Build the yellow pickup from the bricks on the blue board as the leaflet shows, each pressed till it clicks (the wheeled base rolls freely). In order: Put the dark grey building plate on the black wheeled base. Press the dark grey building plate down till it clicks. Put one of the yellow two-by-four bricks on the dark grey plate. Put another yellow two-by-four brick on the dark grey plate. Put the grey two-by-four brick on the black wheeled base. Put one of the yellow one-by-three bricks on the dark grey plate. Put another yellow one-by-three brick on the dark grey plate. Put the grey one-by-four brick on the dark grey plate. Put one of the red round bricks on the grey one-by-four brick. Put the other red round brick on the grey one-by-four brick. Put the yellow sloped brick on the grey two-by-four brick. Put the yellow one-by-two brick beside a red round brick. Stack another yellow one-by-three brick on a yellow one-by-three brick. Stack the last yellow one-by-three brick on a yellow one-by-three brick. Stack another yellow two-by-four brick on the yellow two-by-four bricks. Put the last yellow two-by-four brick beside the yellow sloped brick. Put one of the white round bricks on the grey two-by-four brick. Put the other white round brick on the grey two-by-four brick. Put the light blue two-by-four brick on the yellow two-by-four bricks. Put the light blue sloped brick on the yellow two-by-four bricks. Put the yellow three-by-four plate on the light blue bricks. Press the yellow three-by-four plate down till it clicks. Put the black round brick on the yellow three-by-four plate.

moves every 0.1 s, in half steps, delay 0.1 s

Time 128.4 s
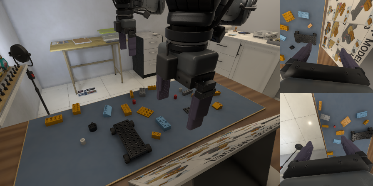C533 R486551410500600500543500410094e523509491 L518552310500600500543500410094e573509381

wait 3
Le506500492
R500502506500500500486 L499504504500496500460
R503506520 L498512513500484500460
R505514538 L497522527500472500460
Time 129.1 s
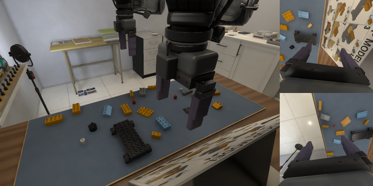C533 R486551410500600500543500410094e524510493 L518552310500600500546500411094e574509381

R508524557 L496534537500458500460
R510530569 L493542545500446500471
R512536581 L491552552500438500500
R513540589 L491556557500432500500
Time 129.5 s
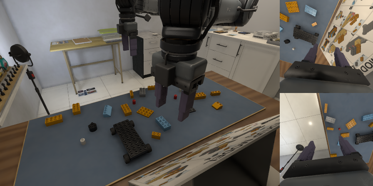C533 R488557424500600500543500410080e530513506 L517560319500600500574500432048e577511386

R513542591500502500500 L493558558500430500500
R513542589 L492556556500430500500
R510540588 L491554558500430500500
R511540590 L490548561500432500500
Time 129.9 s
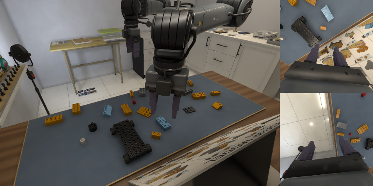C533 R491566444500600500542500409080e540512523 L515573332500600500598500480048e577512394

R513540589 L491542563500434500500e477498542
R513538589 L491534558500440500500
R512534591 L490520548500452500500
R514534593 L493510534500468500500
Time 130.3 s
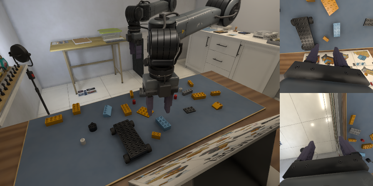C533 R493574464500600500542500409080e552508534 L513582345500600500596500528048e572512403

R513530591 L498502518500486500500
R513526591500502500500
R513520589
R512514581
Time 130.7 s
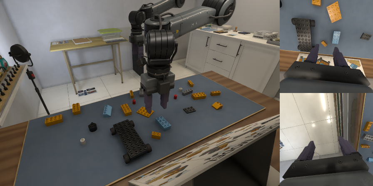C533 R496581484500600499542499409080e568502537 L513582348500600500593500538048e572512404

R508508565
R505504545
R501502521
R499500504
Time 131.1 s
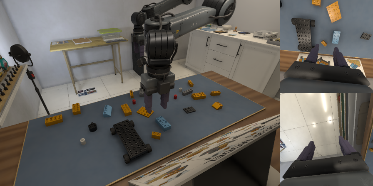C533 R498582497500600499541499409080e575499534 L513582348500600500593500537048e572512404

hold
hold
B500499501
B502497505
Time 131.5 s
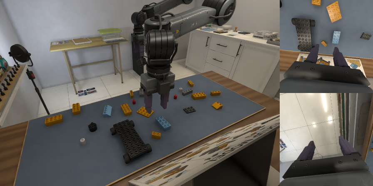C533 R498582497500600500542500409080e575499535 L513582348500600500593500537048e572512404

B504494511
B506490518
B509487525
B511483532
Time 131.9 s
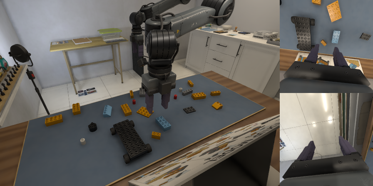C533 R494582496500600500545500411080e567499538 L514582348500600500591500541048e571512407

L498500499 B513479538
B515476543
B518474549
B520471554
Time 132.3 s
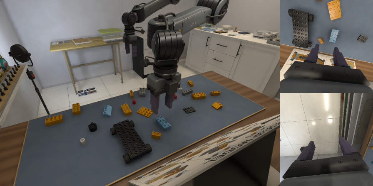C533 R480582492500600500556500417080e546499543 L519582348500600500585500552048e567512414

B522468559
B523466564
B525464568
B527463571
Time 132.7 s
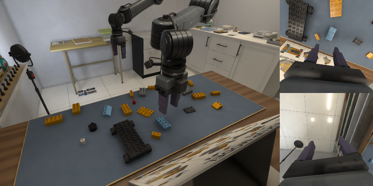C533 R460582483500600500570500429080e515499545 L525582349500600500574500567048e560512423

B528461574
B529459578
B529458580
B530458581
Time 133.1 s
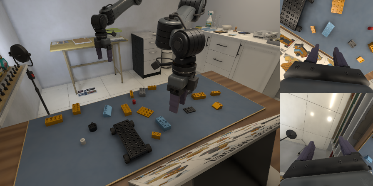C533 R439582467500600500585500447080e477499540 L533582351500600500557500582048e550512432

B531457582
B532456583
B531456583
B530457582
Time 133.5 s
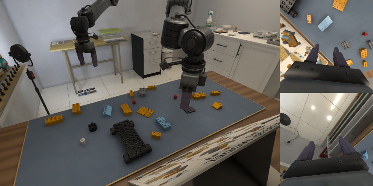C533 R421582444500600500596500470080e439499524 L541582356499600500534500594048e537512438

B530458582
B530459579
B529459577
B528460575
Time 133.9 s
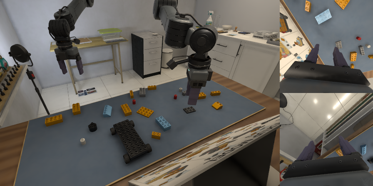C533 R409582418500600500600500495080e407499500 L548582362499600500510500600048e523512441

B527462572
B525464568
B523467563
B521469559
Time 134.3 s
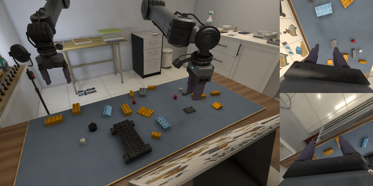C533 R404582393500600500599500517080e385499474 L552582369500600500488500599048e511512441

B519471554
R500500500 B518474549
B516477543
B513480537
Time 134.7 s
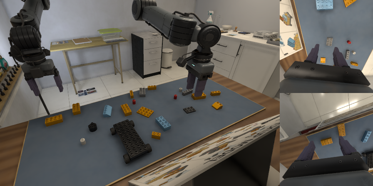C533 R404582375500600500595500533080e373499453 L554582375500600500472500596048e503512439

B510483531
B508487525
B506490518
B504494511
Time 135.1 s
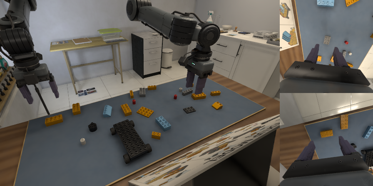C533 R406582365500600500591500541080e368499441 L554582378500600500463500593048e498512438

B502497505
hold
hold
hold
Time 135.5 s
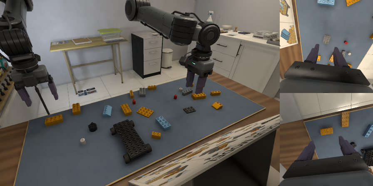C533 R406582363500600500591500542080e368499440 L554582379500600500462500593048e498512437

hold
hold
R500508500e500508500 L500508500e500508500
R500524500e500524500 L500524500e500524500
R500538500e500538500 L500538500e499538498
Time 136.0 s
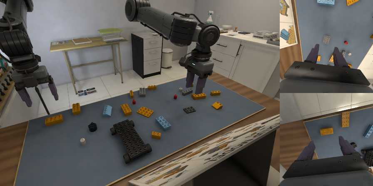C533 R406585363500600500591500542080e368501440 L555585379500600500462500593048e498514437

R500548500e499544498 L500548500e496542495
R500552500e499544496 L500552500e494540494
R500546500e499542498 L500546500e497540497
R500542500e500540500 L500542500e500540500
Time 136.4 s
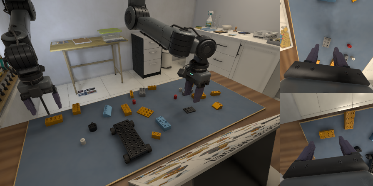C533 R406596363500600500591500542080e367511439 L554596379500600500462500593048e497523436

R502538499e500540500 L500538500e501540502
R500530500e501538504 L500530500e507542508
Re502526506 L500514500e510530509
hold
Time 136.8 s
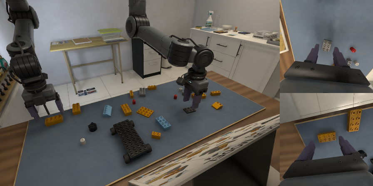C533 R406602363500600500591500542080e368519440 L554602379500600500462500593048e498531437

hold
hold
R500502500
L501502502
L503512501500506500500
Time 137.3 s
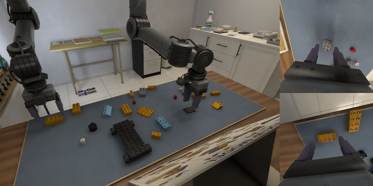C533 R406602363500600500591500542080e368518440 L555602379500600500462500593048e498531437

L505524502500514500500
L503534503
L501538502500504500500
L500528500
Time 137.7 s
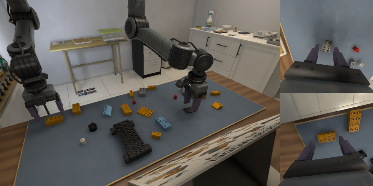C533 R406602363500600500591500542080e367518440 L555608379499600500468500595048e495530434

L500514500
L500506500
hold
hold
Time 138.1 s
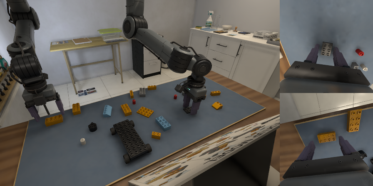C533 R406602363500600500591500542080e368518440 L555611379500600500469500595048e494530433

L500500500500500500460
L500500500500500500460
L500500500500500500460
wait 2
L500500500500500500468
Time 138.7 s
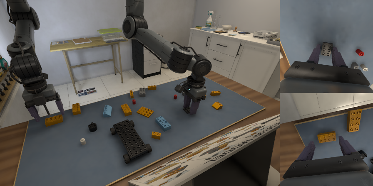C533 R406602363500600500591500542080e368518440 L555611379500600500469500595031e494530433

hold
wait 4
L501488502
L497476499500502500500
L482476491500516500500
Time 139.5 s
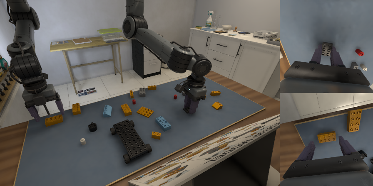C533 R406602363500600500591500542080e368518440 L555609379500600500469500595031e495530434

L462480484500530500500
L443484476500536500500
L429484468500536500500
L424486465500538500500
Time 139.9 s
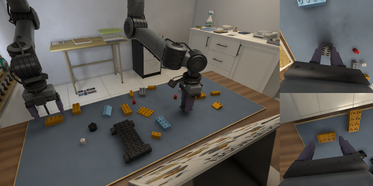C533 R406602363500600500591500542080e368518440 L546604375500600500491500600031e494531440

L424488465501538502500
L424490465501538502500
L426490464500538500500
L424490465498538501500
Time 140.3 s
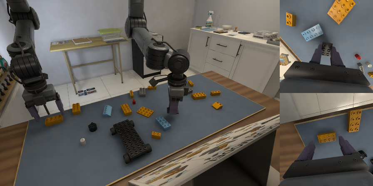C533 R406602363500600500591500542080e368518440 L529602367500600500520500598031e495532443

L424492465499538503500
L424494465501538502500
L425492463500538500500
L424494463500538500500
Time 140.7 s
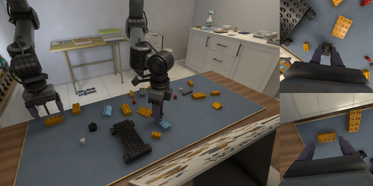C533 R406602363500600500591500542080e367518440 L512600359500600500548500588031e495531440

L422496466500538500500
L424496465498538501500
L427498466499536503500
L434500470501536502500
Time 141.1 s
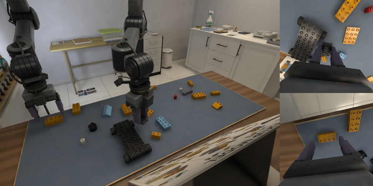C533 R406602363500600500591500542080e367518440 L495599351500600500571500570031e492530435

L446502474500536500500
L464506483498530501500
L478508491498522501500
L489506498500512500500
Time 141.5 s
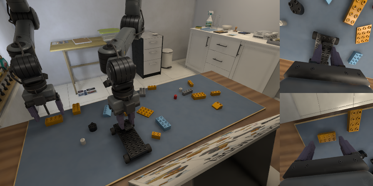C533 R406602363500600500591500542080e367518440 L485600347500600500586500551031e490529432

L497504499
Le506502504
hold
hold
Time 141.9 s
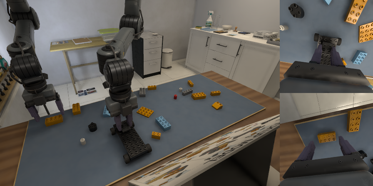C533 R406602363500600500591500542080e368518440 L484601346500600500588500548031e491530432

hold
hold
hold
hold
hold
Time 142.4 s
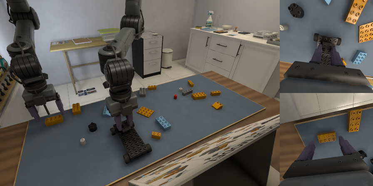C533 R406602363500600500591500542080e368518440 L484601346500600500588500548031e491530432

hold
L500502500
L499504498500502500500
L499504498
L500502500
L500502500
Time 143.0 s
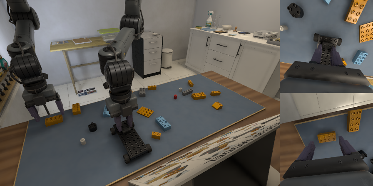C533 R406602363500600500591500542080e368518440 L484602346500600500588500547031e490529432

L500504500
L499508503
L499514504
L500518506
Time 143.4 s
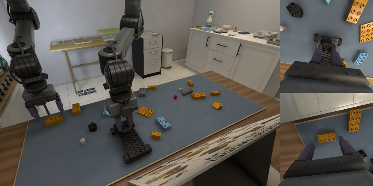C533 R406602363500600500591500542080e368518440 L484602346500600500588500547031e490529432

L499520509503500501500e502502506
L500520511
L499518509
L498512507
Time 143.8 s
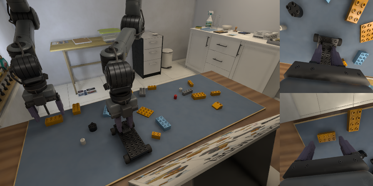C533 R406602363500600500591500542080e367518440 L484602346500600500588500547031e491529432

L498506505
L499504503
hold
hold
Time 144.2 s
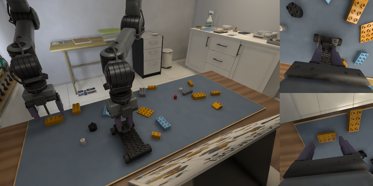C533 R406602363500600500591500542080e368519440 L484602346500600500588500547031e491530432

hold
hold
hold
hold
L499504503500500500510
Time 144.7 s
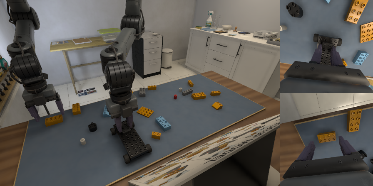C533 R406602363500600500591500542080e368518440 L484602346500600500588500547031e491530432

L499504503500500500509
hold
hold
hold
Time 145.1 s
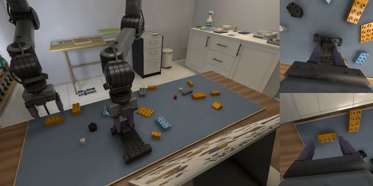C533 R406602363500600500591500542080e368518440 L484602346500600500588500547040e491530432

hold
hold
hold
L501492502
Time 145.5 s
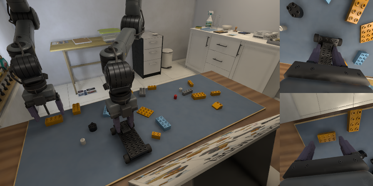C533 R406602363500600500591500542080e368518440 L484602346500600500588500547040e491530432

L501480502
L500482500
hold
hold
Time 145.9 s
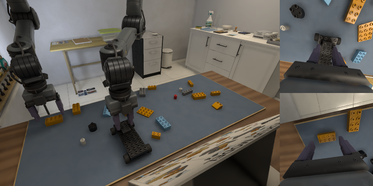C533 R406602363500600500591500542080e368518440 L484599346500600500588500547040e492530433

L500500500500500500473
L500500500
hold
hold
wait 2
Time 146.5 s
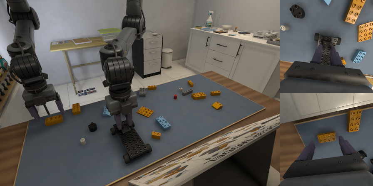C533 R406602363500600500591500542080e368518440 L484599346500600500588500547014e492530433

hold
L500506500
L501512502
L501512502
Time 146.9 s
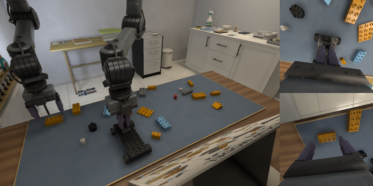C533 R406602363500600500591500542080e368518440 L484600346500600500588500547013e492530433

L499514504
L501518508
L500522511503500501500
L500522511
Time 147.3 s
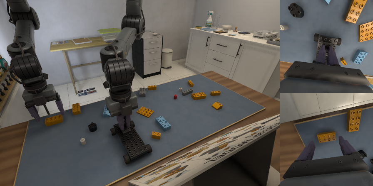C533 R406602363500600500591500542080e367518440 L484601346500600499588500547013e491530433

L500520511
L499514509
L499506504
L501504502
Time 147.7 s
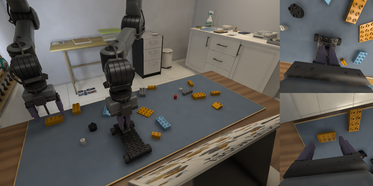C533 R406602363500600500591500542080e367519440 L484601346500600500588500547013e492530433

L500502500
hold
hold
R502512506 L500496500
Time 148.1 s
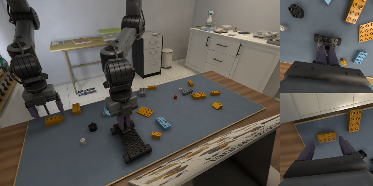C533 R406602363500600500591500542080e368518440 L484601346500600500588500547013e492530432

R501526510500502500500 L503492503500500500540
R501532508 L517488511497502499540
R501532502 L533490522500504500540
R503522501 L554494534500506500540
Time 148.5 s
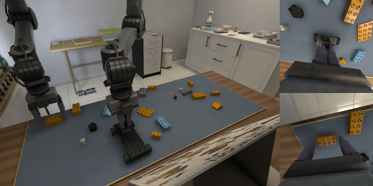C533 R406607365500600500591500541080e366519438 L486599348500600500589500546013e494531436

R502512499500500500460 L570498543500506500540
R501504502500500500460 L579502551500506500540
R500502500500500500460 L582502554500508500536
L585504555500508500500
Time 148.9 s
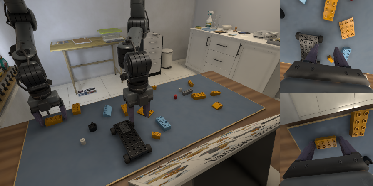C533 R406610365500600500591500541080e366519437 L502598358500600500591500542054e498532447

R500500500 L585506555500508500500
R501500502500500500460 L584506553500508500500
R498500501500500500490 L585506555502508499500
R500500500500500500490 L585506555502508499500
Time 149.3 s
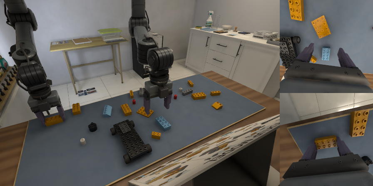C533 R406610365500600500591500541062e366519437 L521599370499600500593501536080e497532456

R500500500500500500490 L584506553499508498500
L584506553499508498500
L585506555500508500500
L586504552500508500500
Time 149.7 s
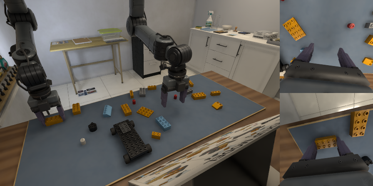C533 R406610365500600500591500541062e366519437 L540601382500600500595500530080e495532459

L586504552500506500500
L587506554501506497500
L582506554501508497500
L577504549500508500500
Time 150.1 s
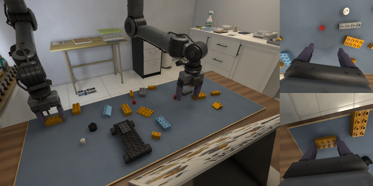C533 R406610365500600500591500541062e366519437 L559602394500600500597500525080e496532456

L568502544500506500500
L554500534500504500500
L538500525500504500500
L521500512
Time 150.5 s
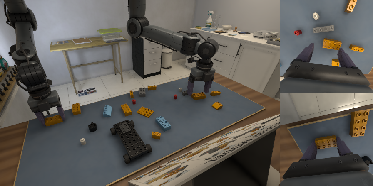C533 R406610365500600500591500541062e366519437 L572602403499600500598501520080e499532453

hold
hold
hold
R500488500
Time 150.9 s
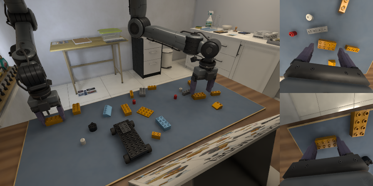C533 R406610365500600500591500541062e366519437 L574602404499600500598501519080e499532453

R504476499
R525474491
R549478483
R573478472500498500500
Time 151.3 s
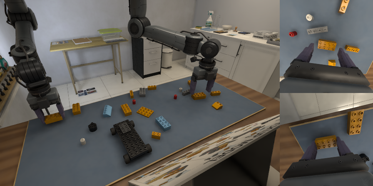C533 R410605364500600500591500541062e366520435 L574602404499600500598501519080e499532453

R591480468
R597484468500498500500 L500500500
R596486466500498500500
R596486466
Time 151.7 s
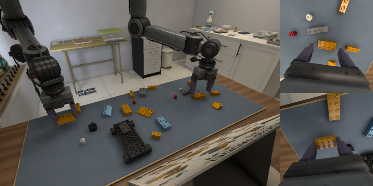C533 R430601357500600500590500543062e370528419 L574602404499600500598501519080e499532453

R599486467500498500500
R599488467500496500500
R598490466
R599490467501498497500
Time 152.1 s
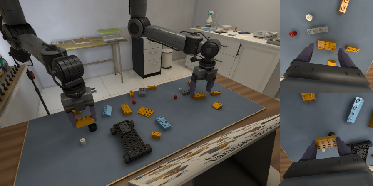C533 R451599349499600500590500544062e383532403 L574602404499600500598501519080e499532453

R597490468
R597492468500498500500
R596494466500498500500
R587496470499498498500
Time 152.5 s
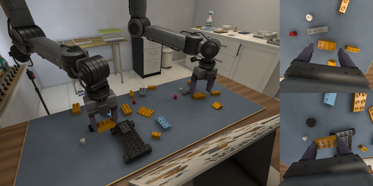C533 R473597342499600501589500546062e401531391 L574602404499600500598501519080e499532453

R576500475499498498500
R557504482
R538508487
R517512494
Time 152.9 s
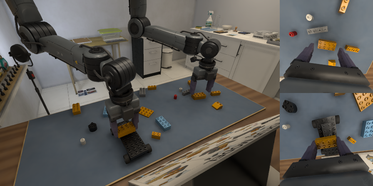C533 R488597337500600501589500547062e413528385 L574602404500600500598501519080e499532453

R504512499
R500510500
hold
hold
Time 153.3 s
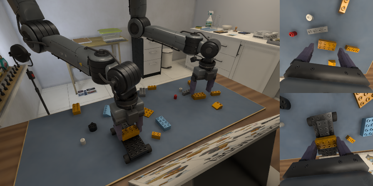C533 R489600336500600501589499546062e414528384 L574602404499600500598501519080e499532453

hold
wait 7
R498502501
R496502501
R496504501
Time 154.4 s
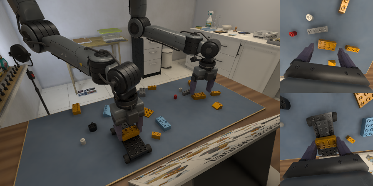C533 R489600337500600500589499546062e414528385 L574602404499600500598501519080e499532453

R498506501
hold
R501502502
R500502500
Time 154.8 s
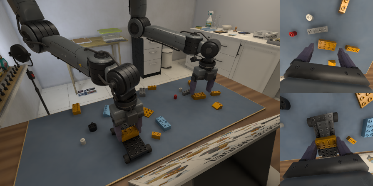C533 R489601337500600500589499546062e414528385 L574602404499600500598501519080e499532453

R500504500
R496510501
R495518504
R492524507501500502500
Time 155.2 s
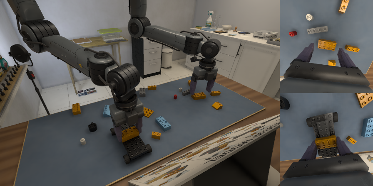C533 R489601336501600500589499546062e414528385 L574602404499600500598501519080e499532453

R490530508
R490528508501500502500
hold
R494514506
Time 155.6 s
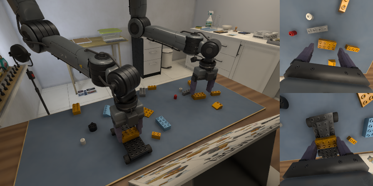C533 R489602336500600500589500546062e414528384 L574602403499600500598501519080e499532453

R497504503
R499502503
hold
hold
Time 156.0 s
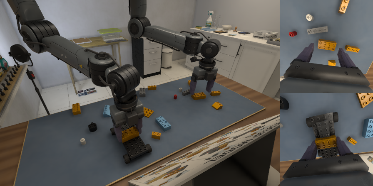C533 R489602337500600500589500546062e414528384 L574602404499600500598501519080e499533453

hold
hold
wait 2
R498502501501500502510
hold
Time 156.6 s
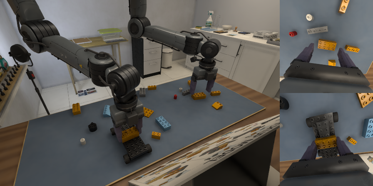C533 R489602337500600500589500546062e414528384 L574602404499600500598501519080e499532453

hold
hold
hold
hold
hold
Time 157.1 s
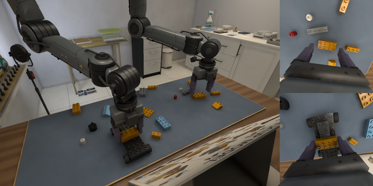C533 R488602337500600500589500546072e414528384 L574602404499600500598501519080e499532453

hold
R502492499 L501512502
R502482499 L501524502
R500474500 L500530500
R494470502 L502530499
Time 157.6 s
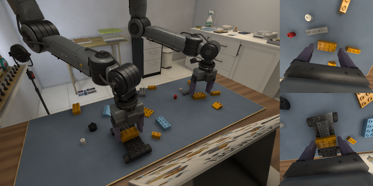C533 R489599337500600500589500546072e414528384 L574606404499600500598501520080e500532452

R472476510 L502522499
R443484518 L500510500501500497460
R418494527500500500500 L498504501502500499460
R407500531 L498502501500500500460
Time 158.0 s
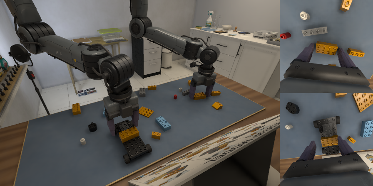C533 R480594339500600500589500546072e403531390 L574610404500600500598500519080e501532452

R403506532
R401508531 L500500500500500500460
R401508531 L500500500500500500460
R402506530 L500500500500500500490
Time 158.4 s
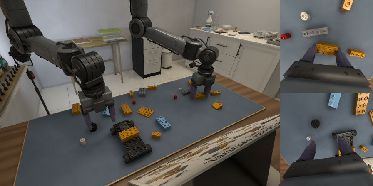C533 R459595346500600500589500546072e385532402 L574610404500600500598500519062e501532452

R403506532 L500500500500500500490
R403508532 L500500500500500500490
R402508530
R401506531
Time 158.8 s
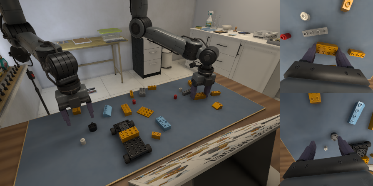C533 R437597353500600500589500546072e371528418 L574610404500600500598500519062e501532452

R403506532
R405506531
R413506529
R422504525
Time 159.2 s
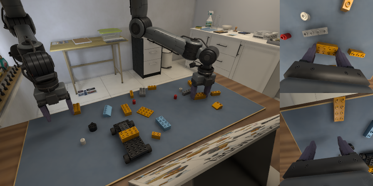C533 R415598360500600500589500546072e367521435 L574610404500600500598500519062e501532452

R439502519
R454502514
R477500506
R492500501
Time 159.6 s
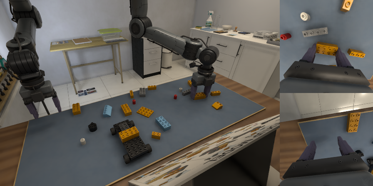C533 R403599364500600500589500546072e370517444 L574610404500600500598500519062e501532452

hold
hold
hold
hold
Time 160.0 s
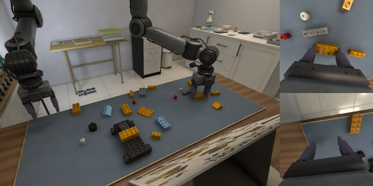C533 R403598364500600500589500546072e370517444 L574610404500600500598500519062e501532452

Le508500510
Le514500516
R503500501 Le516498516
Le517498511
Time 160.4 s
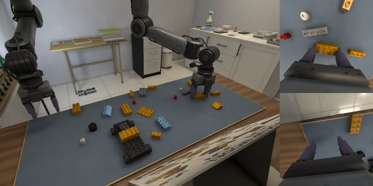C533 R403598364500600500589500546072e370517444 L574610404500600500598500519062e504532455

Le519498510
L500494500
L500484500
L490478491500498500500
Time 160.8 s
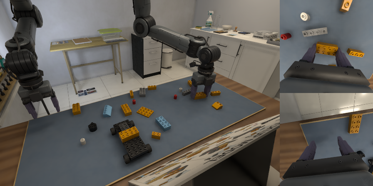C533 R403598364500600500589500546072e370517443 L574608404500600500598500519062e505532456

L474476475500496500500
L454478459500496500500
L437480442500494500500
L428482434500492500500
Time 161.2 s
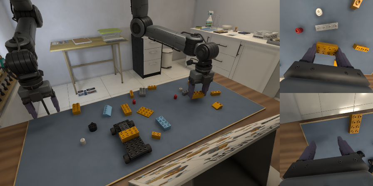C533 R403598364500600500589500546072e370517443 L565603395500600500597500523062e501532456

L427484430500492500500
L425486431500492500500
L425486431500492500500
L426486428499494503500
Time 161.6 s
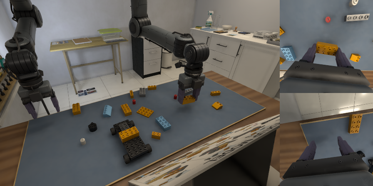C533 R403598364500600500589500546072e369517443 L548600380501600501596499529062e501532455

L426488428499494503500
L424488429500492500500
L425488431500492500500
L427490430500494500500
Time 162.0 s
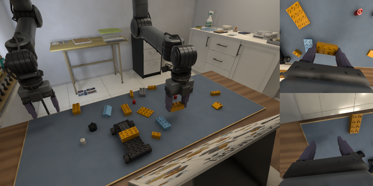C533 R403598364500600500589500546072e369517443 L532597364500600500594500534062e502532449

L424490429500492500500
L425490431498492501500
L425490431499492503500
L425492431501494502500
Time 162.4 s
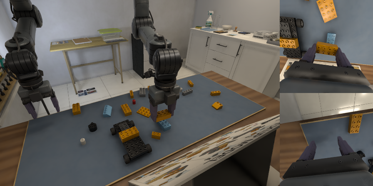C533 R403598364500600500589500546072e369517443 L515595349500600500592500540062e502531438

L424492429500494500500
L427494432498492501500
L434496438498492501500
L446500449500494500500
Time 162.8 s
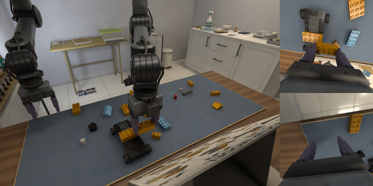C533 R403598364500600500589500546072e369517443 L499594334500600500589500545062e500528424

L459504461
L472512476500498500500
L488526489e502494487
L499530498
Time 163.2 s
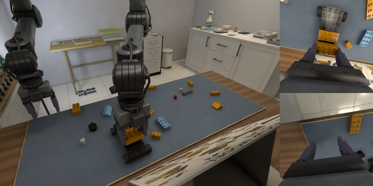C533 R403598364500600500589500546072e369517443 L493597328500600501588500547062e498525417

L503520501
L500508500
hold
hold
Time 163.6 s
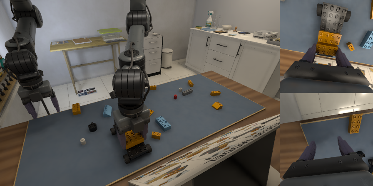C533 R403598364500600500589500546072e370517444 L493600328500600500588500547062e498524416

hold
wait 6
L499500503
L498502505
L498504505
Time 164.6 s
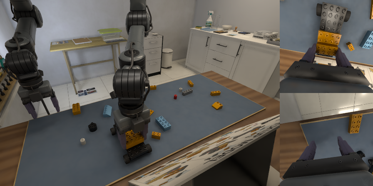C533 R403598364500600500589500546072e370517444 L493600329500600500588500547062e498525417

L499504503
L500504500
L500504500
L500502500498500501500
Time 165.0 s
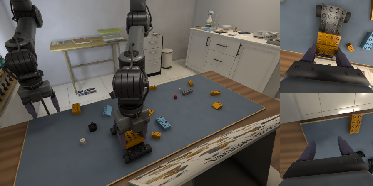C533 R403598364500600500589500546072e370517444 L493601329500600501588500547062e498525417

L500504500
L499510504
L500518506
L500524511
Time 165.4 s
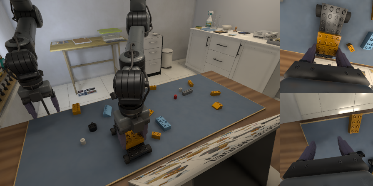C533 R403598364500600500589500546072e370517444 L493601329500600499588501547062e498525417

L498528513
L499528515
L500524511
L499514509
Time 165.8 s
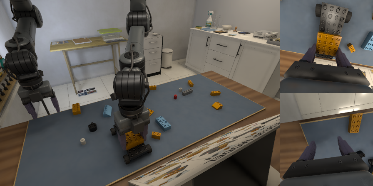C533 R403598364500600500589500546072e370517443 L493602329500600499588501547062e498525417

L498504505
L499502503
hold
hold
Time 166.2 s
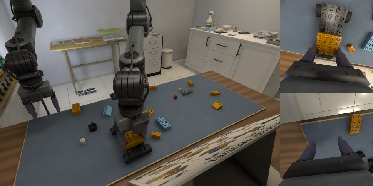C533 R403598364500600500589500546072e370517444 L493602329500600499588501547062e498525417

hold
hold
hold
hold
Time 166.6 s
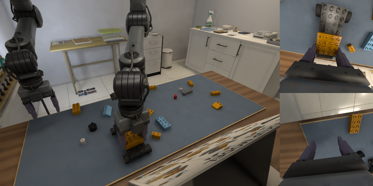C533 R403598364500600500589500546072e370517444 L493602329500600499588500547062e498525417

L501502502502500499510
hold
hold
hold
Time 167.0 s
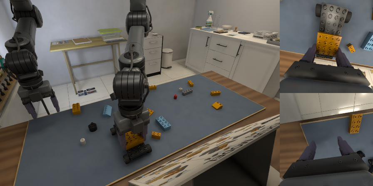C533 R403598364500600500589500546072e370517444 L493602329500600500588500547069e498525417

hold
hold
hold
hold
L500492500
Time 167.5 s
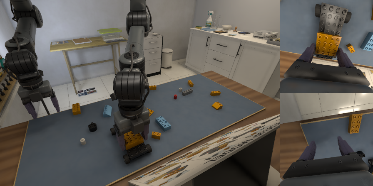C533 R403598364500600500589500546072e370517444 L493602329500600500588500547072e498525417

L500482500
L500474500
L499470504500498500508
L502476531500488500500
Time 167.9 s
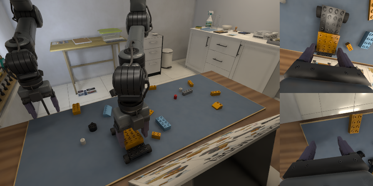C533 R403598364500600500589500546072e370517444 L493597330500600500588500547072e498526419

L507488563500478500500
L511502592500470500500
L510508602500464500500
L511512609502460499500
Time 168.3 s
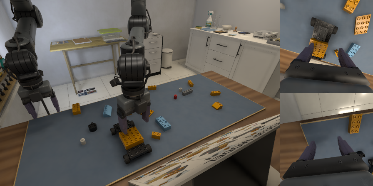C533 R403598364500600500589500546072e370517444 L495596347500600499576500565080e499531437

L511512609502460499500
L512512608500462500500
L512514608500462500500
L512514608500462500500
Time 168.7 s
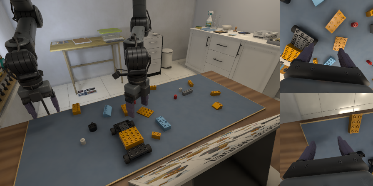C533 R403598364500600500589500546072e370517444 L497598371500600500553500585080e500532461

L512512606502464499500
L512512608502462499500
L512512606500462500500
L511510604500464500500
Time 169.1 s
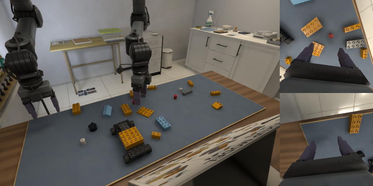C533 R403598364500600500589500546072e370517444 L500601395500600500526500597080e498527483

L510508596500466500500
L509506580500472500500
L507504561502478499500
L505502539502486499500
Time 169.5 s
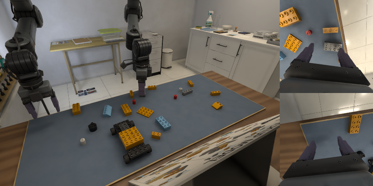C533 R403598364500600500589500546072e370517444 L502602413500600500504500600080e488519496

L503502520500492500500
L501500508
hold
hold
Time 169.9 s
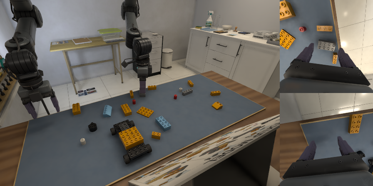C533 R403598364500600500589500546072e370517444 L502602416500600500501500600080e485517498

hold
hold
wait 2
L500514500
L500526500
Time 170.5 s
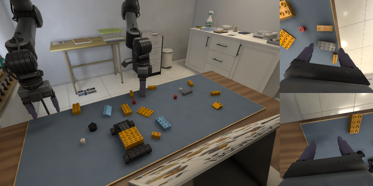C533 R403598364500600500589500546072e370517444 L502603416500600500501500600080e485518498

L500532500e490502491
L500530500e493502492
L503520501e491502493
L500510500e494502496
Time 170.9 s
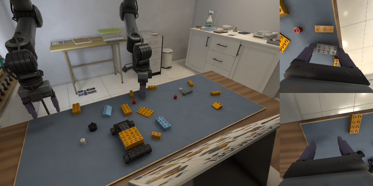C533 R403598364500600500589500546072e370517443 L502609416500600500501500600080e482518496

L500504500e497500499
L500502500
hold
L500500500500500500460
L500500500500500500460
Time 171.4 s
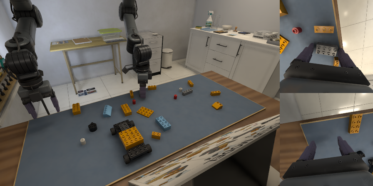C533 R403598364500600500589500546072e370517443 L502610416500600500501500600080e482518495

L500500500500500500460
hold
L500500500500500500460
L500500500500500500460
L500500500500500500490
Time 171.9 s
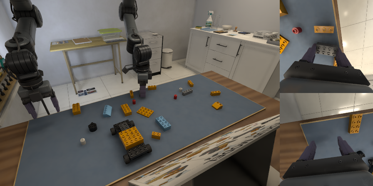C533 R403598364500600500589500546072e370517443 L502610416500600500501500600062e482518495

L500500500500500500490
L500500500500500500490
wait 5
L500488500
L499476496500502500500
L498474477500508500500
L498476452500516500500
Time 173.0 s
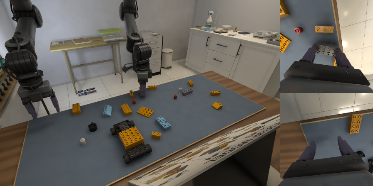C533 R403598364500600500589500546072e370517443 L502607415500600500502500600062e485519496

L497476425500524500500
L496478410500530500500
L494480405500532500500
L493482403500532500500
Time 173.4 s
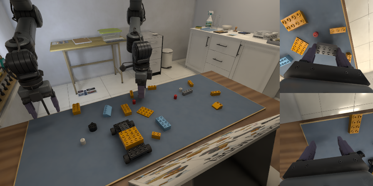C533 R403598364500600500589500546072e369517443 L501602398500600500521500598062e497527483

L493484403500532500500
L493484403501532502500
L493486403501532502500
L493486403498532501500
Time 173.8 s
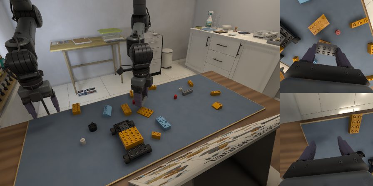C533 R403598364500600500589500546072e369517443 L500598377500600501545500589062e500532463

L493486403498530501500
L493486403500530500500
L495486402500532500500
L495488402498532501500
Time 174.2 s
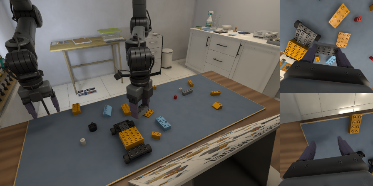C533 R403598364500600500589500546072e369517443 L499595355500600501565500576062e500532442

L493490403498530501500
L493490403500530500500
L494492411500530500500
L496496421498526501500
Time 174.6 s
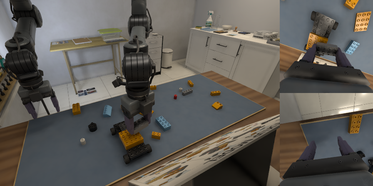C533 R403598364500600500589500546072e369517443 L497593334500600501581500558062e499526421

L497502442498520501500
L498508458500514500500
L499524479
L500536494
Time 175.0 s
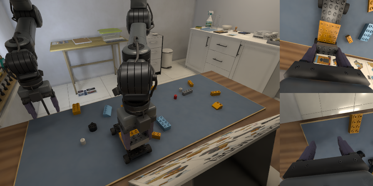C533 R403598364500600500589500546072e369517443 L497595322500600501588500547062e499521410

L501530502
L500516500497500499500
hold
L501502502500500500500
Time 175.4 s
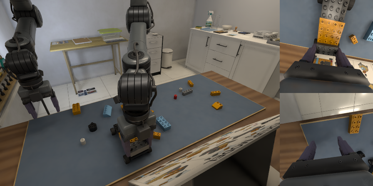C533 R403598364500600500589500546072e370517443 L496600322500600500589500547062e499520409

hold
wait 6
L498500501
L499502503
L499502503
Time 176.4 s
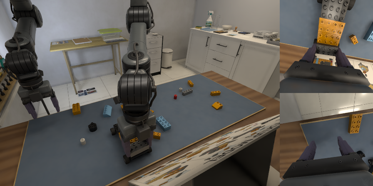C533 R403598364500600500589500546072e370517443 L496600322500600500588500547062e499521409

L499502503
L498504501
L500504500
L500502500
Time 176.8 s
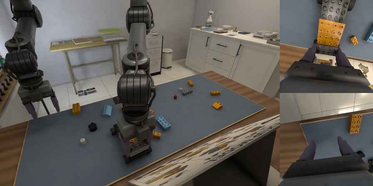C533 R403598364500600500589500546072e370517443 L496601322500600500588500547062e499521409

L500504500
L501510504
L500516506
L500524511
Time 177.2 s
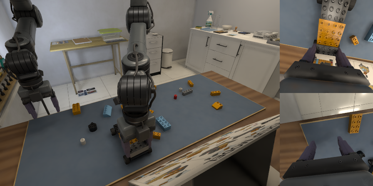C533 R403598364500600500589500546072e370517443 L496601322500600499589500546062e499520409

L498528513
L499528515
L498522513
L499514509
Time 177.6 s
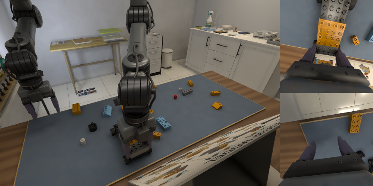C533 R403598364500600500589500546072e370517443 L496602322500600499589500546062e499520409

L499504504
L499502503
hold
hold
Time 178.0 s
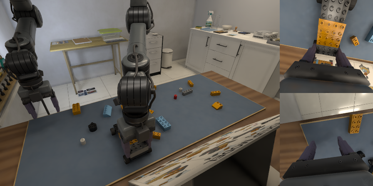C533 R403598364500600500589500546072e370517444 L496602322500600500589500547062e499521409

hold
hold
hold
hold
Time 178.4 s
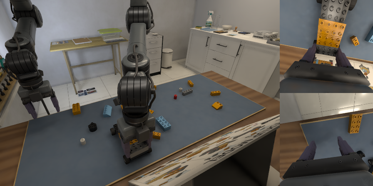C533 R403598364500600500589500546072e370517443 L496602322500600500588500547062e499521409

L500502500500500500510
hold
hold
hold
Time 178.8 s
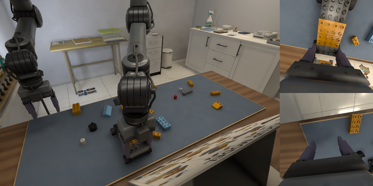C533 R403598364500600500589500546072e370517443 L496602322500600500588500547062e499521409

hold
hold
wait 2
L500492500
L500482500
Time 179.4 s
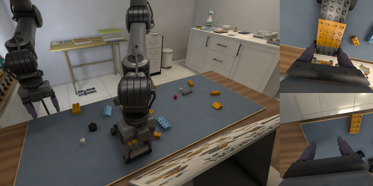C533 R403598364500600500589500546072e370517443 L496602322500600500588500547072e499521409

L501474502
L504470505500498500460
L524476521502492499500
L548486540502484499500
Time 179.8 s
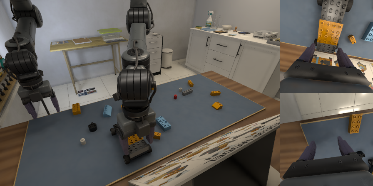C533 R403598364500600500589500546072e370517444 L497596323500600499588500548072e500523413

L567498559500476500500
L576504567500472500500
L580506570500472500500
L581506569500472500500
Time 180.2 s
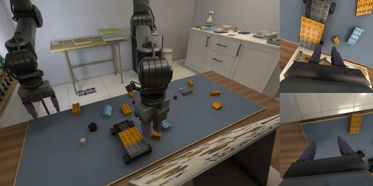C533 R403598364500600500589500546072e370517444 L512595336500600500578500563032e503529427

L582508571500472500500
L582508571500470500500
L582508571502470499500
L581508569502472499500
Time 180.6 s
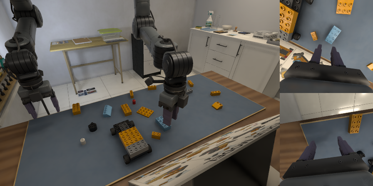C533 R403598364500600500589500546072e370517444 L530597352500600499561501579032e504531439

L581508569500472500500
L581510569500472500500
L580510570502472499500
L581508569502470499500
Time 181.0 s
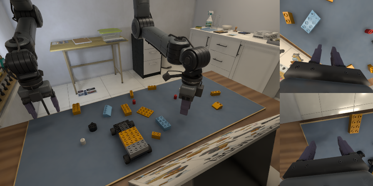C533 R403598364500600500589500546072e370517444 L548599367499600500543500590032e504532445

L582508571500470500500
L582508571499472498500
L581506569499472498500
L581506569502472499500
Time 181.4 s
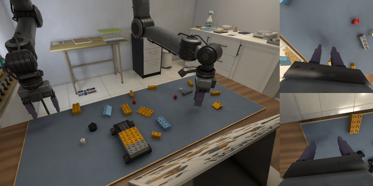C533 R403598364500600500589500546072e370517444 L567601383500600500522500598032e504532447

L581506569502472499500
L581506569500472500500
L577504568500472500500
L573502563502474499500
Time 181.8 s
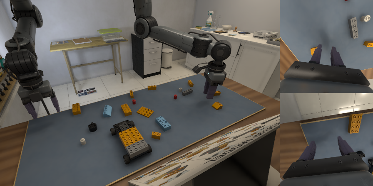C533 R403598364500600500589500546072e370517444 L585602398499600500500500600032e510532445

L561502553501478497500
L548500540499484498500
L528502524500490500500
L517500513500494500500
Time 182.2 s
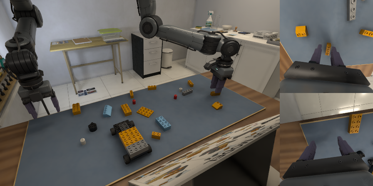C533 R403598364500600500589500546072e370517444 L597602409500600500485500599032e515531444

hold
hold
hold
L500500500
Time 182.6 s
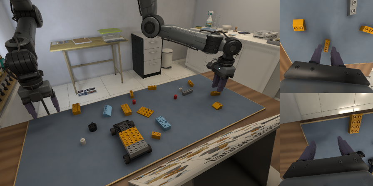C533 R403598364500600500589500546072e370517443 L598602410500600500484500599032e516530444

hold
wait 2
L500512500
L500524500
L500526500
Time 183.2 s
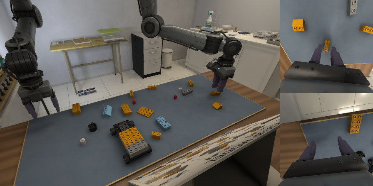C533 R403598364500600500589500546072e370517443 L598604410500600500484500599032e516530443

L500522500
L500514500
L500508500
hold
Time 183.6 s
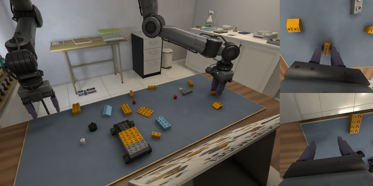C533 R403598364500600500589500546072e370517443 L598608410500600500484500599032e517530443

hold
L500500500502500499468
L500500500
L500500500500500500500
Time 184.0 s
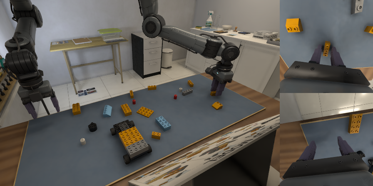C533 R403598364500600500589500546072e370517443 L598608410500600500484500599032e517530443

hold
hold
hold
hold
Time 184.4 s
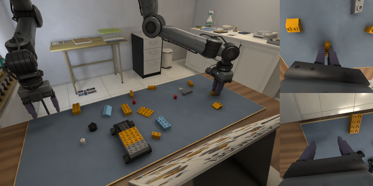C533 R403598364500600500589500546072e370517443 L598608410500600500484500599014e517530443

hold
L500488500
L497476497
L476476487500508500500
L453480474500516500500
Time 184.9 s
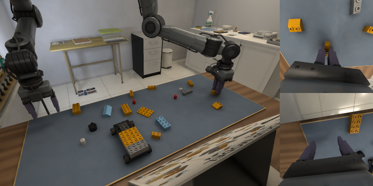C533 R403598364500600500589500546072e370517443 L598605409500600500484500599014e515531444

L429482461500524500500
L416482453500528500500
L411486451501530502500
L408488450501530502500
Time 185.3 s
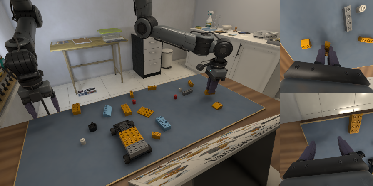C533 R403598364500600500589500546072e370517443 L581601401501600500503500600014e505532449

L410486449498530501500
L408488450498530501500
L408490450501530502500
L410488449501530502500
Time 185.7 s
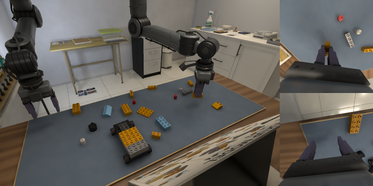C533 R403598364500600500589500546072e370517443 L561598389500600500526500596014e498532455

L412488448500530500500
L410490449498530501500
L409492451499530503500
L408492450501530502500
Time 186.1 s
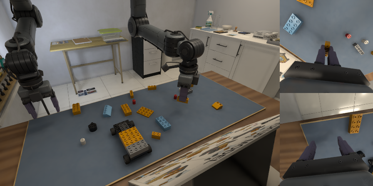C533 R403598364500600500589500546072e370517443 L541596378500600500548500588014e498532457

L409490447500530500500
L410492449500530500500
L408492450500530500500
L409492447499530503500
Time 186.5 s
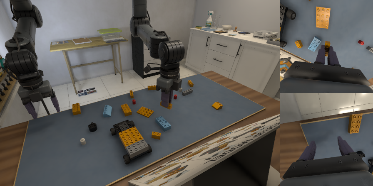C533 R403598364500600500589500546072e369517443 L521594367501600501567499574014e501532454

L409494447499530503500
L408494450500530500500
L416496453500528500500
L429500459499524503500
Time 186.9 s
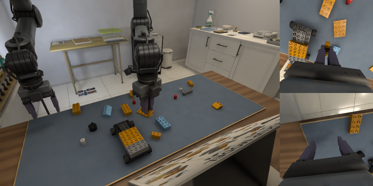C533 R403598364500600500589500546072e369517443 L501592356501600500582499557014e501532445

L444504467499518503500
L460508478500512500500
L480520490500508500500
L492530496
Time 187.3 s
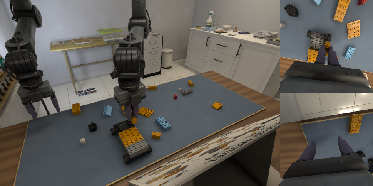C533 R403598364500600500589500546072e369517443 L490594349500600500589500547014e499531439

L500524500
L502512499
hold
L500502500
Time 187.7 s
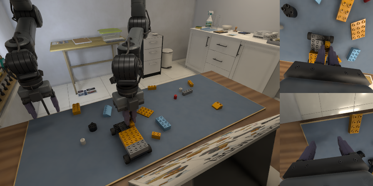C533 R403598364500600500589500546072e370517443 L489599349500600500589500546014e498531438

hold
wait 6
L500500500500498500500
L501502497
L501504496
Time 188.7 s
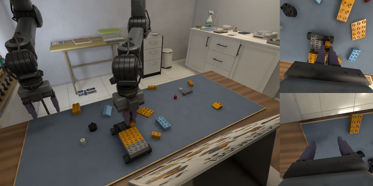C533 R403598364500600500589500546072e370517443 L489599349500600500588500547014e498531438

hold
L499502498
L500502500
L500502500
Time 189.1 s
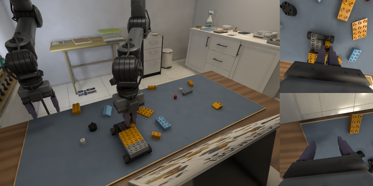C533 R403598364500600500589500546072e370517443 L489599348500600500589500547014e498531437

L500504500
L501508502
L499514504
L499518509
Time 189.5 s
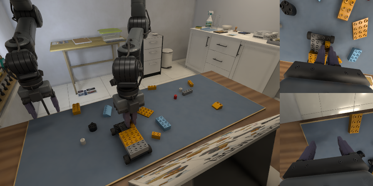C533 R403598364500600500589500546072e370517443 L489600348500600500589500547014e498531438

L499518509
hold
L500516506
L499510504
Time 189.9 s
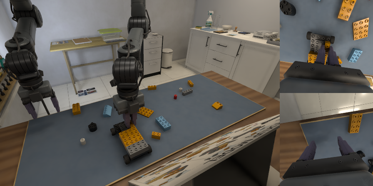C533 R403598364500600500589500546072e370517443 L489600348500600500588500547014e498531438

L499504503
L499502503
hold
hold
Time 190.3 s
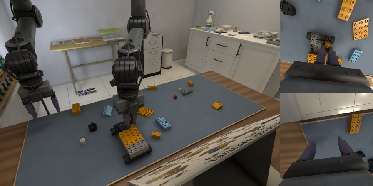C533 R403598364500600500589500546072e370517443 L489600348500600500588500547014e498531437

hold
hold
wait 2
L500502500500500500510
hold
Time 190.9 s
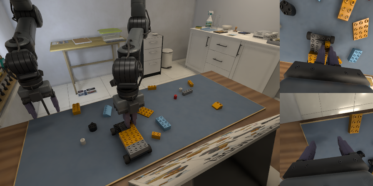C533 R403598364500600500589500546072e370517443 L489600348500600500588500547014e498531438

hold
hold
hold
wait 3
L500494500
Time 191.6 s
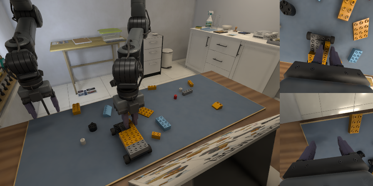C533 R403598364500600500589500546072e370517443 L489601348500600500588500547024e498531437

L500488500
L501482502
L499478504500500500508
L498482524502504499500
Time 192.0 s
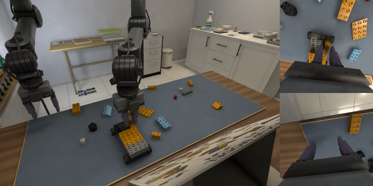C533 R403598364500600500589500546072e370517443 L489598349500600500588500547024e499531439

L499490545502508499500
L499500570500510500500
L496508586500512500500
L496512592500514500500
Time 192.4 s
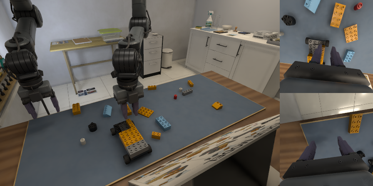C533 R403598364500600500589500546072e370517443 L489596360500600500591500541032e500532452

L496512592500514500500
L496514592500514500500
L496514592500514500500
L496514592500514500500
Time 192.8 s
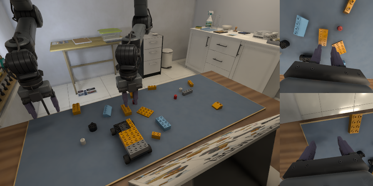C533 R403598364500600500589500546072e370517444 L488599381500600500595500531032e504530472

L498514592500514500500
L499512587500512500500
L497510584503512501500e534472562
L497506571503510501500e534474548
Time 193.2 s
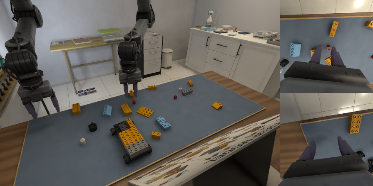C533 R403598364500600500589500546072e370517444 L487601401500600500598500521032e511524488

L500504553500508500500e526478538
L497502533500506500500e515484524
L498502518
L500500506
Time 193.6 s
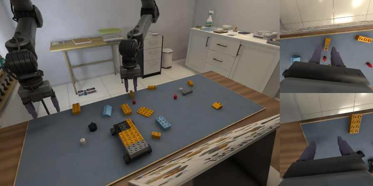C533 R403598364500600500589500546072e370517443 L487602411500600500599500515032e515520493

hold
hold
hold
hold
hold
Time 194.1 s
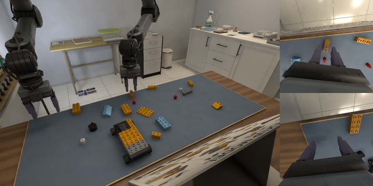C533 R403598364500600500589500546072e370517443 L487602412500600500599500515032e515520493

hold
L500512500
L500524500
L500526500
L500522500
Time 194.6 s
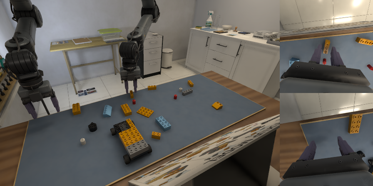C533 R403598364500600500589500546072e370517443 L487606412500600500599500515032e516521492

L500516500
L502508499
hold
hold
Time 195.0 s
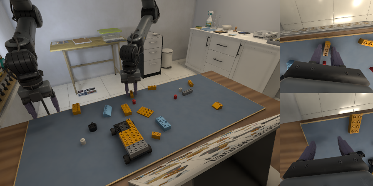C533 R403598364500600500589500546072e370517443 L487608412500600500599500515032e515521491

L500500500500500500468
hold
hold
hold
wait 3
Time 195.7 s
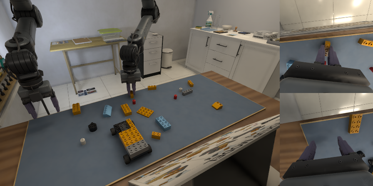C533 R403598364500600500589500546072e370517443 L487608412500600500599500515014e515521491

hold
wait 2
L500488500
L499476496
L496472476500496500500
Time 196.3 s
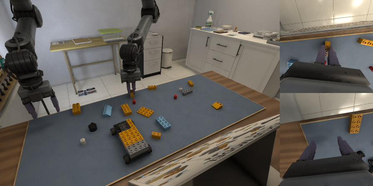C533 R403598364500600500589500546072e370517443 L487606411500600500599500515014e515521492

L492472448500492500500
L488472417500488500500
L486472401500486500500
L486474393500486500500
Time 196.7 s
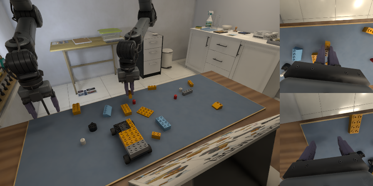C533 R403598364500600500589500546072e369517443 L485600395500600500597500524014e508527481

L488478392500486500500
L488480392500484500500
L486480393500484500500
L486482393500486500500
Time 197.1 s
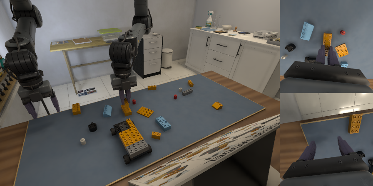C533 R403598364500600500589500546072e369517443 L482595371500600501594500535014e502532459

L486486393497486499500
L486488401497486499500
L489492413500488500500
L491500433500490500500
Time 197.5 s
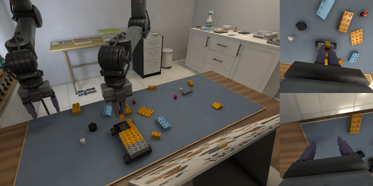C533 R403598364500600500589500546072e369517443 L479593349500600500590500544014e497531438

L495508455498494501500
L496520478
L500530494
L500524500
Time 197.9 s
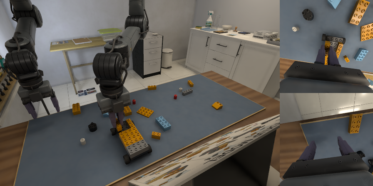C533 R403598364500600500589500546072e369517443 L478597343500600500588500547014e496530431

L501514502500498500500
L500506500
L500502500500500500500
hold
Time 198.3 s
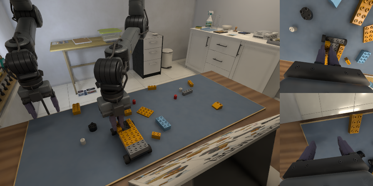C533 R403598364500600500589500546072e370517443 L478599343500600500588500547014e496530431

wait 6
L501500497
L503502497
L503502497
L502502499
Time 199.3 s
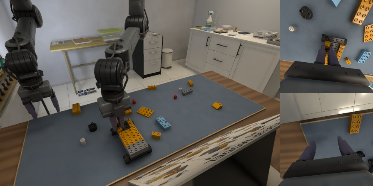C533 R403598364500600500589500546072e370517443 L479599343500600500588500547014e496529431

L502502499
L500504500502500499500
L500504500
L500504500
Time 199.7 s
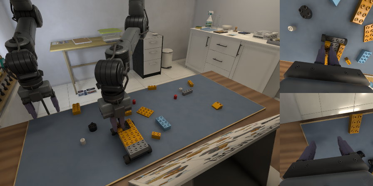C533 R403598364500600500589500546072e370517443 L479599343500600501588500547014e496529430

L501508502
L502514506
L501518508
L501518508
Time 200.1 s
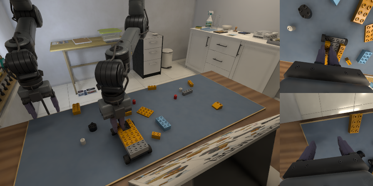C533 R403598364500600500589500546072e370517443 L479600343500600500588500547014e496529430

L502516506
hold
L499510504
L499504503
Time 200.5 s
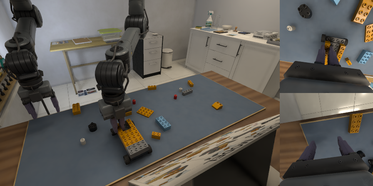C533 R403599364500600500589500546072e370517443 L479600343500600500588500547014e496529430

L501502502
L500502500
hold
hold
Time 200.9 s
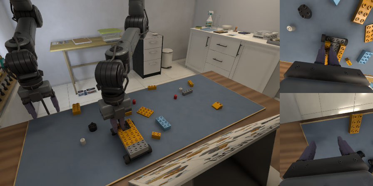C533 R403598364500600500589500546072e370517443 L479600343500600500588500547014e496529430

hold
hold
hold
L501502502500500500510
hold
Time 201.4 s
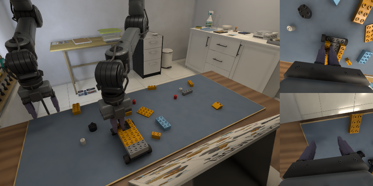C533 R403598364500600500589500546072e370517443 L479600343500600500588500547014e496529430

L500502500
hold
hold
hold
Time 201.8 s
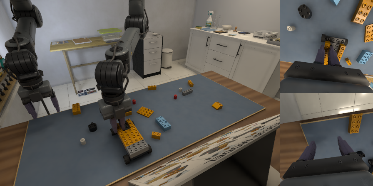C533 R403598364500600500589500546072e370517443 L479601343500600501588500547024e496529430

hold
hold
L500494500
L500488500
L500482500
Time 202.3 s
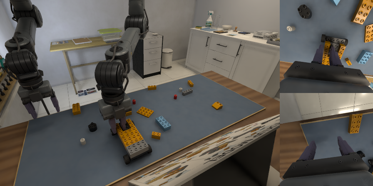C533 R403598364500600500589500546072e370517443 L479600343500600500588500547024e496529430

L503480503500500500540
L521482518500500500540
L541490539500500500540
L562498557500498500540
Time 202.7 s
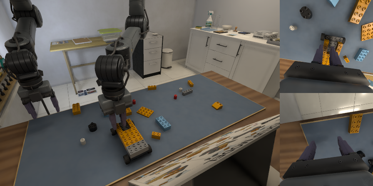C533 R403598364500600500589500546072e370517443 L482596345500600500588500547024e498531436

L574504567500498500540
L580506572500500500540
L581508573500500500540
L580508572500498500537
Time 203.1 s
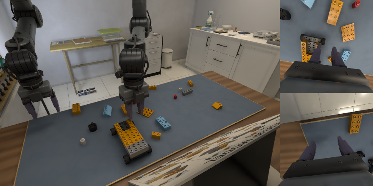C533 R403598364500600500589500546072e370517444 L498596360500600500588500548050e500532453

L580510572
L580510572
L583510573
L580508572
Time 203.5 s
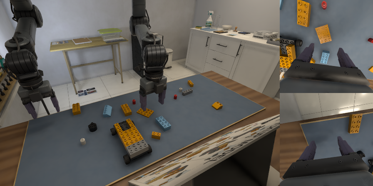C533 R403598364500600500589500546072e370517444 L516598376500600499587501548080e497531465

L580508572502498499500
L580510572
L582510571
L580508571
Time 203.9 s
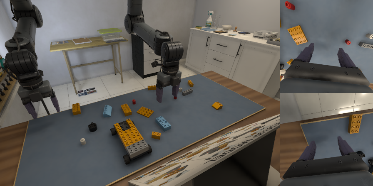C533 R403598364500600500589500546072e370517443 L534600392499600500587500549080e490530470

L580506572
L577506568
L574506565499498498500
L563504552
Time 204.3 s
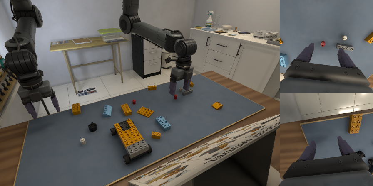C533 R403598364500600500589500546072e370517443 L552602408499600500587501549080e486530466

L546502541
L530500525
L516500516
L506500506
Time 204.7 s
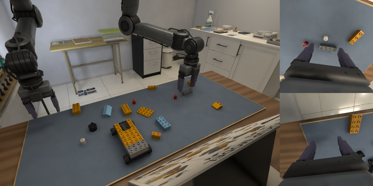C533 R403598364500600500589500546072e370517443 L561602416500600499587500550080e487531463

hold
hold
hold
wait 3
L500512500
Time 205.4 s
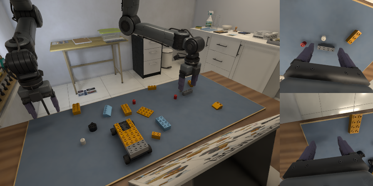C533 R403598364500600500589500546072e370517443 L561602416500600500587500550080e487531463

L500524500
L501530502
L500530500
L500522500
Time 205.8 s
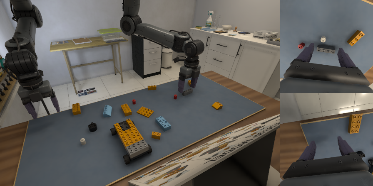C533 R403598364500600500589500546072e370517443 L561607416500600500587500550080e489531465

L500510500
L500504500
hold
hold
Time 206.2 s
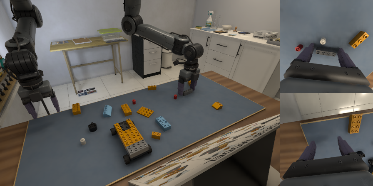C533 R403598364500600500589500546072e370517443 L561610416500600500587500550080e490531465

L500500500500500500460
L500500500500500500460
L500500500500500500460
hold
L500500500500500500460
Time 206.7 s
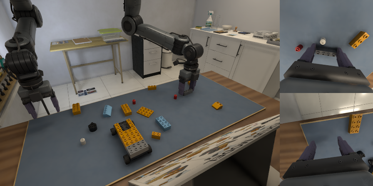C533 R403598364500600500589500546072e370517443 L561610416500600500587500550063e490531465

L500500500500500500490
L500500500500500500490
L500500500500500500490
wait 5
L500492500
L500484500
L500478500
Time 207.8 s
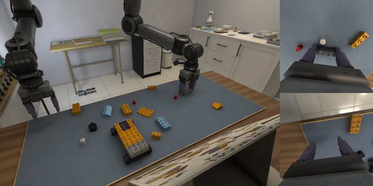C533 R403598364500600500589500546072e370517443 L561609416500600500587500550062e489531465

L497474497
L477472483
L455476467
L434480451
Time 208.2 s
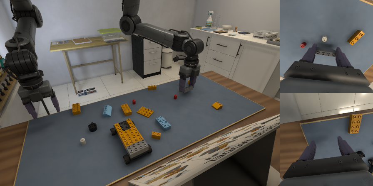C533 R403598364500600500589500546072e370517443 L558603414500600500587500550062e486530466

L423482442501502502500
L417484438
L416486436
L416488436
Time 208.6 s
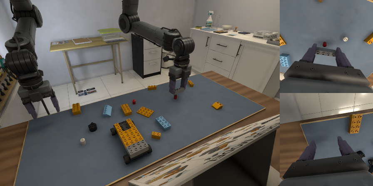C533 R403598364500600500589500546072e370517443 L541599401500600500587500549062e487529472

L417488438500502500500
L417488438
L416490436
L416490436499502503500
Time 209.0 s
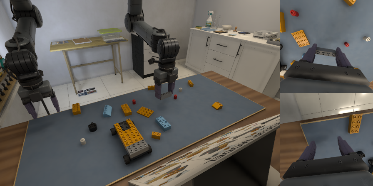C533 R403598364500600500589500546072e370517443 L522596387501600501587499549062e496530472

L416490436
L414492437
L417492438500502500500
L417494438
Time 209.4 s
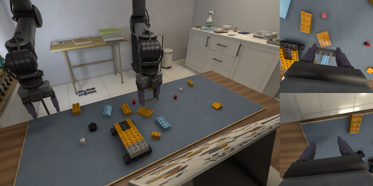C533 R403598364500600500589500546072e369517443 L503595373500600500588500548062e501532461

L417496438
L421496443
L432498450498502501500
L448504461
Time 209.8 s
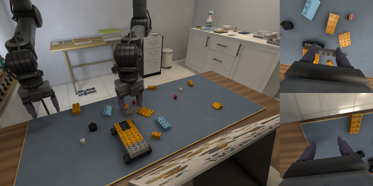C533 R403598364500600500589500546072e369517443 L486594360500600500588500547062e500532448

L463510473
L482520485
L494530496
L501526502
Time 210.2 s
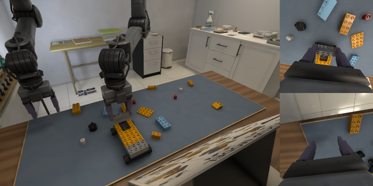C533 R403598364500600500589500546072e369517443 L479597355500600500588500547062e498532443

L502514499
hold
L500500500
hold
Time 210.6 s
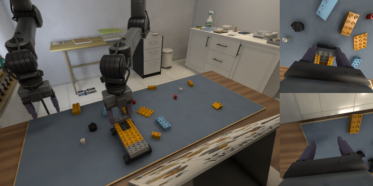C533 R403598364500600500589500546072e370517443 L479600355500600500589500547062e498532443

hold
hold
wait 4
L501500497
L501502497500502500500
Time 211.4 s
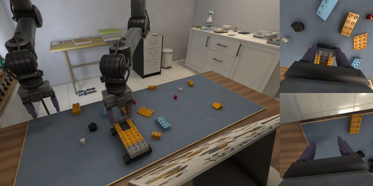C533 R403598364500600500589500546072e370517443 L479600355500600500589500547062e498532443

L501502497
L501502497
L501504497
hold
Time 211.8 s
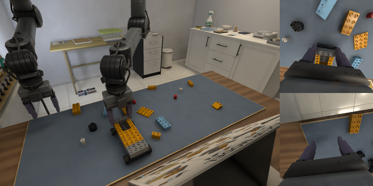C533 R403598364500600500589500546072e370517443 L479601354500600500589500546062e498532442

L500502500
L498502501
L498504501
L500504500
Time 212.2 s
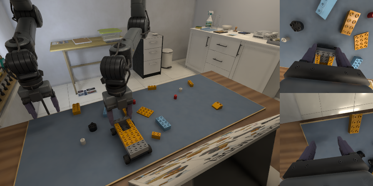C533 R403598364500600500589500546072e370517443 L479601354500600500589500546062e498532442

hold
hold
L499504503
hold
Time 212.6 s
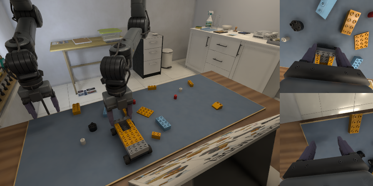C533 R403598364500600500589500546072e370517443 L480601354500600499589500546062e498532442

hold
hold
L499506503
L499508504
L499510504
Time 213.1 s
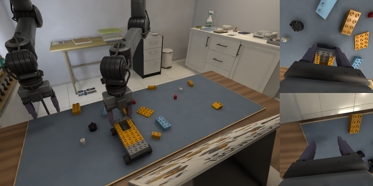C533 R403598364500600500589500546072e370517443 L480601354500600499589500546062e498532442

L500514506
L501518508
L501520508
hold
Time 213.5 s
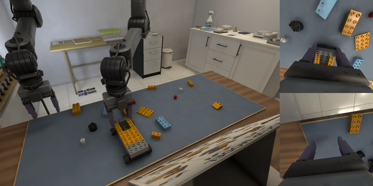C533 R403598364500600500589500546072e370517443 L479602354500600499589500546062e499532442

L501516508
L500510506
L499502503
hold
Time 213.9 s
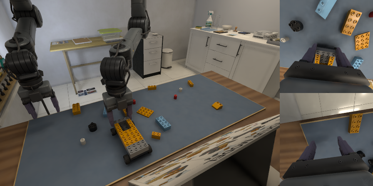C533 R403599364500600500589500546072e370517443 L479602354500600499589500546062e498532442

L500502500
hold
hold
hold
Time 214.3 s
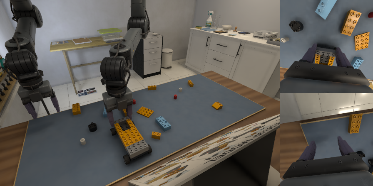C533 R403598364500600500589500546072e370517443 L479602354500600500589500546062e498532442

hold
hold
L500502500500500500510
hold
hold
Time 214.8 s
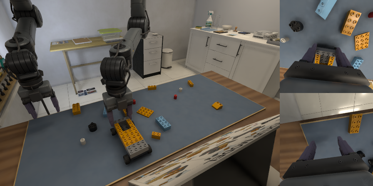C533 R403598364500600500589500546072e370517443 L479602354500600500589500546062e498532442

hold
hold
hold
hold
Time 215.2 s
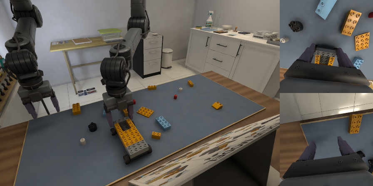C533 R403598364500600500589500546072e370517443 L479602354500600500589500546072e498532442

hold
L500492500
L500482500
L501474502
L504470505500502500460
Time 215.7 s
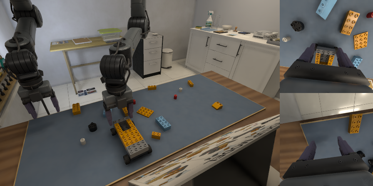C533 R403598364500600500589500546072e370517443 L479599355500600500589500546072e498532443

L523476517502516499500
L546488535502530499500
L564500550500538500500
L576508558500538500500
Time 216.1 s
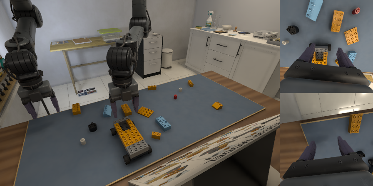C533 R403598364500600500589500546072e370517444 L488595361500600500596500527058e500532451

L581510561500538500500
L581512561500538500500
L579512561500538500500
L580512559502538499500
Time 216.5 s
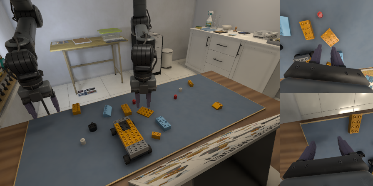C533 R403598364500600500589500546072e370517444 L506598375500600500600500498032e499532464

L581512561502538499500
L580512559500538500500
L578512560500536500500e491496518
L578510560500536500500e497498510
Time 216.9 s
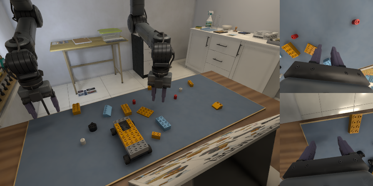C533 R403598364500600500589500546072e370517444 L524600388500600500595500470032e496530470

L580510559500538500500e498500507
L572508555502538499500e499500503
L558506545502538499500e504502501
L545502533500538500500e512502498
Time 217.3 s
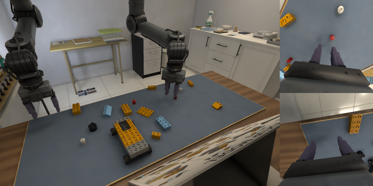C533 R403598364500600500589500546072e370517444 L539602400500600500582500443032e496530471

L531500523500536500500e516502498
L517500513500532500500e515500501
L506500504500518500500e509500501
hold
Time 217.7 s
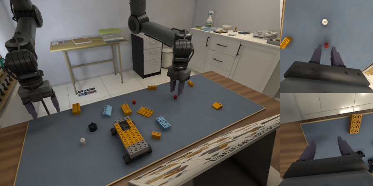C533 R403598364500600500589500546072e370517443 L544602404500600500568500426032e499530471

hold
L500500500500500500500
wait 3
L500512500
L500526500
L502532499
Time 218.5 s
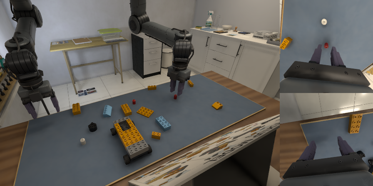C533 R403598364500600500589500546072e370517443 L544604403500600500568500426032e502530473

L500530500
L500520500
L501512502
hold
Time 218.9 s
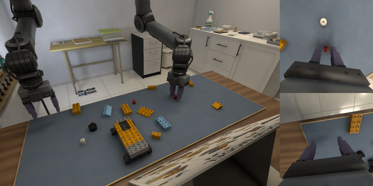C533 R403598364500600500589500546072e370517443 L544609403500600500567500426032e507529475

hold
hold
L500500500500500500468
hold
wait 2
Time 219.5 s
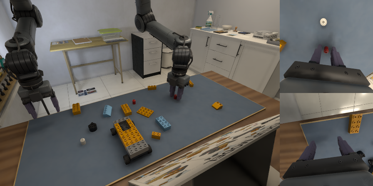C533 R403598364500600500589500546072e370517443 L544610404500600500568500426025e507529475

hold
hold
hold
hold
L499488498
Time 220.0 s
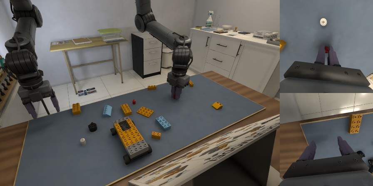C533 R403598364500600500589500546072e370517443 L544610404500600500568500426014e507529475

L497476497500502500500
L480472484500508500500
L459474468500516500500
L440474449500524500500
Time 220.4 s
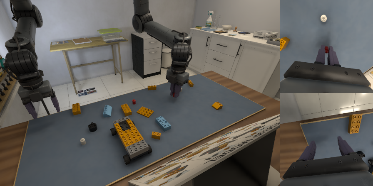C533 R403598364500600500589500546072e370517443 L539604400500600500563500422014e503530473

L427476437502530499500
L421478432500532500500
L419480433500530500500
L417482434500530500500
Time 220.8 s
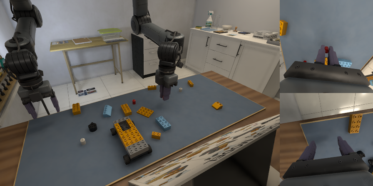C533 R403598364500600500589500546072e369517443 L523599386501600500543500410014e502531465

L417482432501530502500
L419484433501530502500
L419486433500532500500
L419486433498532501500
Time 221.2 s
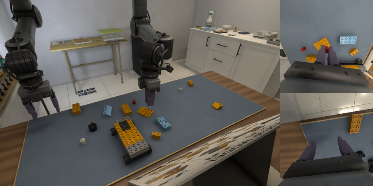C533 R403598364500600500589500546072e369517443 L505596371501600501520500402014e501532453

L420488435499530503500
L431494442500526500500
L443498452500522500500
L461502467500516500500
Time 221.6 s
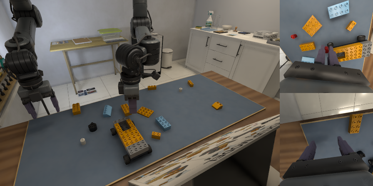C533 R403598364500600500589500546072e369517443 L489594358501600500500500400014e501531440

L474506480499510503500
L488506491
L497504499500500500500
hold
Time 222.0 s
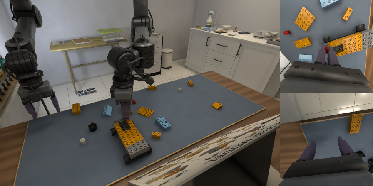C533 R403598364500600500589500546072e369517443 L486595355500600500495500400014e502531437

hold
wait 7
L502502499
L502504499
L502504499
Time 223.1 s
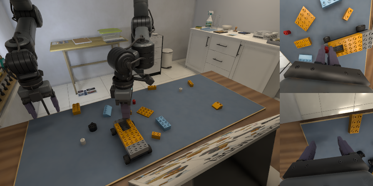C533 R403598364500600500589500546072e370517443 L486596355500600500496500400014e503531436

L501504502
hold
L500502500
L500504500
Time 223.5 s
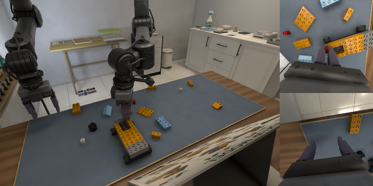C533 R403598364500600500589500546072e370517443 L486596355500600500496500400014e503531436

hold
L501504502
hold
hold
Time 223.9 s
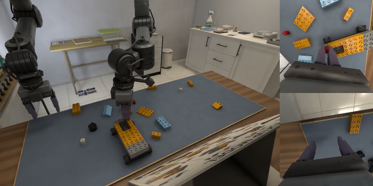C533 R403598364500600500589500546072e370517443 L486597355500600500496500400014e504531436

hold
L501504502
L501506502
L501506504
L501506504
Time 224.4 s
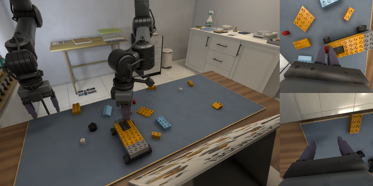C533 R403598364500600500589500546072e370517443 L486597355500600500496500400014e504531436

L501508504
L501510504
hold
hold
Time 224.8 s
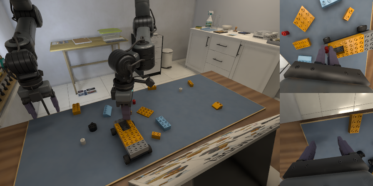C533 R403598364500600500589500546072e370517443 L486597355500600500496500400014e504531437

L501506504
L501502502
hold
L500502500
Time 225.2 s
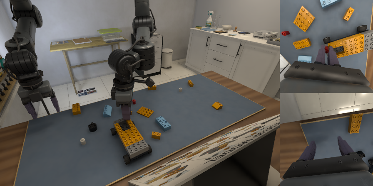C533 R403598364500600500589500546072e370517443 L486597355500600500496500400014e504531436

hold
hold
hold
hold
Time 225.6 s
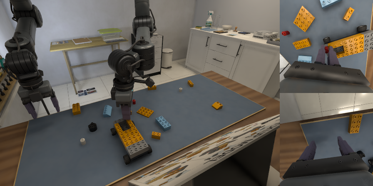C533 R403598364500600500589500546072e370517443 L486597355500600500496500400014e504531436

hold
L500502500500500500510
hold
hold
hold
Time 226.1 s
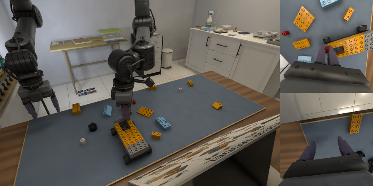C533 R403598364500600500589500546072e370517443 L486597355500600500496500400014e504531436

hold
hold
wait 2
L500490500
L500482500
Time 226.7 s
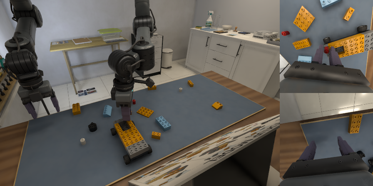C533 R403598364500600500589500546072e370517443 L486597355500600500496500400024e503531436

L498474501
L499470504500500500508
L504476524
L508490548
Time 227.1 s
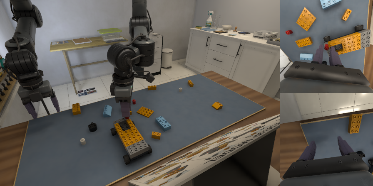C533 R403598364500600500589500546072e370517443 L486591356500600500496500400024e497531440

L509508569
L511522579
L510528583
L509530581
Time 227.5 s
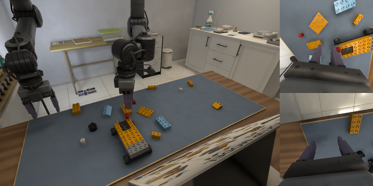C533 R403598364500600500589500546072e370517443 L488593372500600500496500400032e499532455

L511532579
L511530574
L509524562
L504518547
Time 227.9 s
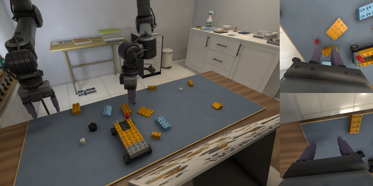C533 R403598364500600500589500546072e370517443 L490600389500600500496500400032e512530469

L502512529
L502506516
hold
hold
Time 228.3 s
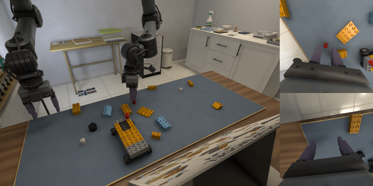C533 R403598364500600500589500546072e370517443 L491602394500600500496500400032e516528472

L500500500
hold
hold
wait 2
L500512500
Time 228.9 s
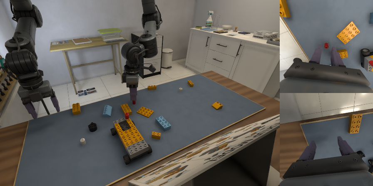C533 R403598364500600500589500546072e370517443 L491602395500600500496500400032e516528472

L500526500
L502532499
L500530500
L500520500
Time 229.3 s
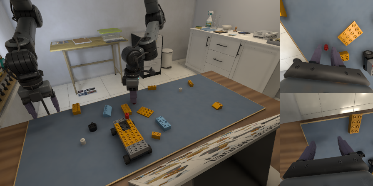C533 R403598364500600500589500546072e370517443 L491608394500600500496500400032e523528469

L501510502
L500504500
hold
hold
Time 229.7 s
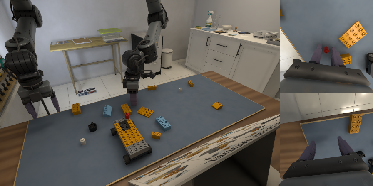C533 R403598364500600500589500546072e370517443 L491610395500600500496500400032e524527469

L500500500500500500468
hold
hold
hold
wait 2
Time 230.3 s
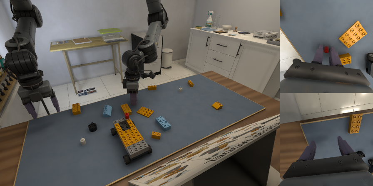C533 R403598364500600500589500546072e370517443 L491610395500600500496500400015e524527469

hold
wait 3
L500488500
L499476496
L493466479
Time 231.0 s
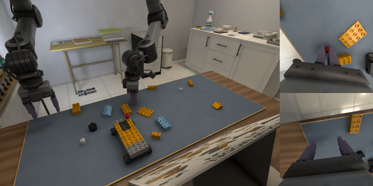C533 R403598364500600500589500546072e370517443 L491608394500600500496500400014e522528470

L485460458
L477454434
L468454416
L467456406
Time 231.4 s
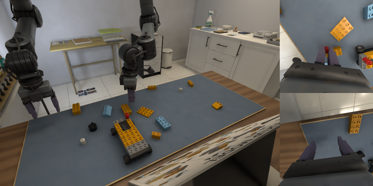C533 R403598364500600500589500546072e369517443 L487599384499600500496500400014e504532461

L468460403
L466468404
L467478406
L471494417
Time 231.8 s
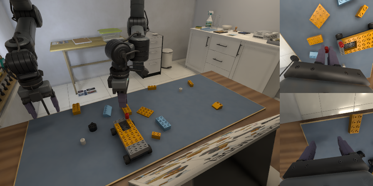C533 R403598364500600500589500546072e369517443 L480591362500600500496500400014e496531441

R500500500 L477508434
L489520462
L494524483
L499518496
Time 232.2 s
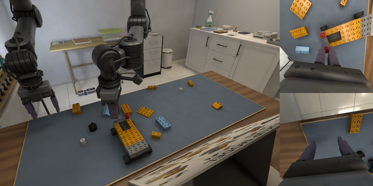C533 R403598364500600500589500546072e370517443 L476594350500600500496500400014e500529429

L500508500
hold
hold
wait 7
L499502498
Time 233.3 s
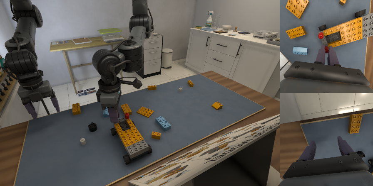C533 R403598364500600500589500546072e370517443 L475595350500600500496500400014e501529429

L497504499
L500504500
L500504500
hold
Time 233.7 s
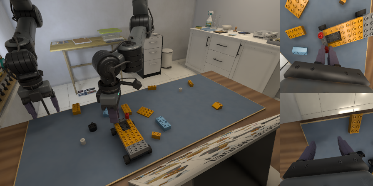C533 R403598364500600500589500546072e370517443 L475596350500600500496500400014e502529429

L500502500
L500504500
L500504500
hold
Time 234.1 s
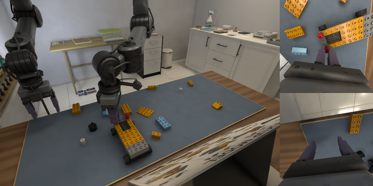C533 R403598364500600500589500546072e370517443 L475596349500600500496500400014e502529429

L499504503
hold
hold
hold
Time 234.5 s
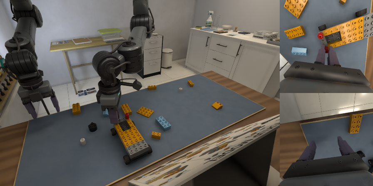C533 R403598364500600500589500546072e370517443 L475596350500600500496500400014e502529429

L501504502
L501506504
L499508504
L499508504
L501508502
L501510504
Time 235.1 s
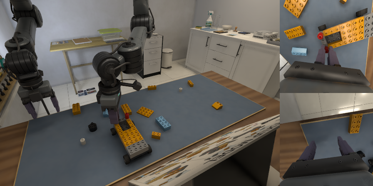C533 R403598364500600500589500546072e370517443 L475597350500600500495500400014e502529429

hold
hold
L501506502
L501502502
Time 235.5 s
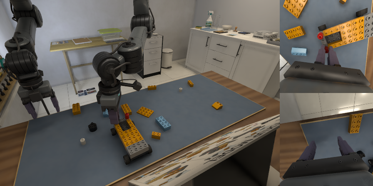C533 R403598364500600500589500546072e370517443 L475597350500600500495500400014e502529429

hold
L500502500
hold
hold
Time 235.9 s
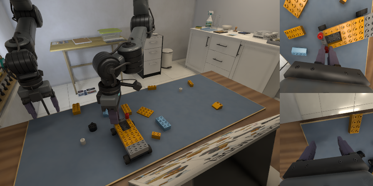C533 R403598364500600500589500546072e370517443 L475597350500600500496500400014e502529429

hold
hold
hold
L501502502500500500510
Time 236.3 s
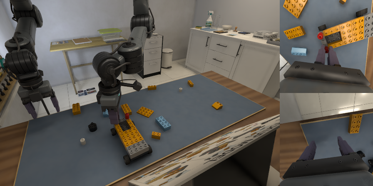C533 R403598364500600500589500546072e370517443 L475597350500600500496500400014e502529429

hold
hold
hold
hold
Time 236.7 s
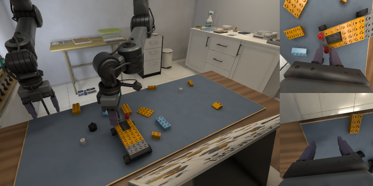C533 R403598364500600500589500546072e370517443 L475597350500600500496500400024e503529429

hold
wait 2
L498492501
L498482501
L500474500
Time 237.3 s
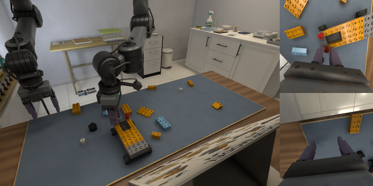C533 R403598364500600500589500546072e370517443 L475595350500600500496500400024e501529429

L504470501500500500524
L529478509500496500500
L559490517500494500500
L583502526502492499500
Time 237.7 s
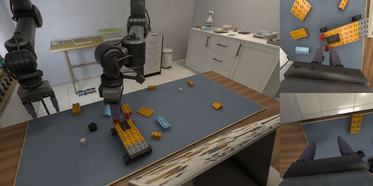C533 R403598364500600500589500546072e370517444 L482591352500600500498500400037e498530433

L595508528502490499500
L600512531500488500500
L602512530499488498500
L602512530499490498500
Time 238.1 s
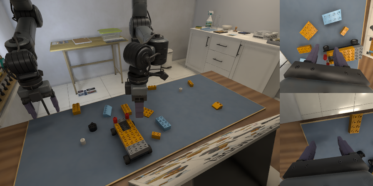C533 R403598364500600500589500546072e370517444 L503593358500600500506500400048e501531440

L599514529500490500500
L600514531500490500500
L600514531500490500500
L600514531502488499500
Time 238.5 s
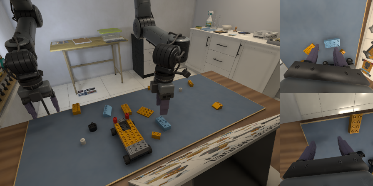C533 R403598364500600500589500546072e370517444 L526596365499600500514500401048e507532444

L599512529502488499500
L599512529499490498500
L602512530499490498500
L602510530500488500500
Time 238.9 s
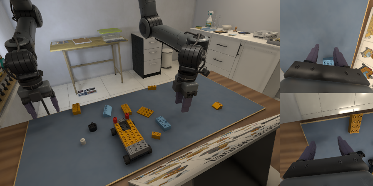C533 R403598364500600500589500546072e370517444 L548599372500600500522500403048e516530445

L599510529500488500500
L600510531500490500500
L600510531499490498500
L597508529499490498500
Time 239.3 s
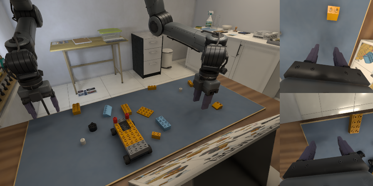C533 R403598364500600500589500546072e370517444 L570601378500600500531500405048e529527446

L590506528500490500500
L576502522500492500500
L557500516500494500500
L536500511
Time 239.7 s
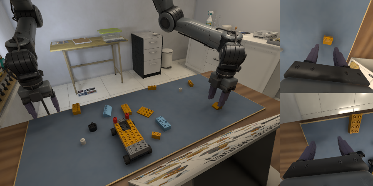C533 R403598364500600500589500546072e370517444 L587602383499600500536500407048e539523445

L519502506499498498500
L508502504
L501500502
hold
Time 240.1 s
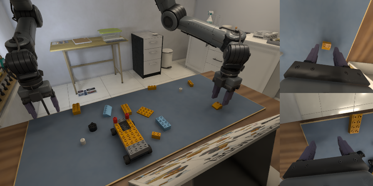C533 R403598364500600500589500546072e370517443 L590602384500600500537500407048e541522446

hold
hold
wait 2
L500512500
L500526500
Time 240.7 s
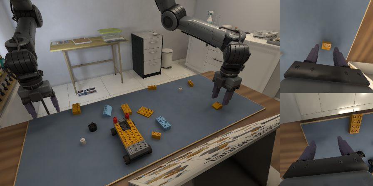C533 R403598364500600500589500546072e370517443 L590603384500600500537500407048e541522446

L500530500
L500530500
L500522500
L500510500
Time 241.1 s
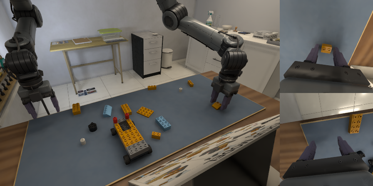C533 R403598364500600500589500546072e370517443 L589609384500600500537500407048e542521445

hold
L500502500
L500502500500500500460
L498500501500500500460
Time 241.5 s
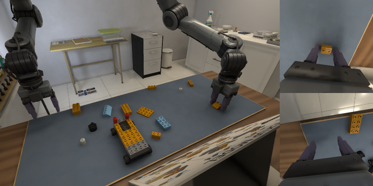C533 R403598364500600500589500546072e370517443 L590610384500600500537500407048e542521445

L500498500500500500460
hold
L500500500500500500460
hold
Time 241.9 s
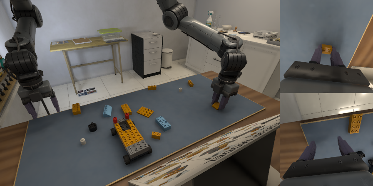C533 R403598364500600500589500546072e370517443 L590610384500600500537500407030e542521445

hold
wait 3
Le517492500
L500496500
L500484500
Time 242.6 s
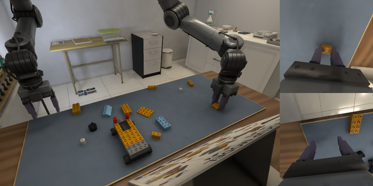C533 R403598364500600500589500546072e370517444 L590609384501600500537500407030e544520446

L490476495501492502500
L473478482501480502500
L452480466500470500500
L431482454500464500500
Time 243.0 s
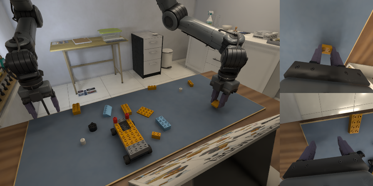C533 R403598364500600500589500546072e370517444 L584604380500600500550500413030e539523445

L421484449500462500500
L420484447500462500500
L420486447500462500500
L420488447500462500500
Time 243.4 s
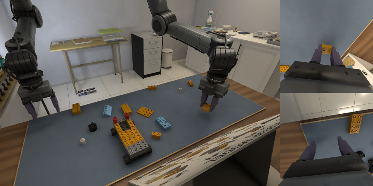C533 R403598364500600500589500546072e370517443 L566601369500600500573500431030e526528440

L420488447500462500500
L420488447500464500500
L420488447500464500500
L420490447500462500500
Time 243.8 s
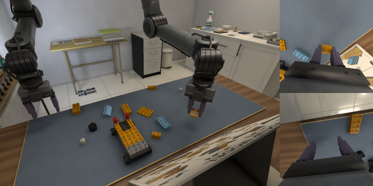C533 R403598364500600500589500546072e370517443 L548598357500600500589500455030e516529436

L420490447500462500500
L420490447500462500500
L419490446500462500500
L419490446498462501500
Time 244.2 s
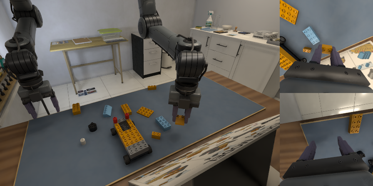C533 R403598364500600500589500546072e370517443 L531596345500600500599500483030e510529431

L420492447498464501500
L420494447500464500500
L420492447500462500500
L420494447500462500500
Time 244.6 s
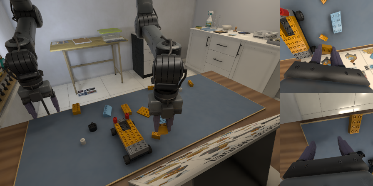C533 R403598364500600500589500546072e369517443 L513594334500600500599500512030e506527422

L423496451500464500500
L436498457498464501500
L453502468498468501500
L467506480500476500500
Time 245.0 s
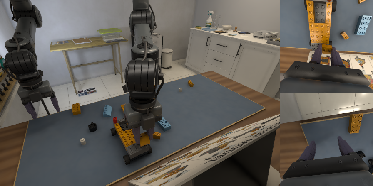C533 R403598364500600500589500546072e369517443 L499594324500600500592500539030e501523414

L480504486500484500500
L492504494
hold
hold
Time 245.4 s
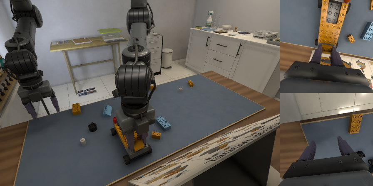C533 R403598364500600500589500546072e370517444 L496595323500600500589500545030e500522411

L500500500
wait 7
L500502500
L500504500500498500500
L500504500
L500504500
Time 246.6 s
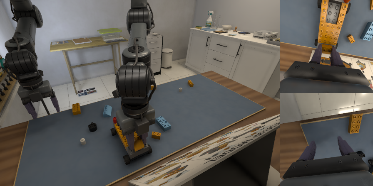C533 R403598364500600500589500546072e370517444 L496596323500600500589500546030e499522411

hold
L500504500
L499510503
L500514506
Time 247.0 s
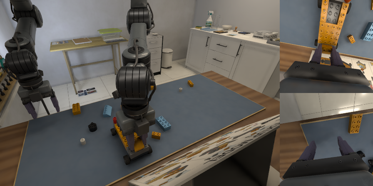C533 R403598364500600500589500546072e370517444 L496596323500600500589500546030e499522411

L499520509
L500522511
hold
L499518509502500499500
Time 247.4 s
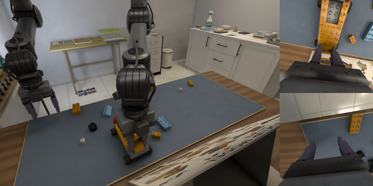C533 R403598364500600500589500546072e370517443 L496597322500600499589500546030e499522411

L498510507
L499504504
L499502503
hold
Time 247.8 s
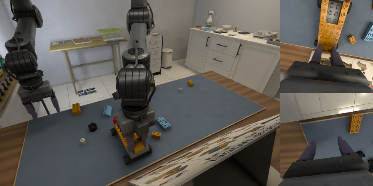C533 R403599364500600500589500546072e370517444 L496597323500600500589500546030e500522411

hold
hold
hold
hold
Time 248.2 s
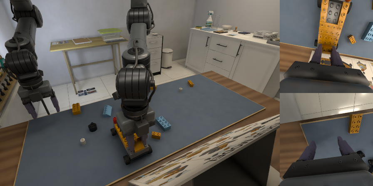C533 R403598364500600500589500546072e370517444 L496597323500600500589500546030e499522411

hold
L500502500502500499510
hold
hold
L499502503
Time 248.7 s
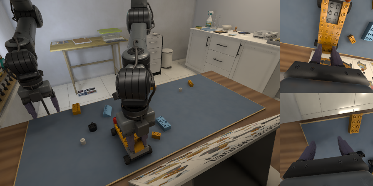C533 R403598364500600500589500546072e370517444 L496597322500600500589500546031e500522411

hold
hold
hold
hold
L500494500
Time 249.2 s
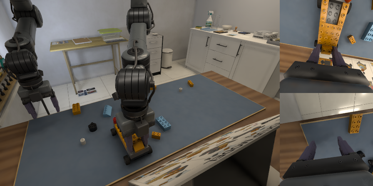C533 R403598364500600500589500546072e370517444 L496597323501600501589499546040e500522411

L500484500498500501500
L500476500
L503472501500498500492
L510470509500484500500
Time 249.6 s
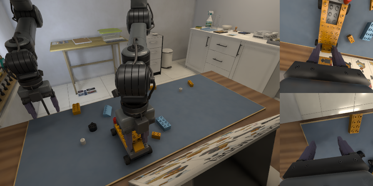C533 R403598364500600500589500546072e370517444 L496593323500600500589500546040e499522412

L518472521500468500500
L532490537502462499500
L541506545502462499500
L544518548500462500500
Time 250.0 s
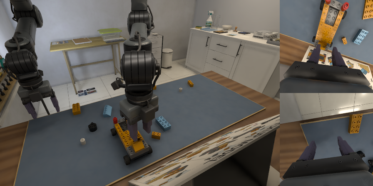C533 R403598364500600500589500546072e370517444 L501589329500600500576500565032e501526420

L542528547500462500500
L538536542500462500500
L534540537500462500500
L524538526500462500500
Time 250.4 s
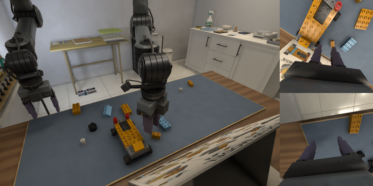C533 R403598364500600500589500546072e370517444 L510596338500600500554500584032e501529428

L514532516500464500500
L507522508500472500500
L503512503500480500500
hold
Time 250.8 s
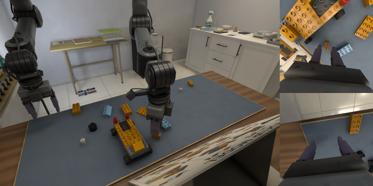C533 R403598364500600500589500546072e370517444 L513602342500600500532500595032e500529429

L500502500
hold
hold
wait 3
L500512500500498500500
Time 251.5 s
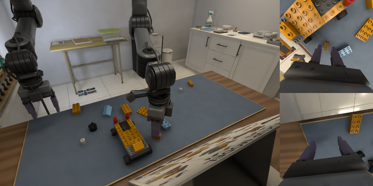C533 R403598364500600500589500546072e370517444 L513602342500600500530500596032e500529429

L500524500
L500530500
L500530500
L500522500
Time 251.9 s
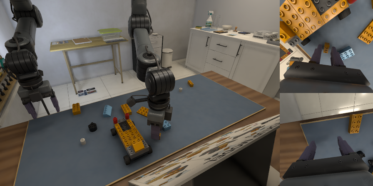C533 R403598364500600500589500546072e370517444 L513608342500600500529500596032e499529427

L499510498
hold
hold
L500500500500500500468
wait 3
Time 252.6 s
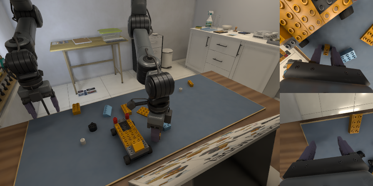C533 R403598364500600500589500546072e370517444 L513610342500600500529500596032e499528427

hold
hold
hold
hold
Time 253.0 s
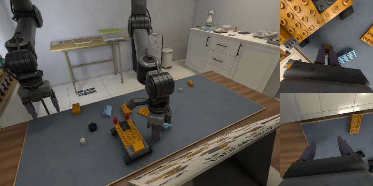C533 R403598364500600500589500546072e370517444 L513610342500600500529500596014e499528427

hold
hold
L500488500
L498478501500502500500
L494476502500520500500
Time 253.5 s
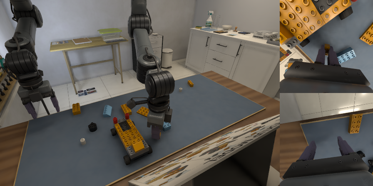C533 R403598364500600500589500546072e370517444 L513607342500600500529500596014e499529427

L489476504500538500500
L482474509500554500500
L474474509500568500500
L467474509500572500500
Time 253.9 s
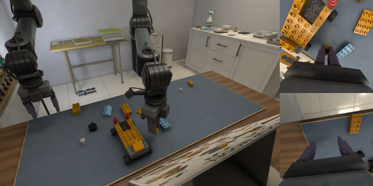C533 R403598364500600500589500546072e370517444 L509601343500600500564500577014e501530432

L468476511500570500500
L466476512500570500500
L466478512502572499500
L465478510503572501500
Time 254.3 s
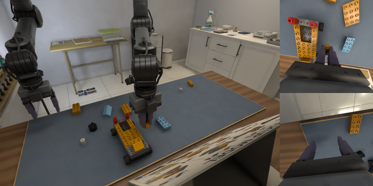C533 R403598364500600500589500546072e370517444 L501596346501600500595499532014e502531436

L465480510501570502500
L462480511500570500500
L462482513500570500500
L464482513501572502500
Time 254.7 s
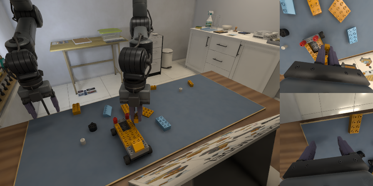C533 R403598364500600500589500546072e370517444 L493592348500600500597499477014e500531438

L463484511501572502500
L462486511500570500500
L462490511500568500500
L465496510500560500500
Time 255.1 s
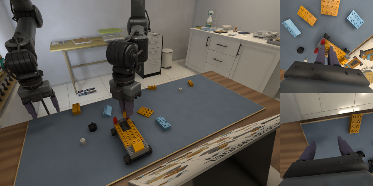C533 R403598364500600500589500546072e370517444 L485589351500600500571500430014e497531438

L471500508500550500500
L483506506502538499500
L492510503502524499500
L498508501500512500500
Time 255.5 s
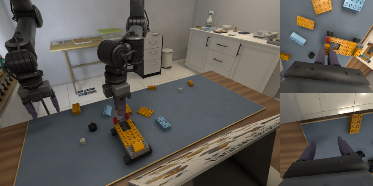C533 R403598364500600500589500546072e370517444 L481590352500600500547500412014e497531437

L500506500
L500504500
hold
hold
hold
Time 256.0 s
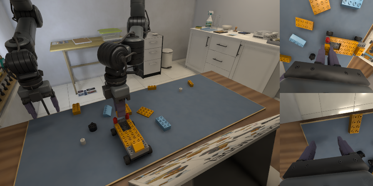C533 R403598364500600500589500546072e370517444 L481590352500600500546500411014e497531437

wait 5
L500502500
L500504500
L500506500
L500506500
L500506500
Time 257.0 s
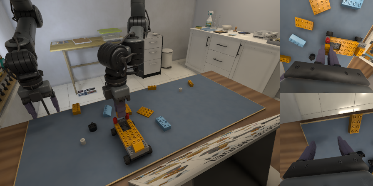C533 R403598364500600500589500546072e370517444 L481591352500600500546500411014e498531437

L500506500
L500506500
L500504500
L500502500
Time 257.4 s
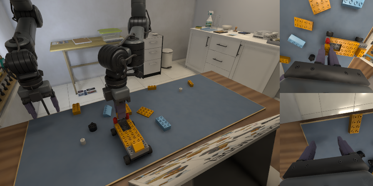C533 R403598364500600500589500546072e370517444 L481593352500600500546500411014e499531437

hold
hold
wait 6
L500508500
L500514500
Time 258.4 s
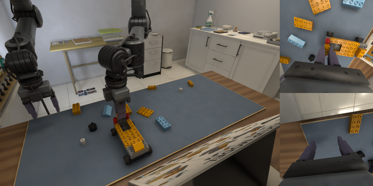C533 R403598364500600500589500546072e370517444 L481594352500600500546500411014e499531437

L502512499
L500508500
L500506500
L500504500
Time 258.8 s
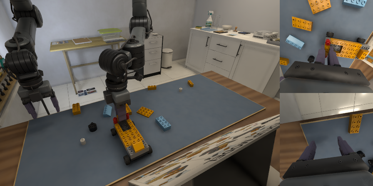C533 R403598364500600500589500546072e370517444 L481596352500600500546500411014e501531436

L500502500
L500502500
L500504500
L500504500
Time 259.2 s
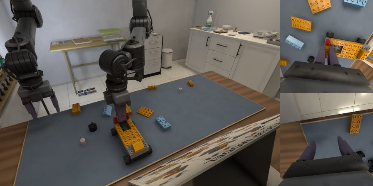C533 R403598364500600500589500546072e370517444 L481596352500600500546500411014e501531436

hold
hold
L499506503
hold
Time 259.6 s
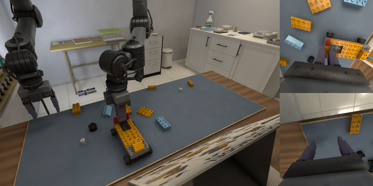C533 R403598364500600500589500546072e370517444 L481596352500600500546500411014e501531436

L499508504
L501510504
L501510504
L501512504
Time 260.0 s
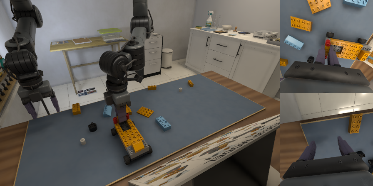C533 R403598364500600500589500546072e370517444 L481597352500600500546500411014e501531436

L500512506
hold
L499506504
L499502503
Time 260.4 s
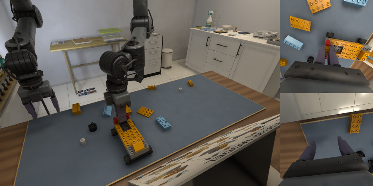C533 R403599364500600500589500546072e370517444 L481597352500600500546500411014e501531436

hold
hold
hold
hold
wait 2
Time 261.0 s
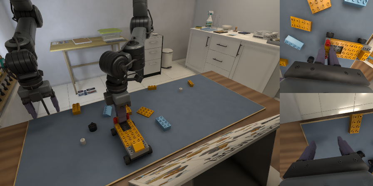C533 R403598364500600500589500546072e370517444 L481597352500600500546500411014e501531436

hold
L500502500502500499510
hold
hold
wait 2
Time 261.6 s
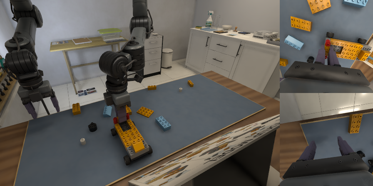C533 R403598364500600500589500546072e370517444 L481597352501600501546500411015e501531436

hold
hold
hold
L500492500498500501500
L500482500
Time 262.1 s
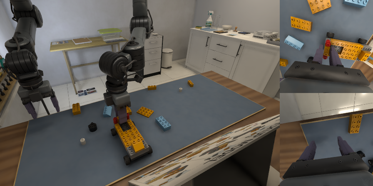C533 R403598364500600500589500546072e370517444 L481597352501600501546500411024e501531436

L501474502
L503470503500500500508
L521478518500492500500
L542490540500484500500
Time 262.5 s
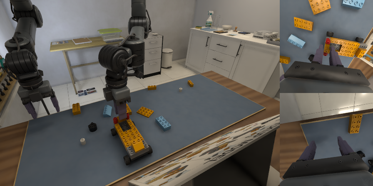C533 R403598364500600500589500546072e370517444 L482591353500600500547500412024e498531439

L560502557500478500500
L571508564500474500500
L574510567500472500500
L575512569502472499500
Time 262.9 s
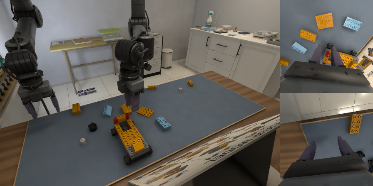C533 R403598364500600500589500546072e370517444 L495591365500600500562500421032e498532454

L573512568502472499500
L573512568500472500500
L574512567500474500500
L574512567500474500500
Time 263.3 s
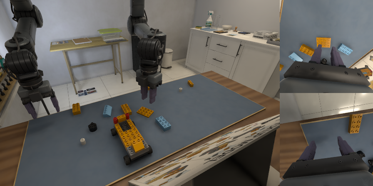C533 R403598364500600500589500546072e370517444 L512594381500600500577500436032e495531467

L574512565499472498500
L573514568501472497500
L573512568502474499500e481494513
L573512568500474500500e477496502
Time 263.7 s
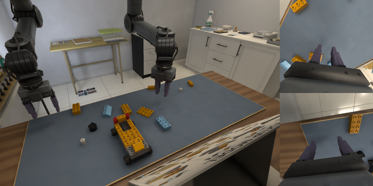C533 R403598364500600500589500546072e370517444 L528597396500600500589500454032e490529473

L574512567500472500500
L575512569500472500500
L574510567500472500500
L574508567501472497500
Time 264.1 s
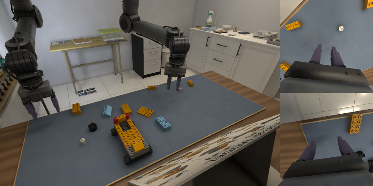C533 R403598364500600500589500546072e370517444 L545600411499600500596501473032e485529470

L574508567501474497500
L574508567502474499500
L571506564500474500500
L568504561500474500500
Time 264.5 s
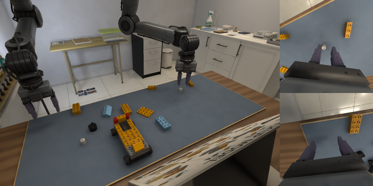C533 R403598364500600500589500546072e370517444 L561602426499600500600501494032e487531464

L556502550502478499500
L545500537501484497500
L528500526501490497500
L515500514
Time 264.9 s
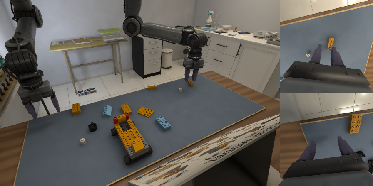C533 R403598364500600500589500546072e370517444 L572602436500600500600500509032e492532461

L506500504500498500500
hold
hold
hold
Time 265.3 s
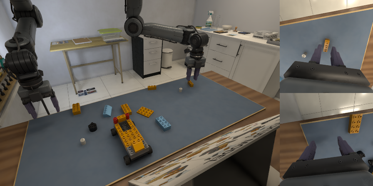C533 R403598364500600500589500546072e370517444 L573602437500600500599500510032e493532461

hold
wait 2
L501512502
L501526502
L501532502
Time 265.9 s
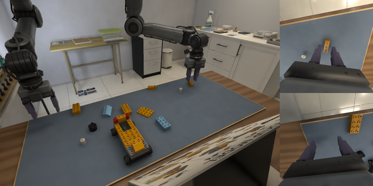C533 R403598364500600500589500546072e370517444 L574605437500600500599500510032e494532463

L499530498
L500520500
L500510500
L500504500
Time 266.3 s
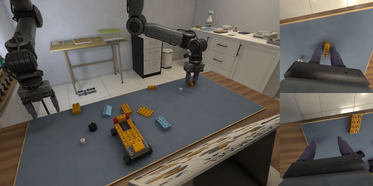C533 R403598364500600500589500546072e370517444 L574610437500600500599500510032e496531467

hold
hold
L500500500500500500468
hold
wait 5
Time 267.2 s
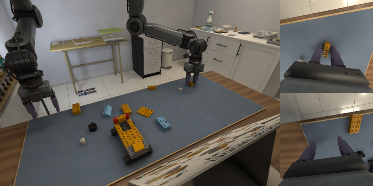C533 R403598364500600500589500546072e370517444 L573610437500600500599500510022e496531467

hold
hold
hold
L500488500
L497476497
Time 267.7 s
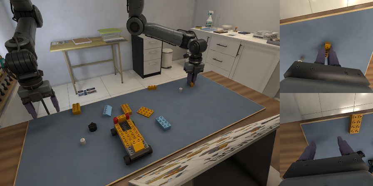C533 R403598364500600500589500546072e370517444 L573609437500600500599500510014e496531467

L483474481500498500500
L465478459500496500500
L448480442500492500500
L436480431501490502500
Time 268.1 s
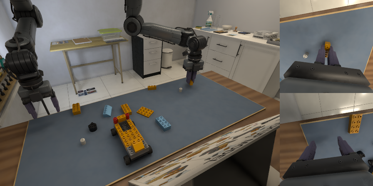C533 R403598364500600500589500546072e370517444 L568604431500600500599500512014e489531464

L430480427501492502500
L431482425500492500500
L432484426500490500500
L431484425498490501500
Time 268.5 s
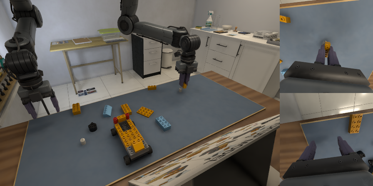C533 R403598364500600500589500546072e370517444 L553600415500600501598500520014e484529468

L431484425498492501500
L429484425500492500500
L431486425500492500500
L431486425498490501500
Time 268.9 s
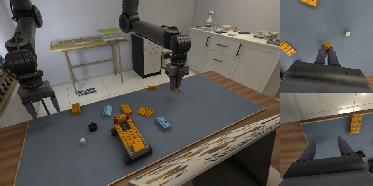C533 R403598364500600500589500546072e370517444 L537596398501600501596499526014e489530471

L431486425499490503500
L431486425501492502500
L430486423500492500500
L431488425498492501500
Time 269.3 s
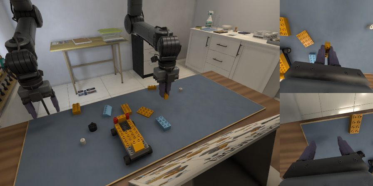C533 R403598364500600500589500546072e370517444 L522593382500600501594500533014e496531465

L431490425498492501500
L429488423500490500500
L430488423500490500500
L432490426499492503500
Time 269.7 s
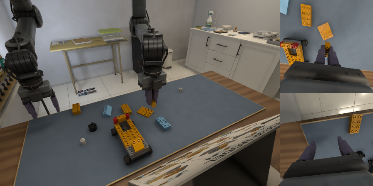C533 R403598364500600500589500546072e369517444 L507591365501600501592499540014e500533453

L436492431499492503500
L443496440500492500500
L458500451
L472506468498496501500
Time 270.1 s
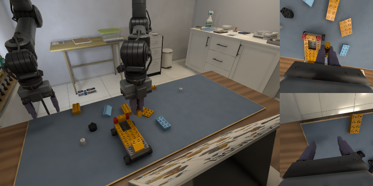C533 R403598364500600500589500546072e369517444 L493589350500600501589499545014e499531439

L484520484
L494530496
L500526500
L501514502
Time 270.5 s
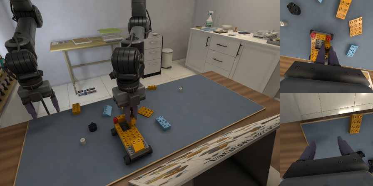C533 R403598364500600500589500546072e370517444 L490594347500600500589500546014e499531437

hold
hold
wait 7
L500502500
L498502501500502500500
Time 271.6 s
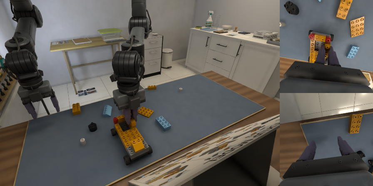C533 R403598364500600500589500546072e370517444 L490595347500600500589500546014e499531437

L498502501
L498502501
L498504501
hold
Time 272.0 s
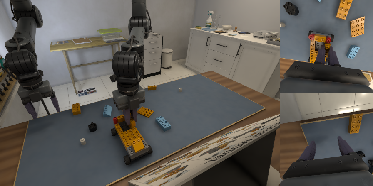C533 R403598364500600500589500546072e370517444 L490596347500600500589500546014e499531437

L500502500
L500504500
L501508502
L501512504
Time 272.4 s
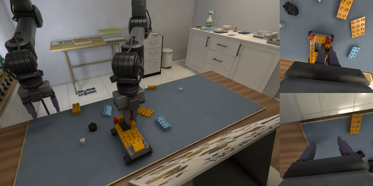C533 R403598364500600500589500546072e370517444 L490596347500600500589500546014e499531437

L500518506
L501518508
hold
L501514508
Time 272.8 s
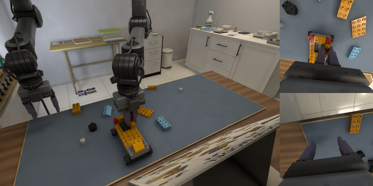C533 R403598364500600500589500546072e370517443 L490597347500600499589501546014e499531437

L499508504
L501502502
L500502500
hold
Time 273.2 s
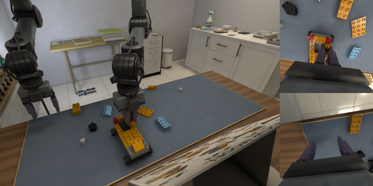C533 R403598364500600500589500546072e370517444 L490597348500600500589500546014e499531437

hold
hold
hold
hold
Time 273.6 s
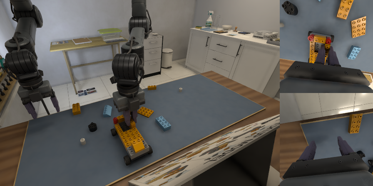C533 R403598364500600500589500546072e370517444 L490597347500600500589500546014e499531437

hold
L501502502502500499510
hold
L500502500500500500500
hold
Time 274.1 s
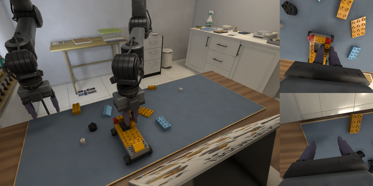C533 R403598364500600500589500546072e370517444 L490597348500600500589500546024e500531437

hold
hold
L500492500
L500482500
L500474500
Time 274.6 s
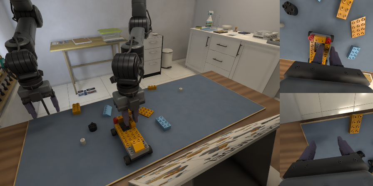C533 R403598364500600500589500546072e370517444 L490595347500600500589500546024e499531437

L502470506500498500508
L508478529500484500500
L518490557502468499500
L527504582500462500500
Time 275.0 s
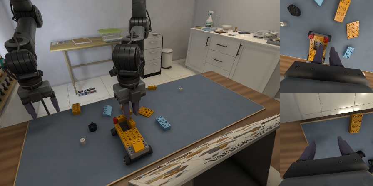C533 R403598364500600500589500546072e370517444 L492591354500600500583500556031e500532444

L531512595500462500500
L531518601500462500500
L530520598500462500500
L533520599502462499500
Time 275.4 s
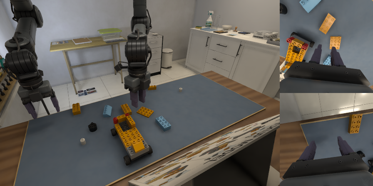C533 R403598364500600500589500546072e370517444 L499594375500600500563500578032e501531466

L533520599502462499500
L533520599500462500500
L532520597500462500500
L531518599500462500500
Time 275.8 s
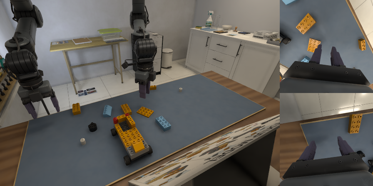C533 R403598364500600500589500546072e370517444 L506598397500600500537500593032e496526485

L530516598500462500500
L529516596500464500500e437458556
L529514589501464497500e431460539
L526508575501462497500e426466518
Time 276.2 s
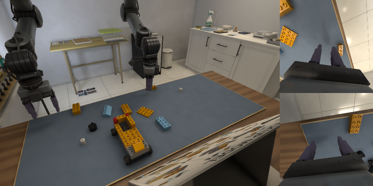C533 R403598364500600500589500546072e370517444 L513601418500600500510500600032e480517497

L517504555500464500500e433474502
L513502536500472500500e456484496
L509500520500480500500e475492496
L503500508500488500500e489498498
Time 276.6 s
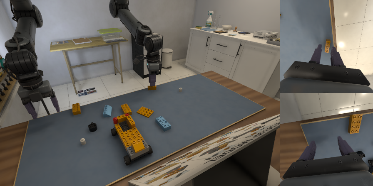C533 R403598364500600500589500546072e370517444 L516602427499600500487500599032e468513497

hold
hold
hold
hold
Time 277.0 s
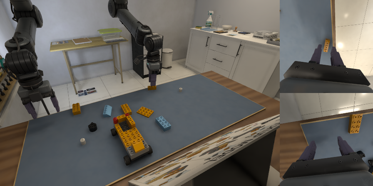C533 R403598364500600500589500546072e370517444 L516602428500600500485500599032e468513497

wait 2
L500512500
L500526500
L500532500
L498530501
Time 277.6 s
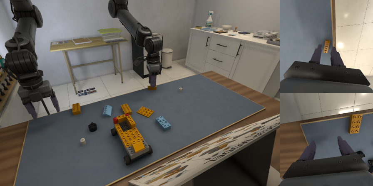C533 R403598364500600500589500546072e370517444 L516606428500600500485500599032e469514495

L500520500
L500510500
L500504500
hold
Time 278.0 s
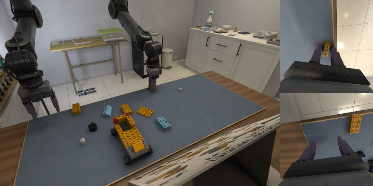C533 R403598364500600500589500546072e370517444 L516610428500600500485500599032e469515494

L500500500500500500468
hold
hold
hold
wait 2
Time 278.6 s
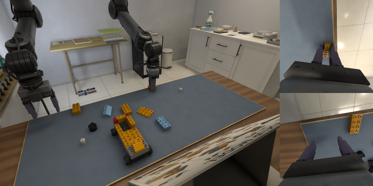C533 R403598364500600500589500546072e370517444 L516610428500600500485500599015e469515494

hold
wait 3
L500488500
L499476496500502500500
L493474479500510500500
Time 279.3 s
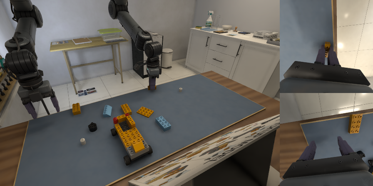C533 R403598364500600500589500546072e370517444 L516608428500600500486500599014e469514495

L482474455500520500500
L474472431500528500500
L467474418500534500500
L463476411500536500500
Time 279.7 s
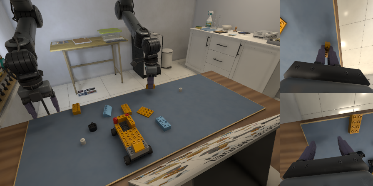C533 R403598364500600500589500546072e370517444 L511602416500600500502500600014e486519496

L461476412500536500500
L463478411501536502500
L463480411501536502500
L460480410501536502500
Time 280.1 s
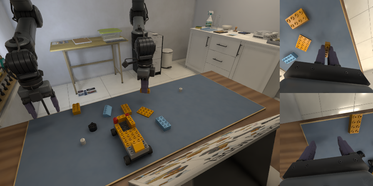C533 R403598364500600500589500546072e370517444 L503597397500600500530500595014e500527483

L462480410500536500500
L462480410498536501500
L463482411499536503500
L463484411501536502500
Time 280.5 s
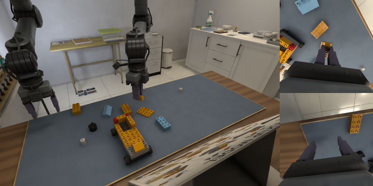C533 R403598364500600500589500546072e369517444 L494593377500600500555500583014e502532464

L462484410500536500500
L462486410500536500500
L463488411500536500500
L465490417498532501500
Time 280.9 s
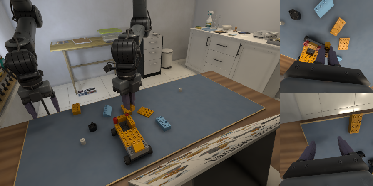C533 R403598364500600500589500546072e369517444 L486590357500600501576499565014e499532444

L470494428498528501500
L477502447500524500500
L485512463500516500500
L493524481498508501500
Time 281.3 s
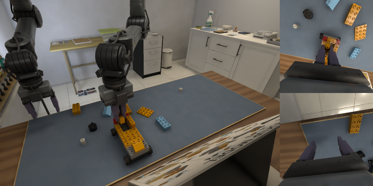C533 R403598364500600500589500546072e369517444 L480589343500600501588499548014e497530431

L498530494
L501524502
L500514500
hold
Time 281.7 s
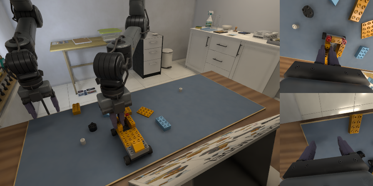C533 R403598364500600500589500546072e370517444 L479595341500600500589500546014e497529430

hold
hold
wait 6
L499500503
L499502504503500501500
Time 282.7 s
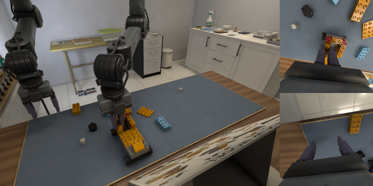C533 R403598364500600500589500546072e370517444 L479595341500600500589500546014e497529430

hold
L498502501
L500504500
L500504500
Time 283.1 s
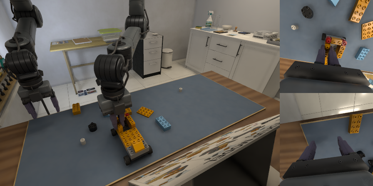C533 R403598364500600500589500546072e370517444 L479596342500600501589500546014e496529430

L500502500
L500504500
L501508504
L502514506
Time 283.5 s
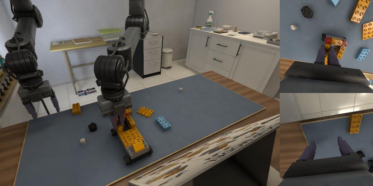C533 R403598364500600500589500546072e370517444 L479596342500600501589500546014e496529430

L501518508500500500500
L501518508
hold
hold
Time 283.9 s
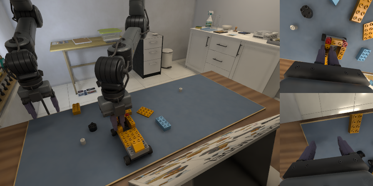C533 R403598364500600500589500546072e370517444 L479597342499600500589500546014e496529430

L499510504
L501504502
L501502502
hold
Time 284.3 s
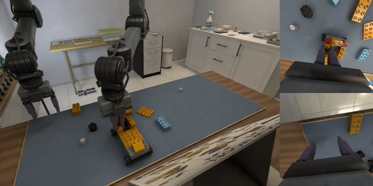C533 R403598364500600500589500546072e370517444 L479597342500600500589500546014e496530430

hold
hold
hold
hold
hold
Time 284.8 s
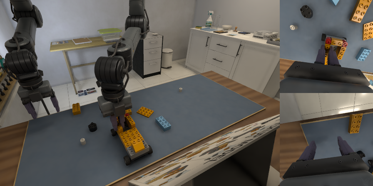C533 R403598364500600500589500546072e370517444 L479597342500600500589500546014e496530430

L500502500500500500510
hold
hold
hold
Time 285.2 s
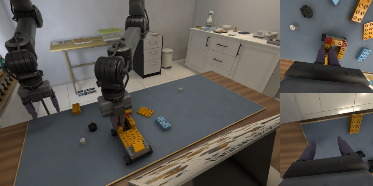C533 R403598364500600500589500546072e370517444 L479597342500600500589500546024e496529430

L500500500
hold
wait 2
L500492500
L500484500
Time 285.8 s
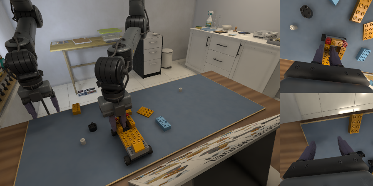C533 R403598364500600500589500546072e370517444 L479596342500600500589500546024e496530430

L500478500
L501472502500504500540
L502474518500526500540
L502482537500550500540
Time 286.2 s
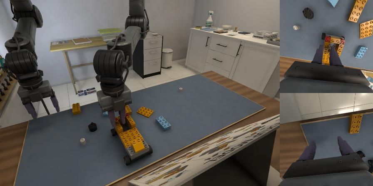C533 R403598364500600500589500546072e370517444 L479591343500600500592500538024e497530432

L503492558500564500540
L503498569500572500540
L505504575500576500536
L507510574500576500500
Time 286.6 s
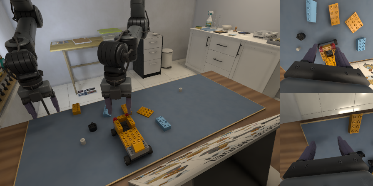C533 R403598364500600500589500546072e370517444 L480590358500600500599500486073e498532446

L504516571502576499500
L503522569502576499500
L505528564500576500500
L505534557500574500500
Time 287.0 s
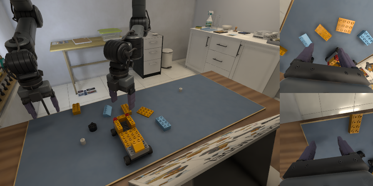C533 R403598364500600500589500546072e370517444 L481595373500600500574500433080e501532458

L501534540500562500500
L500532525500548500500
L500524513500534500500
L502514506503520501500
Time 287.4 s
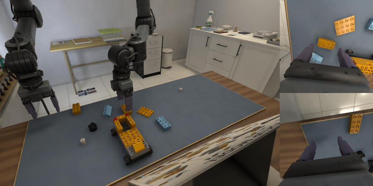C533 R403598364500600500589500546072e370517444 L482601380500600500543499410080e508532461

L500506500
hold
hold
hold
hold
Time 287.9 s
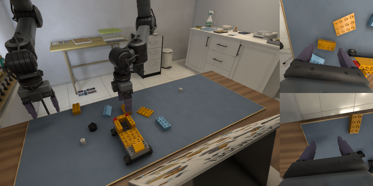C533 R403598364500600500589500546072e370517444 L482602380500600501540501408080e507532460

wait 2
L500512500
L500524500
L502530499
L502530499
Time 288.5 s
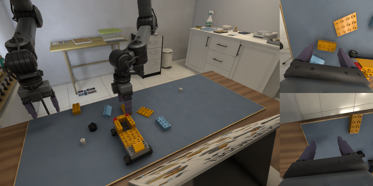C533 R403598364500600500589500546072e370517444 L482606380500600501540501408080e511532458

L500522500e527496486
L500512500e518496490
Le506498498
hold
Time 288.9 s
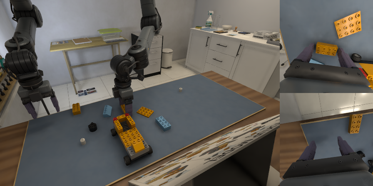C533 R403598364500600500589500546072e370517443 L482610380500600501540501408080e514531456

hold
L499500498500500500460
L499500498500500500460
L498500501500500500460
hold
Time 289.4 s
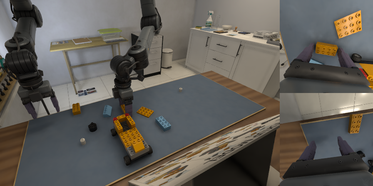C533 R403598364500600500589500546072e370517443 L482610380500600501540501408070e514531456

L500500500500500500460
L502500499500500500490
L500500500500500500490
L500500500500500500490
hold
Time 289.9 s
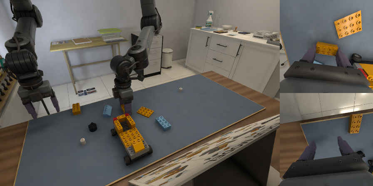C533 R403598364500600500589500546072e370517443 L482610380500600501540501408062e514531456

hold
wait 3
L500488500
L499474498500498500500
L501462496500480500500
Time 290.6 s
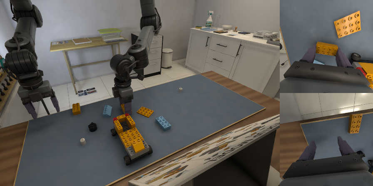C533 R403598364500600500589500546072e370517443 L482607379500600500541500409062e512531457

L500452489500460500500
L505444471499444498500
L510442450499432498500
L513448434500428500500
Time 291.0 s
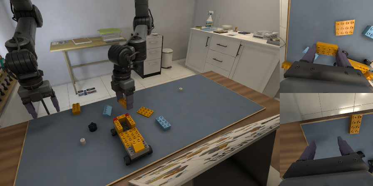C533 R403598364500600500589500546072e370517443 L483595373500600500574500432062e501532458

L513460428500428500500
L515470421499428498500
L516476418499428498500
L515484416500428500500
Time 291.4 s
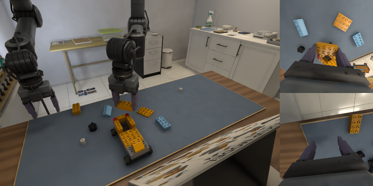C533 R403598364500600500589500546072e370517443 L486588356500600500598500482062e497532444

L514492419500428500500
L513496423500434500500
L512502432499442498500
L510508450499454498500
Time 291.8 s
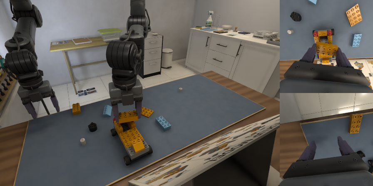C533 R403598364500600500589500546072e369517443 L489587339500600501595500532062e498529429

L507514466498468501500
L503528484498484501500
L501538496
L500530500
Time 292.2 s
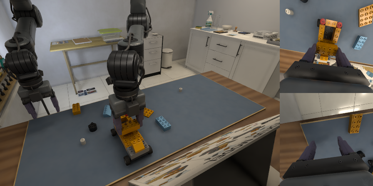C533 R403598364500600500589500546072e370517443 L490593335500600500589500546062e498527424

L500516500
hold
hold
hold
hold
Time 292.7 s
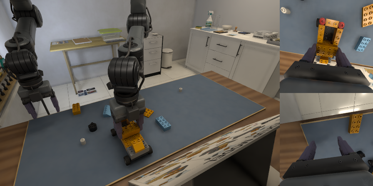C533 R403598364500600500589500546072e370517443 L490595335500600500589500546062e499527424

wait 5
L498502501
L499502503
L499502503498498501500
L501504502
hold
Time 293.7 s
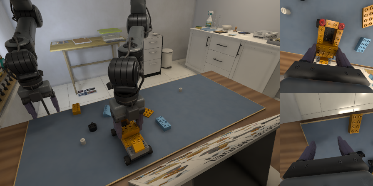C533 R403598364500600500589500546072e370517443 L490596335500600499588501547062e498528425

L500502500
L500502500
L500504500
L499510503
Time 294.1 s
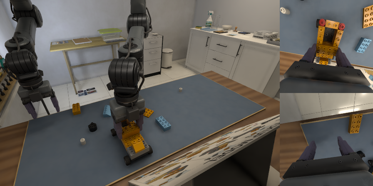C533 R403598364500600500589500546072e370517443 L490596335500600499588501547062e499528425

L500518506
L500524511
L498528513503500501500
L500526513
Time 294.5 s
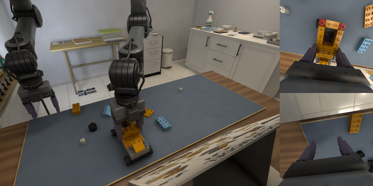C533 R403598364500600500589500546072e370516443 L490597335499600499588501547062e498528425

L500522511
L498514507
L499504503
L499502503
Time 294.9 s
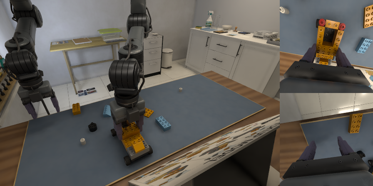C533 R403599364500600500589500546072e370517443 L490597335499600499588501547062e498528424

hold
L500502500
hold
hold
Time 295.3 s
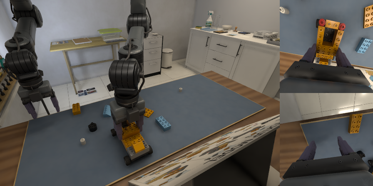C533 R403598364500600500589500546072e370517443 L490597335499600499588501547062e498528424

hold
hold
L499502503500500500510
hold
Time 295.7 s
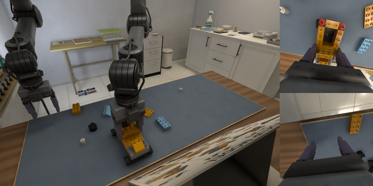C533 R403598364500600500589500546072e370517443 L490597335499600499588501547062e498528425

L500502500
hold
hold
hold
hold
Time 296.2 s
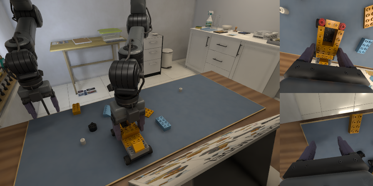C533 R403598364500600500589500546072e370517443 L490597335499600499588501547072e498528424

hold
R506502506500486500508 L500492500502500499500
R515504514500470500500 L500482500
R522504520500454500500 L500474500
R526506527500440500500 L504470505500500500460
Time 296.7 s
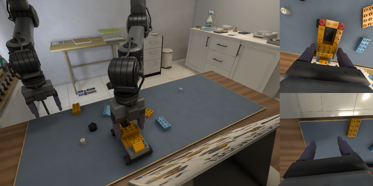C533 R406599366500600500577500564080e363516441 L490594335500600500588500547072e498528425

R533508533500430500500 L519476525
R539508537502426499500 L538486548
R541508539502424499500 L554498570
R543508538501424497500 L565508581
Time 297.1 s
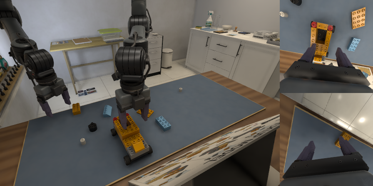C533 R414601374499600500531500595080e349516428 L497590345500600500588500547052e500531435

R538508535499424498500 L568514584
R536506536500426500500 L568516584
R529504528502438499500 L565518583
R524502521502452499500 L566518585
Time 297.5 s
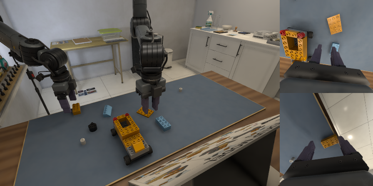C533 R422602381500600500477500597080e343517412 L512593363500600500588501547032e500532453

R516500516500468500500 L566518587
R508500506500484500500 L568516584
R503500503502494499500 L567516582
L566516585
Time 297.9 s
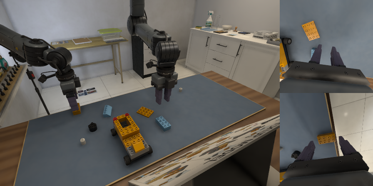C533 R424602384500600500462499592080e343518409 L527597382499600500589501547032e495531466

L566516585
L565516583
R501500497 L567514582
L567512582
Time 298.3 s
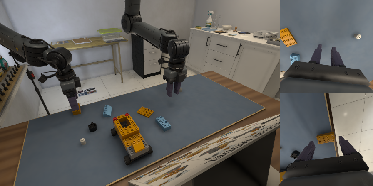C533 R424602384500600501462499592080e344518409 L542600401499600500588501547032e487529470

L561510576
L554506568
L542504553
L530502538
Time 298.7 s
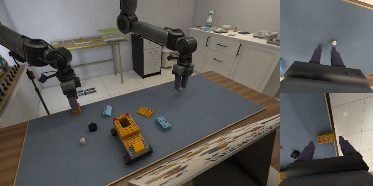C533 R424602384500600501462499592080e344518409 L553602416499600500589501547032e483529467

L515500520
hold
hold
R500512500
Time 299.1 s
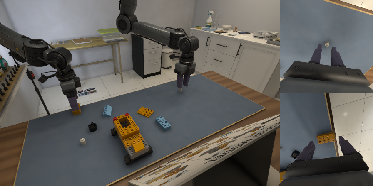C533 R424602384500600501462499592080e344518409 L555602418500600500588500547032e483529467

R500524500
R499530498
R500530500 L500500500
R500522500
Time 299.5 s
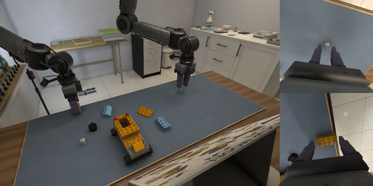C533 R424608383500600501462499592080e344519405 L555602418500600500588500547032e483529467

R498512501
hold
hold
R502500499498500501460
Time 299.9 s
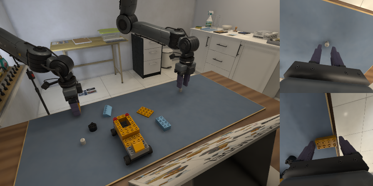C533 R424610384500600501462499592080e344519405 L555602419500600500588500547032e483529467

R502500499498500501460
R500500500500500500460
hold
hold
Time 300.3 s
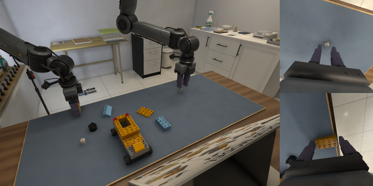C533 R424610384500600500462500592066e344519404 L555602419500600500588500547032e483529467

R500500500500500500460
R500500500500500500490
R500500500500500500490
R500500500500500500490
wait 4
Re497500491
Re497500480
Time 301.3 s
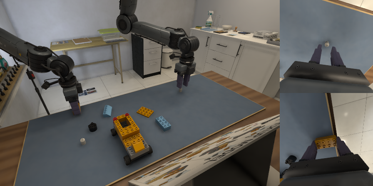C533 R424610384500600500462500593062e344519403 L555602419500600500588500547032e483529467

Re497500473
R499494498
R500484500
R508474497500506500500
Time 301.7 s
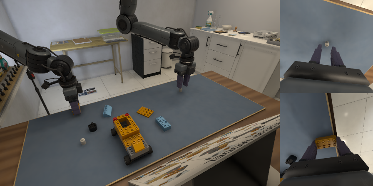C533 R424609383500600500462500592062e344519400 L555602418500600500588500547032e483529467

R521468486500518500500
R534468471500528500500 L502500499
R551468459500534500500
R563470450500538500500
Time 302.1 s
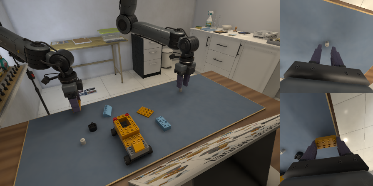C533 R429602379500600500477500597062e352523411 L555602419500600500588500547032e483529467

R566474447500538500500
R566476447498538501500
R566476445498538501500
R566478445500538500500
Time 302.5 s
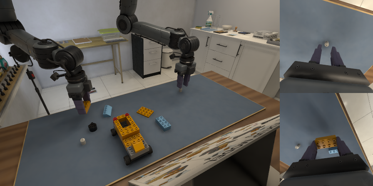C533 R444596368500600500506500600062e370529411 L555602419500600500588500547032e483529467

R566480447500538500500
R566482447498538501500
R566484445498538501500
R566484447500538500500
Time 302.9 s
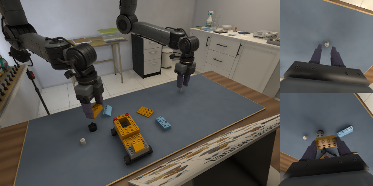C533 R458592356499600500535500594062e385532403 L556602419500600500588500547032e483529467

R569484448499536498500
R568486446499536498500
R567488445500538500500
R567490445500538500500
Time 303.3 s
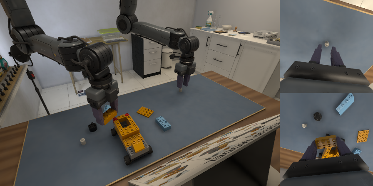C533 R474589344500600500560500580062e400531392 L555602419500600500588500547032e483529467

R567492445498538501500
R563496450497536499500
R555502457499534498500
R541506466500530500500
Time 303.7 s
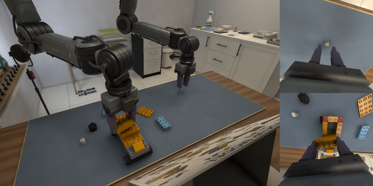C533 R488588332500600500580500560062e414527382 L556602418500600500588500547032e483529467

R526510478500524500500
R513512489499516498500
R505510496
R500506500
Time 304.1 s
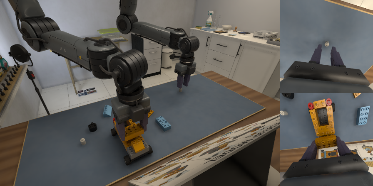C533 R493590328500600500589500546062e419525379 L556602419500600500588500547032e483529467

R500502500
hold
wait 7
R500502500
R499504503
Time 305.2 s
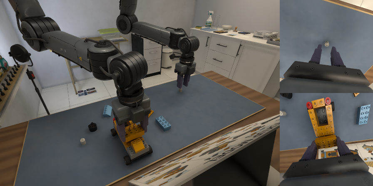C533 R493591328500600500589500546062e419525379 L555602418500600500588500547032e483529467

R499506503
R500506500
R500506500
R500506500
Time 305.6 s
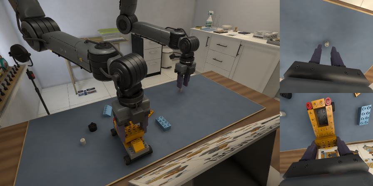C533 R493592328500600500589500546062e419525379 L555602419500600500588500547032e483529467

R500506500
R500504500
hold
R500502500
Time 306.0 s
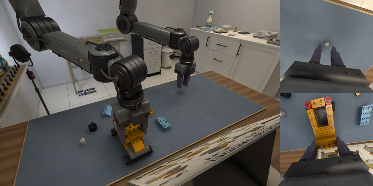C533 R493593328500600500589500546062e419525379 L556602418500600500588500547032e483529467

hold
hold
hold
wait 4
R500508500
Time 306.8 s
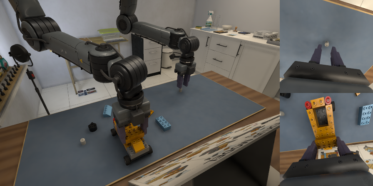C533 R493593328500600500589500546062e419525379 L556602419500600500588500547032e483529467

R500514500
R500512500
R500508500e497500492
hold
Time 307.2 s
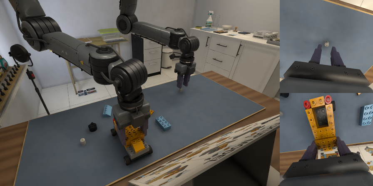C533 R493595328500600500589500546062e419525378 L556602419500600500588500547032e483529467

R499502498
R500502500
R500504500
R497510503
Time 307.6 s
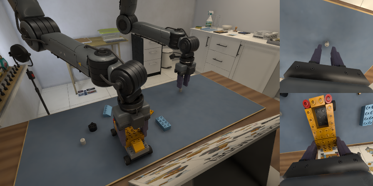C533 R493596328500600500589500546062e419525378 L556602419500600500588500547032e483529467

R495518504
R492524507
R491528510
R489528510
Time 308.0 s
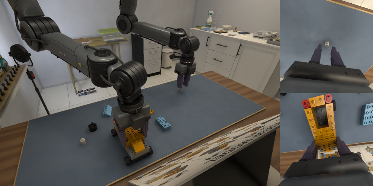C533 R493597328501600500589499546062e419525378 L556602418500600500588500547032e483529467

R492522507
R495514504
R497504503
R499502503
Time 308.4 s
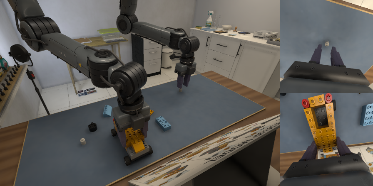C533 R493597328501600500589500546062e419525378 L556602418500600500588500547032e483530467

hold
hold
hold
hold
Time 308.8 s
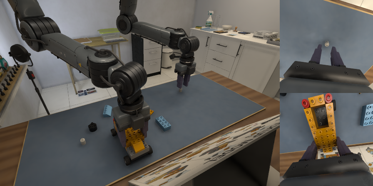C533 R493597328501600500589500546062e419525378 L555602418500600500588500547032e483529467

hold
hold
R498502501501500502510
hold
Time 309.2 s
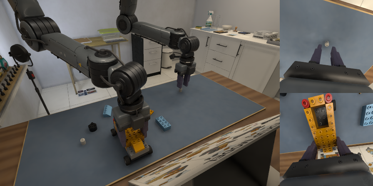C533 R493597328501600500589500546062e419525378 L556602418500600500588500547032e483529467

hold
hold
R502498499
hold
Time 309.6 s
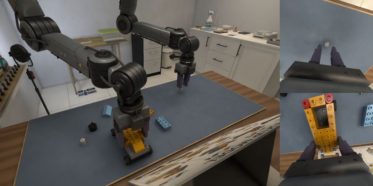C533 R493597328500600500589500546072e419524378 L555602419500600500588500547032e483529467

hold
hold
R500494500 L500512500
R500484500 L500526500
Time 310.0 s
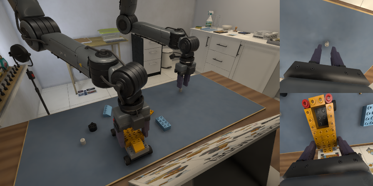C533 R493597328500600500589500546072e419524378 L556603418500600500588500547032e484529467

R500476500 L500532500e524500519
R496472499 L500530500e523500517
R477474502 L501520502
R454478501 L498512501500500500468
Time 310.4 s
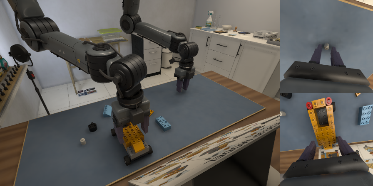C533 R491591328500600500589500546072e417526379 L556609418500600500588500547032e488530470

R429490502
R412502503
R406512505
R408514505
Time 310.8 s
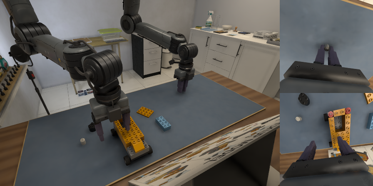C533 R473590329500600500589500546072e404530387 L555610419500600500588500547014e488530470

R410516502
R408518503
R408520503
R410520504 L500500500
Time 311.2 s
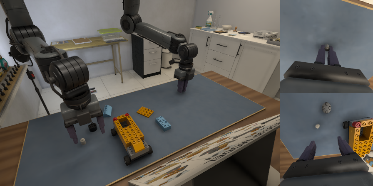C533 R453594330500600500589500546072e392532396 L555610419500600500588500547014e488530470

R418518503
R427516502
R441514502
R460510501
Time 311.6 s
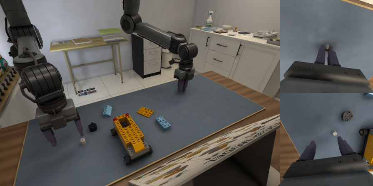C533 R436598330500600500589500546072e386532404 L555610419500600500588500547014e488530470

R481506500
hold
hold
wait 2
Le513500508
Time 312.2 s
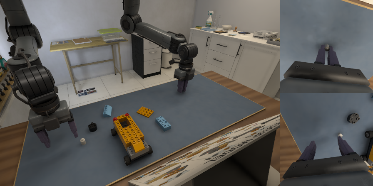C533 R434598330500600500589500546072e385532405 L555610419500600500588500547014e488530470

Le524500515
R500500500 Le526500514
L500494500
L499484498
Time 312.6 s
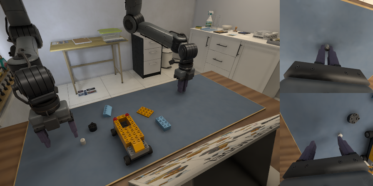C533 R434598330500600500589500546072e385532405 L556610419500600501588500547014e492529473

L493476487500494500500
L483476470500478500500
L471476449500466500500
L462476427500464500500
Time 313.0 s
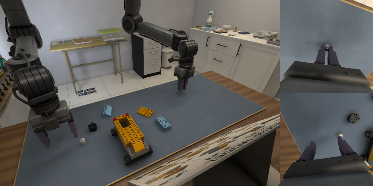C533 R434598330500600500589500546072e385532405 L553605414500600500583500556014e489530470

R500500500 L458478415500464500500
L454480412500462500500
L454480412500462500500
L452482413498462501500
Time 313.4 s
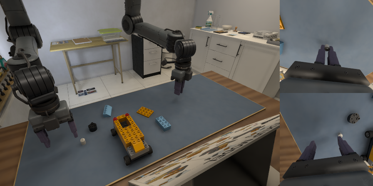C533 R434598330500600500589500546072e385532405 L543600396500600501563500577014e492531466

L454482412498462501500
L452484413500462500500
L454484412500462500500
L454484412500462500500
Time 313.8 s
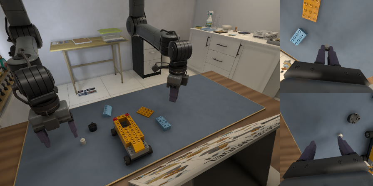C533 R434598330500600500589500546072e385532405 L533596376500600500538500593014e499532457

L452484413498462501500
L452484413498464501500
L452486413500464500500
L454486410500462500500
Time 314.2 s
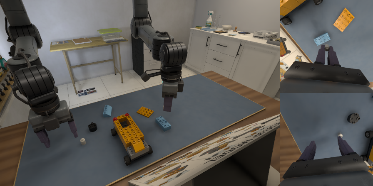C533 R434598330500600500589500546072e385532405 L523593357500600500510500600014e503532443

L454486410500462500500
L452488413498462501500
L454490417498462501500
L458492423500464500500
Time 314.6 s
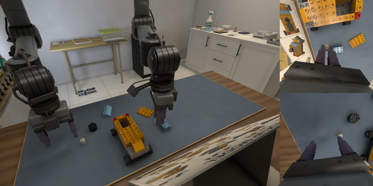C533 R434598330500600500589500546072e385532405 L512590337500600500480500598014e502528424

L466496433500466500500e492474435
L475502452500468500500
L486512471498478501500
L491526486498490501500
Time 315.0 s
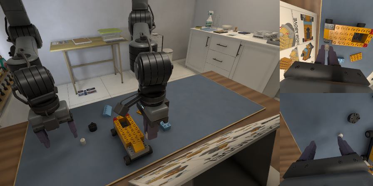C533 R434598330500600500589500546072e385532405 L506590324500600501456499590014e500523413

L497530499
L501520502
L502508499
L500502500
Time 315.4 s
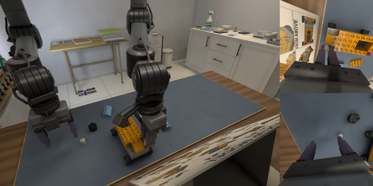C533 R434598330500600500589500546072e385532405 L505595324500600500454500589014e499522411

L500500500
hold
hold
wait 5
L500502500
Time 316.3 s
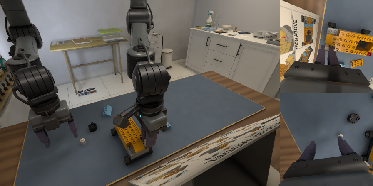C533 R434598330500600500589500546072e385532405 L505595323500600500454500589014e499522412

L498502501
L497502499
L497502499
L498502501
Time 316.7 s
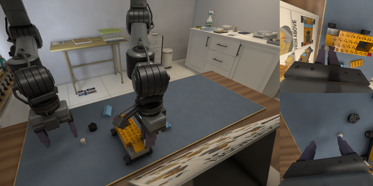C533 R434598330500600500589500546072e385532405 L505596323500600500454500589014e499522411

L500502500
L500504500
hold
L500504500
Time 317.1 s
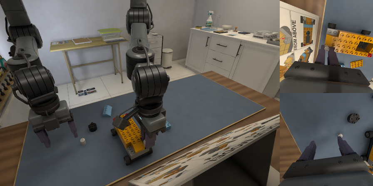C533 R434598330500600500589500546072e385532405 L505596323500600500454500589014e499522411

hold
hold
L499504503
hold
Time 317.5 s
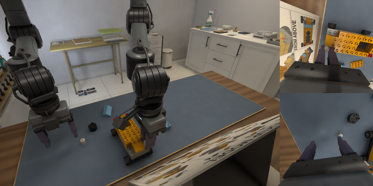C533 R434598330500600500589500546072e385532405 L505596323500600500454500589014e499522411

hold
hold
L499506504
L499508504
L499510504
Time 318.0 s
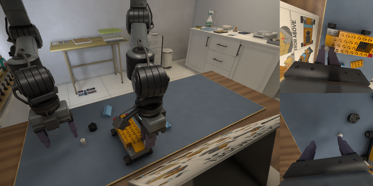C533 R434598330500600500589500546072e385532405 L505597323500600500454500589014e499522411

L499510504
L499510504
L499510504
hold
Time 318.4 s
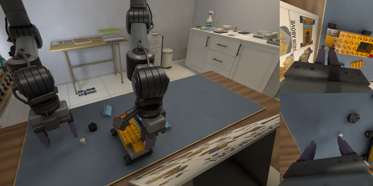C533 R434598330500600500589500546072e385532405 L505597323500600500454500589014e498522411

L499506504
L499502503
L500502500
hold
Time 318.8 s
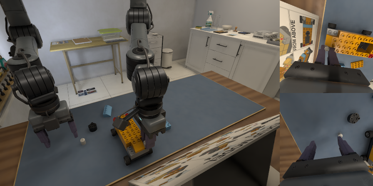C533 R434598330500600500589500546072e385532405 L504597323500600500454500589014e499522411

hold
hold
hold
hold
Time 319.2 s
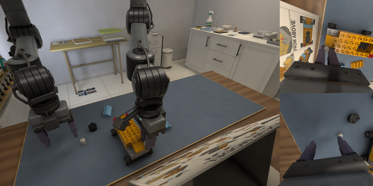C533 R434598330500600500589500546072e385532405 L505597323500600500454500589014e499522411

hold
L499502503500500500510
L499502503500500500507
hold
L500502500
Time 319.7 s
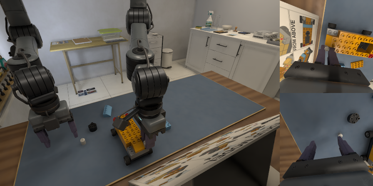C533 R434598330500600500589500546072e385532405 L504597324500600500454500589014e499522411

hold
hold
hold
hold
R510504503500516500460 L500492500
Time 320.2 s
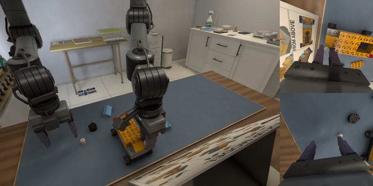C533 R434598330500600500589500546072e385532405 L504597324500600500454500589021e498522411

R522508507500532500500 L500482500
R536512511500538500500 L503474501
R543514513500538500500 L504470505
R541512513500538500500 L515478524
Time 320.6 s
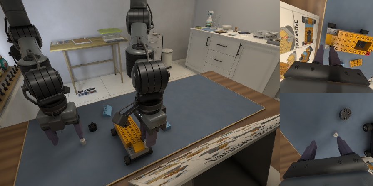C533 R441601332500600500598500521054e386532403 L505592324500600500454500589021e499523413

R534510511500536500500 L529492547502502499500
R522506509500530500500 L543508568502504499500
R514500504499524498500 L550516576500506500500
R507500502 L552520581
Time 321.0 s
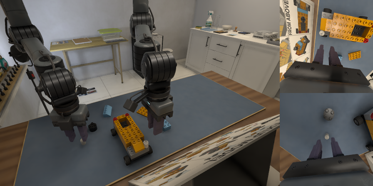C533 R446602334500600500600500497032e388532402 L513592337500600500456500590021e502528426

R503500501500504500500 L552520581500504500500
R500500500 L552520581500504500500
L551518580500504500500
L547516575502504499500
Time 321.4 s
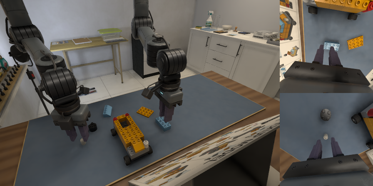C533 R447602334500600500600500495032e388532402 L525596355500600500459500591021e502532442

L543512568
L535508551500502500500
L523504536500502500500
L510502518
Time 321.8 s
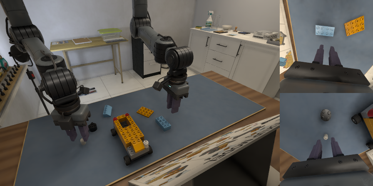C533 R447602334500600500600500495032e388532402 L533598367500600500461500592021e500532451

hold
hold
R500512500 L500500500
R500526500
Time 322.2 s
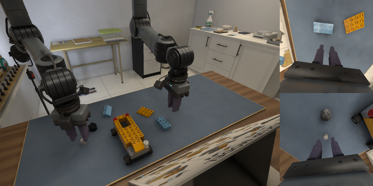C533 R446603334500600500600500495032e388532402 L533598368500600500461500592021e500532451

R500532500
R500530500
R500520500
R500510500
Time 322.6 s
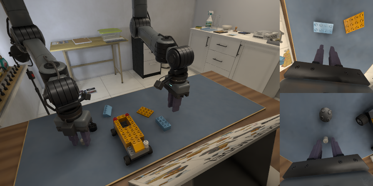C533 R447609334500600500600500495032e390532401 L533598368500600500461500592021e500532451

R499504498
hold
hold
R500500500500500500468
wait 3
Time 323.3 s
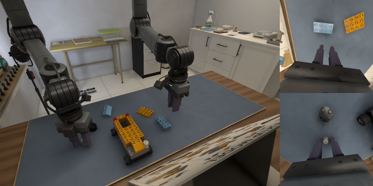C533 R446610334500600500600500495032e390532401 L533598368500600500461500592021e500532451

hold
hold
hold
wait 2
Re489500493
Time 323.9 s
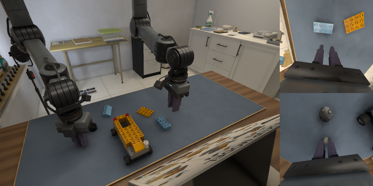C533 R446610334500600500600500495014e390532401 L533598368500600500461500592021e500532451

hold
Re487500488
hold
R498498501e489500487
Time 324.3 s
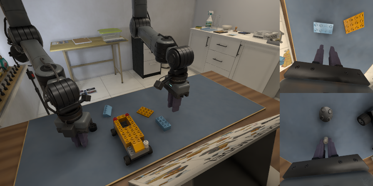C533 R446610334500600500600500495014e387532399 L533598368500600500461500592021e500532451

R501488502
R501478497
R513474495500512500500
R526470491500524500500
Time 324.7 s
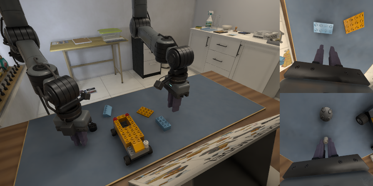C533 R447607334500600500600500494014e387532398 L533598368500600500461500592021e500533451

R540468482500532500500
R552468478500536500500
R557470476500536500500
R557472476500538500500
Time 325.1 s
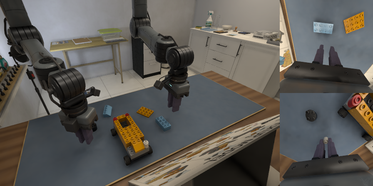C533 R456600330500600500595500470014e395532393 L533598368500600500461500592021e500533451

R557472476500538500500
R559474475500538500500
R559474475500538500500
R561474474500538500500
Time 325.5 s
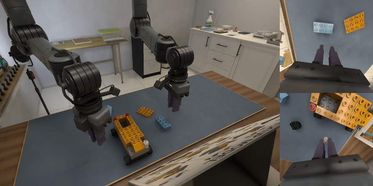C533 R469594325500600500582500443014e405530385 L533598368500600500461500592021e500533451

R558478473498538501500
R559480475498536501500
R555482476500536500500
R550486478500534500500
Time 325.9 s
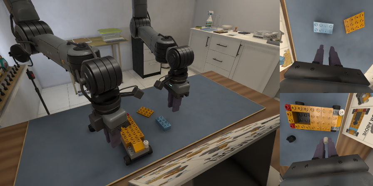C533 R482589319500600500563500422014e416525377 L533598368500600500461500592021e500533451

R539496484499528498500
R526504489499520498500
R511514494500510500500
R504522499
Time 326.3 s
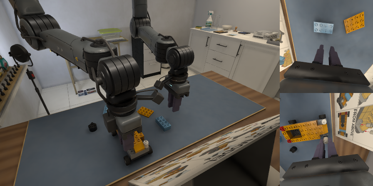C533 R490589316500600500547500412014e423522374 L533598368500600500461500592021e500533451

R500528500e497500497
R500528500
R497518499
R501508502
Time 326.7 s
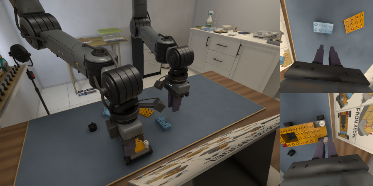C533 R490594315500600500547500412014e423522374 L533598368500600500461500592021e500533451

R501504502
hold
hold
hold
hold
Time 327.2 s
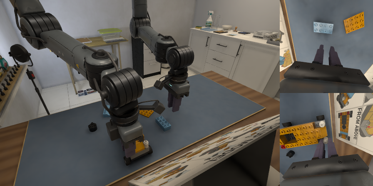C533 R490595316500600500547500412014e423522374 L533598368500600500461500592021e500533451

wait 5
R501502502
R501504502
R501504502
R501502502
R500502500
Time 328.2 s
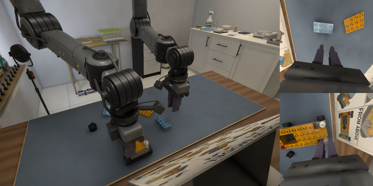C533 R490596316500600500547500412014e423522374 L533598368500600500461500592021e500533451

R500504500
hold
R500504500
R500504500e492500496
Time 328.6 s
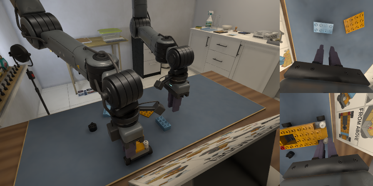C533 R490596316500600500547500412014e424521374 L533598368500600500461500592021e500533451

hold
hold
R499504503500500500500
hold
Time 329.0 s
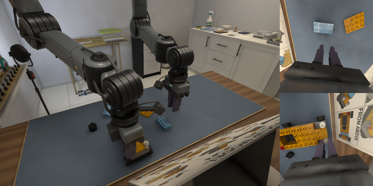C533 R490596316500600500547500411014e423522373 L533598368500600500461500592021e500532451

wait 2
R497506503
R497508503
R497510503
R497510503
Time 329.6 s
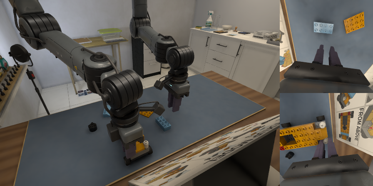C533 R490597316500600500547500411014e423522373 L533598368500600500461500592021e500532451

R497510503
hold
hold
R499506503
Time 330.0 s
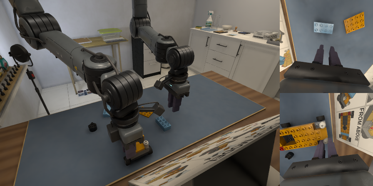C533 R490597316501600500547500411014e423522373 L533598368500600500461500592021e500532451

R498502501
hold
R500502500
hold
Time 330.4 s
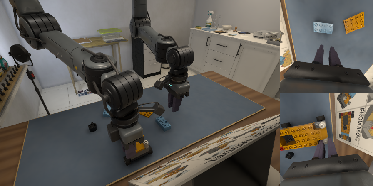C533 R490597316500600500547500411014e423522373 L533598368500600500461500592021e500533451

hold
hold
hold
hold
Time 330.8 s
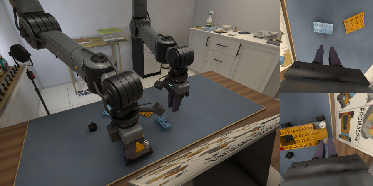C533 R490597316500600500547500411014e423522373 L533598368500600500461500592021e500533451

R499502503500500500510
R499502503500500500507
hold
hold
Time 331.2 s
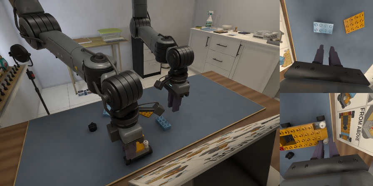C533 R490597316500600500546500411024e423522373 L533598368500600500461500592021e500533451

hold
hold
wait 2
R500492500
R500482500 L499500498500500500540
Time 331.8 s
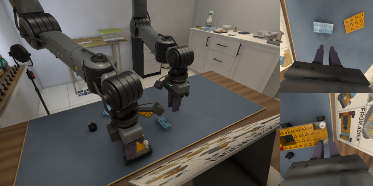C533 R490597316500600500547500411021e423522373 L533598368500600500461500592021e500533451

R500474500 L490504491500498500540
R496470501 L481508481500496500540
R474478511 L469512471500494500540
R449490524 L460514465500492500540
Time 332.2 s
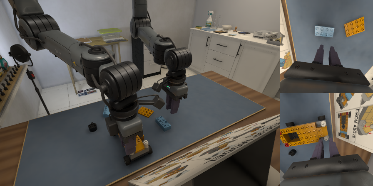C533 R488591317501600500547500411021e419524375 L529600364500600500458500591021e501532449

R427500538 L459514468500492500540
R416508544 L469510473500494500540
R413512548 L481504481500496500540
R413512548501498502500 L490500489500498500540
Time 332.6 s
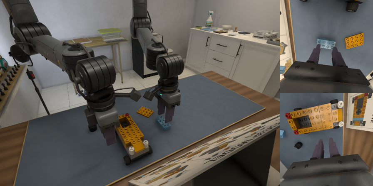C533 R471592326501600500547499411021e403531387 L522602358500600500454500589054e500532444

R413514548 L494500496
R414514545
R414514545
R414514545
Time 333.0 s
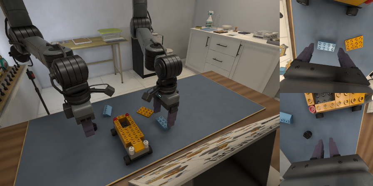C533 R451594336500600500547500412021e388532400 L522602357500600501454500589080e500532443

R414514545
R414512545
R412510546
R414510545
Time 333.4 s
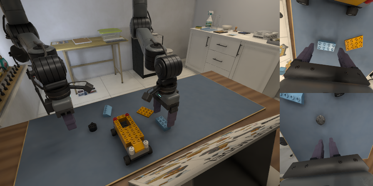C533 R432597346500600500547500412021e375529416 L522602357500600500454500589080e500532443

R422508542
R430506537
R446504527
R460502520
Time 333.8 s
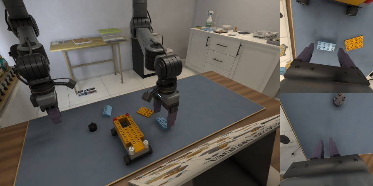C533 R417598355500600500547500412021e371524430 L521602357500600501454500589080e500532443

R480502509
hold
R500500500
hold
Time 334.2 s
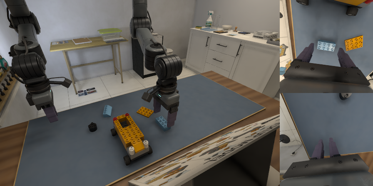C533 R414598356500600500547500412021e370523433 L522602357500600500454500589080e500532443

L500502500
L500512500
L500524500
L500530500
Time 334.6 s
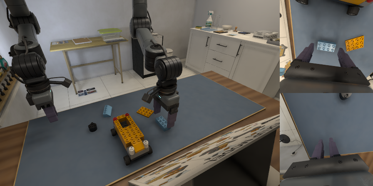C533 R414598356500600500547500412021e370523432 L522605357500600501454500589080e500532443

L499530498
L499522498
L500510500
hold
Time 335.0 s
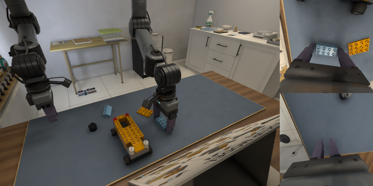C533 R414598356500600500547500412021e370523432 L521610357500600500454500589080e499532441

hold
L500500500500498500460
L500502500500498500460
L500500500500500500460
L500500500500500500460
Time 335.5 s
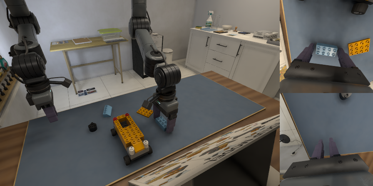C533 R414598356500600500547500412021e370523432 L521610357500600501453500588070e499532441

L500500500500500500460
L500500500500500500490
L500500500500500500490
L502500499500500500490
hold
L500500500
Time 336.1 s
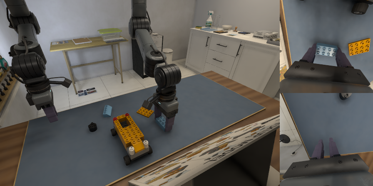C533 R414598356500600500547500412021e370523432 L522610357500600500453500588062e499532441

hold
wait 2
L500488500
L497476499500504500500
L494466496500520500500
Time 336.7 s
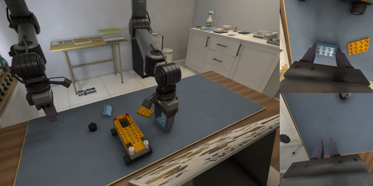C533 R414598356500600500547500412021e370523432 L521607357500600500454500589062e499532442

L486458490500540500500
L469454479500556500500
L455452469500568500500
L448454465500572500500
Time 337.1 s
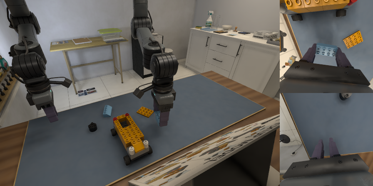C533 R414598356500600500547500412021e370523432 L515597353501600500493500600062e502532442

L445460464501574502500
L442466461501574502500
L439468458501572502500
L439474458500572500500
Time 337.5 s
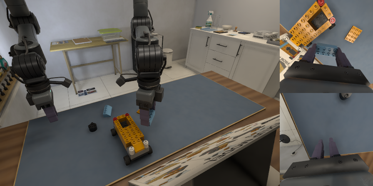C533 R414598356500600500547500412021e370523432 L502589344500600500548500588062e501531435

L439482460500570500500
L445494464501562502500
L457506473501550502500
L473514484498536501500
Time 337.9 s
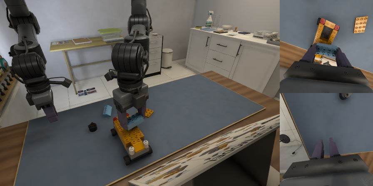C533 R414598356500600500547500412021e370523432 L490588337500600501583500556062e499528426

L489516493498524501500
L497514497500512500500
hold
hold
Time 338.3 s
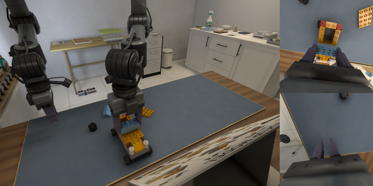C533 R414598356500600500547500412021e370523432 L489590335500600500589500546062e499528424

hold
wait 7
L501502502
L501502502500502500500
L501502502
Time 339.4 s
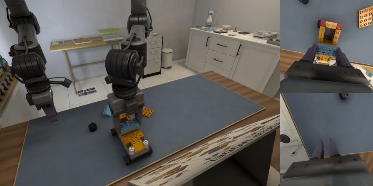C533 R414598356500600500547500412021e370523432 L489590336500600500589500546062e499528425

L501504502
hold
L500504500
hold
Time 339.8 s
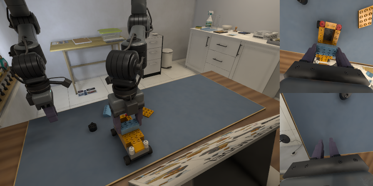C533 R414598356500600500547500412021e370523432 L489591336500600500589500546062e499528425

L500504500
L501510504
L500518506
L500524511
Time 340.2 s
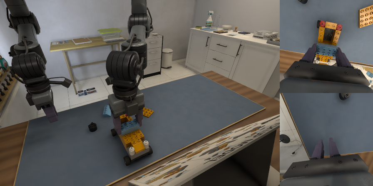C533 R414598356500600500547500412021e370523432 L489592335500600499589500546062e500528425

L500528513
L500524513
L500522511
L498514507
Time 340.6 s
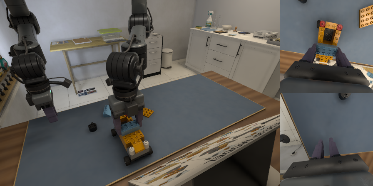C533 R414598356500600500547500412021e370523432 L489592336501600499589500546062e500528425

L499504503
L501502502
hold
hold
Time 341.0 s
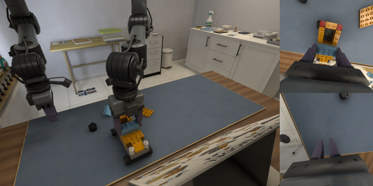C533 R414598356500600500547500412021e370523432 L489592336500600499589500546062e500528425

hold
hold
hold
hold
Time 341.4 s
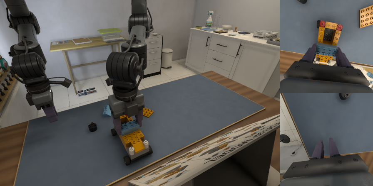C533 R414598356500600500547500412021e370523432 L489592336500600500589500546062e500528425

L500502500500500500510
hold
hold
hold
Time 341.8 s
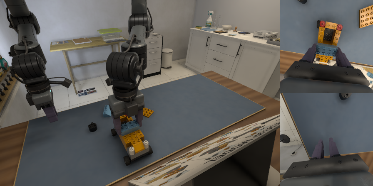C533 R414598356500600500547500412021e370523432 L489592336500600499589500546063e500528425

hold
hold
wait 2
L500492500
R503500501500498500540 L500484500501500502500
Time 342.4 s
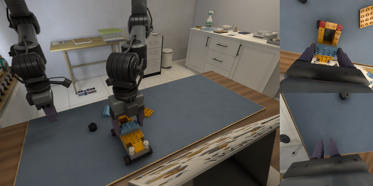C533 R414598356500600500547500412021e370523432 L489592336500600500589500546072e500528425

R508502504500484500540 L498476501
R515502507500468500540 L501472504
R525502512500452500540 L516472522
R536504517500438500540 L532480544
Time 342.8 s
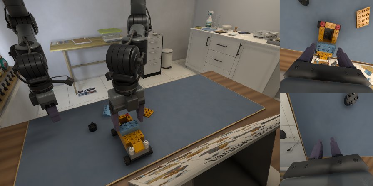C533 R418599357500600500566500425043e368523430 L490586338499600500589501546072e498529428

R544504523500428500537 L548494566
R548504523502426499500 L559508579
R548504523502424499500 L563516584
R550506523499424498500 L563520584
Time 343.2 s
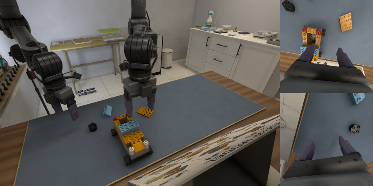C533 R428600362499600500596501472080e363525422 L503587354499600500589501546072e498532444

R548506523500424500500 L561524583
R548504523502424499500 L561526583
R550504523502424499500e515514457 L563528584
R551504525500426500500e517514452 L561528583
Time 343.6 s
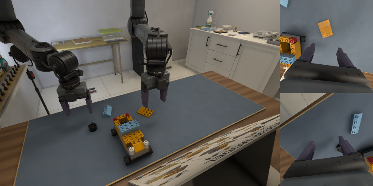C533 R439601368500600500595500530080e363527412 L516592373499600500589501546072e496532459

R548504521500426500500e521512459 L556526574
R548504523502424499500e530512464 L548524566
R550504523502424499500 L539520550
R548504521502424499500 L527514535
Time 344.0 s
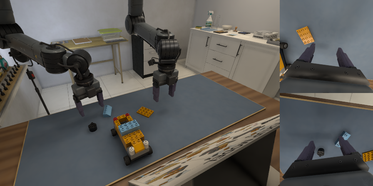C533 R449602373500600500563500578080e369530402 L527597387499600500589501546072e493531468

R548502521502424499500 L515508518
R546502522500428500500
R538500516500438500500
R527500512502450499500
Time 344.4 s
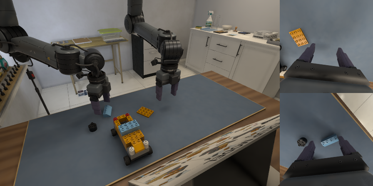C533 R459602377500600500513500599080e377532395 L529598389500600500589500546072e493530469

R516500509502466499500
R508500506500480500500
hold
R502500499
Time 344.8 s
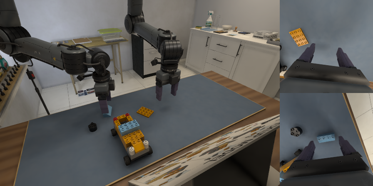C533 R461602378500600500495500600080e380532394 L529598389500600500589500546072e493530469

hold
R500500500500500500500
hold
R500500500
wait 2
R500512500
R500526500
R500532500
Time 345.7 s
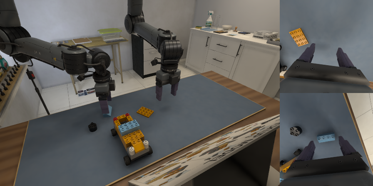C533 R462604379500600500495500600080e380532391 L529598389500600500589500546072e493530469

R500530500
R500520500
R500510500
hold
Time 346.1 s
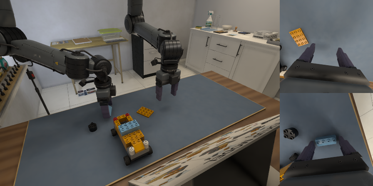C533 R462609378500600500495500600080e380531386 L529598389500600500589500546072e493530469

R500502500
R500500500500500500460
R500500500500500500460
R500500500500500500460
hold
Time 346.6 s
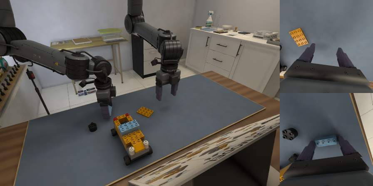C533 R462610378500600500495500600080e380531386 L529598389500600500589500546072e493530469

R500500500500500500460
R500500500500500500460
R500500500500500500490
R500500500500500500490
R500500500500500500490
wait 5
R500488500
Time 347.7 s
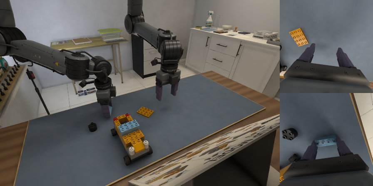C533 R462610378500600500495500600062e380531386 L529598389500600500589500546072e493530469

R502474499500502500500
R506462494500516500500
R511454483500532500500
R523448464500538500500
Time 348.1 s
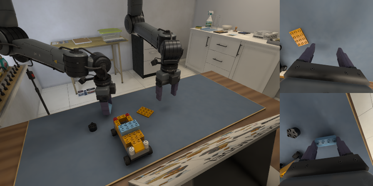C533 R463603377500600500504500600062e381532395 L529598389500600500589500546072e493530469

R532448446500538500500
R539452436498538501500
R541460430498538501500
R544466427498538501500
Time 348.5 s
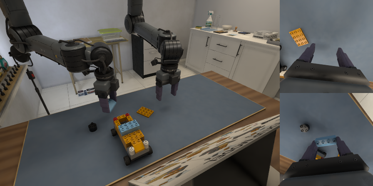C533 R470592365500600500533500594062e394532400 L529598389500600500589500546072e493530469

R546470427500538500500
R546472427500538500500
R546476427500538500500
R546480427498538501500
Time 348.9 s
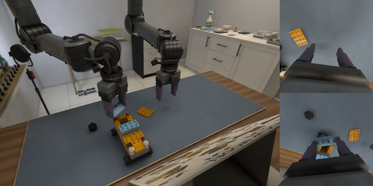C533 R480586349500600501559500581062e407531392 L529598389500600500589500546072e493530469

R544482425498538501500
R541486430499538498500
R538492440499536498500
R528500454498532501500
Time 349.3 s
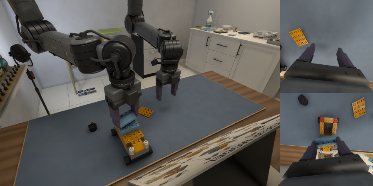C533 R489583333500600501580500560062e417526381 L529598389500600500589500546072e493530469

R520506467498528501500
R511516483499516498500
R503524497
R498528501
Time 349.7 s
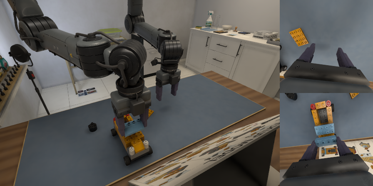C533 R493585327500600500589500546062e419524376 L529598389500600500589500546072e493530469

R498528501500500500500
R500520500
hold
R500502500
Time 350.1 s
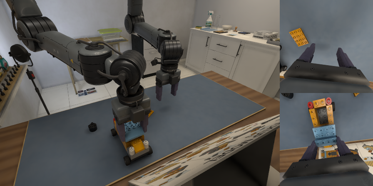C533 R493590328500600500589500546062e418524375 L529598389500600500589500546072e493530469

hold
hold
R500500500
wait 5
R501500502500502500500
R499502503
R499504503
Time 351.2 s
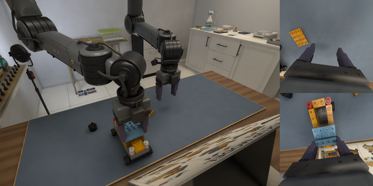C533 R493591328500600500589500546062e418524375 L529598389500600500589500546072e493530469

R498504501
hold
R500502500
R501504502
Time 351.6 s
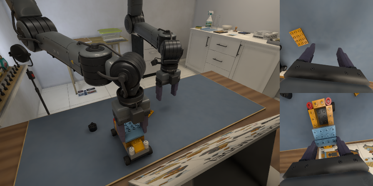C533 R493591328500600500589500546062e418524375 L529598389500600500589500546072e493530469

R500504500
R496510501
R493518505
R492524507
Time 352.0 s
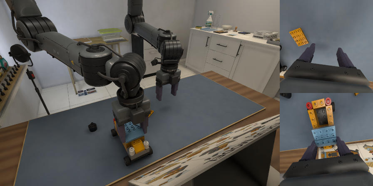C533 R493592328501600500589500546062e418524375 L529598389500600500589500546072e493530469

R490530508
Re497500491
hold
R493514505
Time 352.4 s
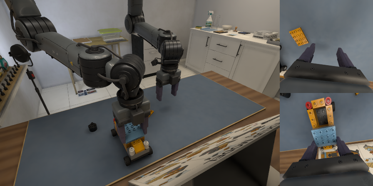C533 R493592328501600500589500546062e418524374 L529598389500600500589500546072e493530469

R497504503
R499502503
hold
hold
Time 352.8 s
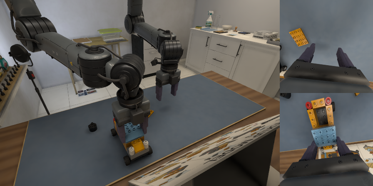C533 R493592328500600500589500546062e418524374 L529598389500600500589500546072e493531469

hold
hold
hold
hold
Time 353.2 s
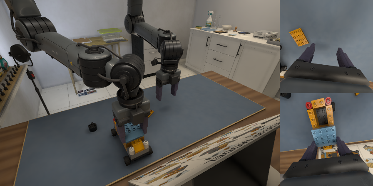C533 R493592328500600500589500546062e418524374 L529598389500600500589500546072e493530469

hold
R498502501501500502510
hold
hold
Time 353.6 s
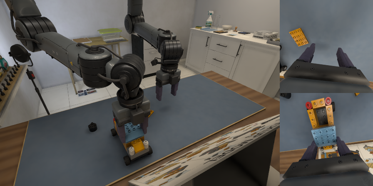C533 R493592328500600500589500546062e418524374 L529598389500600500589500546072e493530469

hold
hold
hold
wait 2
R502492499
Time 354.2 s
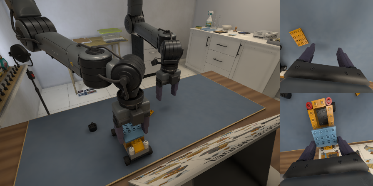C533 R493593328500600500589500546072e418524374 L529598389500600500589500546072e493530469

R502484499
R500476500
R496472501 L497500499500502500508
R476472504 L485502495500518500500
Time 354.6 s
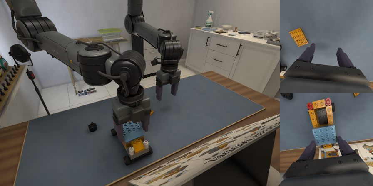C533 R493588328500600500589500546072e418524376 L529598389500600500589500545072e493530469

R450478507 L472506487500540500500
R424492512500500500500 L454510478500558500500e533504493
R410506515 L442512474500570500500
R406514516 L434512468500576500500
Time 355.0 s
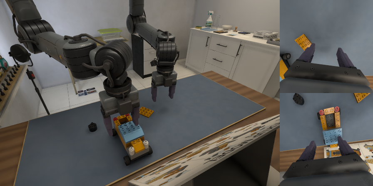C533 R480585330500600500589500546072e408529385 L521600385500600500599500513080e499531468

R404516517 L429512468500574500500
R405518514 L441508470500568500500
R407520513 L454504478501560502500
R408522515 L469502485501544502500
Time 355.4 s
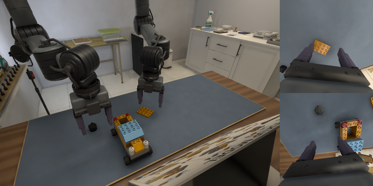C533 R459588334500600500589500546072e396532397 L508602379500600500591500459080e506532462

R406524516 L482502491500526500500
R409524517 L493500498500512500500
R410524515
R415524513 L500500500
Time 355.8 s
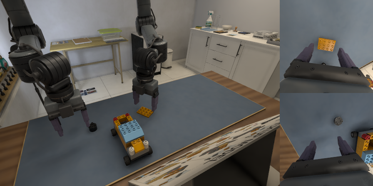C533 R439593337500600500589500546072e385532408 L504602377500600500583500444080e507532461

R426522511
R442516510
R460512508
R480508503
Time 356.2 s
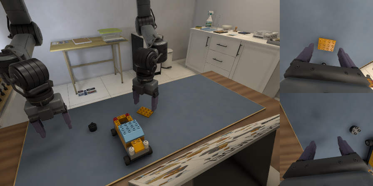C533 R424598340500600500589500545072e380530414 L504602377500600500583500444080e507532461

hold
R500500500
hold
L500502500
L500512500
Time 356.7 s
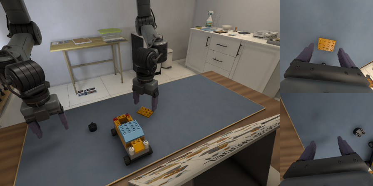C533 R422598340500600500589500546072e379530414 L504602377500600500583500444080e507532461

L500524500
R500500500 L500534500
L500536500
L500528500
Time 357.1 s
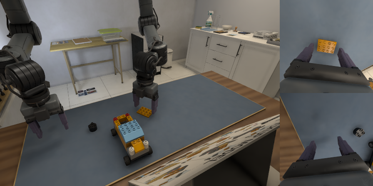C533 R422598340500600500589500545072e379530414 L504608377500600501583500444080e513531460

L500514500
L500504500
hold
L500500500500500500460
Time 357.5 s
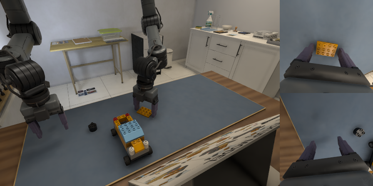C533 R422598340500600500589500546072e379530414 L504611377500600500583500444080e515531459

L500500500500500500460
L500500500500500500460
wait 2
L500500500500500500460
L500500500500500500490
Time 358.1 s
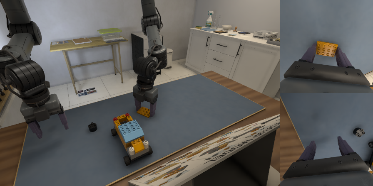C533 R422598340500600500589500546072e379530414 L504611377500600500583500444063e515531459

L500500500500500500490
L500500500500500500490
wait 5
L498488501
L499476498500498500500
L497466492500486500500
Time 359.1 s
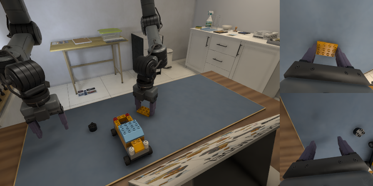C533 R422598340500600500589500546072e380530414 L504608377500600500583500444063e513531460

L496458482500472500500
L488452466500466500500
L483450453500464500500
L481450441500462500500
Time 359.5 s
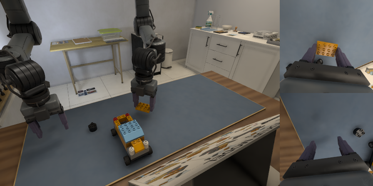C533 R422598340500600500589500546072e379530414 L502598370499600500594500466063e502532456

L481454439500462500500
L480460437499462498500
L479464435499462498500
L481468433500462500500
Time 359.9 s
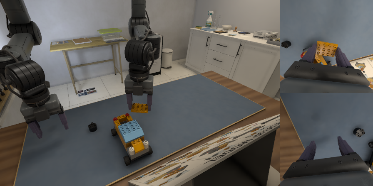C533 R422598340500600500589500546072e379530414 L498589357500600500600500495063e498532445

L478470431500462500500
L477474430500462500500
L477482430500464500500
L481494439500464500500
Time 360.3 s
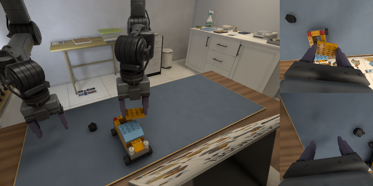C533 R422598340500600500589500546072e379530414 L493584341500600500597500524063e498529430

L485504452498466501500
L490512472498472501500
L493516487500480500500
L499514496
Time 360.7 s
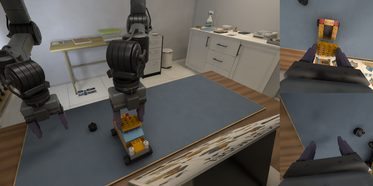C533 R422598340500600500589500546072e379530414 L490586334500600500590500544063e498527423

hold
L500502500
hold
hold
hold
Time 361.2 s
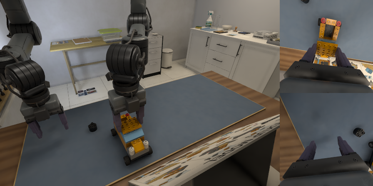C533 R422598340500600500589500546072e379530414 L490587334500600500589500545063e498527423

hold
hold
L500500500500498500500
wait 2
L501502502
L501504502
L501504502
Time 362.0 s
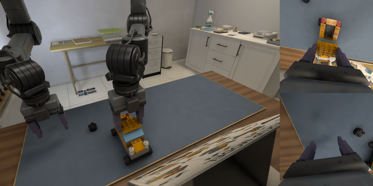C533 R422598340500600500589500546072e380530414 L490587334500600500589500546063e499527423

L500504500
hold
L500504500
L501508502
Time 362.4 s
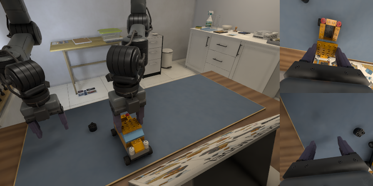C533 R422598340500600500589500546072e379530414 L490588334500600500589500546063e499527423

L499514504
L499518509
L499520509
L499522509
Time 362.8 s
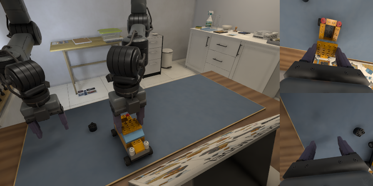C533 R422598339500600500589500546072e379530414 L490588334500600499589500546063e499527424

L499520509
L498514507
L498510505
L498508505
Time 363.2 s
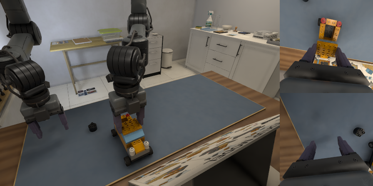C533 R422598340500600500589500546072e379530414 L490588333500600499589500546063e499527423

hold
hold
L499508503
hold
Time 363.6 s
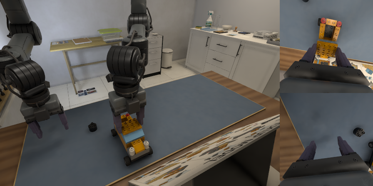C533 R422598340500600500589500546072e379530414 L490588334500600499589500546063e499527423

hold
hold
L498508505
L498508507
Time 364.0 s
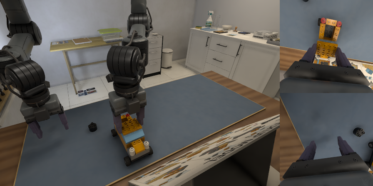C533 R422598340500600500589500546072e379530414 L490588333500600499589500546063e499527423

L498512507
L498516507
L499522509
L500526511
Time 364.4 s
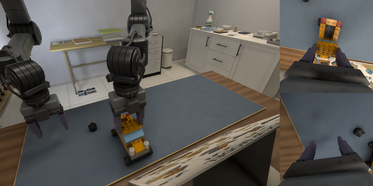C533 R422598339500600500589500546072e379530414 L490588333500600499589500546063e499527423

hold
hold
L497518510
L498510507
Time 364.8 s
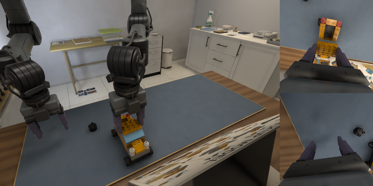C533 R422598339500600500589500546072e379530414 L490588333500600499589500546063e499527424

L498508505
hold
hold
hold
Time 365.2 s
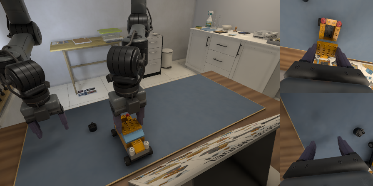C533 R422598340500600500589500546072e380530414 L490588333500600499589500546063e499527423

hold
hold
hold
hold
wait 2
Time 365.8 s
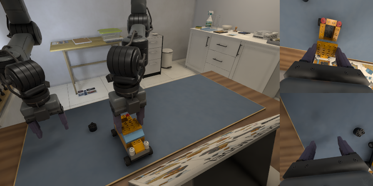C533 R422598340500600500589500546072e379530414 L490588333500600499589500546063e499527423

hold
hold
hold
hold
L498508505502500499510
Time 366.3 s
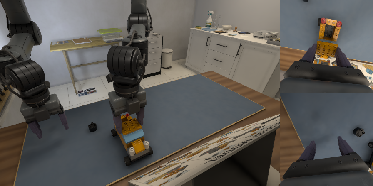C533 R422598340500600500589500546072e379530414 L490588333500600499589500546063e499527423

hold
L499508503
hold
L499506503
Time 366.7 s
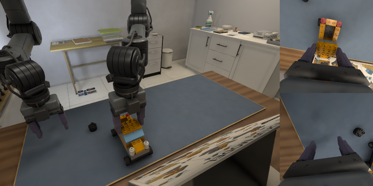C533 R422598340500600500589500546072e379530414 L490589334500600500589500546073e499527423

hold
hold
hold
L500486500
L500474500
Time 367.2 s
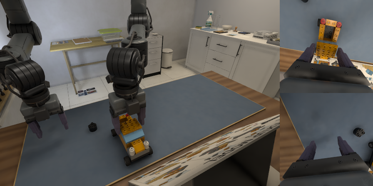C533 R422598340500600500589500545072e380530414 L490588334500600500589500546073e499527423

L500480500
L500494500
hold
L500500500500500500460
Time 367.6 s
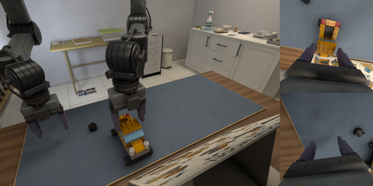C533 R422598340500600500589500546072e380530414 L490585334500600500589500546073e498527423

L500500500500500500460
L500502500500500500460
hold
L500500500500498500460
L500500500500500500466
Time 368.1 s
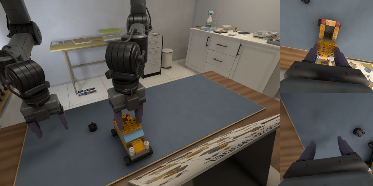C533 R422598340500600500589500546072e379530414 L490585334500600500589500546040e498527423

hold
L500500500
hold
hold
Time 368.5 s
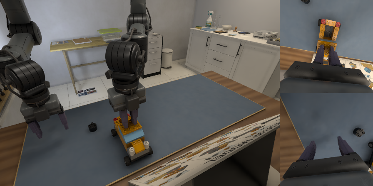C533 R422598340500600500589500546072e379530414 L490585334500600500589500545013e498527423

hold
L500506500
L501512502
L499516504
L500526511
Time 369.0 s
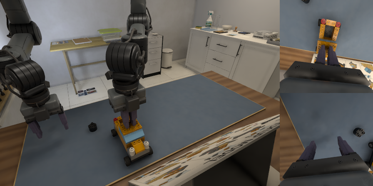C533 R422598340500600500589500546072e379530414 L490586333500600500589500545013e499527424

L499534515
L498540520
L500538519
L500536517
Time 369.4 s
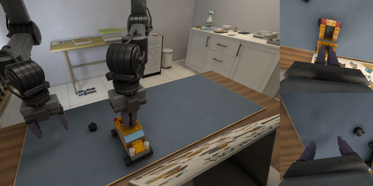C533 R422598339500600500589500546072e379530414 L490586334500600499589500545013e499527424

L500524513
L498512507
L499506503
L500502500
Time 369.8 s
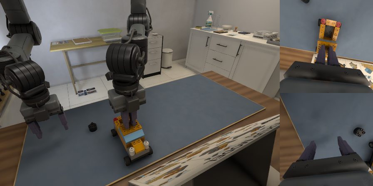C533 R422599340500600500589500546072e380530414 L490586334500600500589500545013e499528424

hold
hold
L501496502
R503500501500500500476 L501492504
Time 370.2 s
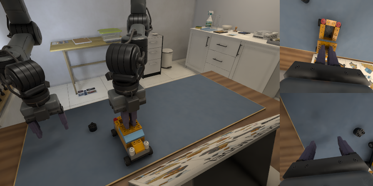C533 R422598340500600500589500546072e380530415 L490586334500600500589500546013e498527424

R515502507 L512484509
R531506515 L527482518
R551510525 L548494534
R569512533 L564512550
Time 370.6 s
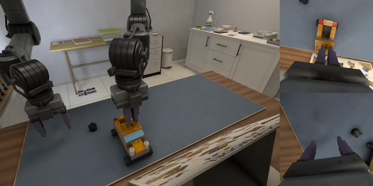C533 R427599342500600500589500545055e377530412 L494583337500600500589500545013e499529428

R580512540 L575526556
R582512539 L577532558
R569508533 L577534558
R554504526 L578536560
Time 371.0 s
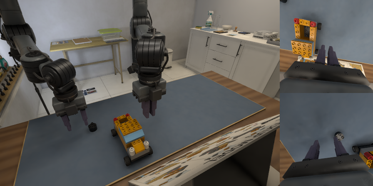C533 R444602350499600500589500546048e377531405 L511589349500600500589500546013e501532440

R536502517 L578534560
R520502510 L576532558
L572526555
L563520548
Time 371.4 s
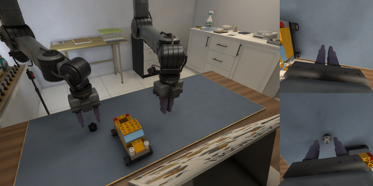C533 R451602353500600500589500545048e379532403 L528596362500600500589500545013e503532448

L549512538
L537508527
L520504514
L506500504
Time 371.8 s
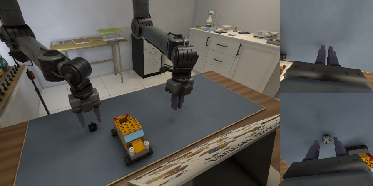C533 R451602353500600500589500545048e379532403 L538599370500600500589500545013e503532451

hold
hold
hold
R500512500
R500524500
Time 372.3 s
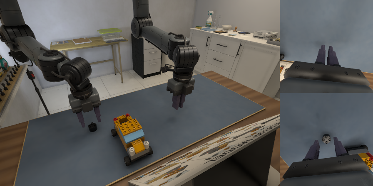C533 R451602353500600500589500545048e379532403 L538598370500600500589500545013e503532451

R500530500
R500530500e496500476
R499522498
R499510498
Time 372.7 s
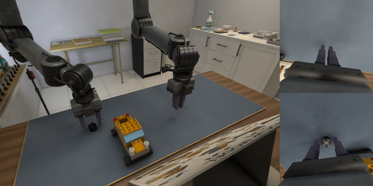C533 R451609353500600500589500546048e378532399 L538598370500600500589500545013e503532451

R501504502
R501502502
hold
R499500498500500500460
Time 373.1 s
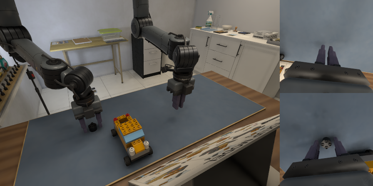C533 R451610353500600500589500546048e378532398 L538598370500600500589500545013e503532451

R500500500500500500460
R500500500500500500460
hold
R500500500500500500467
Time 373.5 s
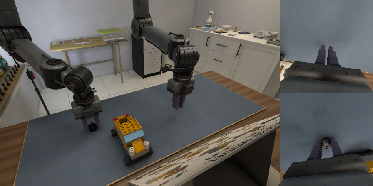C533 R451610353500600500589500546031e378532398 L538598370500600500589500545013e503532451

hold
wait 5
R500488500
R502474499500502500500
R511458496500510500500
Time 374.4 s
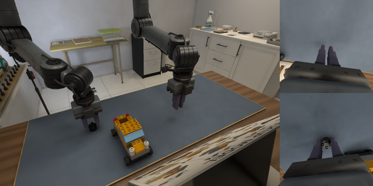C533 R451608353500600500589500545031e378532400 L538598370500600500589500545013e503532451

R524444490500520500500
R545434478500528500500
R565430469500534500500
R578432462501536502500
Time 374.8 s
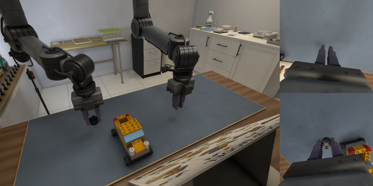C533 R458595350500600500596499529031e388532402 L538598370500600500589500545013e503532451

R584440460501536502500
R587450459498536501500
R590460460497534499500
R580476463499530498500
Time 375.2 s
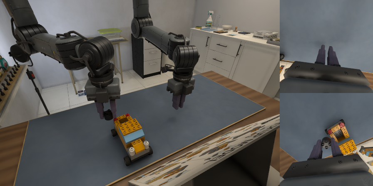C533 R477583341500600500600500502031e405531390 L538598370500600500589500545013e503532451

R565492469500526500500
R540510482500518500500
R520520491499512498500
R506518498
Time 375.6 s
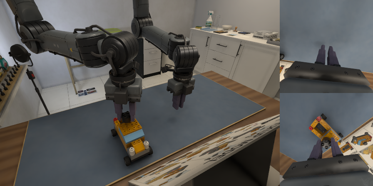C533 R489582335500600500599500485031e413528384 L538598370500600500589500545013e503532451

hold
R500502500
hold
hold
hold
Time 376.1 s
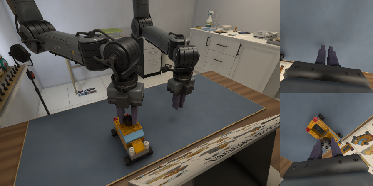C533 R489584335500600500599500483031e413528384 L538598370500600500589500545013e503532451

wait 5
R500502500
R499504498500498500500
R499504498
hold
R500502500
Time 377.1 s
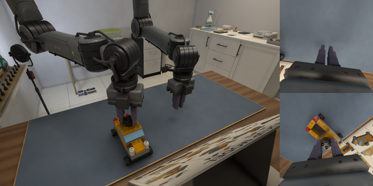C533 R489585335500600500599500484031e413528384 L538598370500600500589500545013e503532451

R500504500
R499508503
R495514504
R493518505
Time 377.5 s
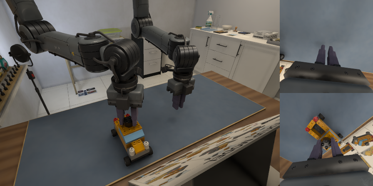C533 R489585335501600500599499484031e413528384 L538598370500600500589500545013e503532451

R493520505
R493518505
R493516505
R497510503
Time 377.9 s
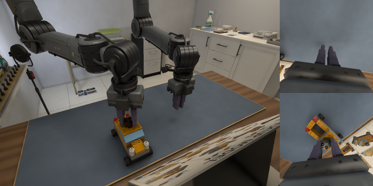C533 R489586335501600500599499484031e412528384 L538598370500600500589500545013e503532451

R499504503
R500502500
hold
hold
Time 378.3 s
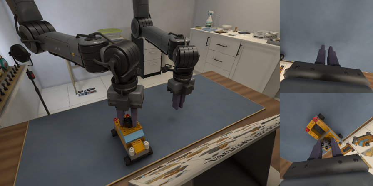C533 R489586335500600500599499484031e413528384 L538598370500600500589500545013e503532451

R499502503
hold
hold
hold
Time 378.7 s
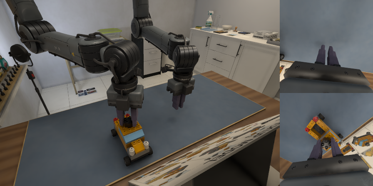C533 R489586335500600500599499484031e413528384 L538598370500600500589500545013e503532451

R500502500501500502510
hold
hold
hold
hold
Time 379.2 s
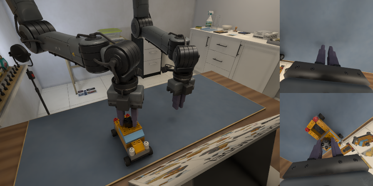C533 R489586335500600500599500484040e413528383 L538598370500600500589500545013e503532451

hold
hold
hold
R500492500
R500484500
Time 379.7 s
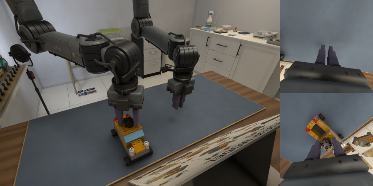C533 R489585335500600500599500484041e413528383 L538598370500600500589500545013e503532451

R500476500
R496472499500500500529
R474472499
R446478498
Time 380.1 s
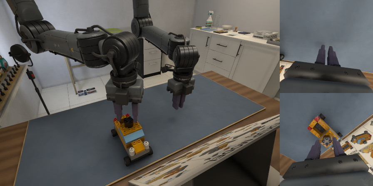C533 R487579335500600500599500484041e412528385 L538598370500600500589500545013e503532451

R420488496
R404496493
R398502493
R398504493
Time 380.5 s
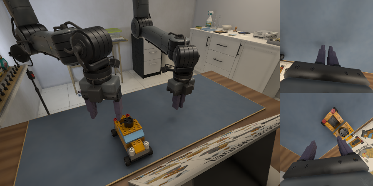C533 R467578334500600500599500484070e400532393 L538598370500600500589500545013e503532451

R411504495
R430502495e477502536
R450502496
R468502499
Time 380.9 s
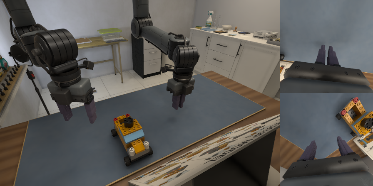C533 R451578333500600500599500484070e393532401 L538598370500600500589500545013e503532451

R483500500
hold
hold
hold
L500500500500500500540
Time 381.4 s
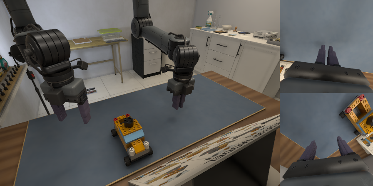C533 R449578333500600500599500484070e393532402 L538598370500600500589500545013e503532451

L500500500500500500540
L500500500500500500540
L500500500500500500540
L500500500500500500540
L500500500500500500540
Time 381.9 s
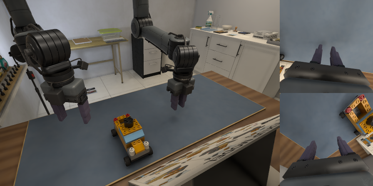C533 R449578333500600500599500484070e393532402 L538598370500600500589500545043e503532451

L500500500500500500527
hold
hold
hold
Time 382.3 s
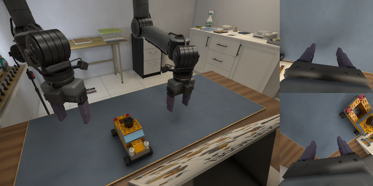C533 R449578333500600500599500484070e393532402 L538598370500600500589500545070e503532451

hold
hold
hold
hold
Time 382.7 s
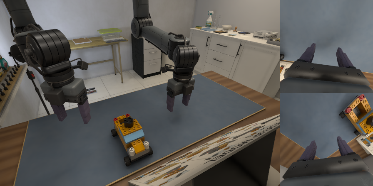C533 R449578333500600500599500484070e393532402 L538598370500600500589500545070e503532451

hold
hold
hold
hold
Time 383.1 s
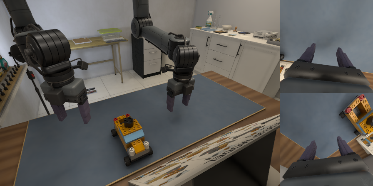C533 R449578333500600500599500484070e393532402 L538598370500600500589500545070e503532451

done
